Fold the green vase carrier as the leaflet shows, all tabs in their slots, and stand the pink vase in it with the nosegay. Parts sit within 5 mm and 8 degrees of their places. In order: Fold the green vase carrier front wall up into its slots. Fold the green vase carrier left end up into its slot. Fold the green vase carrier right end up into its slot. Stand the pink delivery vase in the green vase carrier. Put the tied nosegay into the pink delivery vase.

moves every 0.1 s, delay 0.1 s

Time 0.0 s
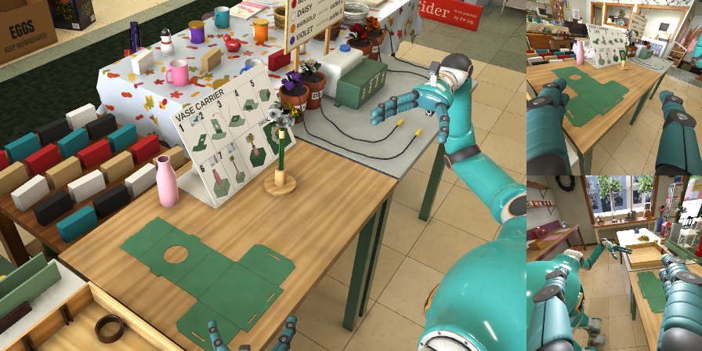C539 R576644467438516423423506563126t500425646i512574647m488574647e638704521 L496703386497516599599487505126t500575645i512426647m488426647e542746299

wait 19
B500502499
B501507497
B501514494
B502520491
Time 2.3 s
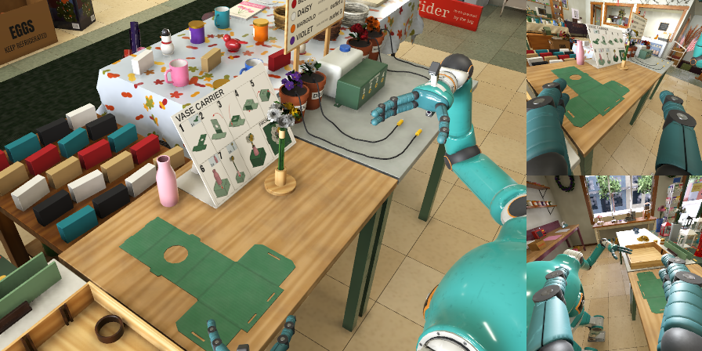C539 R576644467438516423423506563126t500425646i512574647m488574647e638704520 L495703385498516599599487504126t500575645i512426647m488426647e540746298

B502526489
B503530488
B503533486
B503534485
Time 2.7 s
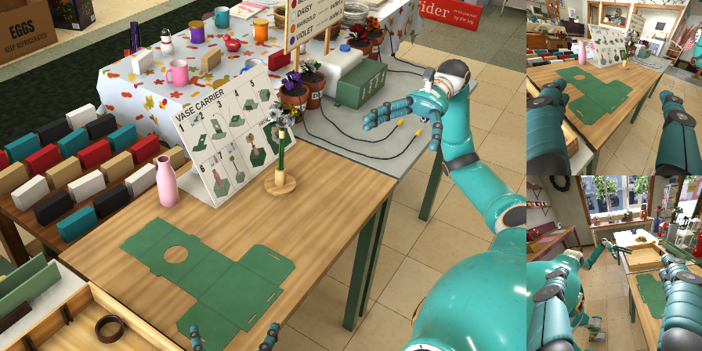C539 R569644459435516426425506566126t500425646i512574647m488574647e633704510 L485703381502516599599487500126t500575645i512426647m488426647e527746292

B503534485
B503532486
B503529487
B502525489
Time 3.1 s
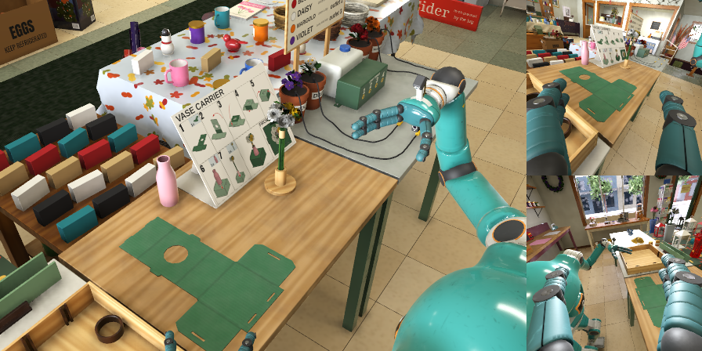C539 R562644453432516428428506569126t500425646i512574647m488574647e629704502 L476703378506516599599487496126t500575645i512426647m488426647e515746288

B502519492
B501513495
B501506497
hold
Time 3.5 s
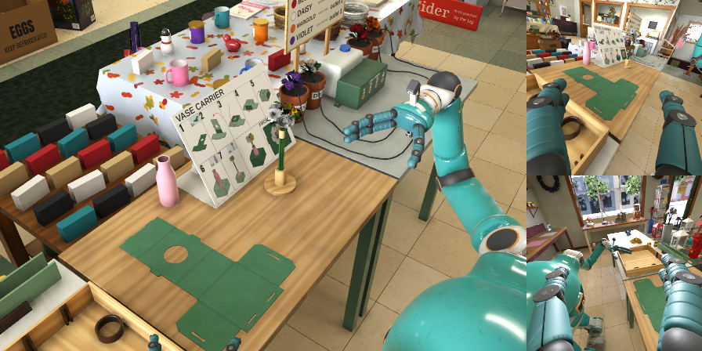C539 R558644449431516430430506571126t500425646i512574647m488574647e625704496 L470703376508516598599487494126t500575645i512426647m488426647e506746285

hold
hold
hold
R487518502502503498500t500501500i500499500m500499500 L493498520493493498500t500498500i500502500m500502500
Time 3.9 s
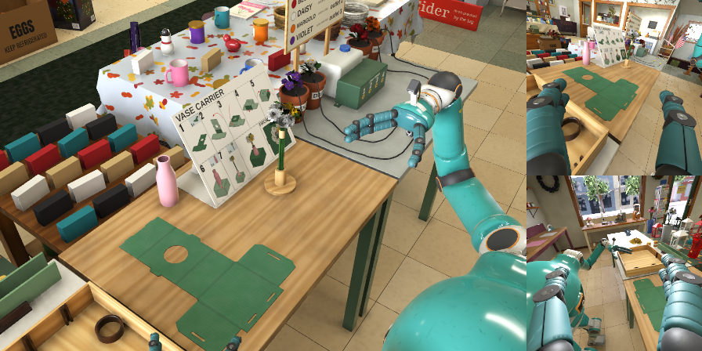C539 R559644449431516430430506571126t500425646i512574647m488574647e626704496 L470703376508516598599487494126t500575645i512426647m488426647e506746285

R476536505505507495500t500510500i500490500m500490500 L486497542487486496500t500490500i500510500m500510500
R471543506505508494500t500512500i500488500m500488500 L484499551484483496500t500488500i500512500m500512500
R471543506505509494500t500511499i500489499m500489499 L484502551483483496500t500489500i500511500m500511500e444447512
R471543506506509495500t500508499i500490499m500490499 L484505551484483496500t500492500i500511500m500511500
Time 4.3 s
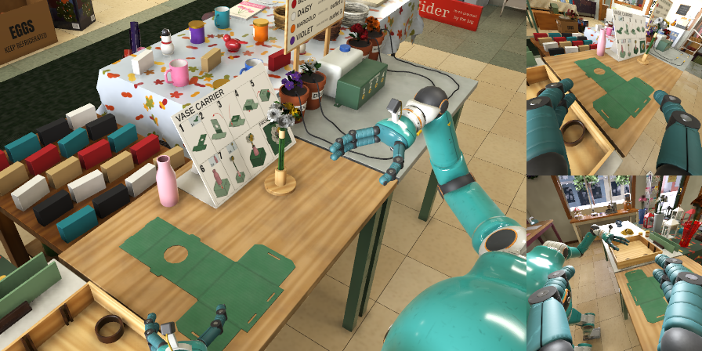C539 R548658451426525438437506577110t500435646i512563647m488563647e627709495 L464703393491535593597483516111t500565646i512437647m488437647e492734284

R472542506506508495500t500506500i500489500m500489500 L484508549485483496500t500494500i500511500m500511500
R476536505505507495500t500506500i500488500m500488500 L486509541487485497500t500495500i500511500m500511500
R480530504504506496500t500506500i500488500m500488500 L487509534489487497500t500494500i500511500m500511500
R483527503504506496500t500507500i500495500m500495500 L488510530490489497500t500493499i500511495m500511495e475466537
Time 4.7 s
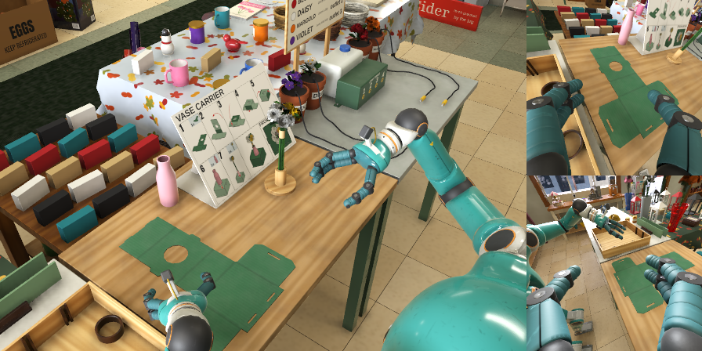C539 R537675453422535449446504584089t500444646i512550647m488550647e628713493 L457707412474554580590483540090t500557646i512449647m488449647e471710296

R482527504504506496500t500508500i500496500m500496500 L488512529490489498500t500492499i500511491m500511491e479486546
R481528504504506497500t500508500 L488513530490489498500t500492500i500513485m500513485e483501555
R480529504504506497500t500503500i500493500m500493500 L489514532490489497500t500491496i500505493m500505493
R477535505504507495500t500499500i500499500m500499500 L488519537488488497500t500491493i500504493m500504493
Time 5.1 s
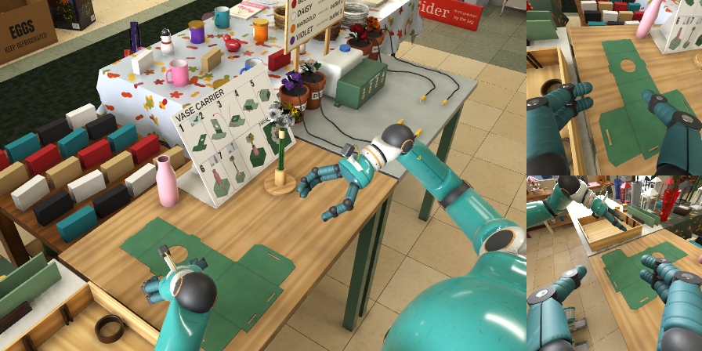C539 R529687455420542458454501589075t500452646i512545647m488545647e628716493 L452712424465566566582487556065t500548645i512466635m488466635e461702315

R473540505505508494500t500501500i500498500m500498500 L486523542487486497500t500491489
R471542506505509495500t500513499i500492499m500492499 L485527544486486497500t500494493
R471542506505509495500t500502500i500501500m500501500 L486529542486486497500t500496494
R471543505506509495500t500499500i500503500m500503500 L486530541487486497500t500497495
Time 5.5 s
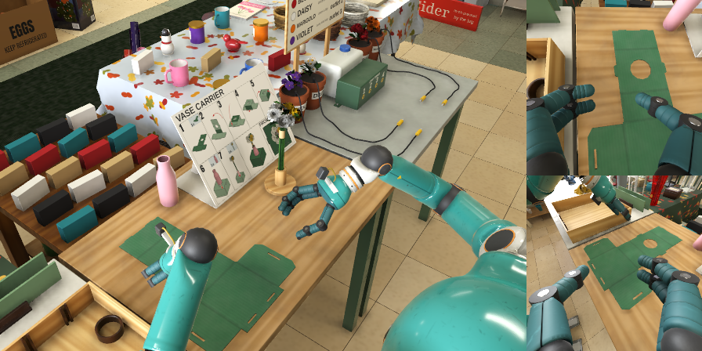C539 R517705457419551470464498593063t500458645i512539646m488539646e624719491 L445723442458579544568496573052t500537635i512468631m488468631e459705344

R471542506506509495500t500496500 L486532540488486497500t500497496
R472540506505508495500 L487533538489487497500t500498502i500503499m500503499
R473538505505508495500 L488532536489489497500t500501502i500500499m500500499
R473539505505508495500e476514489 L491523525492492498500t500500499i500501500m500501500
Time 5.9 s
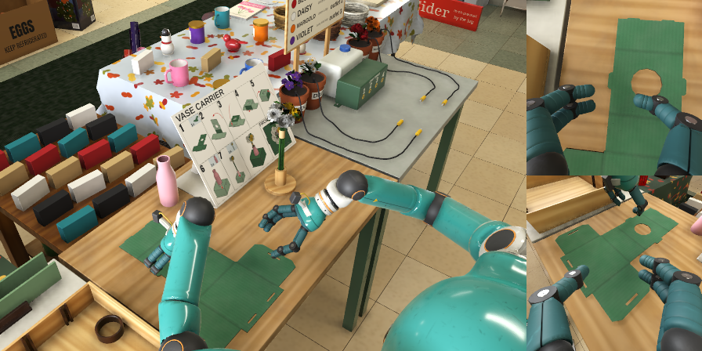C539 R505723460421559484475493597071t500455645i512543646m488543646e616723489 L439737458455587520553508585048t500534633i512469631m488469631e466705371

R472541505506508494500e475515487 L496511510i500499500m500499500
R479531503505506496500 L498503501t500499497
R491513501
hold
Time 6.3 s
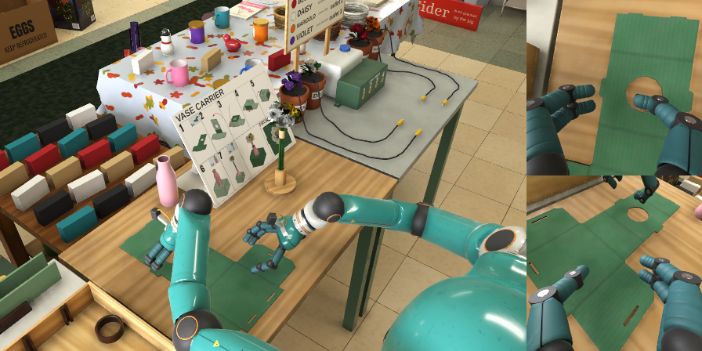C539 R495737461424564496484487598071t500455645i512543646m488543646e606729484 L437741462456589513548512587048t500533630i512468631m488468631e472703382

R501500501500501500500
R500499500
hold
hold
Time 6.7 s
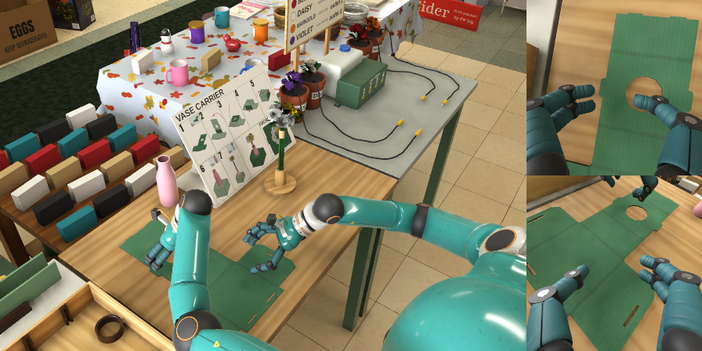C539 R495738462424564497485487598071t500455645i512543646m488543646e606729483 L438741462456589513548511587048t500533630i512468631m488468631e471704381

R500505500 L500507500
R499513499 L499516499
R499518499499500499500 L499521499500499500500
R499517500 L499519499
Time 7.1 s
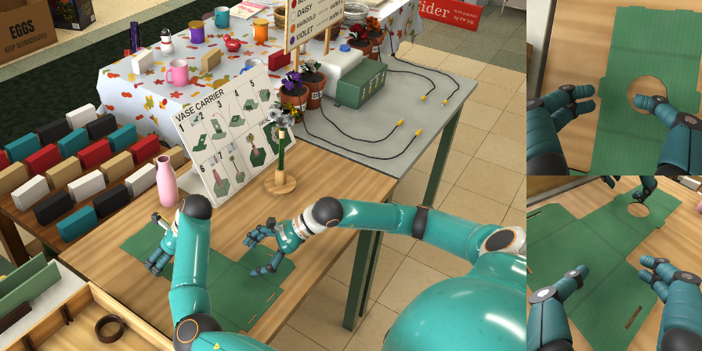C539 R495741461424565497484487598071t500455645i512543646m488543646e607730483 L437746462456589513548511587048t500533630i512468631m488468631e472705381

R500514500 L500516499
R501511500 L500512500
R500506500 L500506501
L500503500
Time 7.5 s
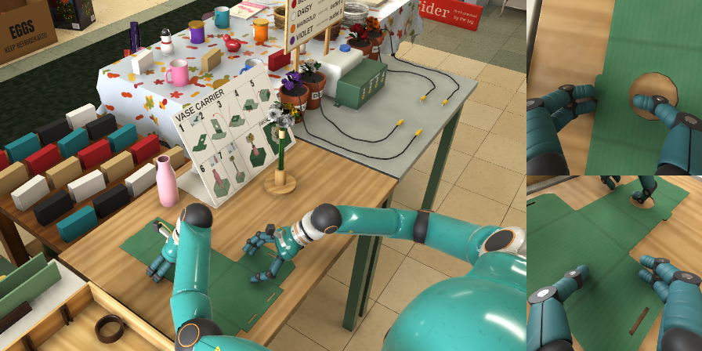C539 R495746461424565496484488598071t500455645i512543646m488543646e608733482 L437751462455589513548511587047t500533629i512468631m488468631e472708380

hold
Lt500496500i500505500m500505500
Lt500489500i500512500m500512500
Lt500493500
Rt500499500 Lt500496500i500505500m500505500
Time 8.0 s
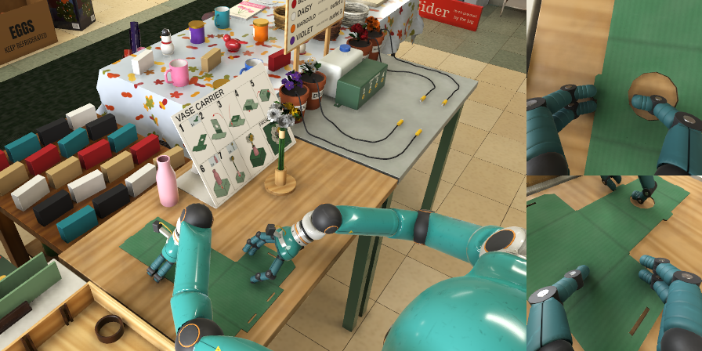C539 R495746461424564496484488598071t500456645i512543646m488543646e608733482 L437751462455589513548511587040t500529629i512472631m488471630e472708380

Lt500501500i500499500m500501500
Rt500498501 Lt500493497i500503498m500507497
Lt500487494i500510495m500512495
Lt500483491i500513493m500516493
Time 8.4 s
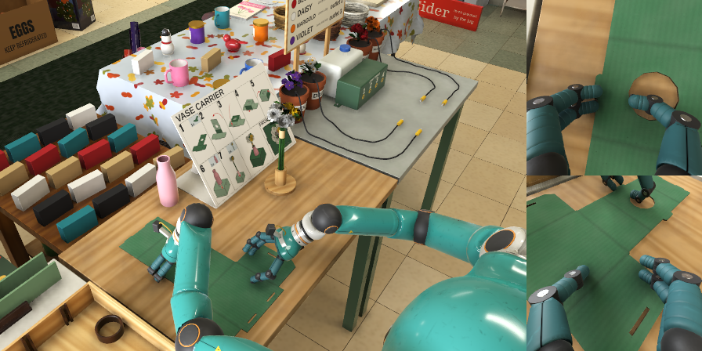C539 R495746461424564496484488598071t500455645i512543646m488543646e608733482 L437751462455589513548511587034t500527629i512479630m488472631e472708380

Li500509496
Lt500483491i500506498m500520493
Lt500483491i500503500
Li500502501m500521493
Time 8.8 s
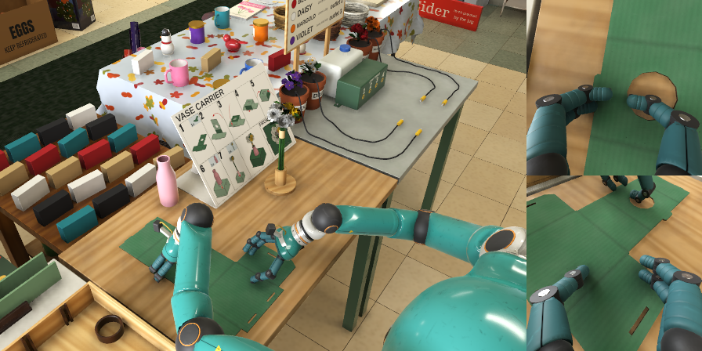C539 R495746461424564496484488598071t500455646i512543646m488543646e608733482 L437751462455589513548511587027t500525629i512490625m488471631e472708381

Lt500485492i500500501m500520493
Rt500498500 L499502498t500488494i500498502m500518495
L499498498502500502500t500490495i500497502m500516495
L500493498504500504500t500491495i500496502m500515496
L501487498505500507500t500494496i500495502m500512496e495505489
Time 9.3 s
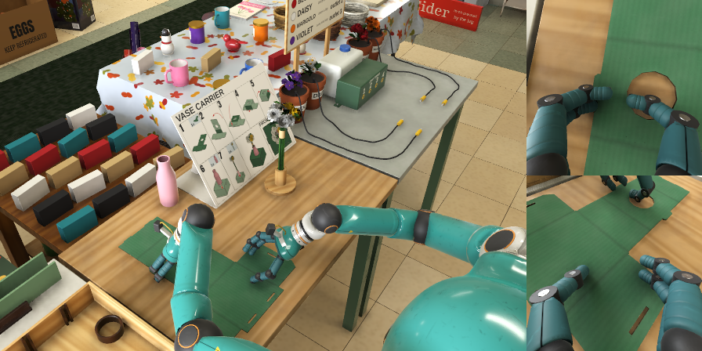C539 R495746461424564496484488598072t500455646i512543646m488543646e608733482 L437751462454587514548511587027t500524630i512489627m488471631e472709380

L502484498506500509500t500497498i500494503m500509498
L504482497508500511500t500498498i500495502
L505479496510500512500t500497498m500510497e490497483
Rt500499499 L507478495511500513500m500509497e488491482
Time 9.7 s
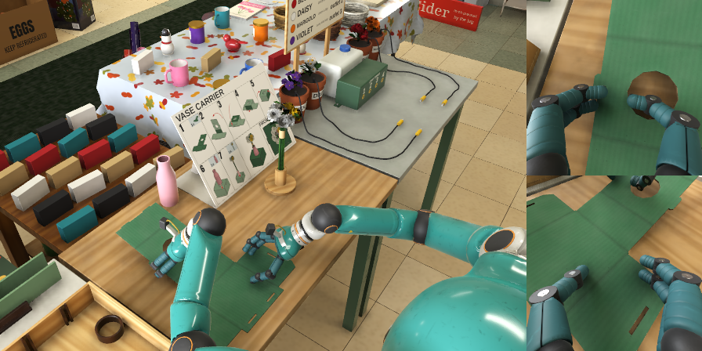C539 R495746461424564496484488598072t500454646i512543646m488543646e608733482 L438743460441578523546509588030t500525630i512483629m488472632e469710375

L510478494511500514500e489488484
L511479493510500514500t500495498e491488486
L512480492510500514500t500494497i500501499m500510496e492487489
L513484492510500513500t500492497i500502499m500511496e493488491
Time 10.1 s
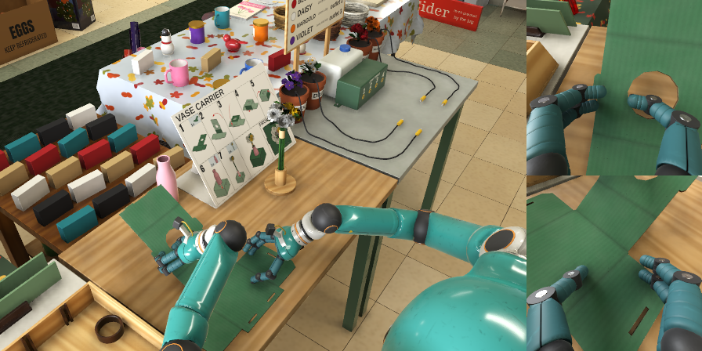C539 R495746461424565496484488598072t500454645i512543646m488543646e608733482 L442733458427559534545505589031t500526630i512483629m488472632e465706367

Rt500500501 L511487492508500511500t500494498e495488494
L507493496505500506500t500493497i500502499m500512495e498490498
L501500500501500501500t500492496i500502499m500513494e499493500
Rt500501501 L495508505495500494500t500491496i500503499m500514494
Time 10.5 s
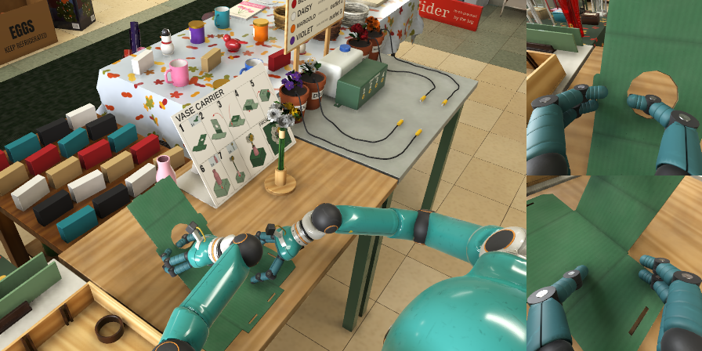C539 R495746461424565496484488598072t500454645i512543646m488543646e608733482 L445729456420545539545501589029t500525630i512485628m488472632e462700364

L490514508490500487500t500490495m500515493
L488518510489500485500t500489495i500503499m500516493
L488521509489500484500i500501499
Rt500501500 L490522508489500484500i500501500
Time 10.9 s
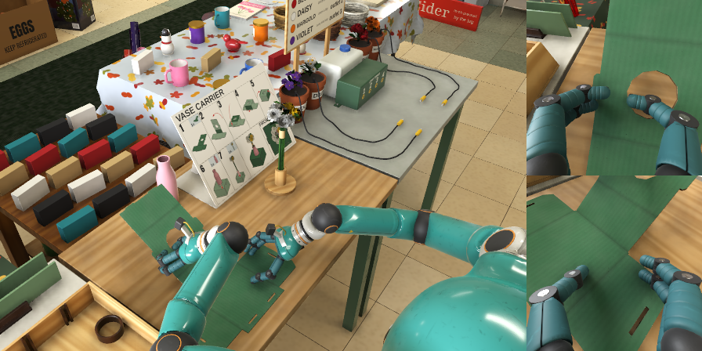C539 R495746461424565495484488598072t500454646i512543646m488543646e608733482 L441736459429563532545505589028t500525630i512487627m488471632e463699367

L492520507490500486500t500492497m500511496
L495512504494500492500t500498499m500503499
Lt500501500i500499500m500499500
Lt500503500i500497500m500498500
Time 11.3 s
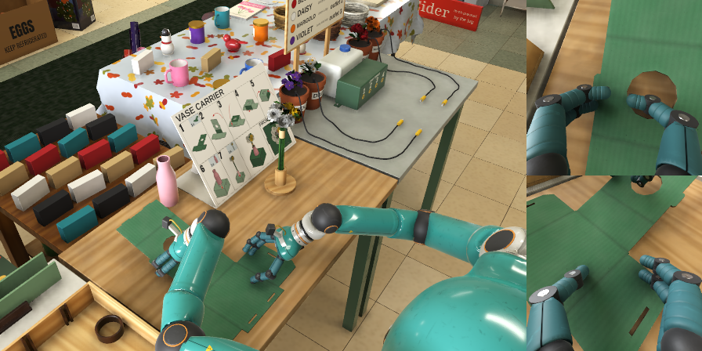C539 R495746461424565495484488598071t500455646i512543646m488543646e608733482 L439742461441577524546509588028t500525630i512488627m488471633e465699372

Lt500505500i500495500m500496500
Lt500509501i500485502m500492504
L500501500t500509502i500482505m500492505
Li500485505m500497502
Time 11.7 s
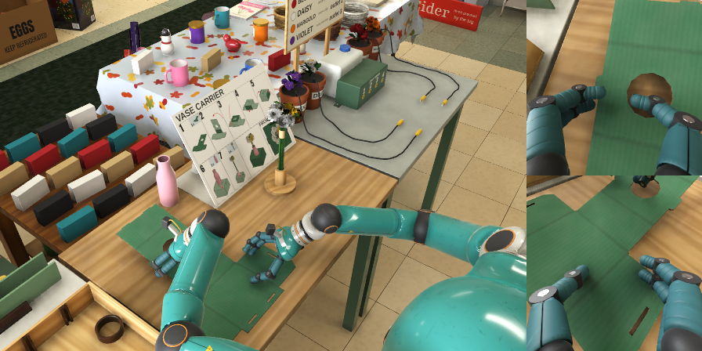C539 R495746461424565495484488598071t500455646i512543646m488543646e608733482 L439742461441577524546508588042t500531631i512479629m488466635e465699372

Lt500503501m500502498
Li500496501m500503497
L500498500499500499500t500502503i500494506m500497503
L501490499497500496500t500503505m500496504
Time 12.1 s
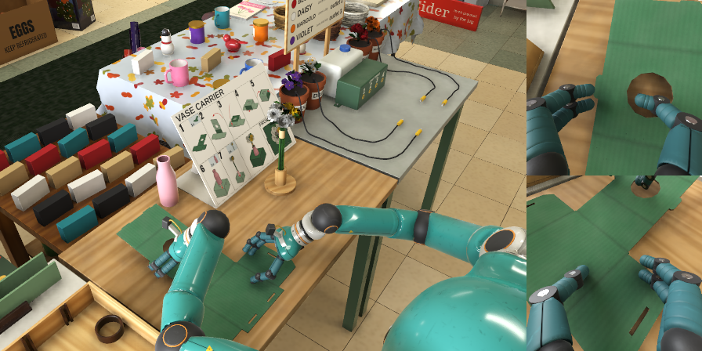C539 R495746461424565495484488598071t500455646i512543646m488543646e608733482 L439742460441577524546508588052t500536633i512467633m488466634e465699372

L501483498498498494500
L493481498508489491500
L484482500518480489500
L478484501525473487500
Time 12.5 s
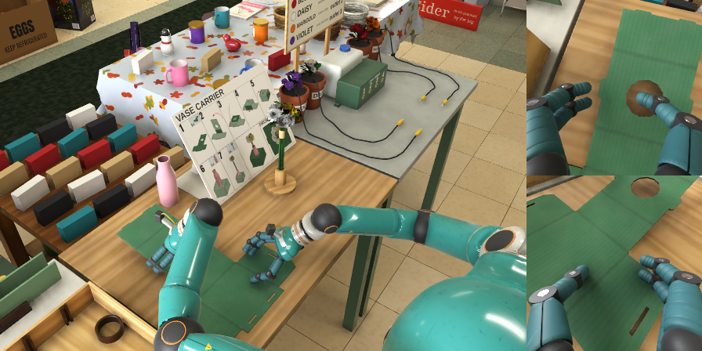C539 R495746461424564495484488598071t500455646i512543646m488543646e608733482 L437735460446581523537497593060t500539638i512462638m488462638e465696373

L476484502529470486500
L476486502530469485500
L477487503530469484500
L478489503529469482500
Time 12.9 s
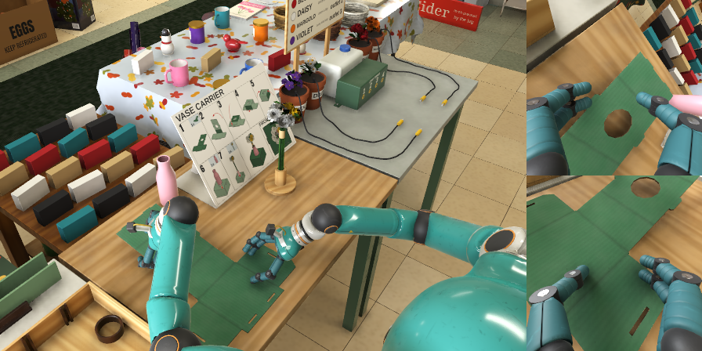C539 R495746461424565495484488598071t500455646i512543646m488543646e608733482 L427729461451580535489454588059t500539637i512462639m488462638e464698368

L480489504529469480500
L481491504528470479500
L483492504527471478500
L484493505527471477500
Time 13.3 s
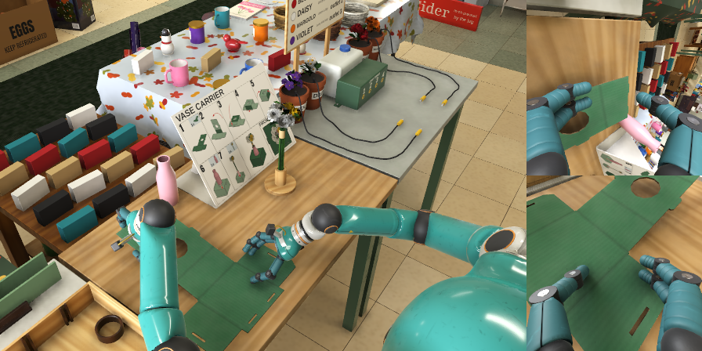C539 R495746461424565495484488598071t500455646i512543646m488543646e608733482 L418724463456575549434436540059t500539637i512462639m488462638e464703366

L485494505527472475500
L486495505526472474500
L488496506525473473500
L489497507524474471500
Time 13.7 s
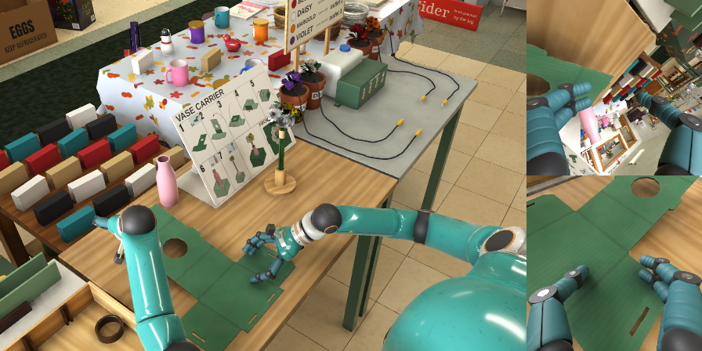C539 R495746461424565495484488598071t500455646i512543646m488543646e608733482 L413722465460571558410457491059t500539637i512462639m488462638e465706367

L490498507524474470500
L491500507524474469500
L493501507523475468500
L494502507522477467500
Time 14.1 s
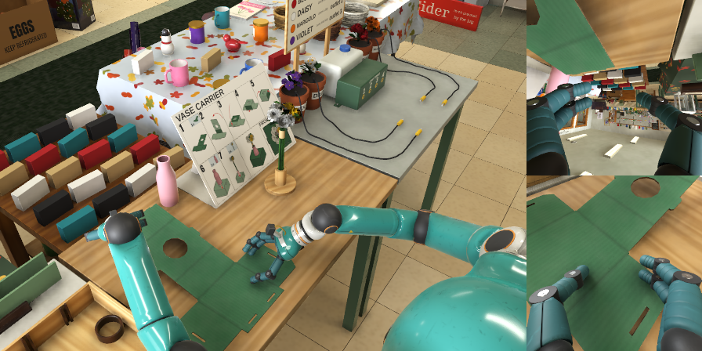C539 R495746461424565495484488598071t500455646i512543646m488543646e608733482 L409721469467563570418517446059t500539637i512462639m488462638e467711370

L496503508521478466500
L497505509520478465500
L498505509519479464500
L499506509519480463500
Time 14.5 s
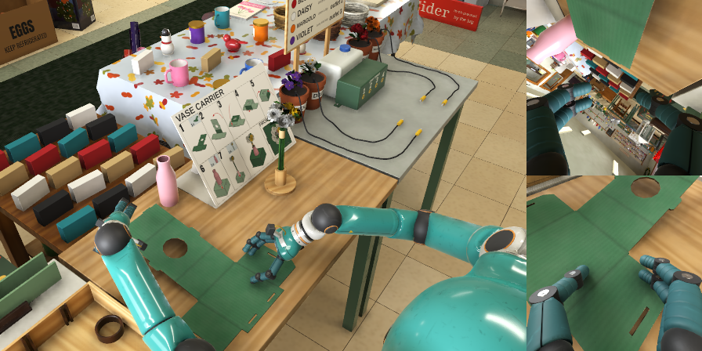C539 R495746461424565495484488598071t500455646i512543646m488543646e608733482 L408722472473557578454563438059t500539637i512462639m488462638e470713373

L499506508517483466500e509508511
L499505505510490479500e507505508
Le502501502
L500499501500499500500
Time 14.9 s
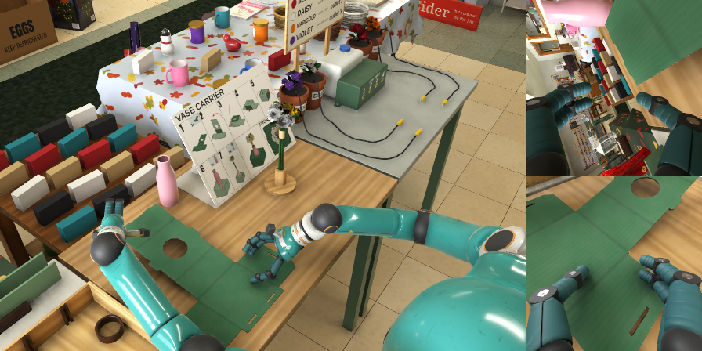C539 R495746461424565495484488598071t500455646i512543646m488543646e608733482 L408724475478550584496585448059t500539637i512462639m488462638e473716377

hold
hold
hold
hold
Le497499496
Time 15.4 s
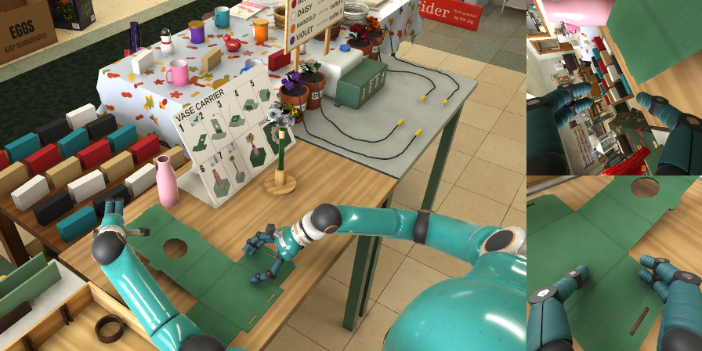C539 R495746461424565495484488598071t500455646i512543646m488543646e608733482 L408724475477550583496585447059t500539637i512462639m488462638e473716377

L500500500e492495490
Rt500500499 L500500500e489492486
Le488489485
Le489488486
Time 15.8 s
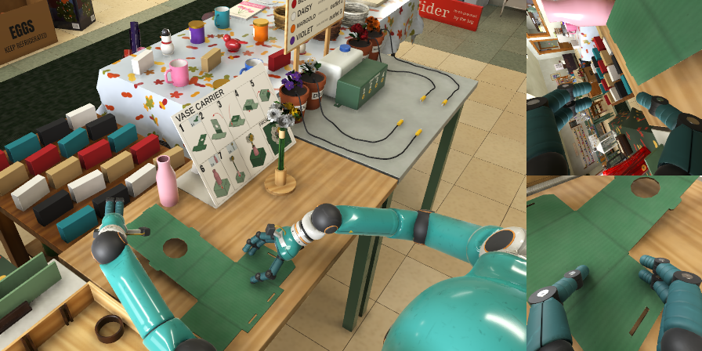C539 R494746461424564496484488598071t500455645i512543646m488543646e608733482 L408724475477551583496585447059t500539637i512462639m488462638e469713372

L500500500e490486488
Rt500501501 Le491486489
L501500500e491485490
L501501501e492484491
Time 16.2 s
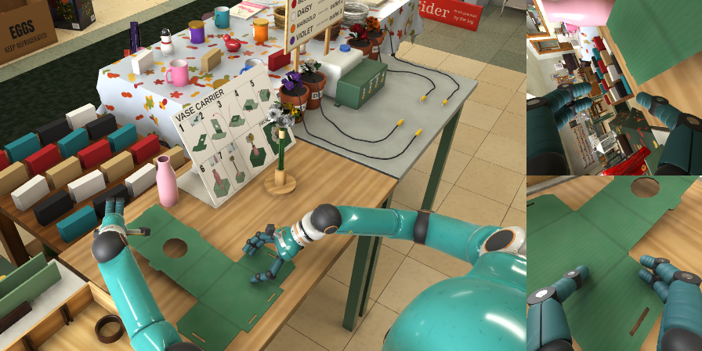C539 R495746461424564496484488598071t500455645i512543646m488543646e608733481 L408724475476550583496585447059t500539637i512462639m488462638e465707367

L500500501500501500500e493483493
L500501500e494483494
Le495483494
Le496482496
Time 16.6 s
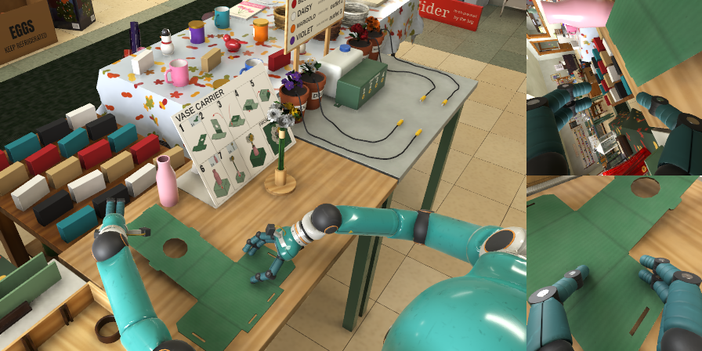C539 R495746461424565496484488598071t500455645i512543646m488543646e608733482 L408724475477550583495585447059t500539637i512462639m488462638e463702364

L500501500e497483497
Le497483498
Le498483499
Le499483500
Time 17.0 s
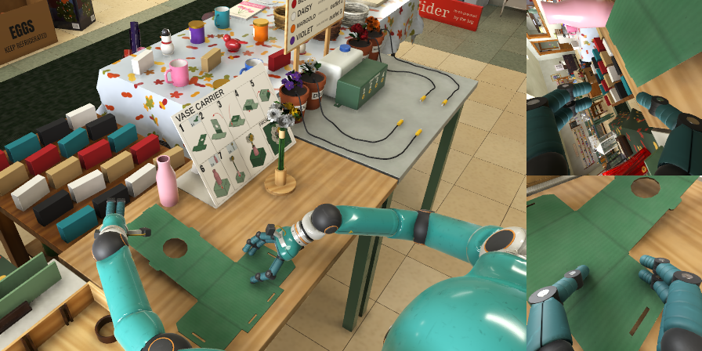C539 R495746461424564495484488598071t500455645i512543646m488543646e608733482 L408724475477550583495585447059t500539637i512462639m488462638e461694363

L500500500e499483501
Le500484501
Le501485501
Le501486503
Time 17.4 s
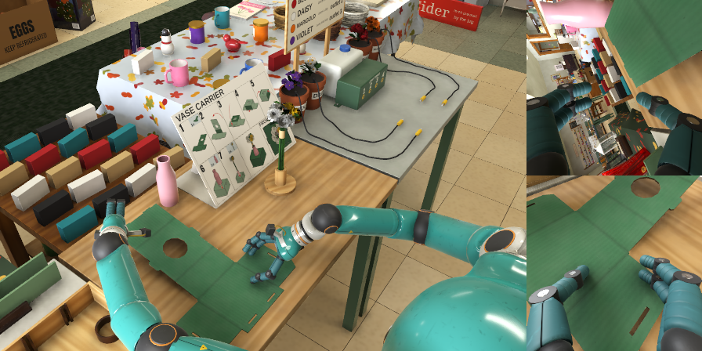C539 R495746461424565496484488598071t500455645i512543646m488543646e608733482 L408724475477550583495585448059t500539637i512462639m488462638e461687363

Le501489504
Le502487504
L500501501500500499500e503488505
Rt500500501 Le503489506
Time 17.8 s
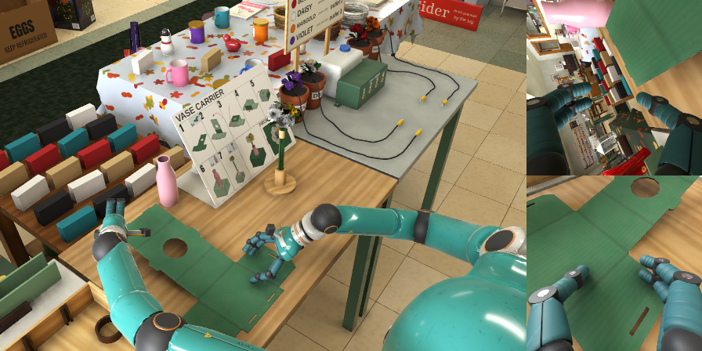C539 R495746461424565496484488598071t500455645i512543646m488543646e608733482 L408723475477550583495585448059t500539637i512462639m488462638e461681364

hold
L500500500e502492503
hold
hold
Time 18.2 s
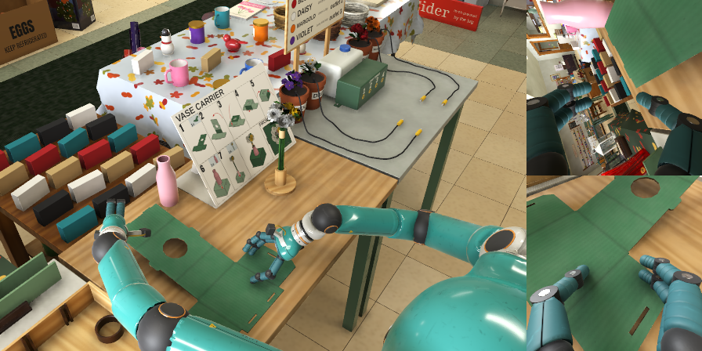C539 R495746461424565495484488598071t500455646i512543646m488543646e608733482 L408724475477550584496585448059t500539637i512462639m488462638e462678366

hold
Rt500500499
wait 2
Le502494503
hold
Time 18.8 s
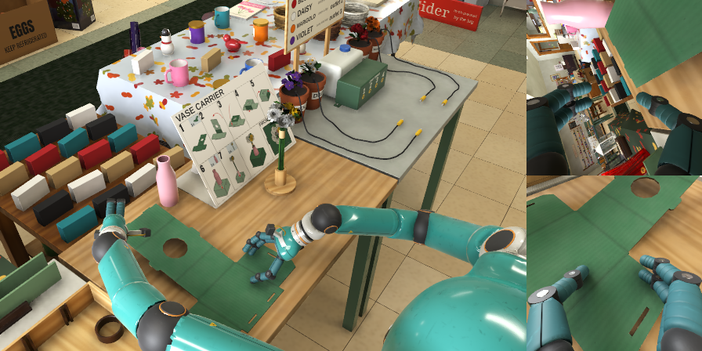C539 R494746461424565496484488598071t500455645i512543646m488543646e608733482 L408724475477550583496585448059t500539637i512462639m488462638e462677366

Le504490505
hold
Le504491505
Rt500500501 L500502500e504492506
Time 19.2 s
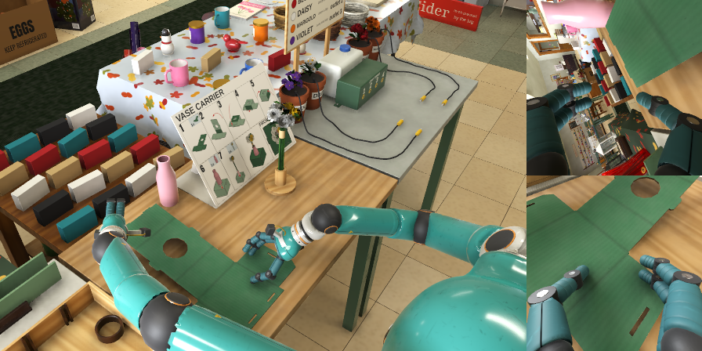C539 R494746461424564496484488598071t500455645i512543646m488543646e608733481 L408724475477550584496585448059t500539637i512462639m488462638e464674368

Le504492506
Le504492506
hold
L499500500e504493506
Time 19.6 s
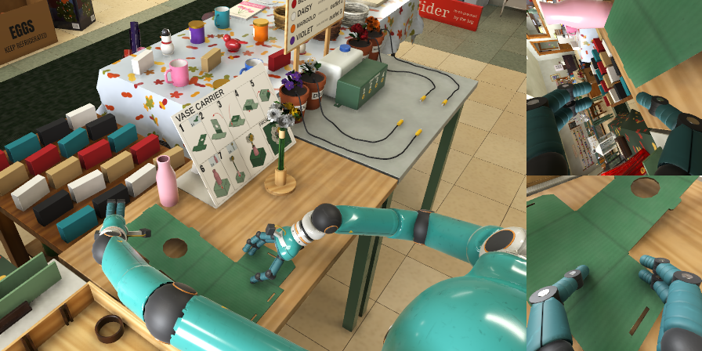C539 R495746461424564496484488598072t500455646i512543646m488543646e608733482 L408723475477550584495585448059t500539637i512462639m488462638e466670371

Re501499500 Le506492508
hold
hold
hold
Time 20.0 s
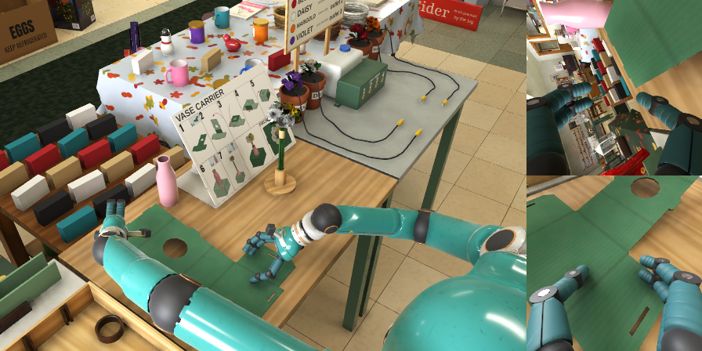C539 R495746461424564495484488598071t500455646i512543646m488543646e608732482 L408724475477550584495585448059t500539637i512462639m488462638e467668373

hold
L503516497499499500500e494507493
L506531494
L506536494
Rt500500499 L506528498
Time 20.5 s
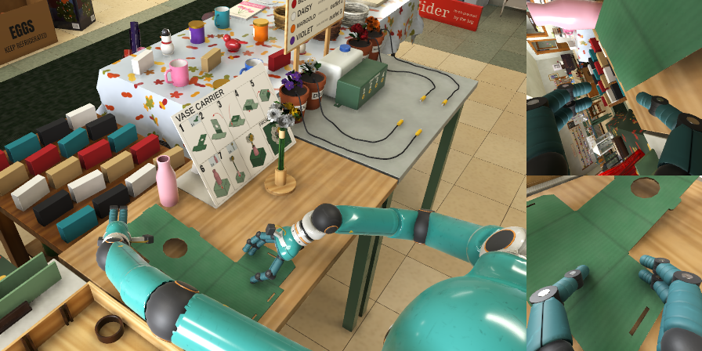C539 R495746461424564495484488598071t500455646i512543646m488543646e608733482 L409731473476551583496585447059t500539637i512462639m488462638e465672371

L507519508500501499500
L506507518501502499500
L506500521501503500500
L505496518502504500500
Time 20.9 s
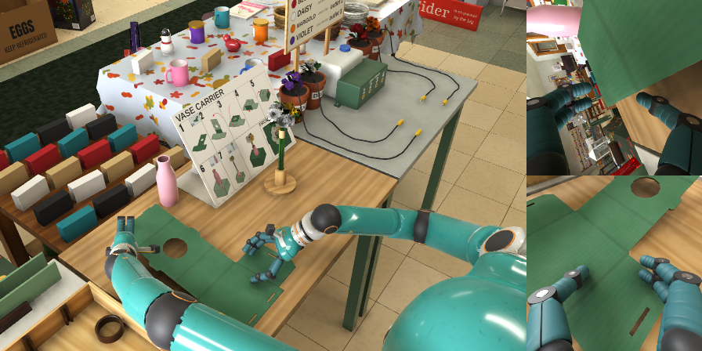C539 R494746461424564496484488598071t500455645i512543646m488543646e608733482 L412739478479550584496585448059t500539637i512462639m488462638e466679375

Rt500500501 L503488510504507502500
L502482502507510504500t500498498i500504495m500505495
L502477497509511507500t500495493i500505493m500506493
L505475496510511510500i500504493m500505493
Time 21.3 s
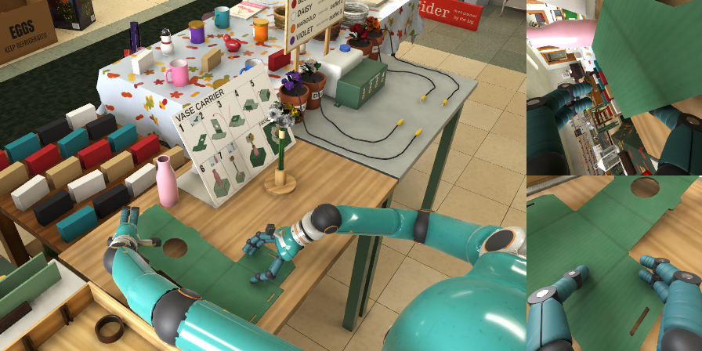C539 R494746461424564496484488598072t500455645i512543646m488543646e608733482 L414734481485545588488588453058t500538637i512463638m488463637e466681375

L508473495511512512500i500504496m500504496
L511472493512512514500t500499498i500504499m500504499
L514471490513513516500t500499499i500505500m500505500
L517469487513514518500t500498499i500505500m500505500
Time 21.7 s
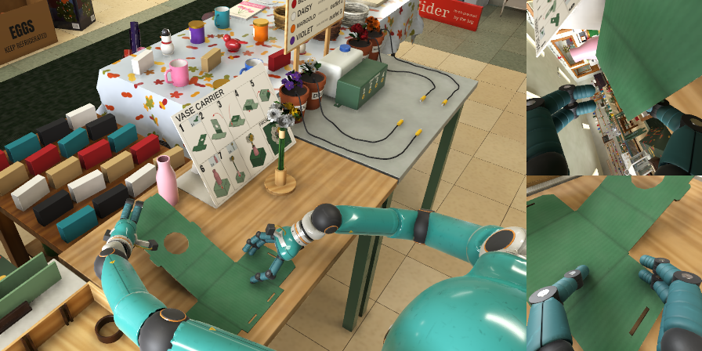C539 R495746461424564496484488598071t500455646i512543646m488543646e608733482 L417722479494529596466589471047t500534630i512469631m488470631e462683365

L520468484513514520500t500500502i500505500m500505500
L522469483513514520500t500502503i500505500m500505500
L524470480513513521500t500502502i500505500m500505500
L527473479514511520500i500505500m500505500
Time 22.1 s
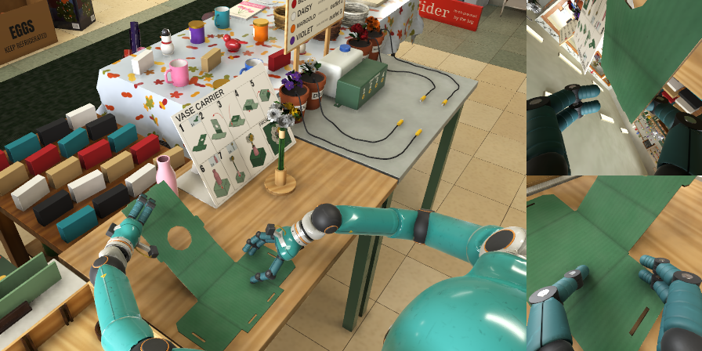C539 R495746461424564496484488598071t500455646i512543646m488543646e608733482 L427707472511509599435576500042t500535632i512476631m488476631e458684350

L529475477515510520500i500505500m500505500
L530477476515510520500i500505500m500505500e498502474
L530477475515510520500i500505500m500505500
L531479475516509518500i500505500m500505500
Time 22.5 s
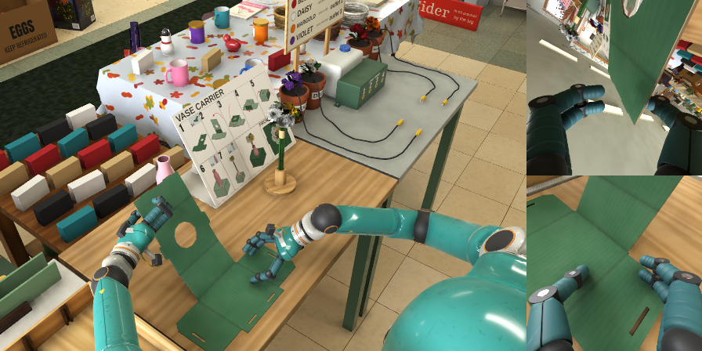C539 R494746461424564495484488598071t500455646i512543646m488543646e608733482 L439697463523496597419554521038t500536632i512481631m488481631e457685340

L532484475519508516500i500505500m500505500
L532490475521508514500i500505500m500505500
L532492474522507513500i500505500m500505500
L532493475522507513500i500505500m500505500e502514488
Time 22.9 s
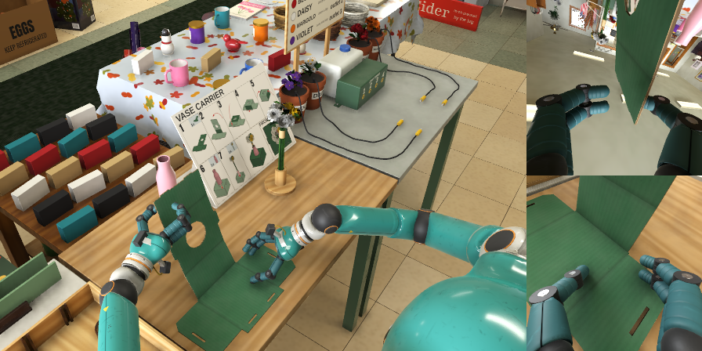C539 R495746461424564496484488598071t500455646i512543646m488543646e608733482 L453689452537478590412524542032t500536632i512487631m488487631e457690331

L532496476522507513500i500505500m500505500e502514492
L530499477521506513500i500505500m500505500e501513497
L529503478520506512500t500499500i500501500m500500499
L529504479519506512500t500494498i500503498m500502498
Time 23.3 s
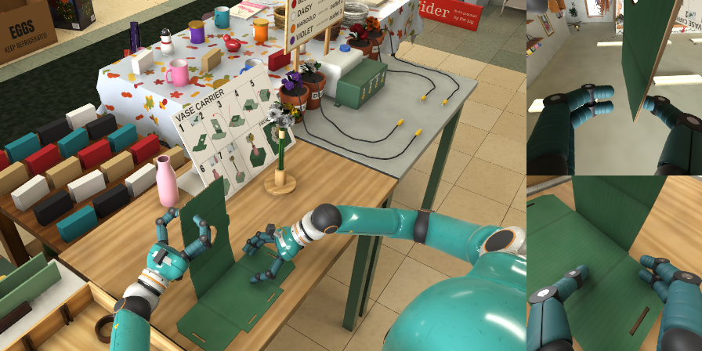C539 R495746461424564495484488598071t500455646i512543646m488543646e608733482 L467687441551460576415491552026t500536632i512492631m488493631e458696326

L529505480519506512500t500487496i500506495m500506496
L528507480518505513500t500481492i500511492m500511493
L528512480517503517500t500484493i500510493m500510493
L528517480517502521500t500484492i500513495m500514495
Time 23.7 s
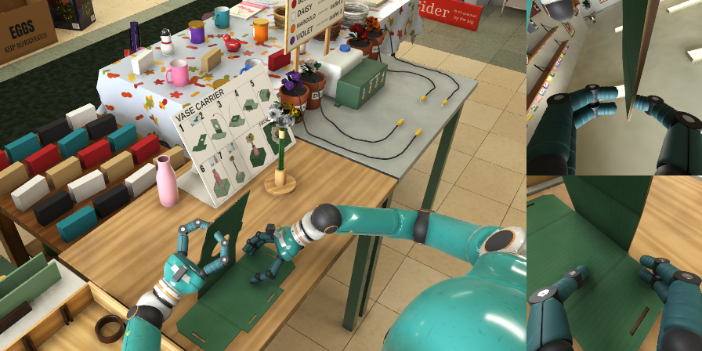C539 R495746461424564496484488598071t500455646i512543646m488543646e608733482 L482689431567453558426457551003t500521627i512500625m488500625e459702326

L525520482517501524500i500512497e500499499
L520521486517500524500t500487494m500509498
L517522489517500524500t500484491m500508496
L515523491516500523500t500482490i500510493
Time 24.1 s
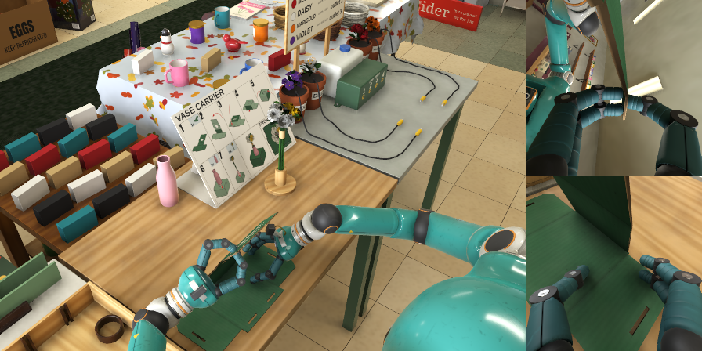C539 R495746461424564496484488598071t500455646i512543646m488543646e608733482 L492696424580464547444427539000t500520629i512503628m488505626e459702324

L512524493516500523500
L510525494516500524500i500511492
L508525496517500524500e500497498
L506526497517499524500e500497498
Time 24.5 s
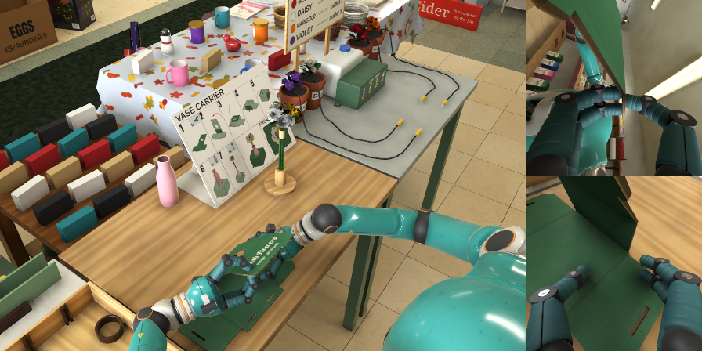C539 R495746461424564496484488598070t500456646i512543646m488543646e608733482 L498708419591486540478404516000t500519629i512502629m488505627e459702323

L505526498517499524500e500497497
Rt500498499 L504526499517500524500e500496497
L502525500517500524500
L500525501517499524500
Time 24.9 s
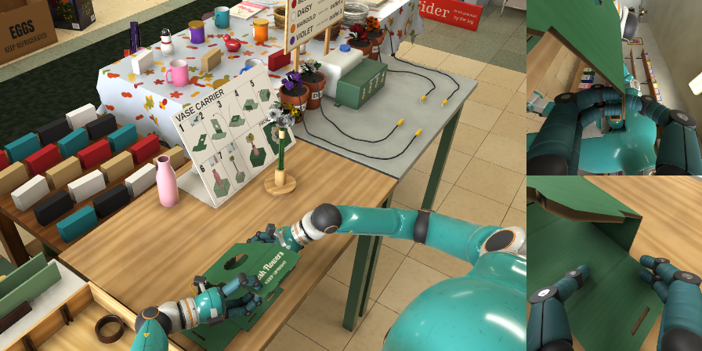C539 R495746461424565496484488598070t500456645i512543646m488543646e608733482 L501718417592505539508401494000t500519629i512502629m488505627e459701322

Rt500498500 L500525502517499524500i500512491m500509493
L500524502517500524500
Rt500497501 L497521503517500524500
L495519504517500524500e501494491
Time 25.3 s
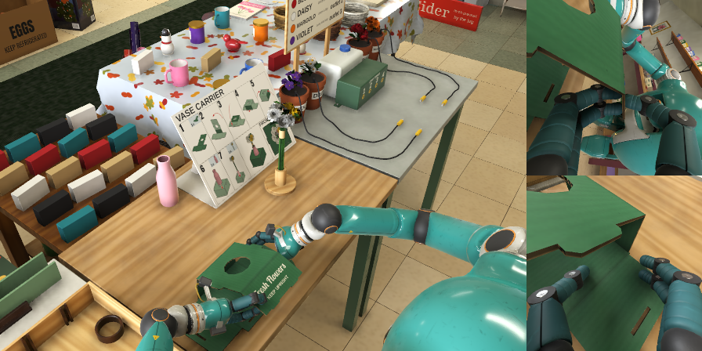C539 R495746461424565496484488598070t500456645i512543646m488543646e608733482 L501729418586527543542414471000t500519629i512502629m488505627e460700319

L495517505517500524500e501493491
L495517505517500523500e501493492
Rt500496501 L494514505516500522500
L493510506515500521500
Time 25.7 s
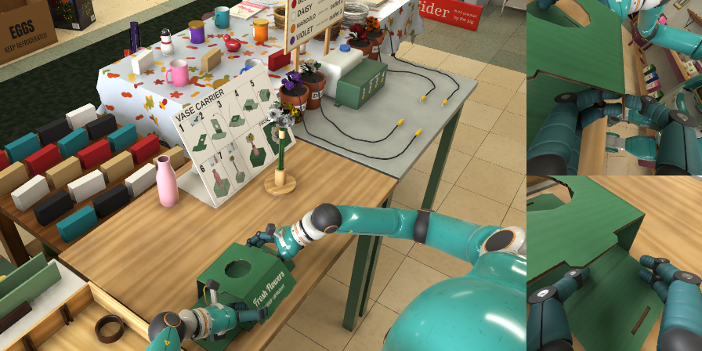C539 R495746461424565496484488598070t500456645i512543646m488543646e608733482 L498737419573544552568443453000t500519629i512502629m488505627e460698316

L493507507514500520500
L493507506513500519500
Rt500496500 L494506505512500516500
L495504505510500514500
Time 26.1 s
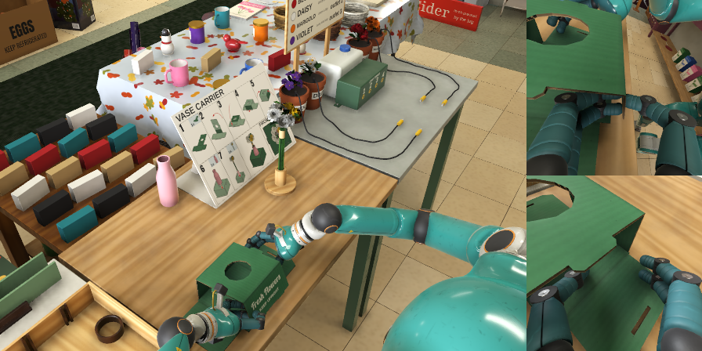C539 R495746462424565496484488598071t500455646i512543646m488543646e608733482 L494741422559552562580477444000t500519629i512502628m488505627e461696312

L495504504509500512500
L496503504507500510500
L498502502504500506500
Rt500496500
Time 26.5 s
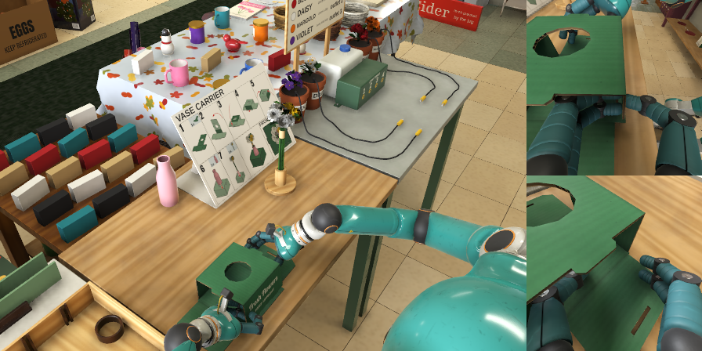C539 R495746462424564496485488598071t500455646i512543646m488543646e608733482 L492743423549553569582499443000t500519629i512502628m488504627e462695310

hold
L500500501
L500500501501500501500
L498502502503500505500
L497504503505500508500
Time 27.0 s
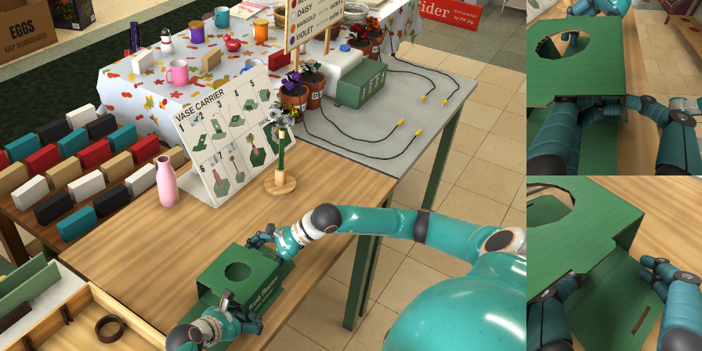C539 R495746462424565496485488598071t500455646i512543646m488543646e608733482 L492743423548553570582502443000t500519629i512502628m488504627e462695310

L497505503504500506500t500484490i500512490
L499506501502500502500
L501505500
L502504499
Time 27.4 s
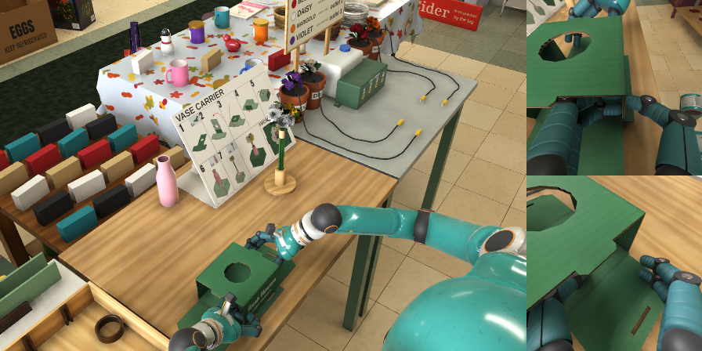C539 R495746462424564496485488598071t500455646i512543646m488543646e608733482 L491745424544553573582511443000t500519629i512502628m488504627e462696309

L502506499
L501507500
hold
L500506500
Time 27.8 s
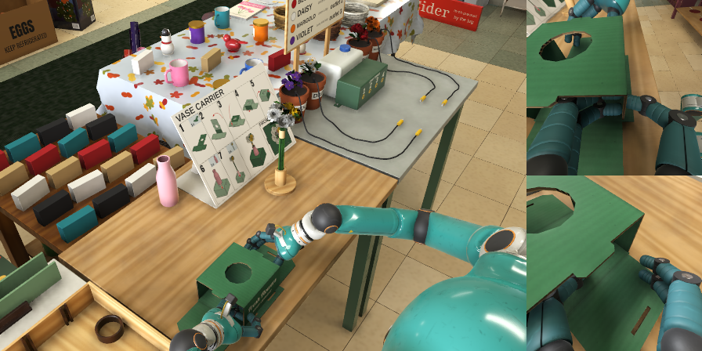C539 R495746461424564496485488598071t500455646i512543646m488543646e608733482 L491745424544552573582511443000t500519629i512503628m488504627e462696309

L500504500
L500502500
L500501500
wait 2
L500500501499500499500
L500498501498500498500
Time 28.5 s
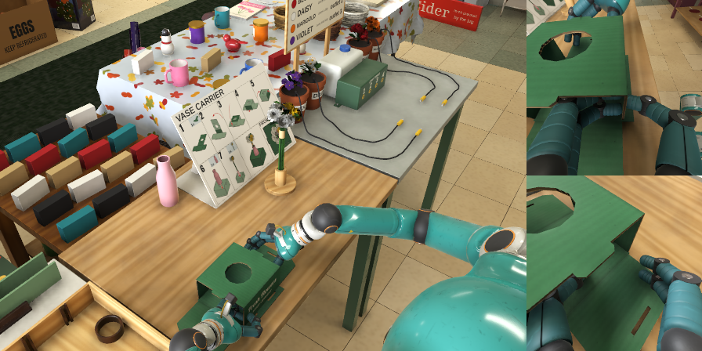C539 R495746462424564496485488598071t500455646i512543646m488543646e608733482 L491745424544553573582511443000t500519629i512503628m488504627e462696309

L500498500499500498500t500484491m500510492
L500500500
L501503500
L501505500
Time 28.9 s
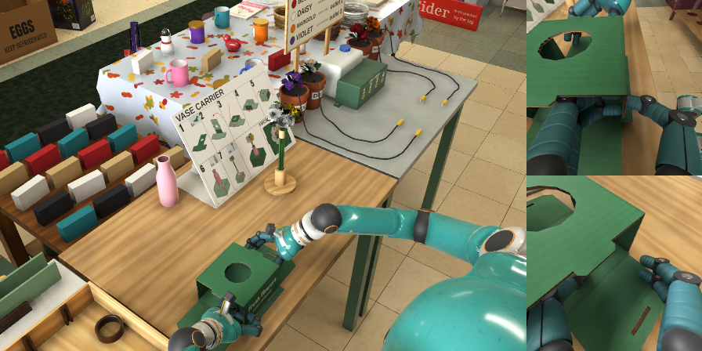C539 R495746462424564496485488598072t500455646i512543646m488543646e608733482 L491745424545553572582508443000t500519629i512503628m488504627e462696309

L502505500
L502504499
L501505500
L500506500
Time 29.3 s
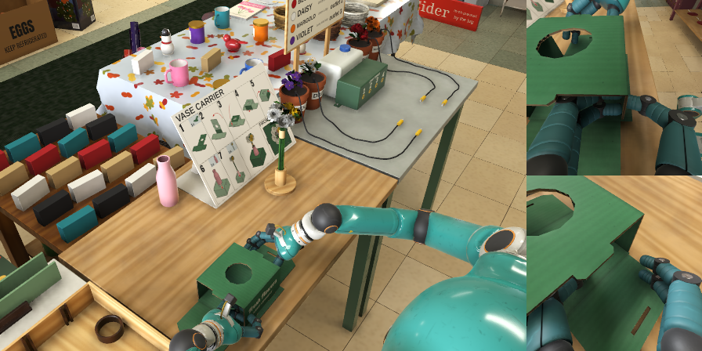C539 R495746462424564496485488598072t500455646i512543646m488543646e608733482 L491746424545553572582508444000t500519629i512503628m488504627e462696309

hold
Rt500497499 L500505500
L500503500
L500501500
Rt500497500 L500500500t500485492
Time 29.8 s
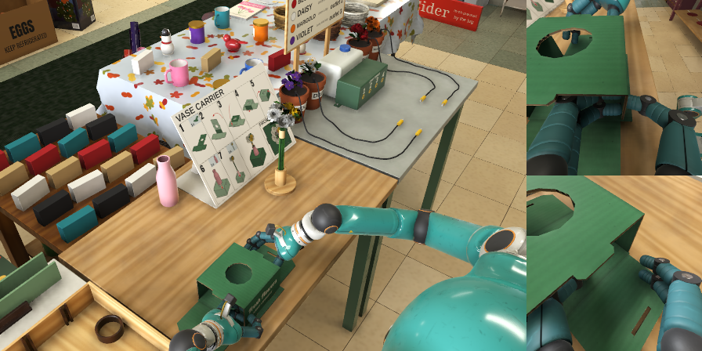C539 R494746461424564496485488598072t500455645i512543646m488543646e608733482 L491746424545553572582508443000t500519629i512503628m488504627e462697309

hold
Rt500497501
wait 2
R501500500t500498501
R501498501 L500500502
R501497508 L501500509e497500510
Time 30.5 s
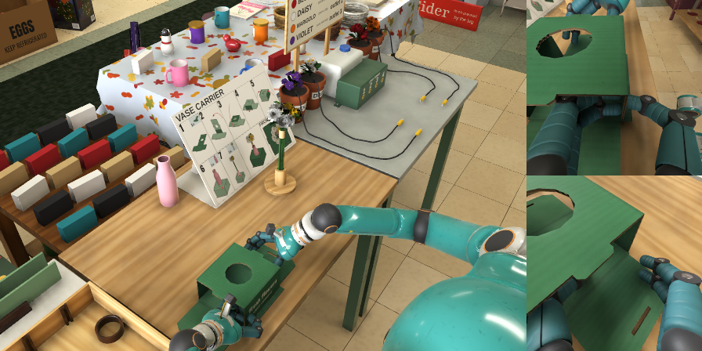C539 R495746462424565496485488598072t500454645i512543646m488543646e608733482 L491746424545553572582508443000t500519629i512503628m488504627e462696309

R501498517 L502500517i500512490m500511491e496506517
R502500522t500502500 L502500522e495508520
R503500521 L502501522e496510520
R503500521 L502501521e496507520
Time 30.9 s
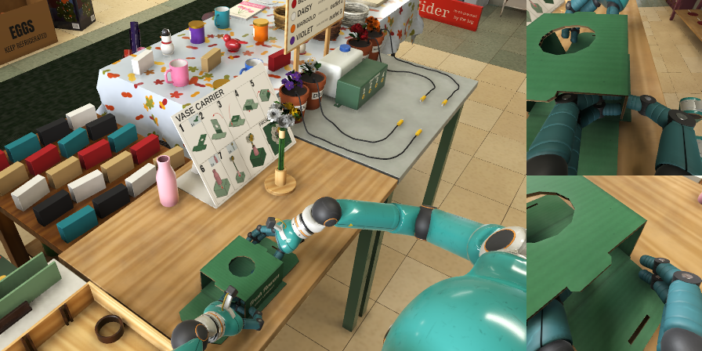C539 R495745467424565496485488598073t500453646i512543646m488543646e610731484 L492746430545553572582508443000t500519629i512503628m488504627e460698315

R502499520 L502500519t500489495i500509493m500509493e497506518
R501503512 L501500512t500496498i500503498m500503498
R500504504 Lt500501500i500499500m500499500
R500507500 L499500499t500502500i500498500m500498500
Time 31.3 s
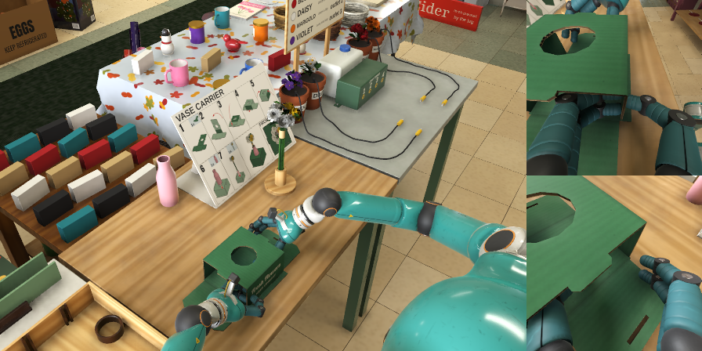C539 R496746475424565496484488598072t500454646i512543646m488543646e612729485 L493746438545553572582508443000t500519629i512503628m488504627e459701323

R501507500 L498500497t500503500i500497500m500496500
R501507500t500500499 L494497491t500504500i500496500m500496500
R500507500 L489494484t500510501i500481501m500480502
L485492480t500514503i500472502m500474503
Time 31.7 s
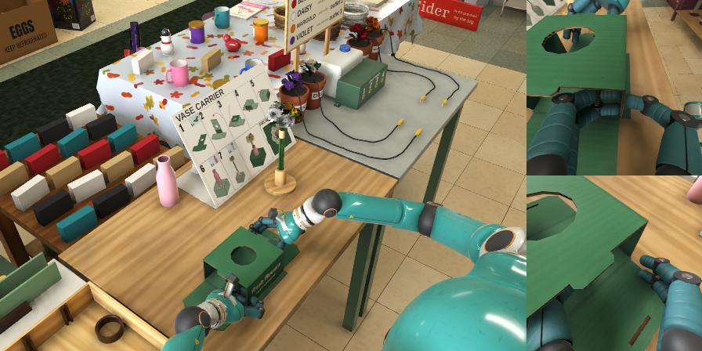C539 R496746475423564496484488598071t500455646i512543646m488543646e613730485 L492745436545553572582508443005t500522629i512500628m488500627e459700321

L484492480498499499500t500515509i500470508m500471509
L487494485491493494500t500515513i500476509m500476509
Rt500500501 L490496491483486490500t500507508
L491496494479481487500t500499499m500492503
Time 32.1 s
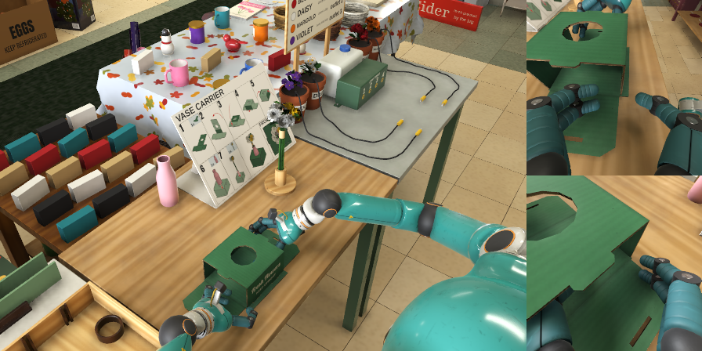C539 R496746475423564495484489598071t500455645i512543646m488543646e613730485 L485742427543557570586498449058t500542640i512466637m488467637e461692313

L491497495477480486500
L492498495476480486500t500497496
Rt500499501 L491498496477480486500
L490498496477479486500t500501500
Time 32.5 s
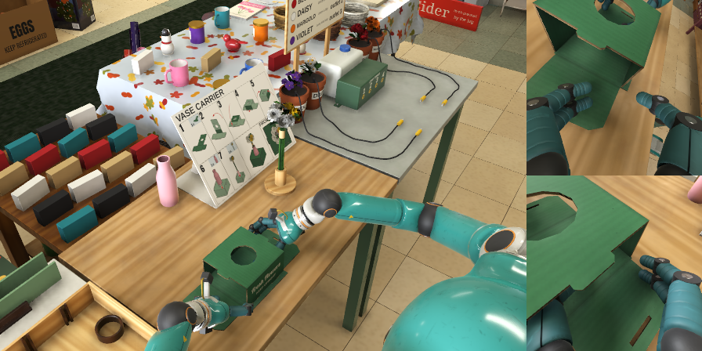C539 R496746475423564495484489598071t500455645i512543646m488543646e613730485 L481741425536571560593468482059t500538638i512463638m488463639e460686316

L491498496477480486500
L491498496476480485500e497492515
Re501504497 L491498496476480485500e497494518
Rt500499500 L490498497477480486500
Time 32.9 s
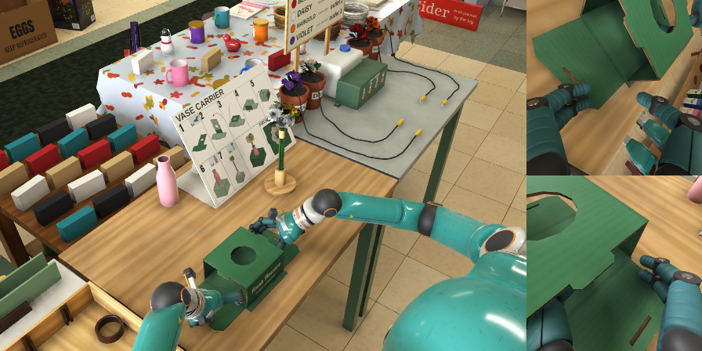C539 R496746475424564495484489598071t500455646i512543646m488543646e613729485 L478740422537580547585450519060t500539638i512463638m488463639e459684321

L492500496478481487500
L494498498486488492500
hold
hold
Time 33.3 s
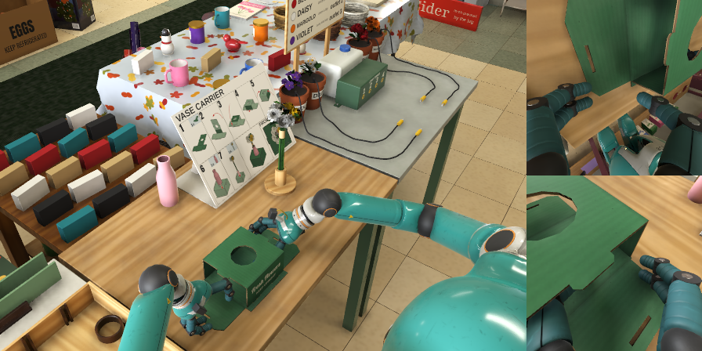C539 R496746475424564495484489598071t500455646i512543646m488543646e612730484 L475740421541585533566447553060t500539638i512463638m488463639e458683327

hold
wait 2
L499501501
hold
L500501501
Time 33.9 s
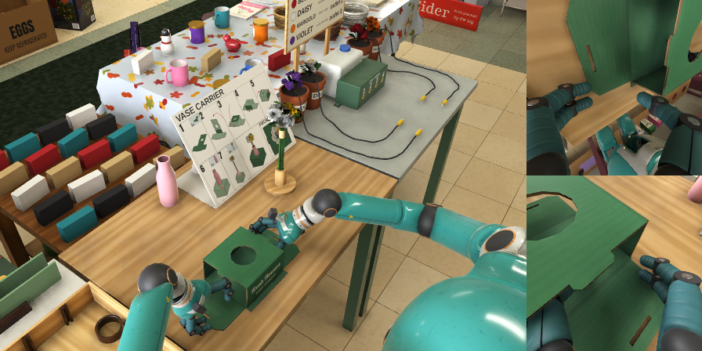C539 R496746475423564495484489598071t500455646i512543646m488543646e612730484 L475740421541585533566447554060t500539638i512463638m488463639e458683327

Rt500498500
hold
L499501501
L498506502500502500500
L497512503500505500500
L498514503
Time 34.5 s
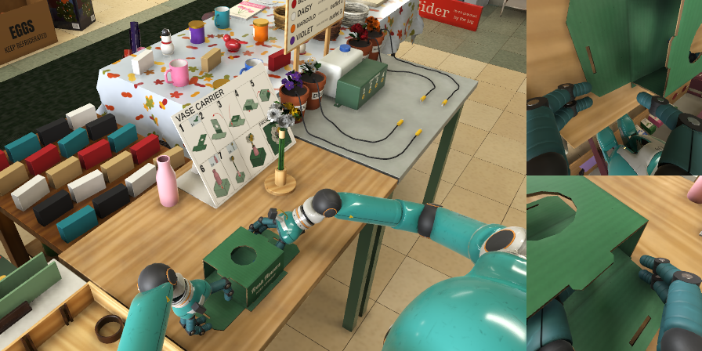C539 R496746475423564495485489598071t500455645i512543646m488543646e612730484 L475741421542585533566447553060t500539638i512463638m488463639e457684328

L499512502
L501508502
L502503503
L503502505i500498501
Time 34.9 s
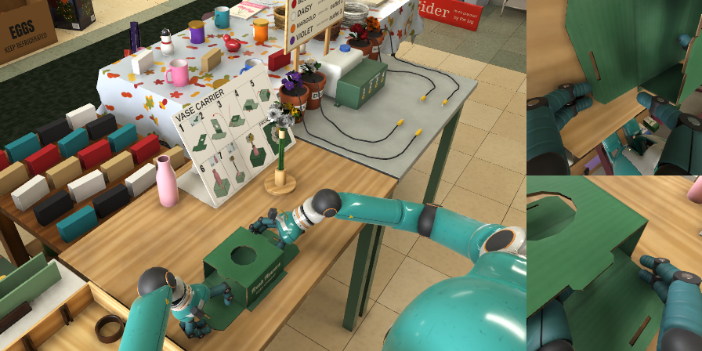C539 R496746475424564495485489598071t500455645i512543646m488543646e612730484 L474745422543585531568447551059t500539638i512463638m488463639e457687330

L504501505501500501500
L504501502508500505500
L504500499515500510500
L504499498519500513500i500498501
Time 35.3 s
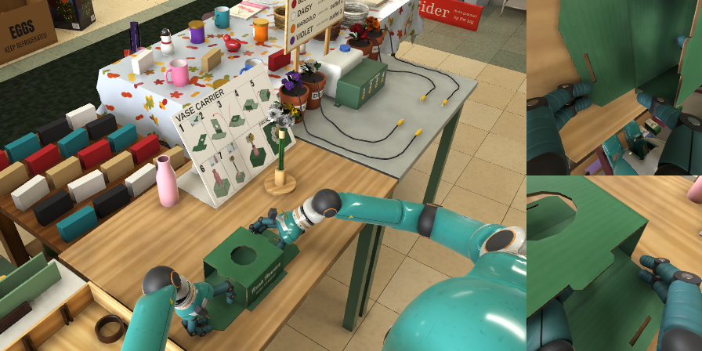C539 R496746475423564495484489598071t500455645i512543646m488543646e612730484 L475745423539585535570448549061t500540638i512463638m488461639e457686329

L504498499520500513500
L504499499520501513500i500500499
L504500499519500513500i500501500m500503500
L503501501516496511500
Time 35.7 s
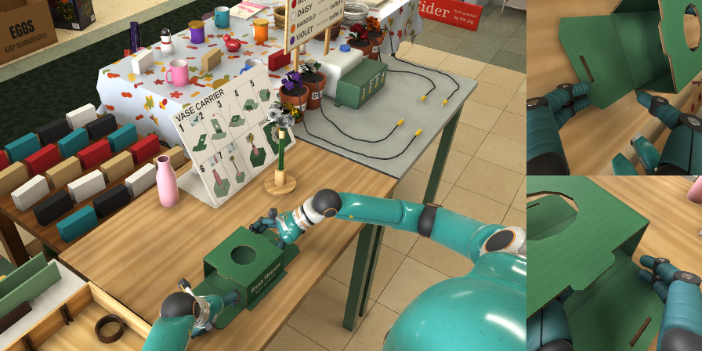C539 R496746475424564495484489598070t500456645i512543646m488543646e613730484 L476744422520577560582453533062t500539638i512461639m488460638e461682314

L503501503513493509500m500504500
Re499502499 L504501505510489507500e501510494
Rt500496500e499502499 L504501508506482504500m500505501e498525502
Rt500496501 L502498511502478500500m500506501e495530510
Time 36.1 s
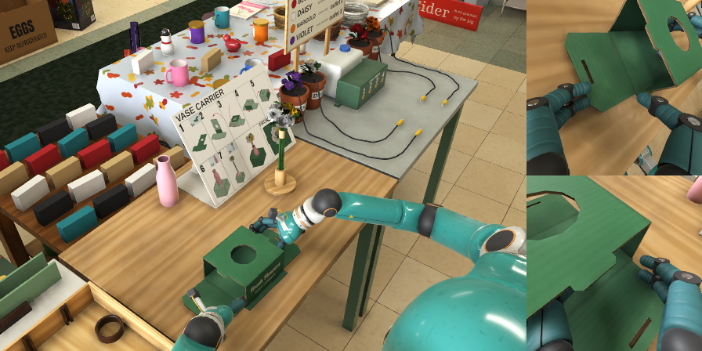C539 R496746475424564495484488598070t500456645i512543646m488543646e613730485 L477744423504569572584459535062t500539638i512462639m488459638e462682310

Rt500495501 L501492512499481495500m500508501
L502489510498488494500m500510500
L502491507499495496500m500512499
Rt500494500 Lm500513499
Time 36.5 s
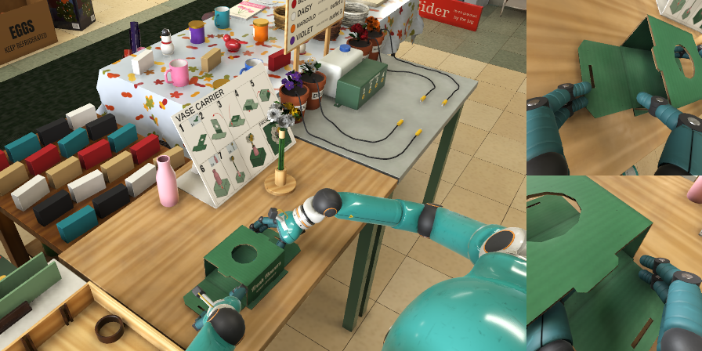C539 R496746475424564495484488598070t500456646i512543646m488543646e613730485 L476742426487571570571458557063t500539638i512462639m488456640e460690315

Lm500514499
Lm500515498
Rt500493500 L501500502500502498500m500516498
L499501500497506495500m500516497
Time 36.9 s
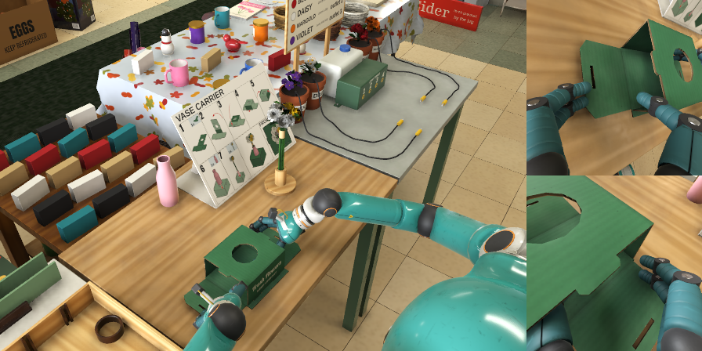C539 R496746475424564496484488598070t500456645i512543646m488543646e612730485 L477741426487571569570457557060t500539638i512462639m488463639e460690316

L495502495494510492500m500499500
L494502494493511491500m500493501
L493501495493511491500m500491501
L494501496493511491500
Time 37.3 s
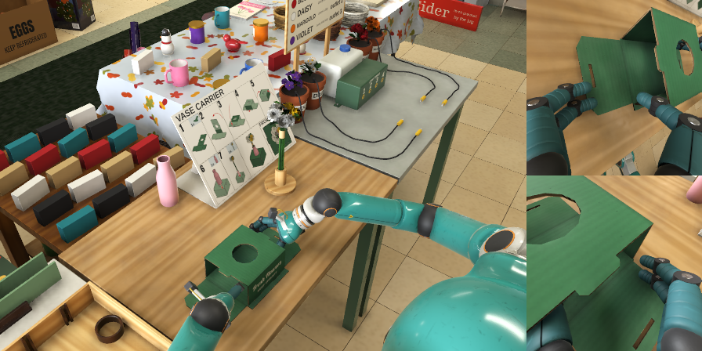C539 R496746475423564496485488598071t500455645i512543646m488543646e612730485 L475742424505577563572454551058t500539638i512462639m488466638e460685315

L495501497492511491500
L497500499491509491500
L498499500489507491500
Rt500493500 L498499501488506490500
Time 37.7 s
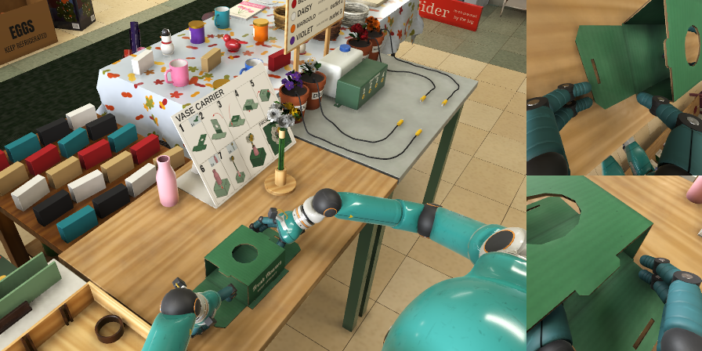C539 R496746475424564496485488598071t500455645i512543646m488543646e612730485 L474742423522582553573450547060t500540638i512462639m488462638e459686318

L498500502488506490500
L499500502488506490500
Rt500493501 L499499502490506492500
L499499501494503496500
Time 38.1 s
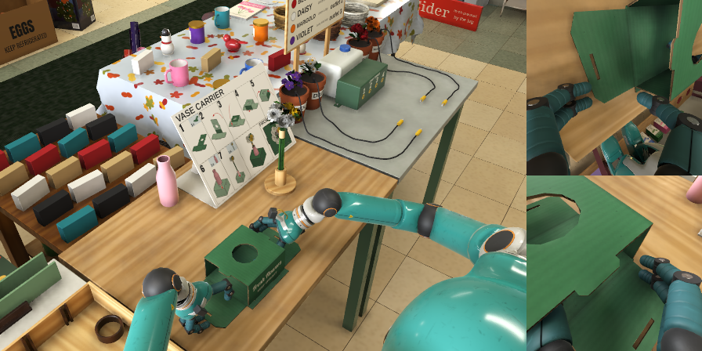C539 R496746475424564496485488598071t500455645i512543646m488543646e612730485 L474742423539585536569447549060t500540638i512462639m488462638e457690327

L500500500498501499500
R500507498t500494500
hold
L499501500
L501503500
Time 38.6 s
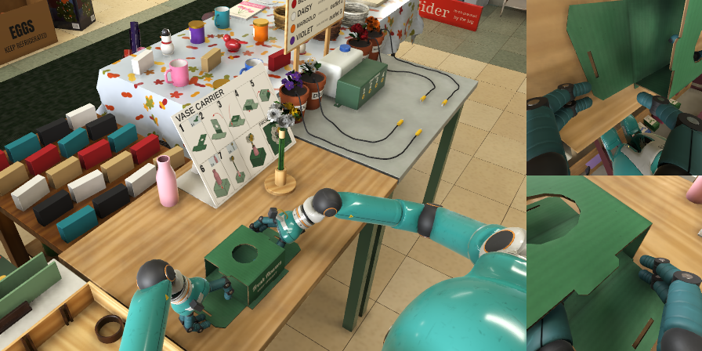C539 R496746476423564496485488598072t500455646i512543646m488543646e613730485 L474742423543585531569447550060t500540638i512462639m488462638e457691331

L502507500500499500500
L502511500
L501511501
L501507503e500500503
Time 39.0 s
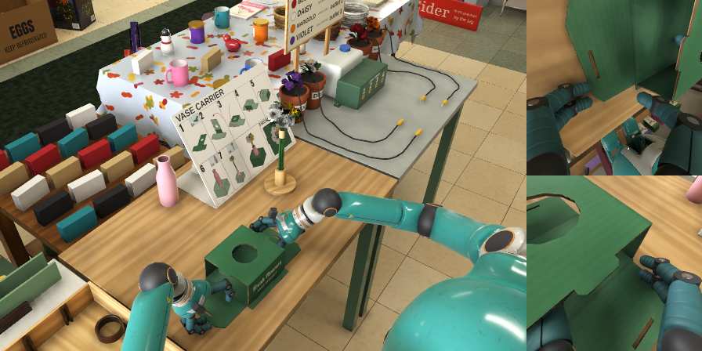C539 R496746476423564496485488598072t500455646i512543646m488543646e613730485 L475744423543585531568447550060t500540638i512462639m488462638e457692331

L502503504
L503501505
L504501505503500501500i500501500
L505500503510500506500
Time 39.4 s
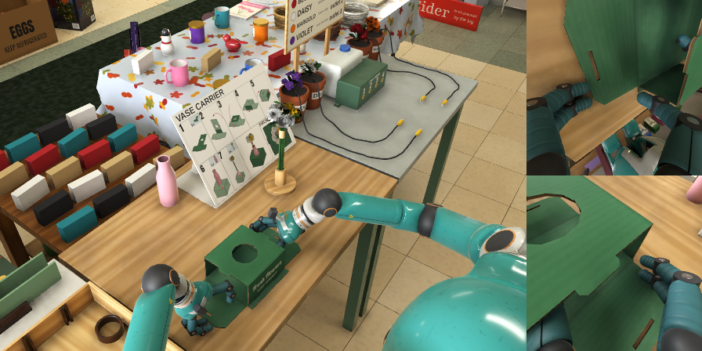C539 R496746475423564496485488598072t500455646i512543646m488543646e613730485 L475745424542585531568448551061t500540638i512460638m488462638e457692332

L505499501516501511500
L505498499520501513500i500505500
Rt500495499 L505498499520501513500i500507500
L505499499520501513500i500509500
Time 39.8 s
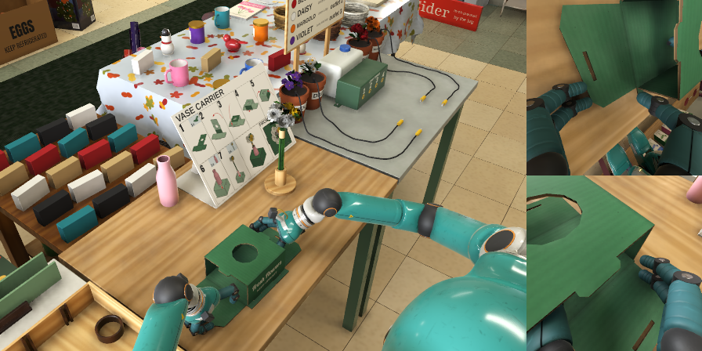C539 R496746475423564496485488598072t500455646i512543646m488543646e613730485 L476745424529583547576450541063t500539638i512456639m488462638e458690322

L504499501519500512500i500510500m500499501
Rt500495500 L504500502517495511500i500511500
L505501504514491510500i500512500
L506501506509486506500i500511499e501518496
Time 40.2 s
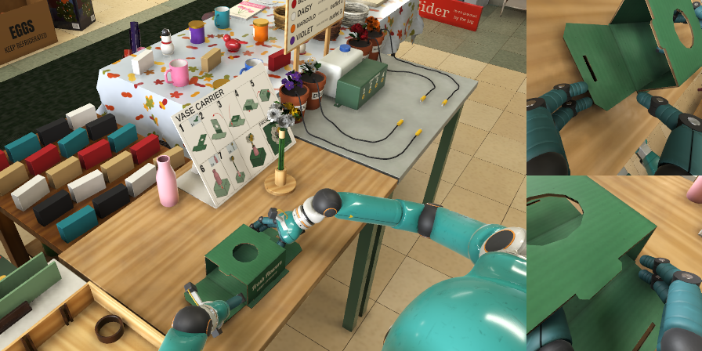C539 R496746475424564496485488598072t500455645i512543646m488543646e613730485 L477745424509571569584457533062t500539638i512459639m488462639e461687311

Rt500496501 L504500510504479502500i500511499
L502494511500479498500i500512498
L502487511498485494500
L502488508498492495500
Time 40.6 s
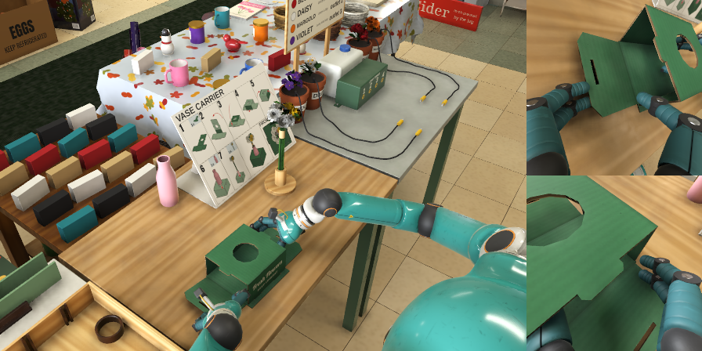C539 R496746475424564495484488598071t500455645i512543646m488543646e613730485 L477744426489569572575459551061t500539638i512460639m488462639e461695314

Rt500496501
L502499503i500511499
L502499503501501499500
hold
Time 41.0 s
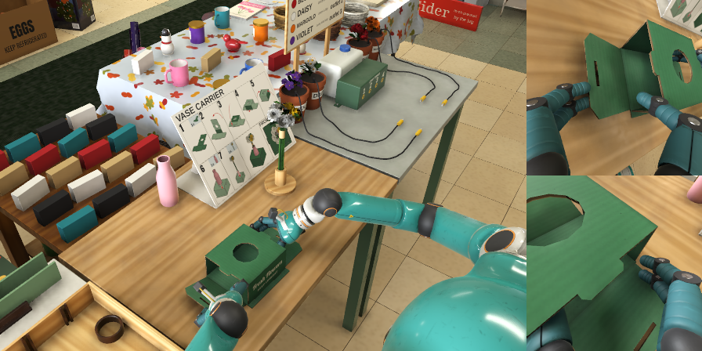C539 R496746475424564495484488598071t500455645i512543646m488543646e613730485 L477741427486571569570457558061t500539638i512461639m488462639e460695317

L502500503
L502499504500501499500
L500492510499501496500
L498486516498502494500
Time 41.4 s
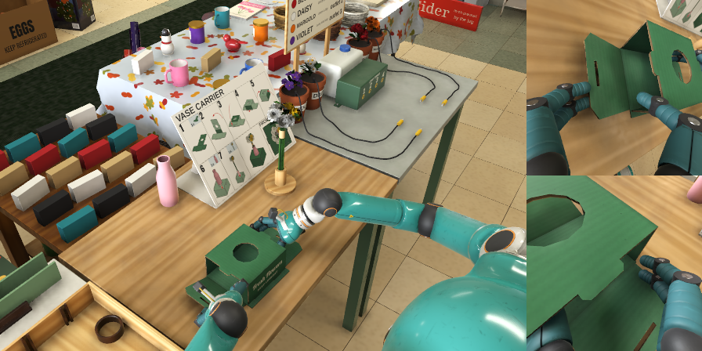C539 R496746475424564495484488598071t500455645i512543646m488543646e613730485 L477740428487571569569457558061t500539638i512462639m488462639e459695318

L499484517497502495500
L502484516498501496500i500510499
L503486516499501496500i500508499
L502487517499500497500i500505500
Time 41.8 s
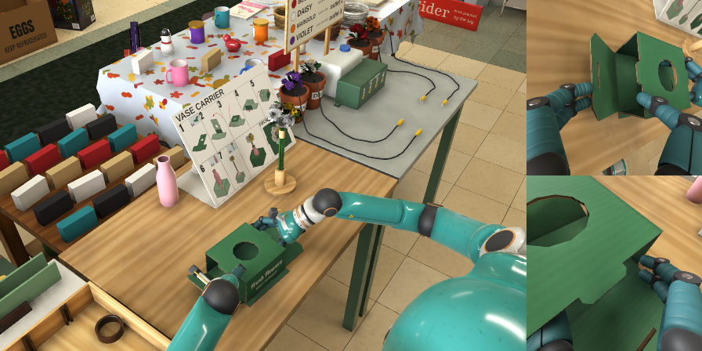C539 R496746476423564496485488598070t500456646i512544646m488543646e613730485 L477733434492574566567454559058t500540638i512467637m488462639e458694325

Rt500494500 L502489517500497498500i500502501
L502491516500493498500i500500501
L502495514500491495500i500498502
L502500512499493492500i500497502
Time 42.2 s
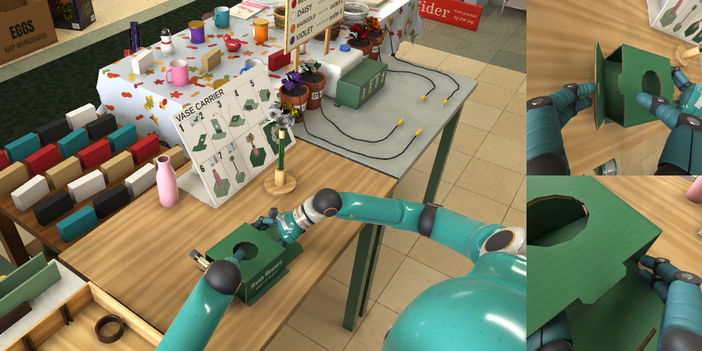C539 R496746476423564496485488598070t500456645i512544646m488543646e613730485 L477729440490575565561453564057t500540638i512469638m488462639e457696333

L506506512498501491500i500496502
Rt500494500 L509510513495509491500i500496501
L506507513491511491500i500497500
Rt500493500 L502504512487510491500
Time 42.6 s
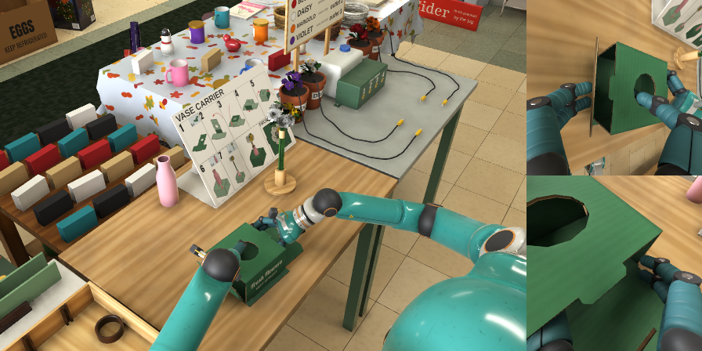C539 R496746476423564496485488598070t500456645i512544646m488543646e613730485 L480731445503580560557449565060t500540638i512463639m488461639e457698340

Ri500501500 L501503512485510491500i500499499
L501504510484509492500i500499499m500502499
L501505506486505499500
L501505503488501506500
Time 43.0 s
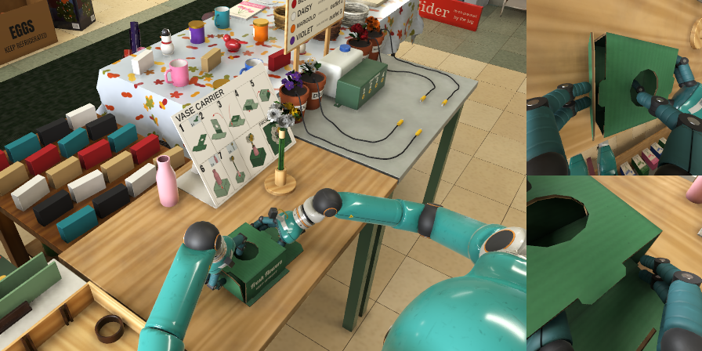C539 R496746476423564496485488598071t500456645i512544646m488543646e613730485 L481733448519588543559455567061t500539638i512462639m488461639e458697351

L500503501493499506500
Li500501500
Lm500502500
hold
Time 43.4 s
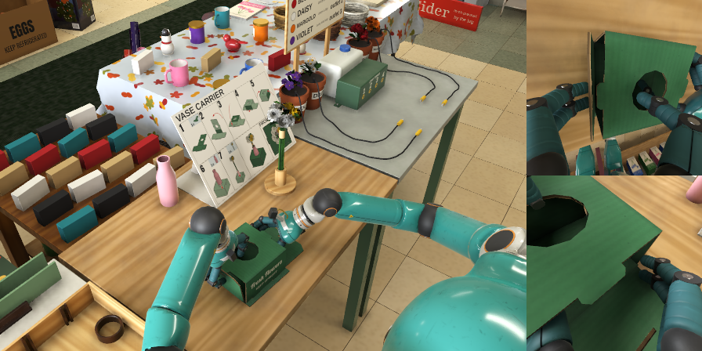C539 R496746476423564496485488598071t500456645i512544646m488543646e613730485 L481734449514594532562466571061t500539638i512461638m488461638e460695358

Rt500493501 L500501501
L499502504500502500500
L499503506500504500500t500497497i500506493
L500503505t500488492i500501500m500501500
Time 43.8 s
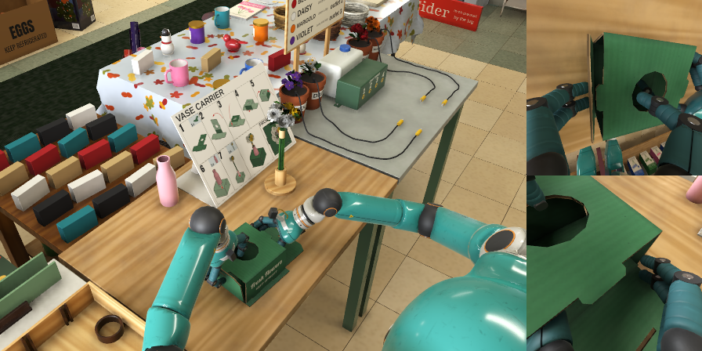C539 R496746476423564496485488598071t500456646i512544646m488543646e613730485 L481735450515594532564467569061t500539638i512462638m488462638e460695359

Rt500493500 Li500500501
L499500501500501500500t500492495
hold
Lt500498499
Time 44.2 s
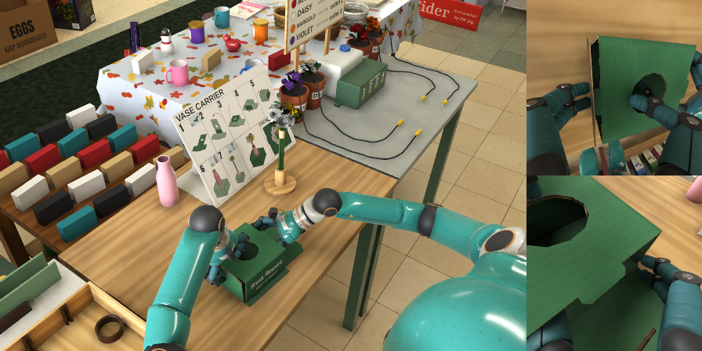C539 R496746476423564496485488598071t500456646i512544646m488543646e613730485 L481735450515594531565467568048t500527630i512462638m488462638e460695360

Lt500505505i500506499m500506499
Lt500497503i500513497m500513497
Lt500488499i500520495m500519495
Lt500485495i500517495m500517495
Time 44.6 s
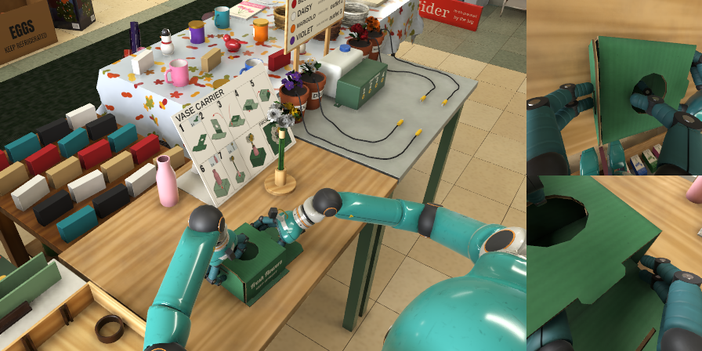C539 R496746476423564496485488598071t500455646i512544646m488543646e613730485 L481735450515594531565467568043t500528633i512468637m488468637e460696360

R500506498 L500501500t500488494i500511495m500511495
R500504499 L500504500t500492496i500508496m500508496
R503501501 L500506500t500488493i500515489m500515489
R509498505t500494499 Lt500484489
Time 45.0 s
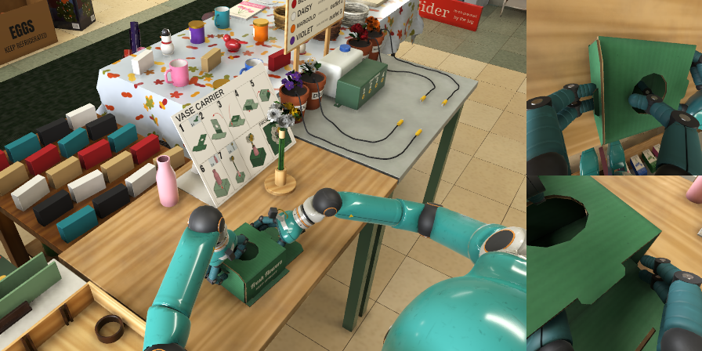C539 R497746476424565496484488598074t500453646i512544646m488543646e613730485 L481735450516593532565466568040t500528631i512471634m488471635e460696360

R515496511501501500500t500501497i500494493m500495493 Lt500486491i500513492m500513492
R520492515501503500500t500506498 Lt500488494i500509496m500509496
R523491516500505500500t500507498i500495494m500496494 Lt500491496i500507497m500507497
R524490514500506500500t500507495i500500499m500500499 Lt500494497i500506498m500505498
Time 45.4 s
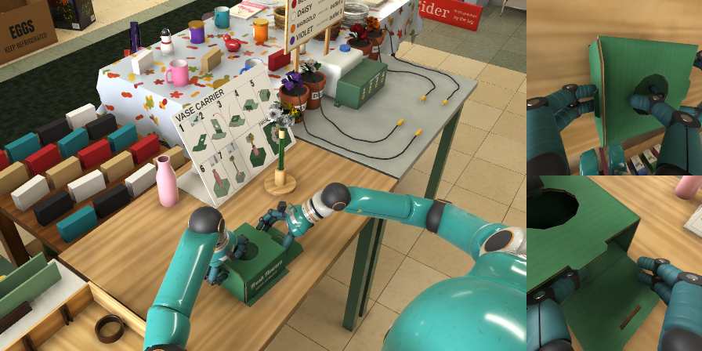C539 R503744481424565499488487598067t500454644i512538640m488538640e618728487 L481736450515594532565466568040t500528630i512471632m488471632e460696360

R523491511498507498500t500508499i500497500m500497500 Lt500496498i500504498m500504498
R518493506491508491500t500502497i500500499m500500499
R512496502483508485500t500502500i500498499m500498499 Lt500495498i500504499
R508496499479507482500t500507499i500495499m500495499
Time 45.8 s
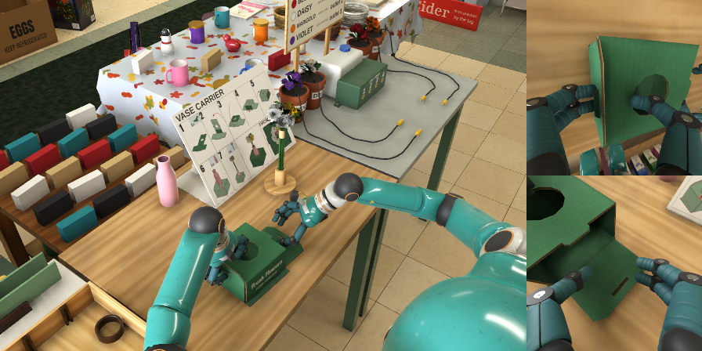C539 R512740485429571501498497600058t500461641i512537639m488537639e625725489 L481736450515594531565466568040t500529629i512471631m488471632e460696360

R508496497478507481500t500500499i500501500m500501500
R508497496478507480500t500498497
R509498495478507480500
R509498495478507481500
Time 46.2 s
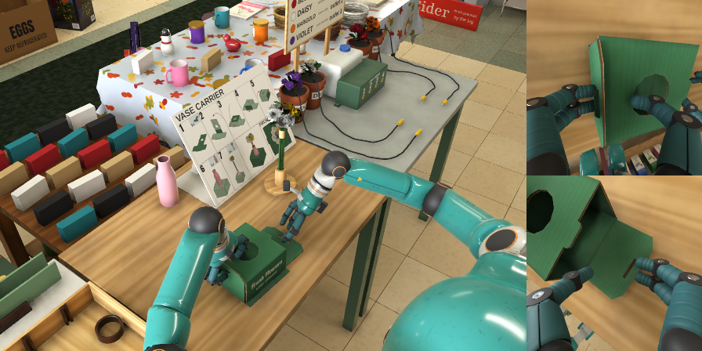C539 R517739483454586478514531594058t500462638i512537639m488537639e614717491 L481736450515594531565466568040t500529629i512471631m488471631e460696360

R509498496478507481500
R508498496478507481500
R507499496480506483500
R505499498489504490500
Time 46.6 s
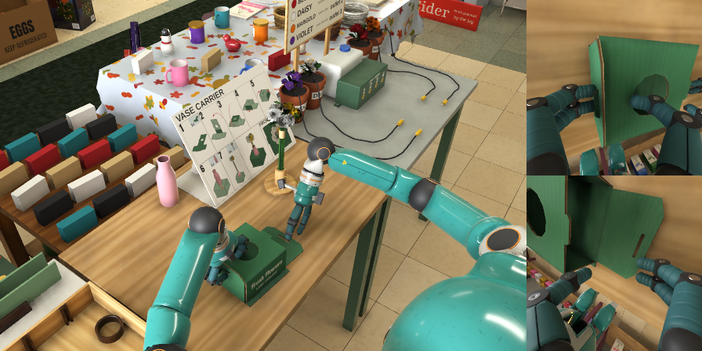C539 R521739481472586457533551580059t500461637i512537639m488537639e607714491 L481736450515594531565466568040t500529629i512471631m488471631e460696360

R502500499497501496500
hold
R499500500500500500500
R500502501
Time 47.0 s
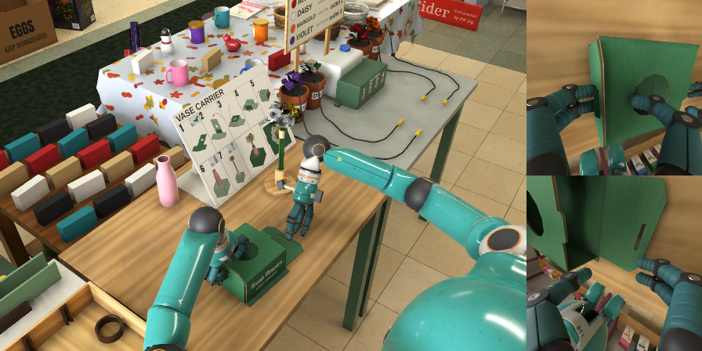C539 R522739480477585452538553576059t500461637i512537639m488537639e604713491 L481736450515594531565466568040t500529629i512471631m488471631e460696360

R501509501
R501515502500499500500
R501515501
R500513500
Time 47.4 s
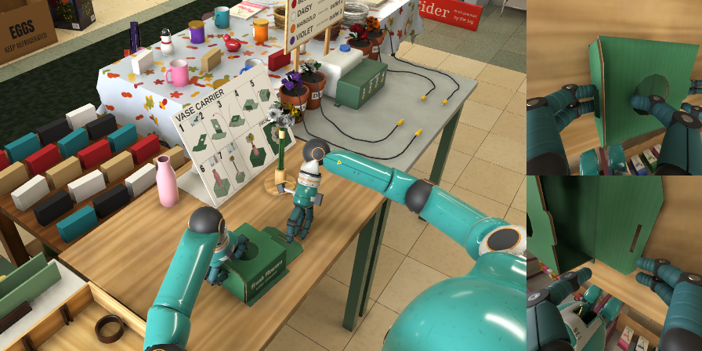C539 R522743480477585452537553576059t500461637i512537639m488537639e605714490 L481736450515594531565466568040t500529629i512471631m488471631e460696360

R498508498
R496503497e496505497
R496500496i500501500
R496500495501500502500
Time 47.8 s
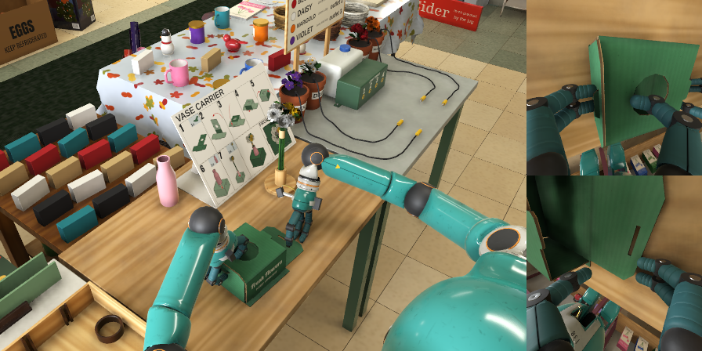C539 R521745480477585452537553576060t500461637i512539639m488537639e605716489 L481736450515594531565467568040t500529629i512471631m488471631e460696360

R499500495505499510500i500499500 Lm500503500
R502499495508499518500
R503498496509500521500i500496500
R502498496510500521500i500494499 Lm500504499
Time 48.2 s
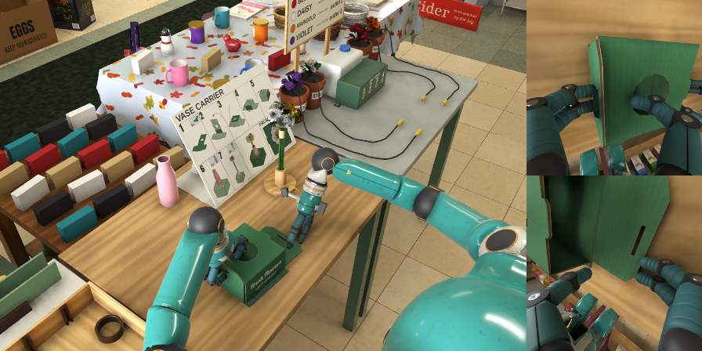C539 R521745478463584459528552581062t500461637i512542639m488537639e611719490 L481736450515594531565467568041t500528629i512471631m488471632e460696360

R502499496510499522500
R502500496510500522500i500493499
R499501496510506519500i500492500
R496501496509512516500
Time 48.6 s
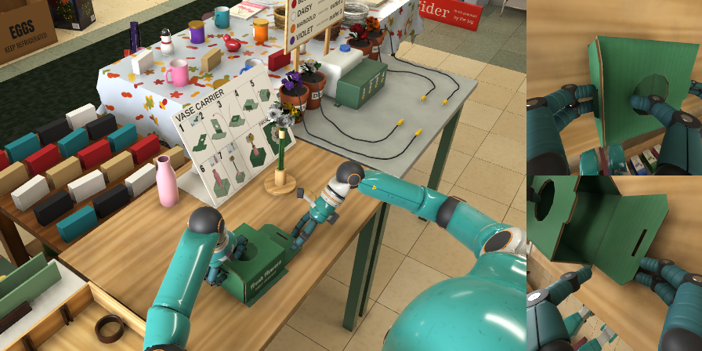C539 R522744478438574473515545588061t500461637i512541638m488537639e626727488 L481736450515594531565467568041t500528629i512470631m488470632e460696360

R493500496505519510500i500492500e511519488
R491498496501523503500m500501499e495515490
R490492496497519498500
R491488497495512496500m500501500
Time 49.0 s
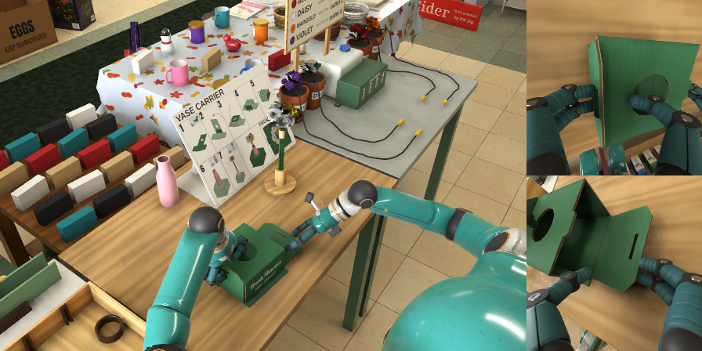C539 R519743477427569498538542582061t500461637i512539638m488538638e630734484 L480736450515594531565467568041t500528629i512470631m488470632e460696360

R495492498496505497500i500492500
hold
hold
R497499498499500500500i500492500
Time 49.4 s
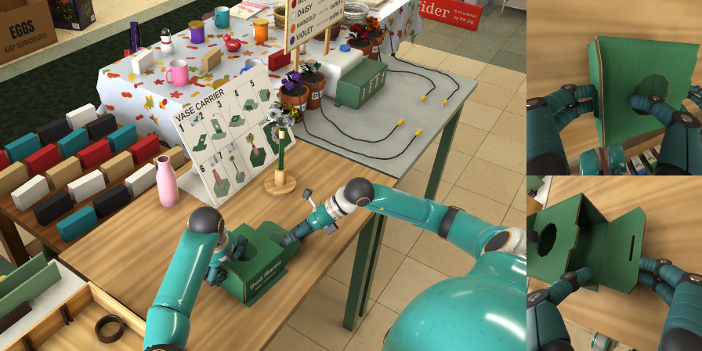C539 R518741477429571499543544579061t500461637i512539639m488539639e627732484 L480736450515594531565467568041t500528629i512470631m488470632e460696360

R491492499497500498500
R486485500496500497500m500499500
R484483499495499497500
R485484497496499497500i500492499
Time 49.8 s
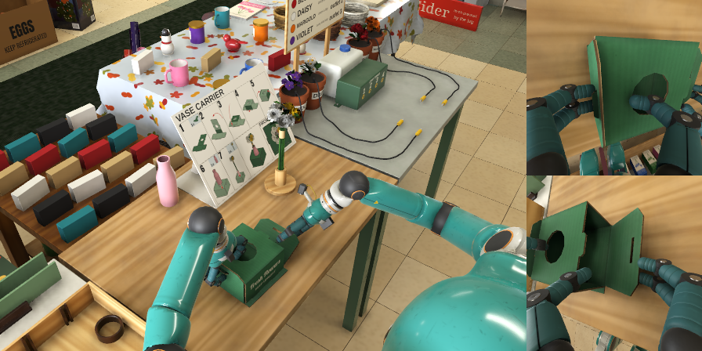C539 R515736478432573498545545577060t500461637i512538639m488538639e622730486 L480736450515594531565467569041t500528629i512469631m488470632e460696359

R484486495497499497500
R484487494497500498500
R484490495498503499500i500495501
R484491496498507500500i500497501
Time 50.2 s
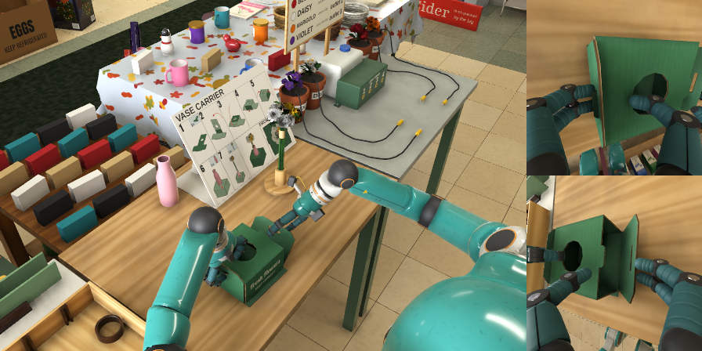C539 R509730476434575495548546575058t500461637i512534637m488538639e613725487 L480736450515594531565467569041t500528629i512469631m488470632e460696360

R486495496495509500500i500499501
R488500495492508498500i500501501
R489506492491500496500i500502501
R489510488491490496500i500503502
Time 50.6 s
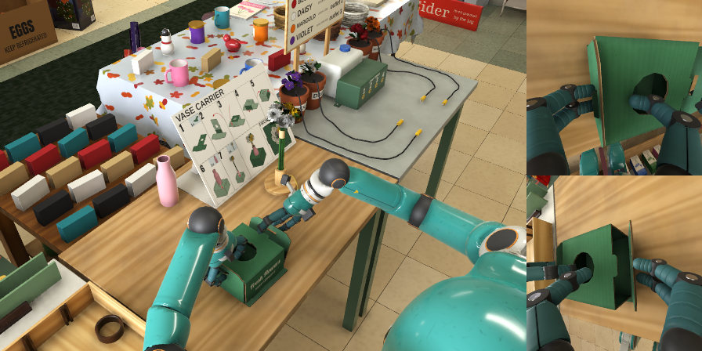C539 R504728474436576496556551565058t500461637i512533638m488538639e606723486 L481736450515594531565467569041t500528629i512470631m488470632e460696360

R490508491488484496500i500502501
R492506494486483497500i500502500
R493503495491489499500
R493501494i500501500
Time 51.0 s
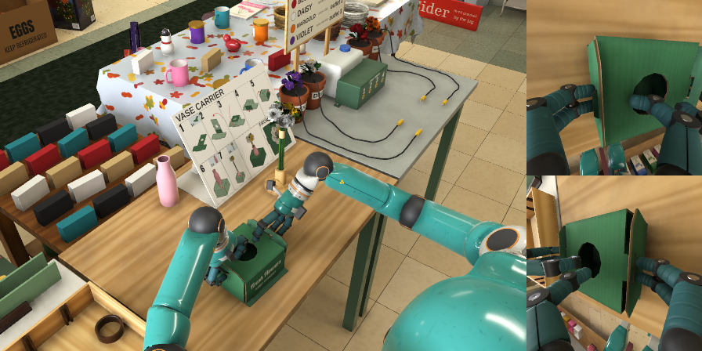C539 R501732470443577470545559567060t500461637i512537639m488538639e600723485 L481736450515594531565467568041t500528629i512470631m488470632e460696360

R494500493i500501500
R495500495
R496501496499500500500
R498501498 Lt500497499i500504500m500503500
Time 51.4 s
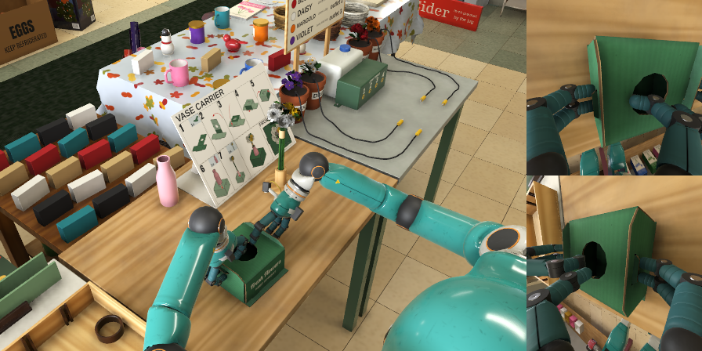C539 R499731468444577469544559567062t500461637i512540639m488541638e597722484 L481736450515594531565467568041t500528629i512470631m488470632e460696360

R504500505i500498500m500496500 L501501501501499499500t500499500i500501500m500501500
R511497512m500495500e509502503 L501500500t500501500i500499500m500499500
R514487516e509497506 L500499499500499500500t500502500i500498500m500498500
R513476515m500499500e506489508 L500498499500499500500t500504500i500496502m500496501
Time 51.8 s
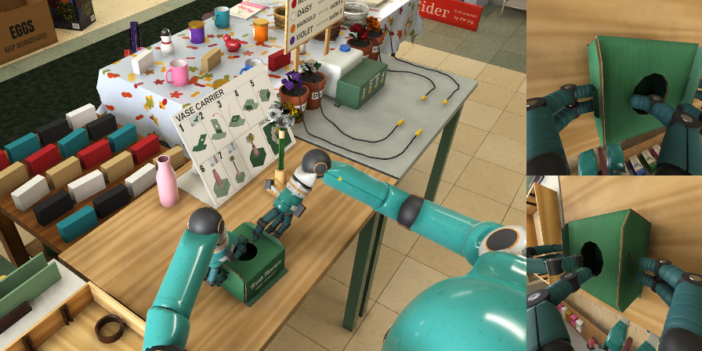C539 R501730471444577468544560567060t500461637i512539639m488537638e599722485 L481736450515594532564466569042t500529629i512469632m488469632e460696359

R509472511m500501500e501485507 L500495499501499500500t500505503i500495504m500495503
R505473506 L499492499503500498500t500507507i500494506m500494506
R503475503 L496487496506501494500t500506506i500497504
R502476504 L492482492510501492500
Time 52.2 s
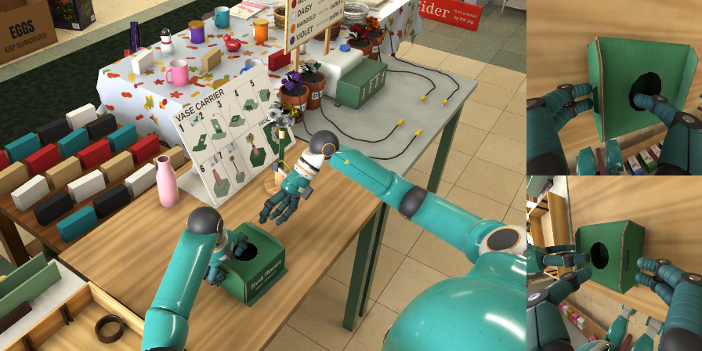C539 R505719475444576468544560567060t500461637i512538639m488537638e600717487 L481733450517592535563463568055t500535634i512463636m488463636e460695358

R502485502 L491474488513500494500
R501495500 L493469485514499498500m500501500e494491463
L493466484515499500500
L493468485514499500500
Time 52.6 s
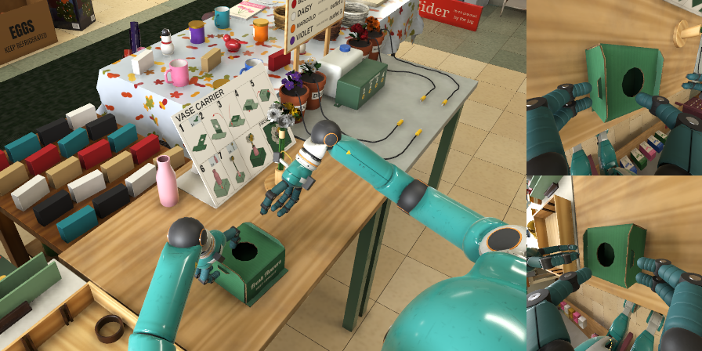C539 R506713476444576468544560567060t500461637i512538639m488538638e599713489 L477719444522581554560445558058t500538636i512463637m488463638e457693341

L496480491508499499500
L499493497503500499500
hold
hold
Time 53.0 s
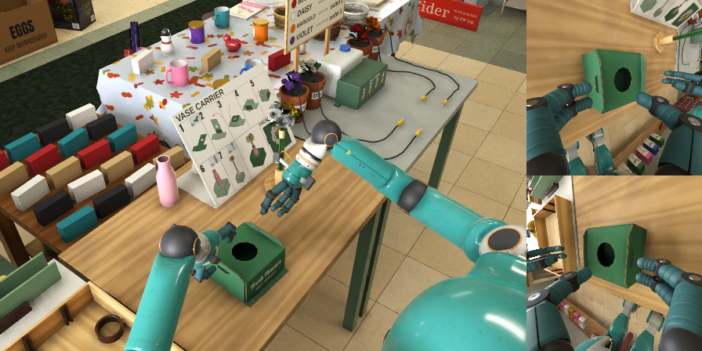C539 R506713476444576468544560567060t500461637i512538639m488538638e599713489 L476714442522577560559440554058t500538636i512463637m488463638e457691335

B501499499
B509498490
B523495475
B534492464
L498503505499500500500 B534492465
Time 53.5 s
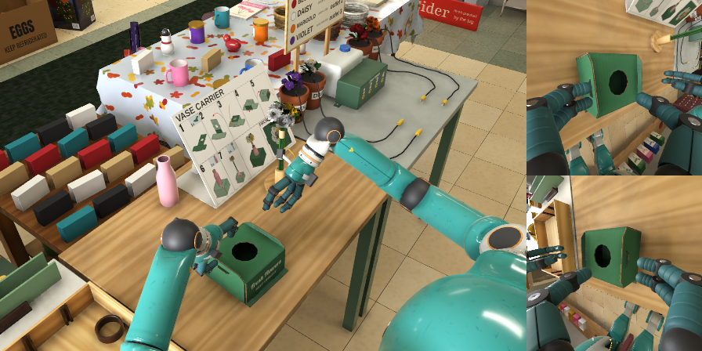C539 R508713484442577472547560565060t500461637i512538639m488538638e603713496 L477714452525576560562440551058t500538636i512463637m488463638e452692351

B522495477
hold
hold
hold
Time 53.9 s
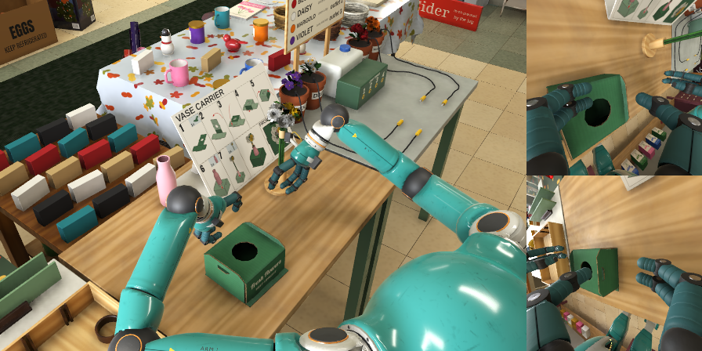C539 R511714499441576474551560562060t500461637i512538639m488538638e606713501 L478715468529577557565441548058t500538636i512463637m488463638e448691364

hold
hold
hold
hold
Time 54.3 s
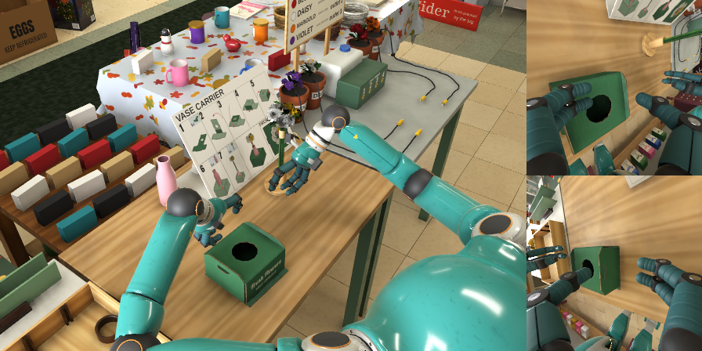C539 R511714497441577474551560562060t500461637i512538639m488538638e606713500 L478714466528577557565441548058t500538636i512463637m488463638e449691362

hold
hold
Lt500502502i500498501m500499501
Lt500511507i500491506m500490506
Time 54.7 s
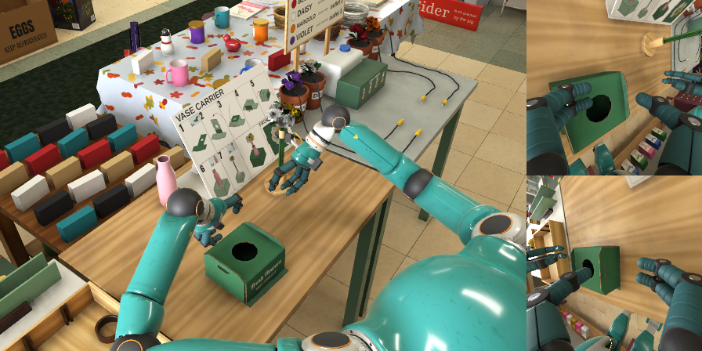C539 R511713497441577474551560562060t500461637i512538639m488538638e606713500 L478714466528577558565441548058t500538636i512463637m488463638e449691362

Lt500524510i500477509m500477509
Lt500531508i500471508m500471508
Lt500525502i500475503m500475503
Lt500514499
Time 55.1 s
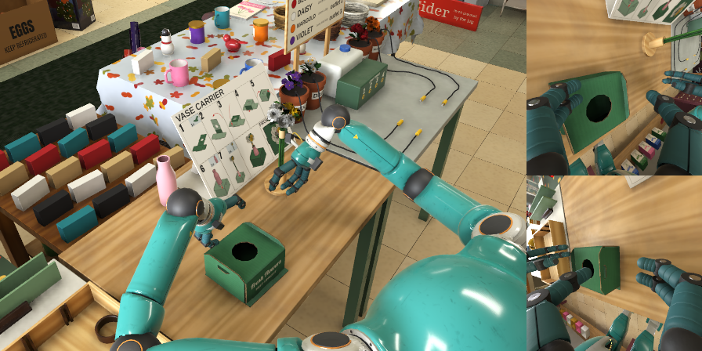C539 R511713497441577474551560562060t500461637i512538639m488538638e606713500 L478714466528577558565441548113t500566647i512436647m488436647e449691362

Li500493499m500494499
Lt500503500i500497500
Lt500501500
Lt500499500i500502500m500501500
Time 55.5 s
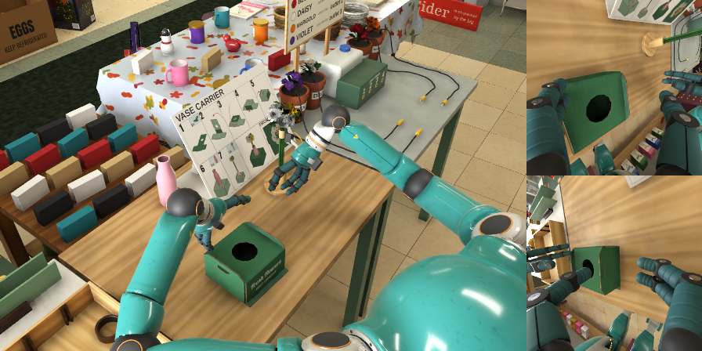C539 R511713497441577474551560562060t500461637i512538639m488538638e606713500 L478714466528577558565441548126t500575645i512426646m488427647e449691362

L492499510502499505500t500489500i500511500m500509500
L480497526504498512500t500488500i500512500m500512500
L472496536506498517500t500489500i500512500m500511500
L470496539507498519500t500492500i500512500m500511500
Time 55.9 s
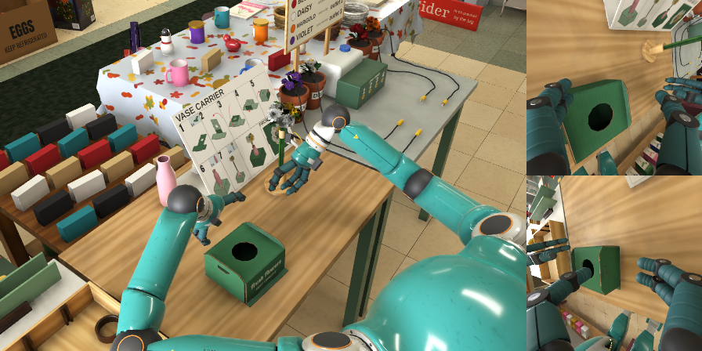C539 R511713497441577474551560562060t500461637i512538639m488538638e606713500 L474714471521577560569445547114t500566646i512435647m488435647e449691366

L470497539507498519500t500494500i500512500m500511500
L470497538507497519500t500495500i500512500m500511500
L469496539506497520500t500494500i500512500m500511500
L469496540505497520500t500493500i500512500m500511500
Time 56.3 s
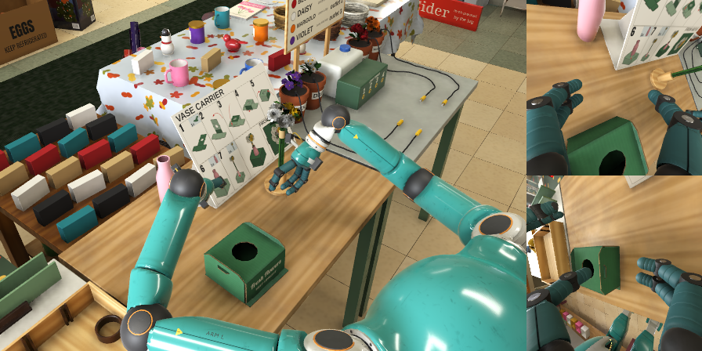C539 R511713497441577474551560562060t500461637i512538639m488538638e606713500 L461712488499574567581461545092t500558646i512449647m488448647e451691378

L470496540504496520500t500492500i500505500m500511500
L470497540504496520500t500491500i500505500m500505500
L470497539504496520500t500491500i500504500m500504500
L469497539503496520500t500491500
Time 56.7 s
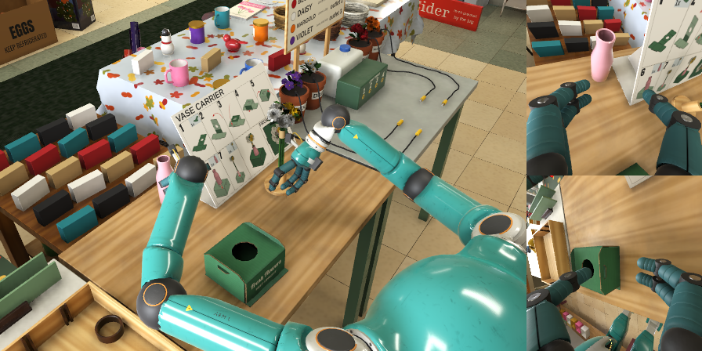C539 R511713497441577474551560562060t500461637i512538639m488538638e606713500 L447710505475567570587483547072t500549646i512459647m488460647e456690391

L477497529502497515500t500499500i500503500m500504500
L490498513t500489498i500512498m500512498
Lt500497500i500502500m500502500
L500500500501500501500t500487498i500507499m500507499
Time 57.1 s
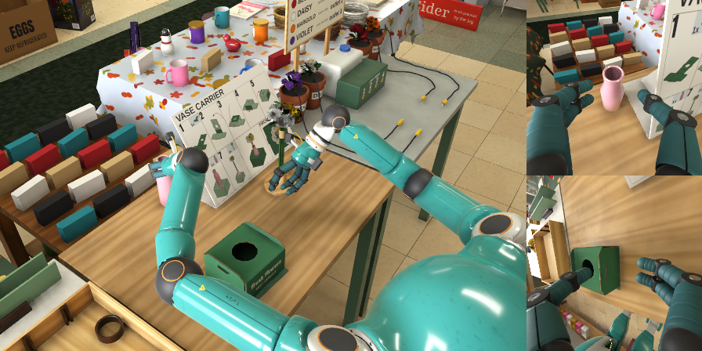C539 R511714497441577474551560562060t500461637i512538639m488538638e606713500 L437709516460558571587500550060t500541646i512464646m488464647e462689402

Lt500502501i500494501m500494501
Lt500503500
hold
hold
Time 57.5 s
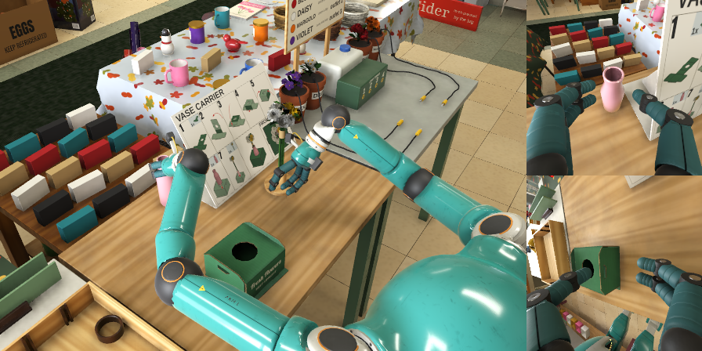C539 R511713497441577474551560562060t500461637i512538639m488538638e606713500 L437709516459557571587500550055t500537646i512465647m488464647e462690401

L494505508500503500500t500499500i500501500m500501500
L488510517500505500500t500491499i500507499m500507499
L487512521500507500500t500497500i500503500m500504500
L488511519500507500500t500491499i500507499m500507499
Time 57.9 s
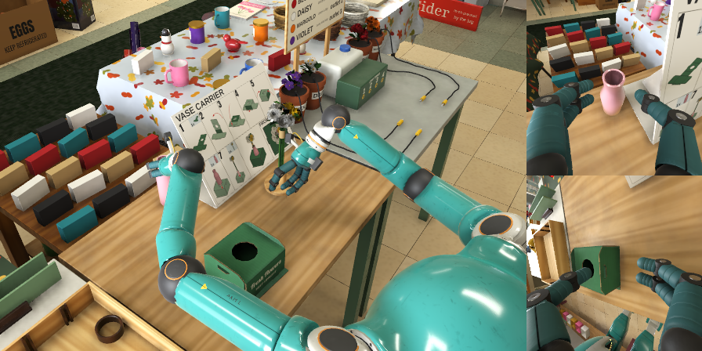C539 R511713497441577474551560562060t500461637i512538639m488538638e606713500 L434711520462558572589500546055t500536645i512464647m488464647e464690404

L492507511t500501500i500500501m500500501
Lm500499500
Li500498500
Lt500496501i500505500m500505500
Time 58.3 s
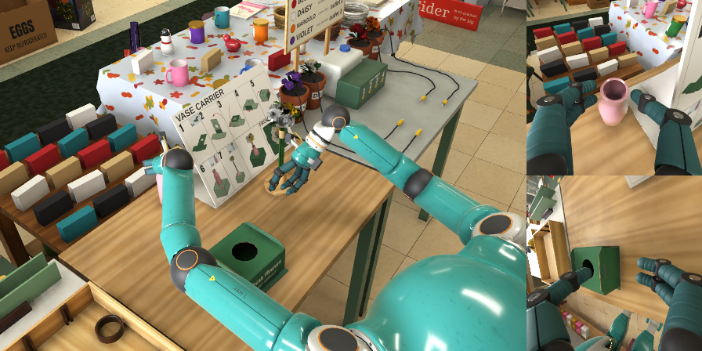C539 R511713497441577474551560562060t500461637i512538639m488538638e606713500 L431714525467558575591500541049t500533645i512467647m488467647e468691409

Lt500496501m500505500
Lt500496500i500505500m500505500
Lt500495500i500505500m500505500
Lt500495500i500505500m500505500
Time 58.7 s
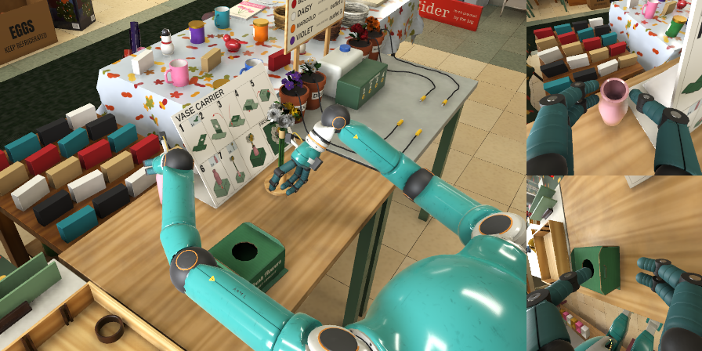C539 R511713497441577474551560562060t500461637i512538639m488538638e606713500 L431715525467558575591500541041t500530646i512471647m488471647e468691409

Lt500495500i500505500m500505500
Lt500495500i500505500m500505500
Lt500499500i500506500m500505500
Li500501500m500505500
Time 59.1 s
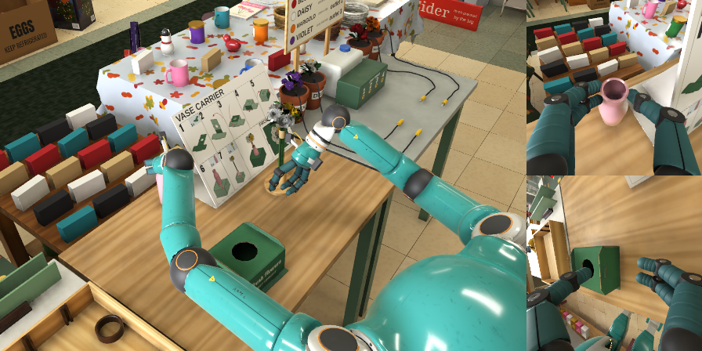C539 R511713497441577474551560562060t500461637i512538639m488538638e606713500 L431715525467558575591500541032t500525646i512476647m488477647e468691409

Lt500493498i500505498m500504499
Lt500481493i500513495m500511496
Lt500471487i500521492m500519492
Lt500469486i500523491m500522491
hold
Lt500471487i500524491
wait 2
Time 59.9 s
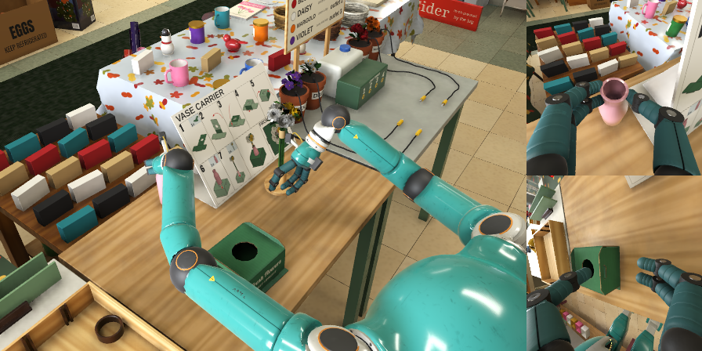C539 R511713497441577474551560562060t500461637i512538639m488538638e606713500 L431715525466558574591500541027t500523645i512478647m488480646e468691409

hold
L500499500
L500498499
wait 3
L501485499
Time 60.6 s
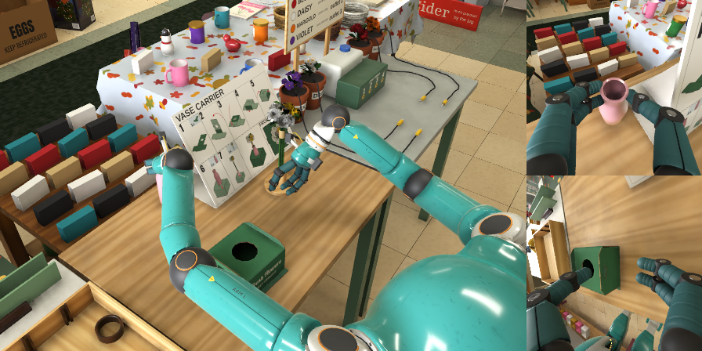C539 R511713497441577474551560562060t500461637i512538639m488538638e606713500 L431714525467558574591500541027t500523645i512478647m488480646e467691409

L502471497500501500500
L509467490500503500500
L516473480500506500500
L523477471500508500500
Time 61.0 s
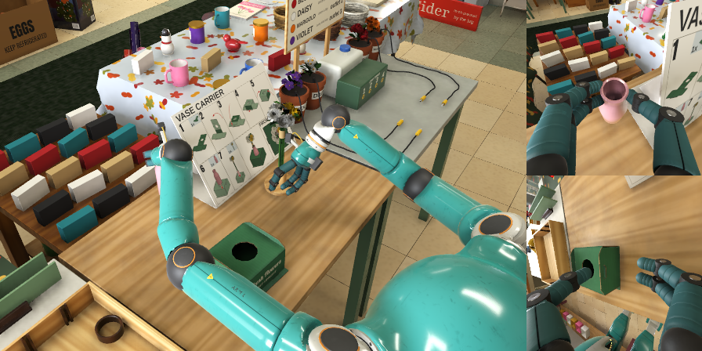C539 R511713497441576474551560562060t500461637i512538639m488538638e606713500 L433705523468558575592500539027t500523645i512478646m488480646e466686407

L528480465499510500500
L532482462498511499500
L532481462499511499500
L531482462499511500500
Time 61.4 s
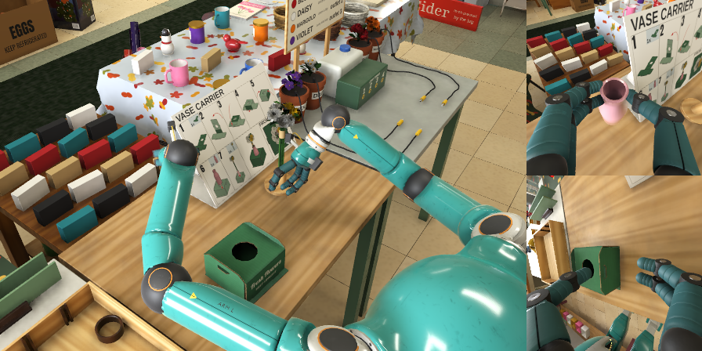C539 R511713497441576474551560562060t500461637i512538639m488538638e606713500 L446695507480559579597500525027t500523645i512478647m488480646e455684388

L531483462499511500500
L532484462499511499500
L531488463498512499500
L532491462499513499500
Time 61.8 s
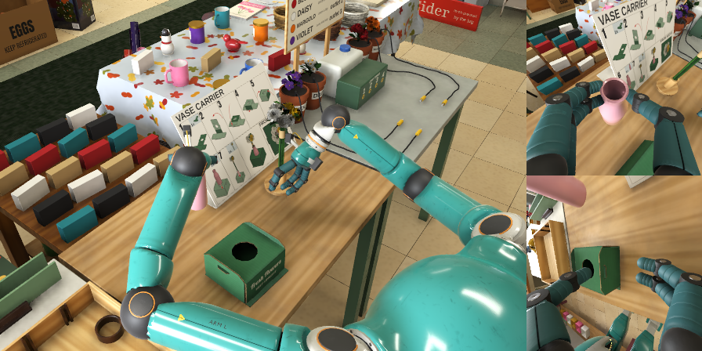C539 R511713497441576474551560562060t500461637i512538639m488538638e606713500 L459689493491559580599500511027t500523645i512478647m488480646e451682378

L533495460500514499500
L533498460501515500500e496494464
L532500461501515500500
L530503464501514499500
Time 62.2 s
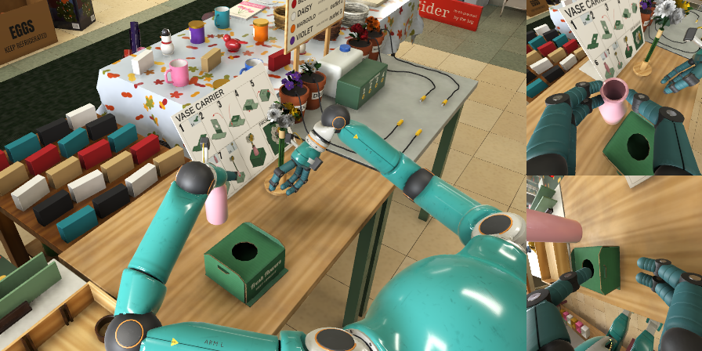C539 R511713497441576474551560562060t500461637i512538639m488538638e606713500 L473686477507559580600500491027t500523645i512478647m488480646e449680363

L528506467500513499500
L525508470501511499500
L522508474501509499500
L513505484
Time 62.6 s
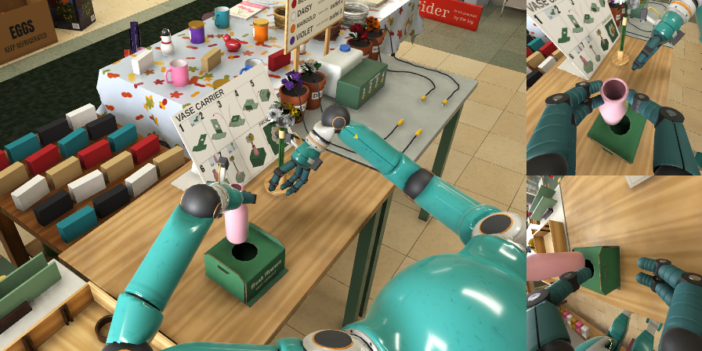C539 R511714497441576474551560562060t500461637i512538639m488538638e606713500 L487689461523558579596500472027t500523645i512478647m488480646e450678347

L505502495
hold
hold
L500504500500500501500
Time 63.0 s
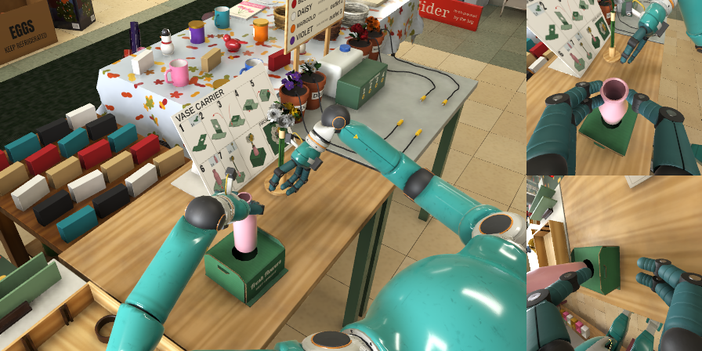C539 R511714497441577474551560562060t500461637i512538639m488538638e606713500 L489690458525557578595500469027t500523645i512478647m488480646e450678346

L501510499
L501515500
L500519500
L500526500
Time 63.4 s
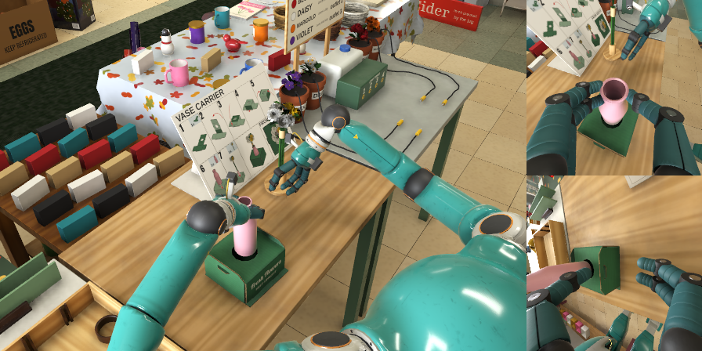C539 R511713497441577474551560562060t500461637i512538639m488538638e606713500 L489694458525558578595501469027t500523645i512478647m488480646e450679345

L500533499e500506495
L500534499e501506496
L500529500
L500521500
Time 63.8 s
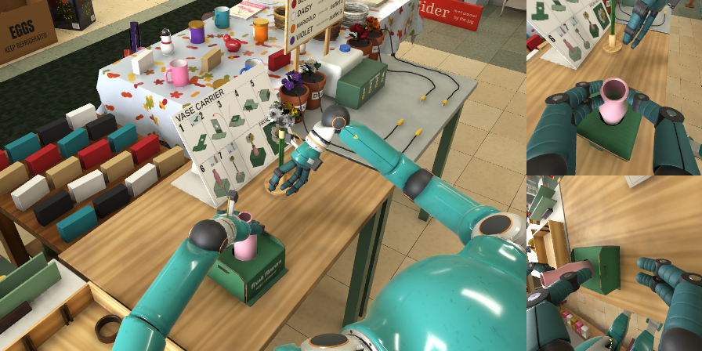C539 R511714497441577474551560562060t500461637i512538639m488538638e605713500 L489707458525558578595501469027t500523645i512478647m488480646e450682343

L501512500
L501506499
hold
hold
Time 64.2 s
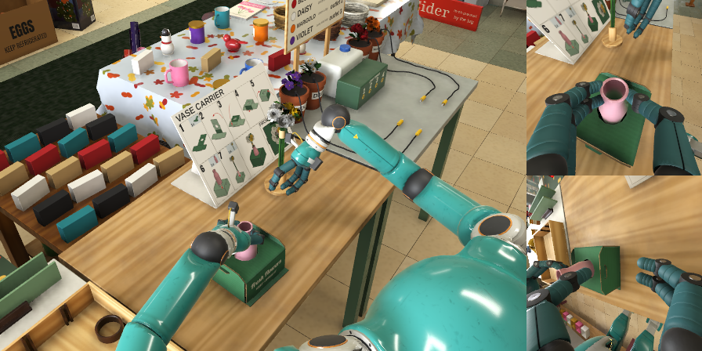C539 R511713497441577474551560562060t500461637i512538639m488538638e605713500 L490714458525558578595501469027t500523645i512478647m488480646e450684343

hold
Rt500498502i500501501m500502502
Rt500490506i500510505m500510505
Rt500477509i500520508m500520508
Rt500471507i500526507m500526507
Rt500476502i500522503m500522503
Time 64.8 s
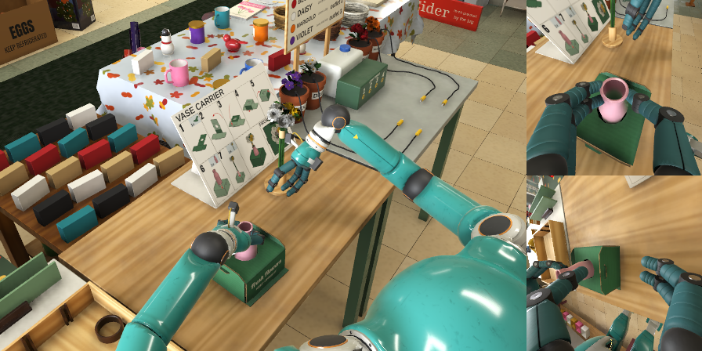C539 R511713497441577474551560562081t500450644i512548644m488548644e605713500 L490714458525558578595501469027t500523645i512478646m488480646e450684343

Rm500513501
Rt500494499i500508499m500509499
hold
hold
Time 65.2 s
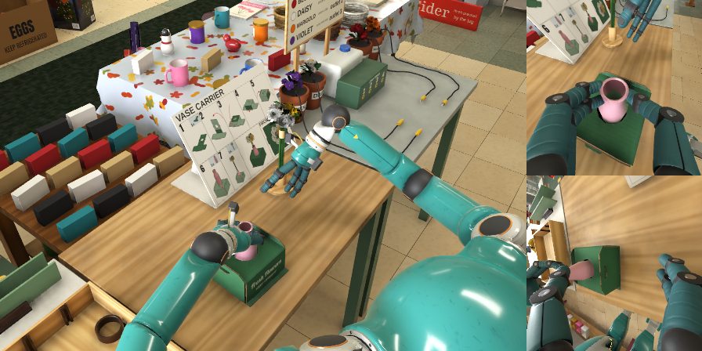C539 R511713497441577474551560562126t500426646i512571647m488571647e605713500 L490714458524558578595501469027t500523645i512478646m488480646e450684343

R506496514508498506500t500502500i500498500m500498500 Lt500475489i500522492m500520492
R512492528516496512500t500511500i500489500m500489500 Lt500488496i500510497m500509497
R515491534519496514500t500512500i500488500m500488500 L500500501t500501500i500499500m500499500
R515491533518496514500t500511500i500489500m500489500 Lt500502500i500498500m500498500
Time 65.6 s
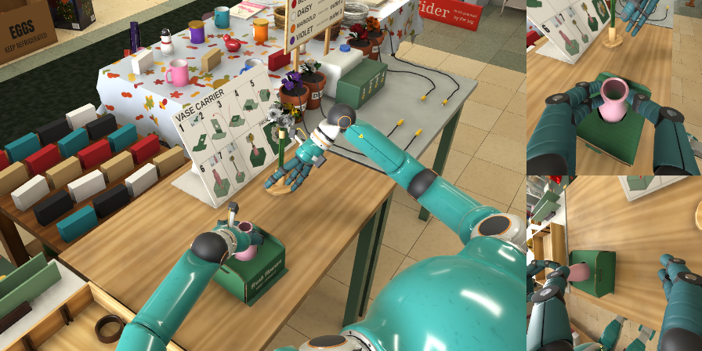C539 R514712503435574481544556570124t500429646i512569647m488570647e610714501 L490714458525558578595501469027t500523645i512478647m488480646e450684343

R515491533518496514500t500508500i500489500m500489500 L500499500t500503500i500497500m500497500
R514491533519496514500t500506500i500488500m500489500 Lt500503500i500497500m500497500
R514491533520497512500t500505500i500489500m500489500 L500498500t500509500i500491500m500490500
R514491533521499511500t500506499i500489500m500489500 L500498500t500509500i500490500m500489500
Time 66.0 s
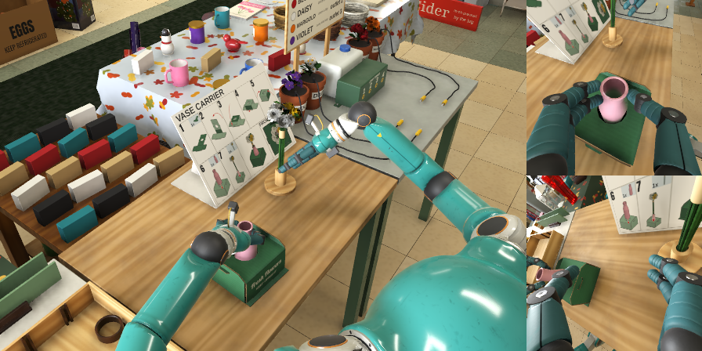C539 R520708518421562496528542586096t500441646i512554647m488555647e622717502 L490714458525558578595501469034t500527645i512474647m488476646e450684343

R514492533522499510500t500507499i500488500m500489500 L499496497i500493500
R514492533522499510500t500508500i500488500m500488500 L498494493
R514491534521500510500t500509500i500488500m500488500 L495487485
R513492532520500510500t500509500i500490500m500488500e512511492 L493482479500501500500
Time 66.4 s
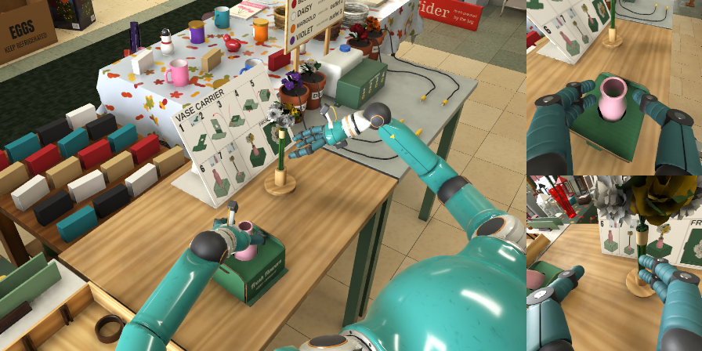C539 R526703535412545513521513597072t500450646i512539647m488540647e634721500 L489711456525558578595501469052t500535645i512465647m488466647e451680339

R508495519513500506500t500509500i500495500m500495500e505508494 L493486482503505498500
Rt500509500i500496500m500495500 L493492488507509496500
Rt500511500 L491499492509510495500
Rt500503499i500495499m500495499 L490501493510511494500e504506487
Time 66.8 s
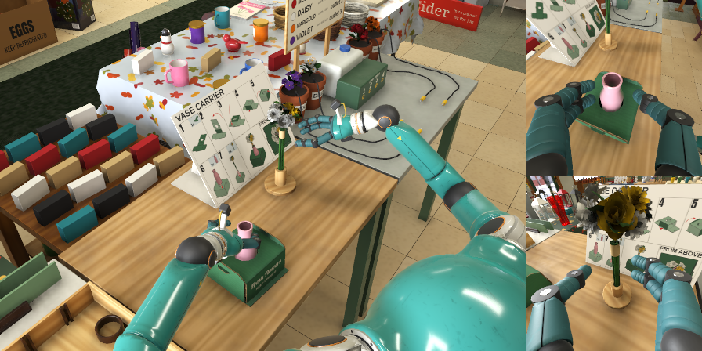C539 R529701542409536520521500598055t500460646i512532647m488532647e635723498 L487706450531553579593500463053t500535645i512465647m488465647e454674330

R500500500t500502500i500499500m500499500 L489502492509509495500e502512489
Rt500504499i500497499m500497499 L490501491506506497500e503504490
Rt500514497i500491498m500491498 L492500490503503499500
Rt500501500i500501500m500501500 L493502490502502499500
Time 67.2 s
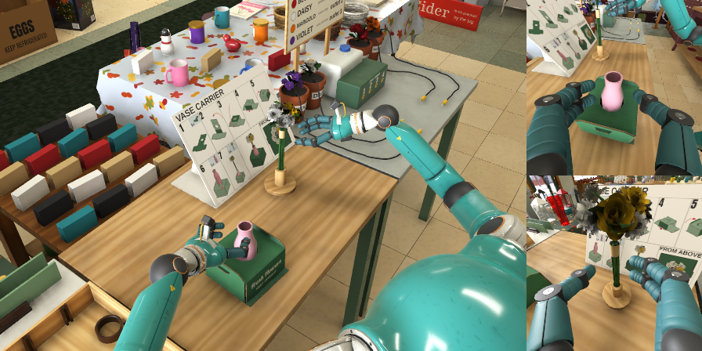C539 R529701542409536520521500598046t500465645i512529646m488529646e635722498 L482706446544541580588499452053t500535645i512465647m488465647e456675325

Rt500499501 L493501490
L492501490501502499500e505495492
L491501487502502499500
L481501476504503498500
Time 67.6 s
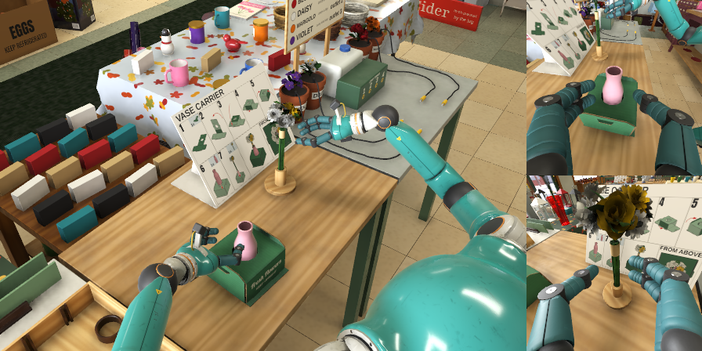C539 R529701542409536520521500598043t500469645i512529646m488529646e635723498 L479706442547539579586500450053t500535645i512465647m488465647e458671322

L474501467504504498500e505557472
L481502476502502499500e505541482
hold
hold
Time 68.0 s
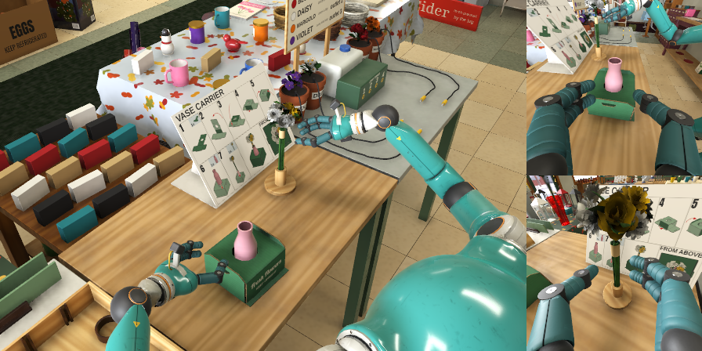C539 R529701541409536520521500598044t500469645i512530646m488530646e635723498 L471707431550534579584500446053t500535645i512465647m488465647e460689312

hold
hold
hold
L500501500
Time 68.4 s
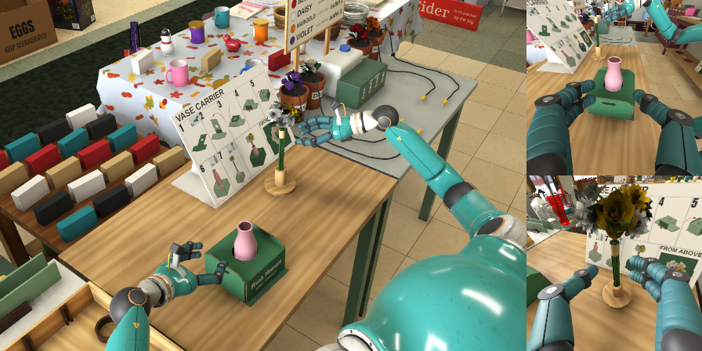C539 R529701542409536520521500598044t500469645i512530646m488530646e635723498 L471707431550534579584500446053t500535645i512465647m488465647e460689312

R499499499
R499499499
hold
hold
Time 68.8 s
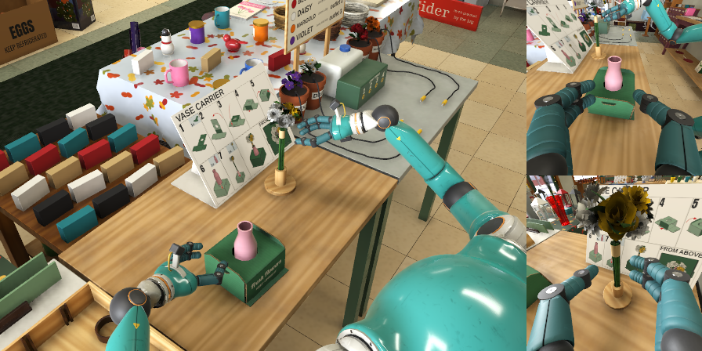C539 R529701541409536520521500598044t500469645i512530646m488530646e635723498 L471707431550534579584500446053t500535645i512465647m488465647e460689312

R492500502500501500500t500505500i500495500m500495500
R484500505500502500500
R480501506500502500500t500505500
R480501505500502500500t500502500i500499500m500499500
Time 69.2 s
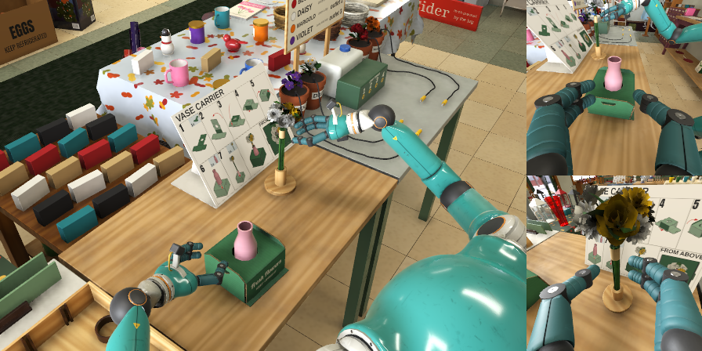C539 R525701542409536521522500597037t500472645i512527646m488527646e632722499 L471707431550534579584500446053t500535645i512465647m488465647e460689312

R480500505500503500500t500505498i500496499m500496499
R482500505t500501500i500499500m500499500
R489500503t500504499i500497499m500497499
Rt500498501i500501501m500501501
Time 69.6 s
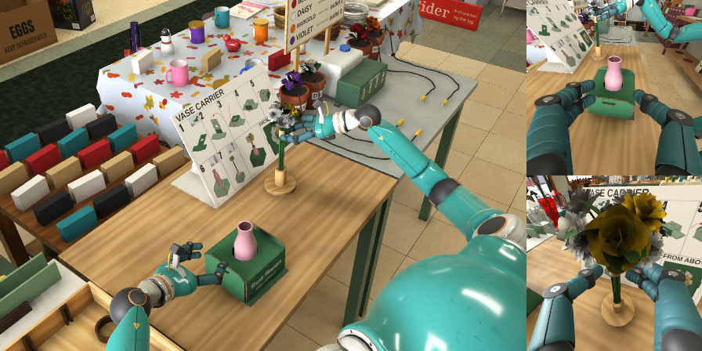C539 R517701545410536523525500597030t500476644i512523646m488523646e624721500 L471707431550534579584500446053t500535645i512465647m488465647e460689312

R500500500t500502500i500498500m500498500
Rt500502501i500498501m500498501
R500500500500501500500t500504500i500496500m500496500
Rt500504500i500496500m500496500
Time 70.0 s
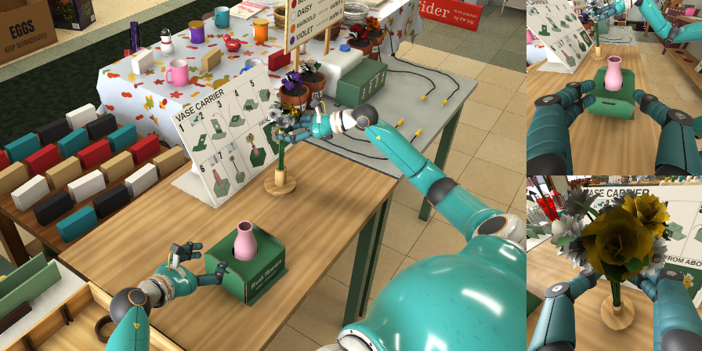C539 R516701545410536524526500597026t500478645i512521647m488521647e624720500 L471707431550534579584500446053t500535645i512465647m488465647e460689312

Rt500504500i500495500m500495500
Rt500504500i500495500m500495500
Rt500504500i500496500m500495500
Rt500504500i500495500m500495500
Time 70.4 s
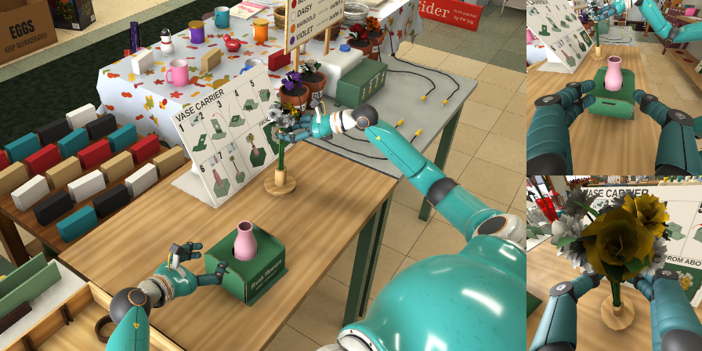C539 R516701545410536524526500597017t500483645i512517646m488517647e624720500 L471707431550534579584500446053t500535645i512465647m488465647e460689312

Rt500504500i500495500m500495500
Rt500501500i500499500m500499500
Rt500504499i500498499m500497499
Rt500507497i500496498m500495498
Rt500509496i500494497m500494497
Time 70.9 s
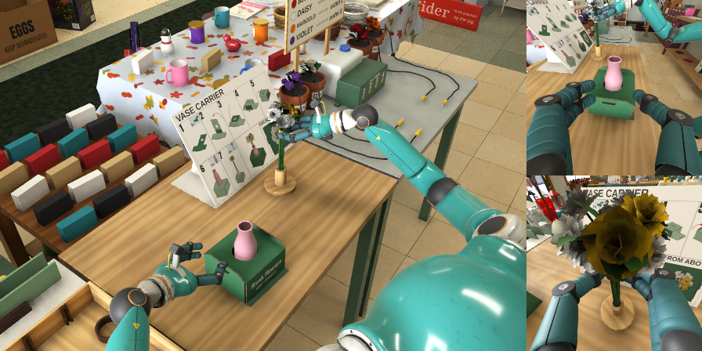C539 R516701545410536524526500597013t500484646i512515647m488514647e624720500 L471707431550534579584500446053t500535645i512465647m488465647e460689312

hold
Rt500509497i500493498m500492497
hold
Ri500494498
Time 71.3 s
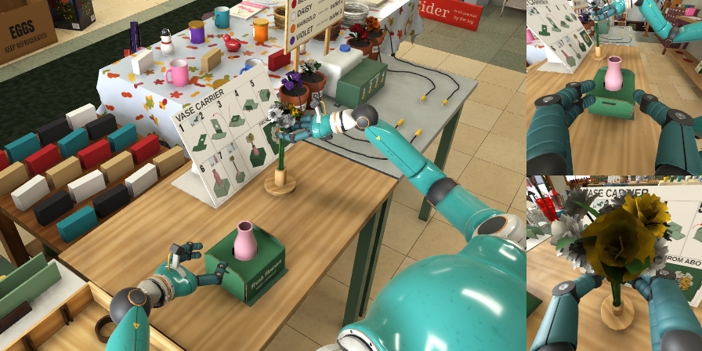C539 R516701545410536524526500597012t500485645i512514646m488514646e624720500 L471707431550534579584500446053t500535645i512465647m488465647e460689312

hold
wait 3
R501500501
hold
hold
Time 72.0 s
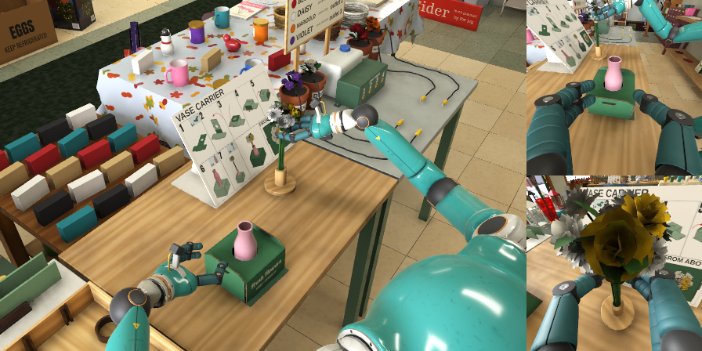C539 R516701545410536524526500597012t500485645i512514646m488514646e624720500 L471707431550534579584500446053t500535645i512465647m488465647e460689312

hold
R500484500
R500467500
R500459499
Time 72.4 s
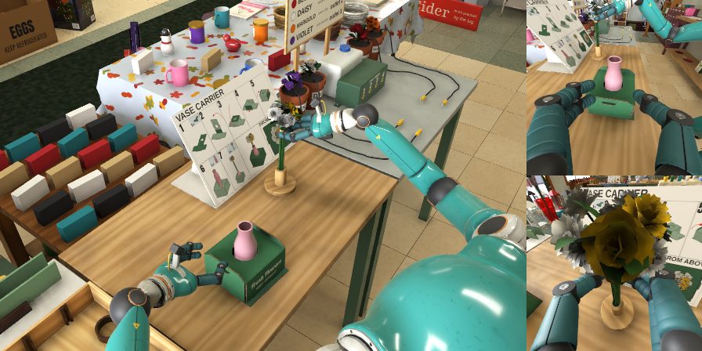C539 R516696545410536524526500597012t500485645i512514646m488514646e623716502 L471707431550534579584500446053t500535645i512465647m488465647e460689312

R499461497e489478507
R496462488500498500500e488482505
R493464476500496501500
R491465467501496500500
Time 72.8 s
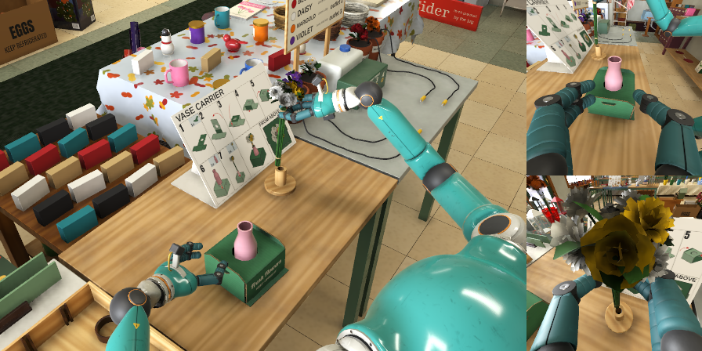C539 R515680542409536522524500597011t500486645i512513646m488514646e618708504 L471707431550534579584500446053t500535645i512465647m488465647e460690312

R490467463501496500500
R489470461500495500500t500505498i500498500m500494499
R488474461499494500500
R488478460500494500500t500506498i500497499m500493498
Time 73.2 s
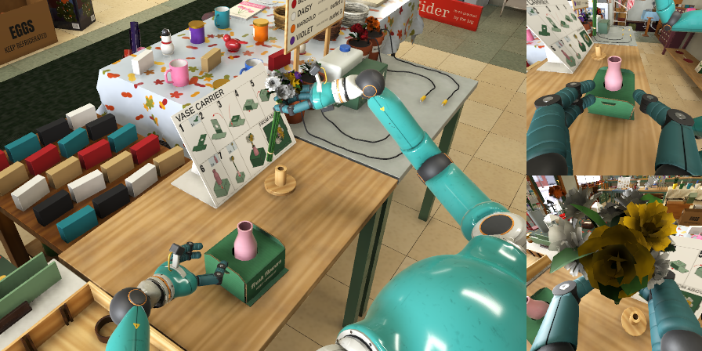C539 R511667527408536518519500598011t500486645i512513646m488515647e614702505 L471707431550534579584500446053t500535645i512465647m488465647e460690312

R488480458500494500500t500507497i500495498m500492497
R488483456500493500500t500508497e481492497
R487488455500493500500i500495498m500491497
R487493454500494500500
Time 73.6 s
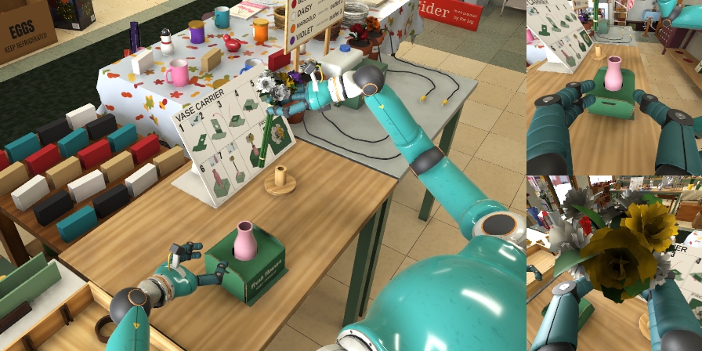C539 R506659509407536509510500600011t500486645i512513646m488514647e607697504 L471707431550534579584500446053t500535645i512465647m488465647e460689312

R487497454500494500500
R487500454500493500500
R487501454500493500500
R486503453499493500500
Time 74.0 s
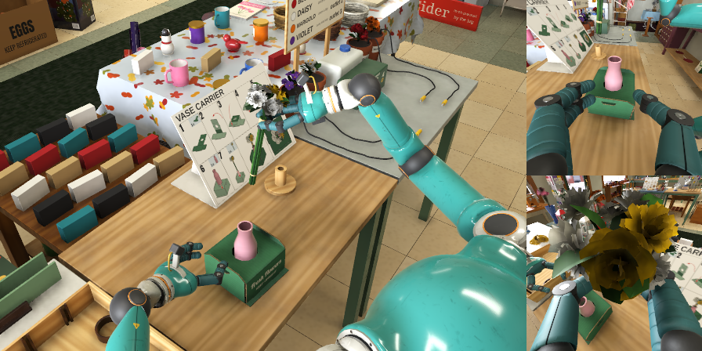C539 R501657489407536500500500600011t500486645i512513646m488514647e599695502 L471707431550534579584500446053t500535645i512465647m488465647e460689312

R486504451499493500500e475502490
R486505451500493500500t500507497i500496499m500493497
R487504456500494500500t500505498i500497499
R492502472
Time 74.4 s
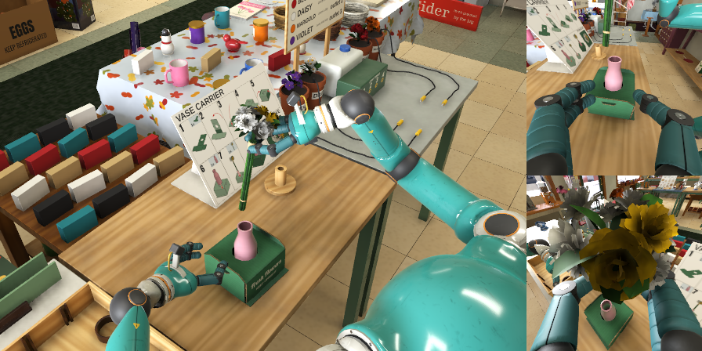C539 R495659468407536491490500600011t500486645i512513646m488514647e590695499 L471707431550534579584500446053t500535645i512465647m488465647e460689312

Rm500494498
Rt500506498 L500500500
hold
hold
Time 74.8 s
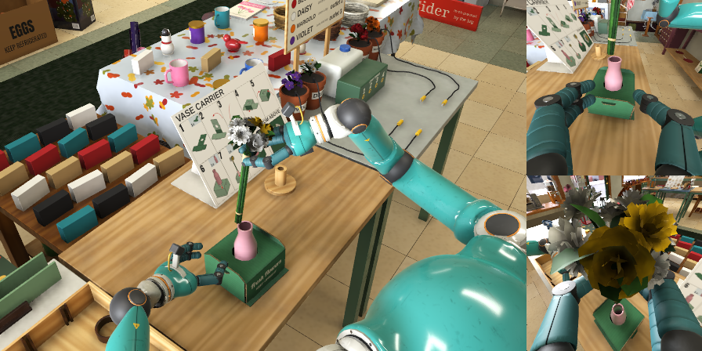C539 R493659460407536488488500599011t500485645i512513646m488514647e586695497 L471707431551534579584500446053t500535645i512465647m488465647e460689312

R500500500
R499501500500499498500
R497503500501498495500
R496504500501497493500
R496504499501497492500
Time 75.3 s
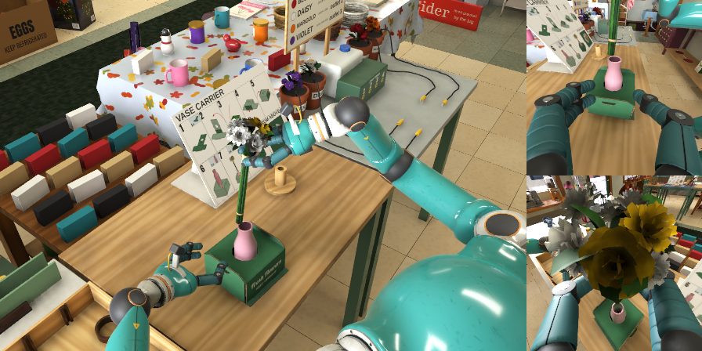C539 R492660460409539487486500599011t500485645i512513646m488514647e586694497 L471707431550534579584500446053t500535645i512465647m488465647e460690312

R498503499501498494500
hold
R500500500
hold
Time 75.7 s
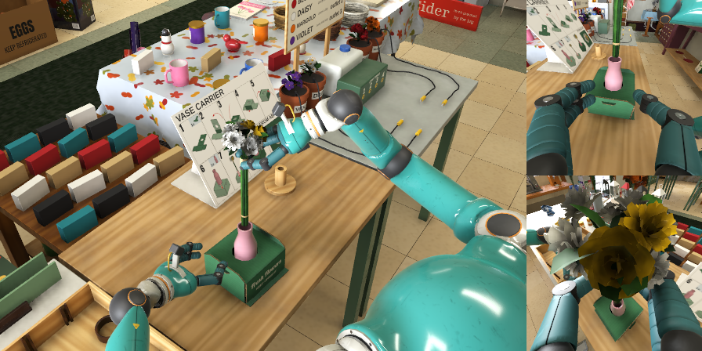C539 R492661460413547485483500599011t500485645i512513646m488514647e584690496 L471707431550534579584500446053t500535645i512465647m488465647e460690312

Rt500507497m500493497
R500504500t500509497i500496499m500492497
R499510500
R499519500
R500527500i500495498
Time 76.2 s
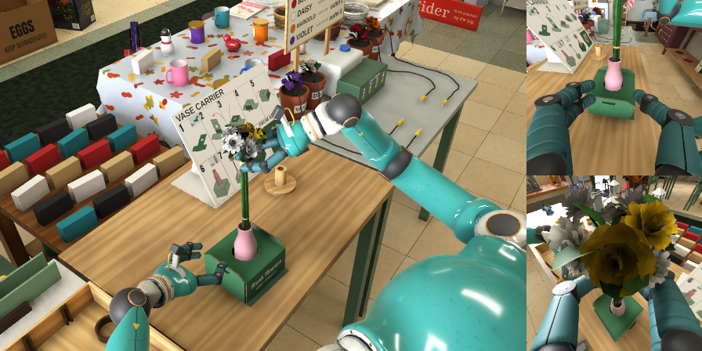C539 R491665460413547485483500599011t500486645i512513647m488514647e585693496 L471707431550534579584500446053t500535645i512465647m488465647e460690312

R501533500
R500535500t500505498i500497499m500494498
R500536500e509528498
R500535500e509528497
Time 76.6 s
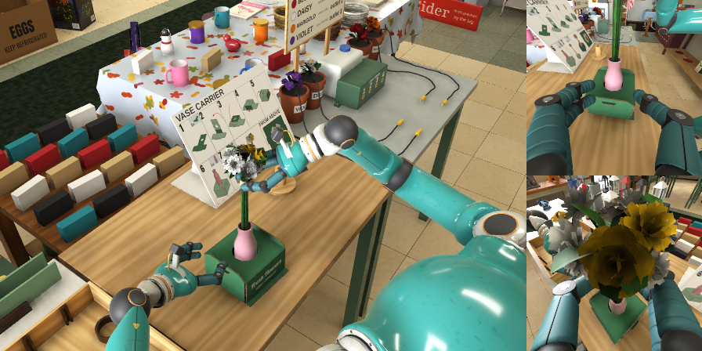C539 R491678460413546485483500599011t500485645i512513646m488514647e589702497 L471707431550534579584500446053t500535645i512465647m488465647e460690312

R500535500e510526497
R500536500e511525497
R500533500e511523497
R500530500e510520496
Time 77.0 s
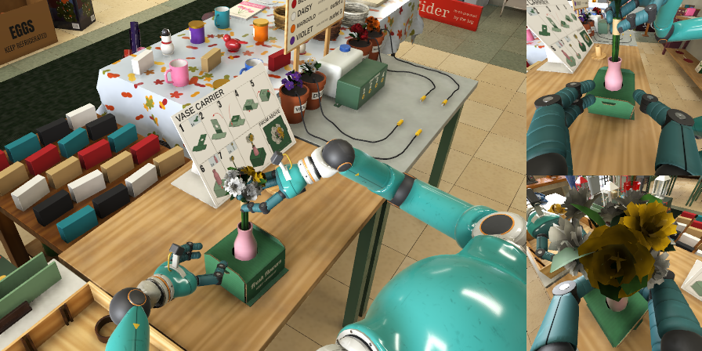C539 R491694460413546485483500599011t500485645i512513647m488514647e593713496 L471707431550534579584500446053t500535645i512465647m488465647e460689312

R500523500e508516496
R501516500
R500509500
hold
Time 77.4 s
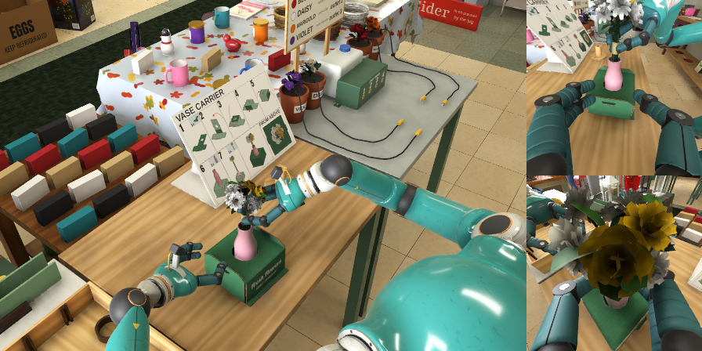C539 R491703460413546485483500599011t500485645i512513647m488514647e597721494 L471707431550534579584500446053t500535645i512465647m488465647e460689312

R500502500501500499500
Rt500507497i500496499m500493498
Rt500508496m500492497
Rt500504499i500498500m500496499
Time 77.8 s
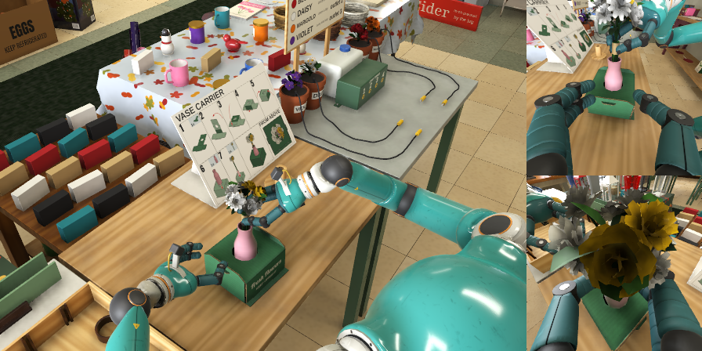C539 R491703460413546485483499599011t500486645i512513647m488514647e597721494 L471707431550534579584500446053t500535645i512465647m488465647e460689312

Rt500500501i500501500m500499500
Rt500498500i500502500m500502500
Rt500497500i500503500m500503500
Rt500496500i500504500m500504500
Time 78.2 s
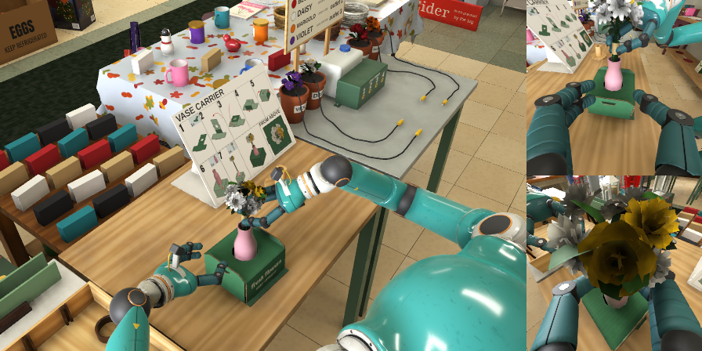C539 R491703460413547485483499599014t500484646i512515647m488516647e597721494 L471707431550534579584500446053t500535645i512465647m488465647e460689312

Rt500493500i500508500m500507500
Rt500494500
hold
hold
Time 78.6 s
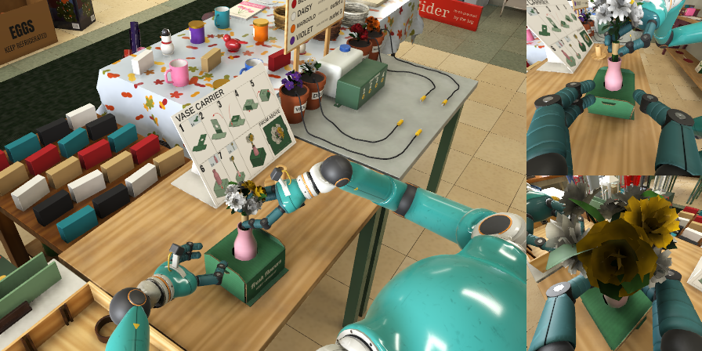C539 R491703460413547485483499599027t500477646i512522647m488522647e597721494 L471707431550534579584500446053t500535645i512465647m488465647e460689312

hold
R508500501t500492500i500508500m500507500
R524500503t500490500i500510500m500510500
R535500506t500491500
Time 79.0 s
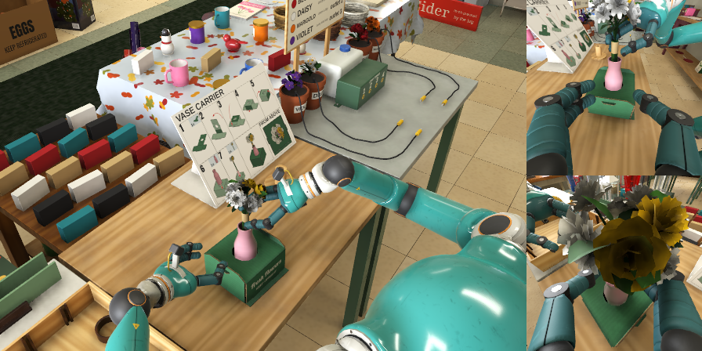C539 R494703460413547485483499599036t500473646i512526647m488526647e598721495 L471707431550534579584500446053t500535645i512465647m488465647e460689312

R538500506
R538500506
R538501506
R529501504
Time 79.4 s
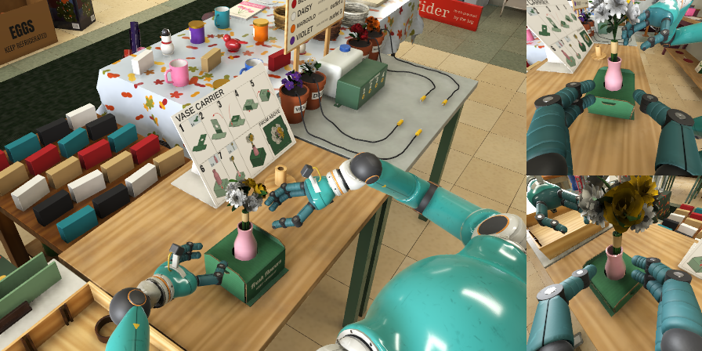C539 R510703463413547486483499599049t500466646i512532647m488533647e612722498 L471707431551534579584500446053t500535645i512465647m488465647e460689312

R514500501
hold
hold
hold
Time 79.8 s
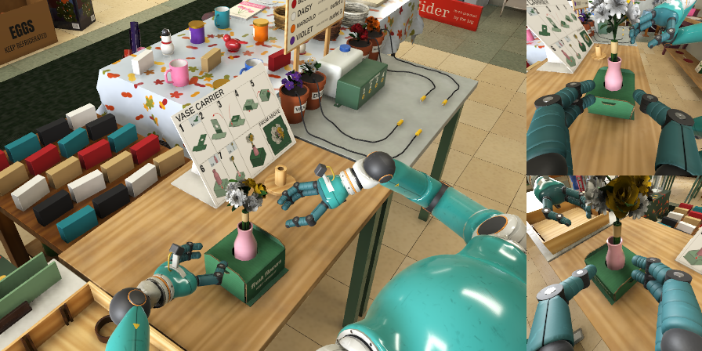C539 R516703464413547485483499599049t500466646i512533647m488533647e619723499 L471707431550534579584500446053t500535645i512465647m488465647e460689312

R484500498499500502500t500502499i500498499m500498499
R469500496499500505500t500506499i500495499m500495499
R462500495499500507500t500502500i500498500m500499500e471512489
R463500495499500507500t500504500i500496500m500497500e471512488
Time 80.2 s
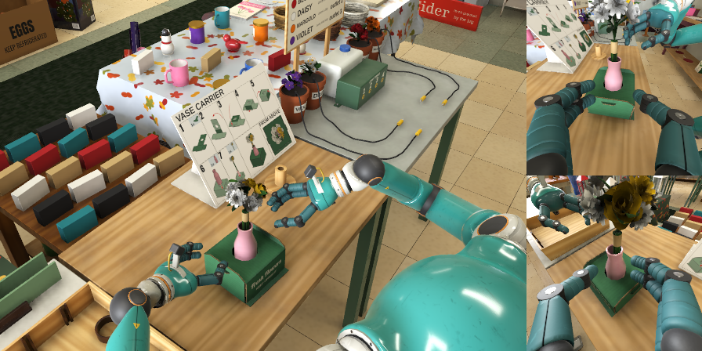C539 R507703463411543485483500599044t500469645i512530646m488530646e614724497 L471707431550534579584500446053t500535645i512465647m488465647e460689312

R468500495499500505500t500499500i500501500m500501500
R473499495499500504500i500501500
R480499497t500498500m500501500
R487500498
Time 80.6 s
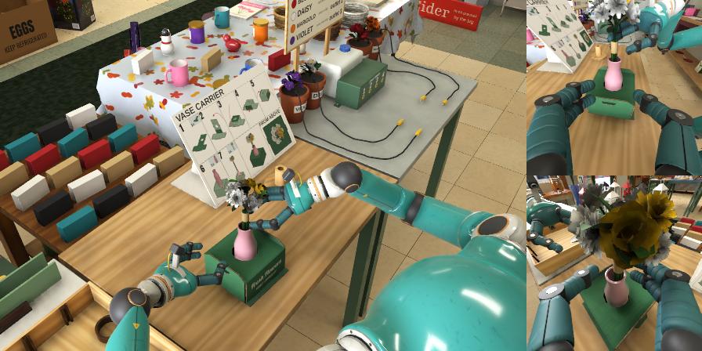C539 R493703460408536484483500598044t500469645i512530646m488530646e602728493 L471707431550534579584500446053t500535645i512465647m488465647e460690312

hold
R499500500
hold
R500500500t500501500i500499500m500499500
Rt500505500i500496500m500497500
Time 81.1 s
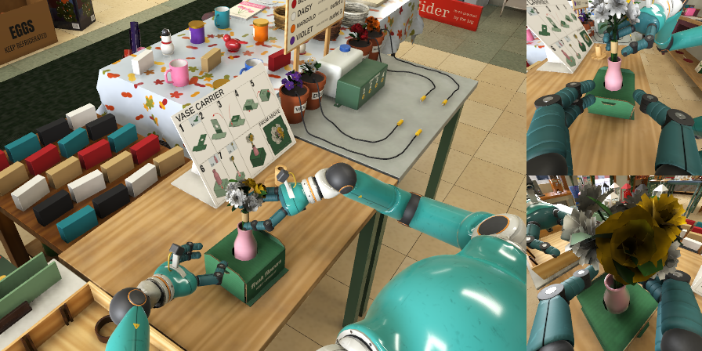C539 R492703460408536484483500599044t500469645i512530646m488530646e601727492 L471707431550534579584500446053t500535645i512465647m488465647e460690312

Rt500501500i500499500m500499500
Rt500504500i500496500m500497500
Rt500501500i500499500m500499500
Rt500504500i500497500m500497500
Rt500500501i500500501m500500501
Rt500503500i500497500m500498500
Rt500501500i500499500m500498500
Rt500503499i500497499
Rt500501500i500498500m500497500
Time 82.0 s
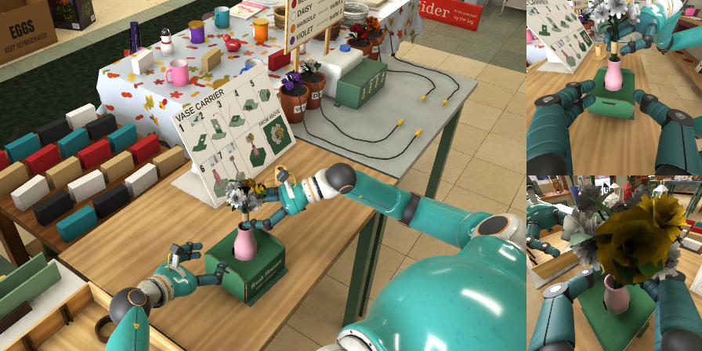C539 R492703460408536484483500599033t500475645i512524646m488526646e601727492 L471707431550534579584500446053t500535645i512465647m488465647e460690312

Rt500502500i500498500m500499500
Rt500505499i500496499m500496499
Rt500501500i500499500m500499500
Rt500503499i500497499m500497499
Rt500499501i500500501m500499501
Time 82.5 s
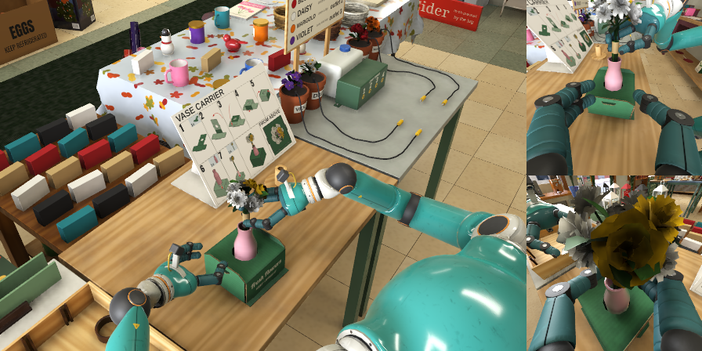C539 R492703460408536484483500599027t500478645i512521646m488523646e601727492 L471707431550534579584500446053t500535645i512465647m488465647e460690312

Rt500501500m500499500
Rt500504499i500498499m500497499
Rt500501500i500499500m500499500
Rt500503499i500497499m500497499
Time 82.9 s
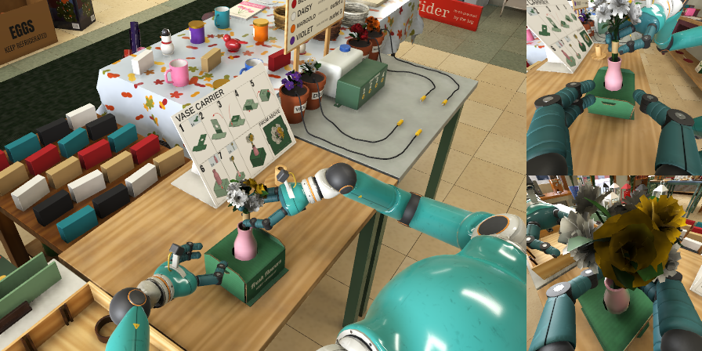C539 R492703460408536484483500599023t500481644i512520646m488521646e601727492 L471707431550534579584500446053t500535645i512465647m488465647e460690312

Rt500498501i500501501m500501501
Rt500502500i500498500m500499500
Rt500499501i500499501m500499501
Rt500501500i500498500m500499500
Rt500499500m500498500
Rm500499500
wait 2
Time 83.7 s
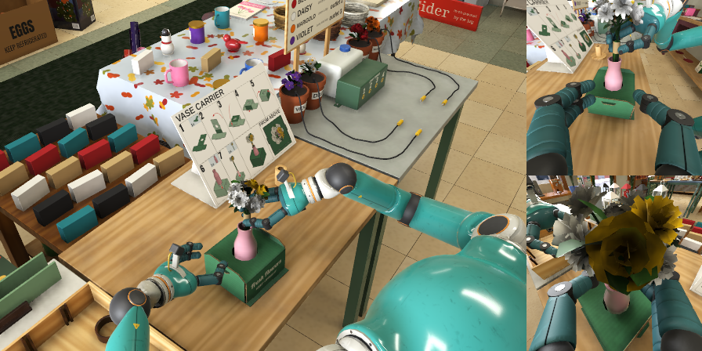C539 R492703460408536484483500599021t500481645i512518646m488519646e601727492 L471707431550534579584500446053t500535645i512465647m488465647e460690312

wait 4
R501500501
R502500501
R502500502
R502500502
hold
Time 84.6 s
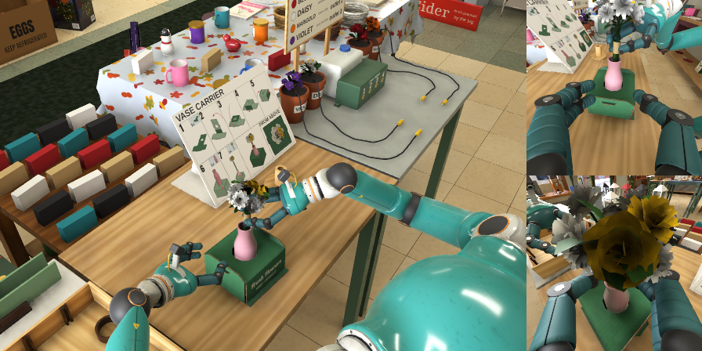C539 R492703461408536484483500599021t500480645i512518646m488519646e601727493 L471707431550534579584500446053t500535645i512465647m488465647e460690312

hold
Rt500503500i500496500m500496500
Ri500495500
Rt500503500m500496500
Rt500504501i500495500m500496500
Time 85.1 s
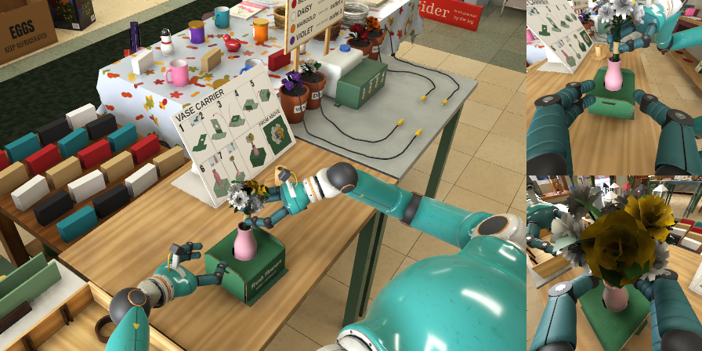C539 R493703461408536484483500599017t500482645i512516647m488516646e602727493 L471707431550534579584500446053t500535645i512465647m488465647e460690312

Ri500495500m500496500
Rt500499500i500498500m500500501
Rt500502498i500499499m500499499
hold
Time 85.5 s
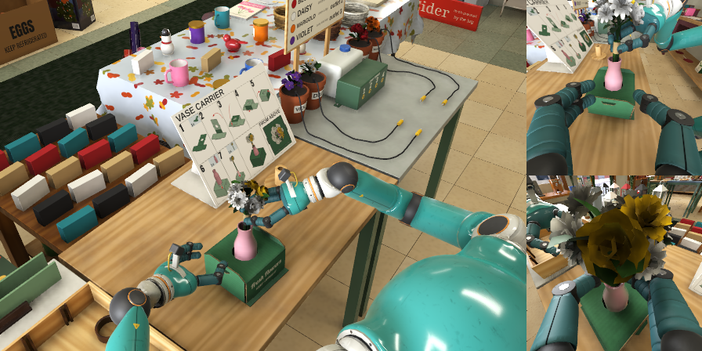C539 R493703461408536484483500599013t500483646i512513647m488514647e602727493 L471707431550534579584500446053t500535645i512465647m488465647e460690312

Rt500504499i500498499m500497499
hold
hold
R499500499i500497499
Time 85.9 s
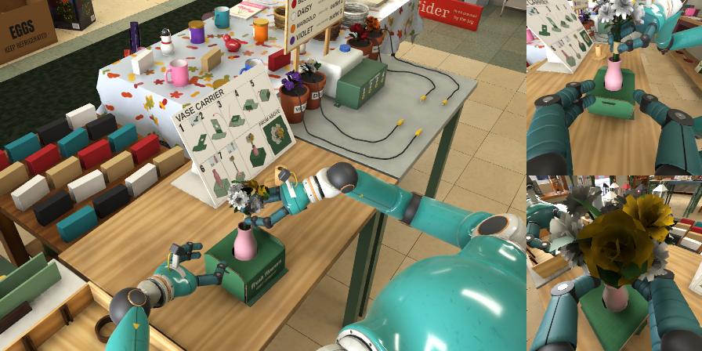C539 R493703461408536484483500599012t500484645i512513647m488514647e602727493 L471707431550534579584500446053t500535645i512465647m488465647e460690312

R499500499501500499500
R498500498
R498500498501501499500
R498500498501500499500
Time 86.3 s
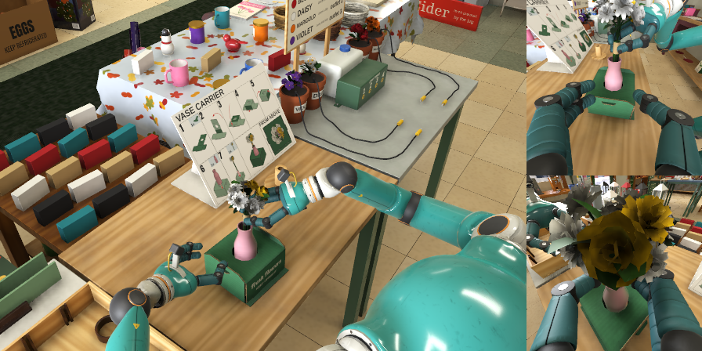C539 R492703460408537484483499599012t500484645i512513647m488514647e601727493 L471707431550534579584500446053t500535645i512465647m488465647e460690312

R498500499501500498500
hold
hold
hold
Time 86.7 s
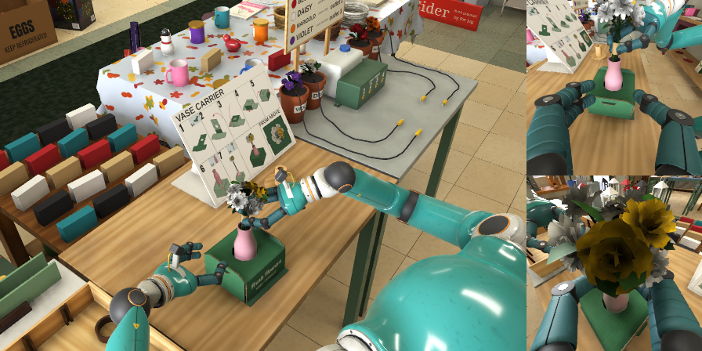C539 R491703460409539485483498599012t500484645i512513647m488514647e599725493 L471707431550534579584500446053t500535645i512465647m488465647e460690312

R500499499
R500497499
R499496500500500499500
R499496501500500498500
R499497501499500497500
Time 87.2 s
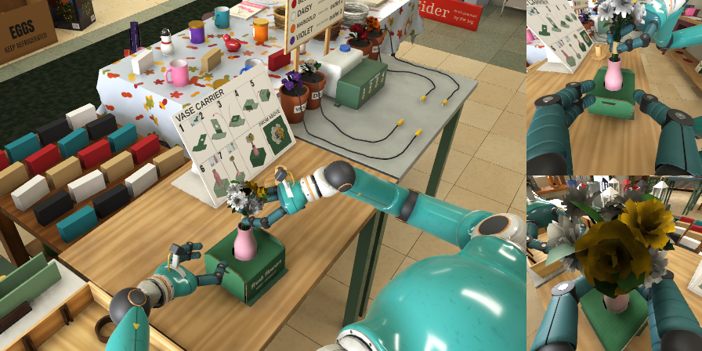C539 R491702460409539485483498599012t500484645i512512646m488514647e599725493 L471707431550534579584500446053t500535645i512465647m488465647e460690312

R499497500499500497500
R500497500500500498500
hold
hold
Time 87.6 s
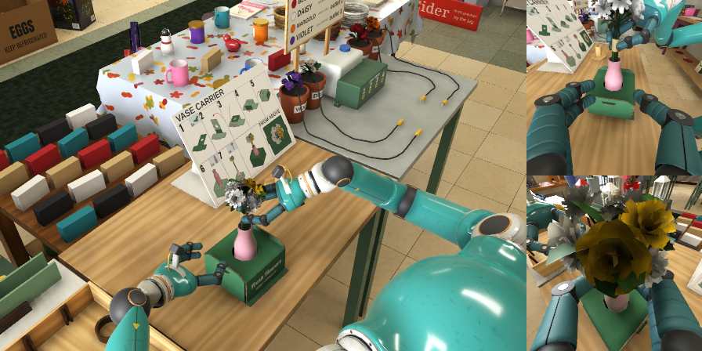C539 R491701460411543485483500599012t500484645i512512646m488514647e597722494 L471707431550534579584500446053t500535645i512465647m488465647e460690312

R500500500
hold
R500502500500500499500
R499505500501500499500
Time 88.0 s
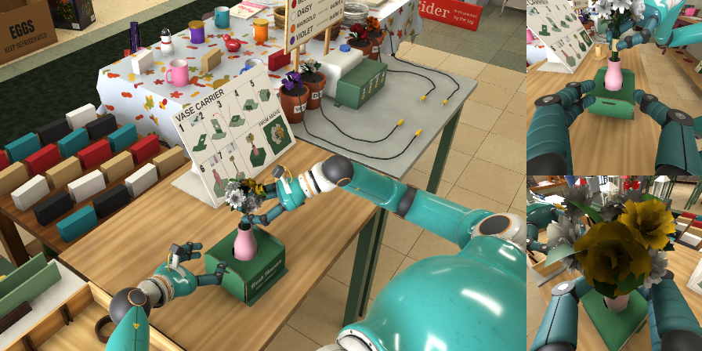C539 R491701460411543485483500599012t500484645i512512646m488514647e597722494 L471707431550534579584500446053t500535645i512465647m488465647e460690312

R499504500
R500503500
R501502500
R500502500
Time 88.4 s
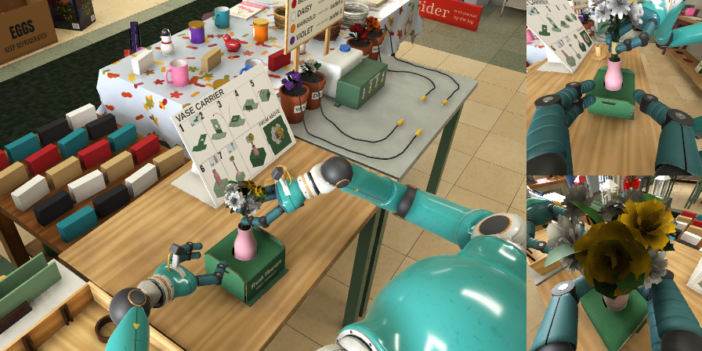C539 R491702460411544486483499599012t500484645i512512646m488514647e597722494 L471707431550534579584500446053t500535645i512465647m488465647e460690312

R500501500
Ri500498500
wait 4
R500501500
hold
hold
R500501500499500499500
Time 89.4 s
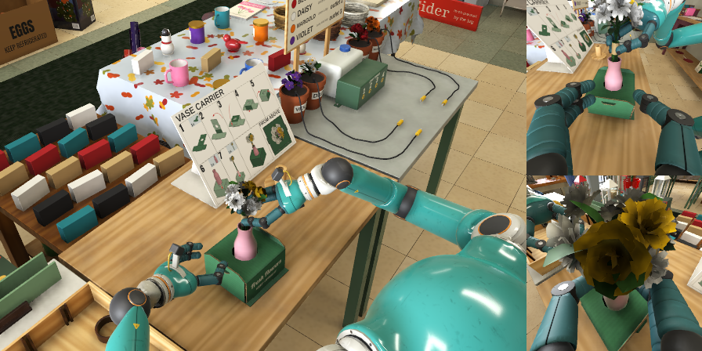C539 R491703460411544486483499599012t500484645i512512647m488514647e597723494 L471707431550534579584500446053t500535645i512465647m488465647e460690312

R500500501499500498500
R499501501
R499502500
hold
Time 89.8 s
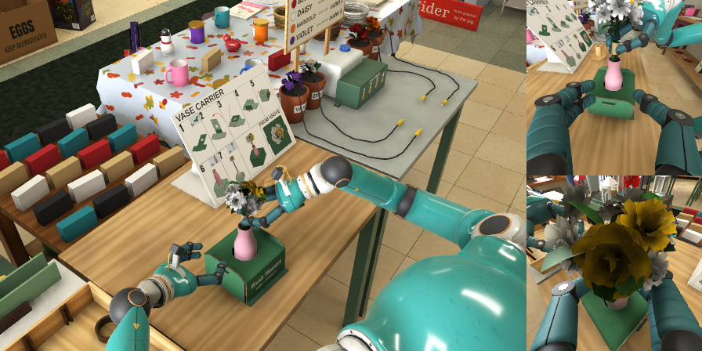C539 R491703460412545485483500599012t500484645i512512647m488514647e597722494 L471707431550534579584500446053t500535645i512465647m488465647e460690312

R500501500
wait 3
R499501501
R498501501
hold
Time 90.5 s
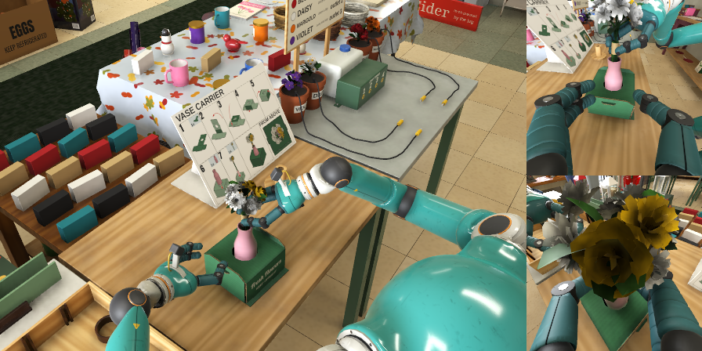C539 R491703460412545485483500599012t500484645i512512647m488514647e597722494 L471707431550534579584500446053t500535645i512465647m488465647e460690312

R499500500
Ri500499499
Rt500501500i500499500m500499500
Rt500499500i500501500m500501500
Rt500498500i500502500m500502500
Rt500497500i500504500m500504500
Rt500497500i500503500m500503500
Rt500499500i500504500
hold
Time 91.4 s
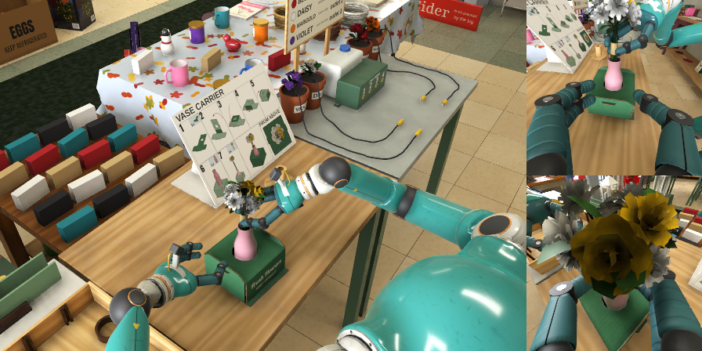C539 R490704460412545485483500599018t500481646i512515647m488517647e597722494 L471707431550534579584500446053t500535645i512465647m488465647e460690312

hold
hold
Rt500494500i500507500m500506500
hold
Ri500505500
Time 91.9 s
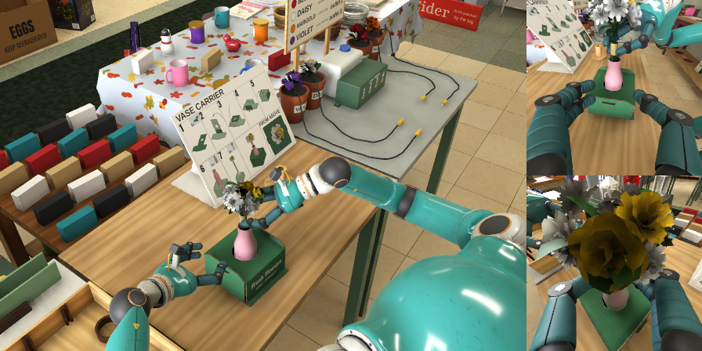C539 R490703460412545485483500599025t500478646i512520647m488520647e597722494 L471707431550534579584500446053t500535645i512465647m488465647e460690312

hold
hold
hold
R506500501t500493500i500508500m500508500
R518500503t500491500i500509500m500509500
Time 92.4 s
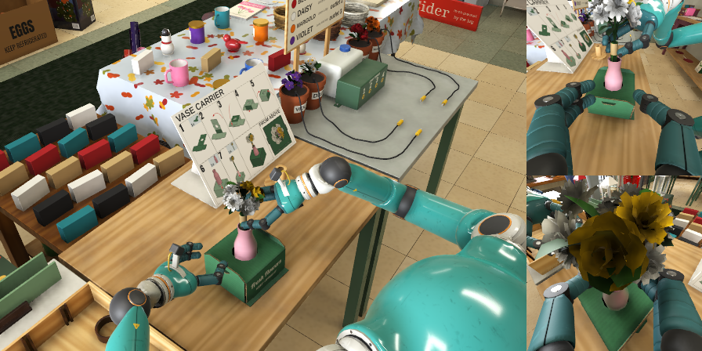C539 R491703460412545485483500599032t500475646i512524647m488524647e597722494 L471707431550534579584500446053t500535645i512465647m488465647e460690312

R528501505
R531501505
R530500505
R529500504
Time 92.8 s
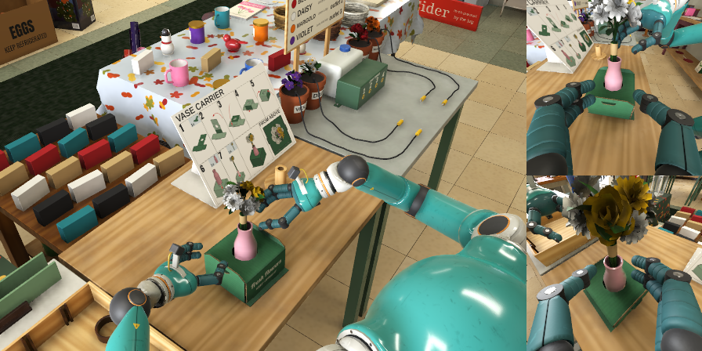C539 R502703463412545485484500599049t500466646i512532647m488532647e606723496 L471707431550534579584500446053t500535645i512465647m488465647e460690312

R529500504e526504502
R530500505e527504501
R523500504
R510500501
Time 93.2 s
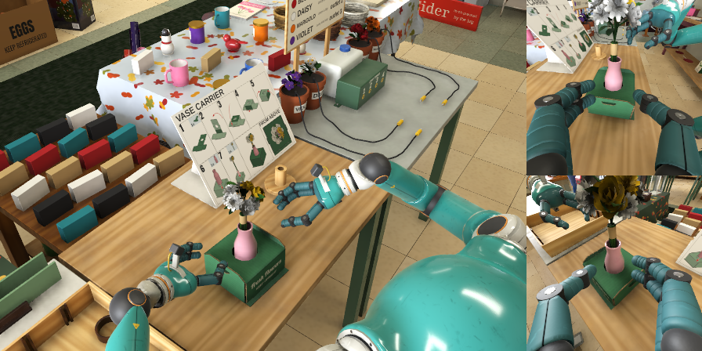C539 R515703465412545486484500599049t500466646i512533647m488533647e618725498 L471707431550534579584500446053t500535645i512465647m488465647e460689312

R502500500
hold
hold
hold
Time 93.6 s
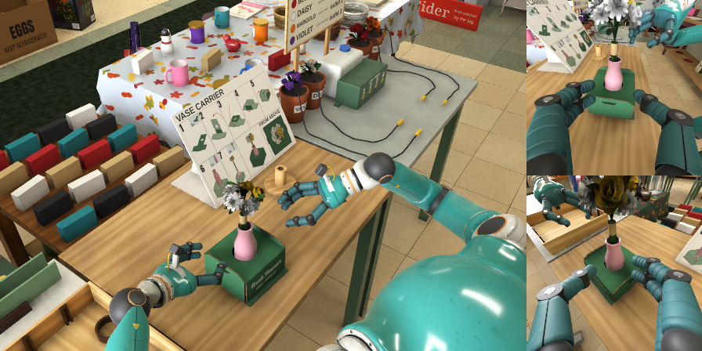C539 R516704465412545485484500599050t500466646i512533647m488533647e620725498 L471707431550534579584500446053t500535645i512465647m488465647e460689312

hold
hold
hold
hold
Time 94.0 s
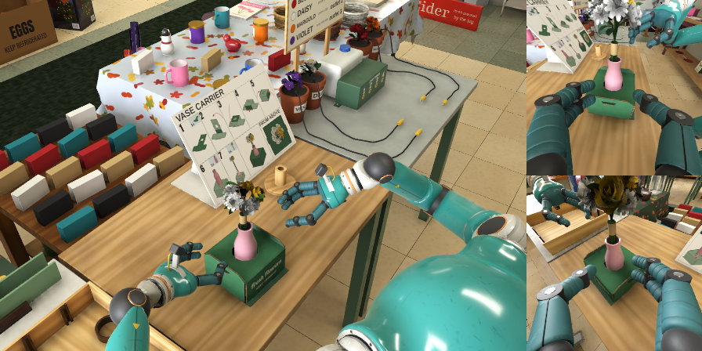C539 R516704465412545485484500599050t500466646i512533647m488533647e620725498 L471707431550534579584500446053t500535645i512465647m488465647e460689312

done
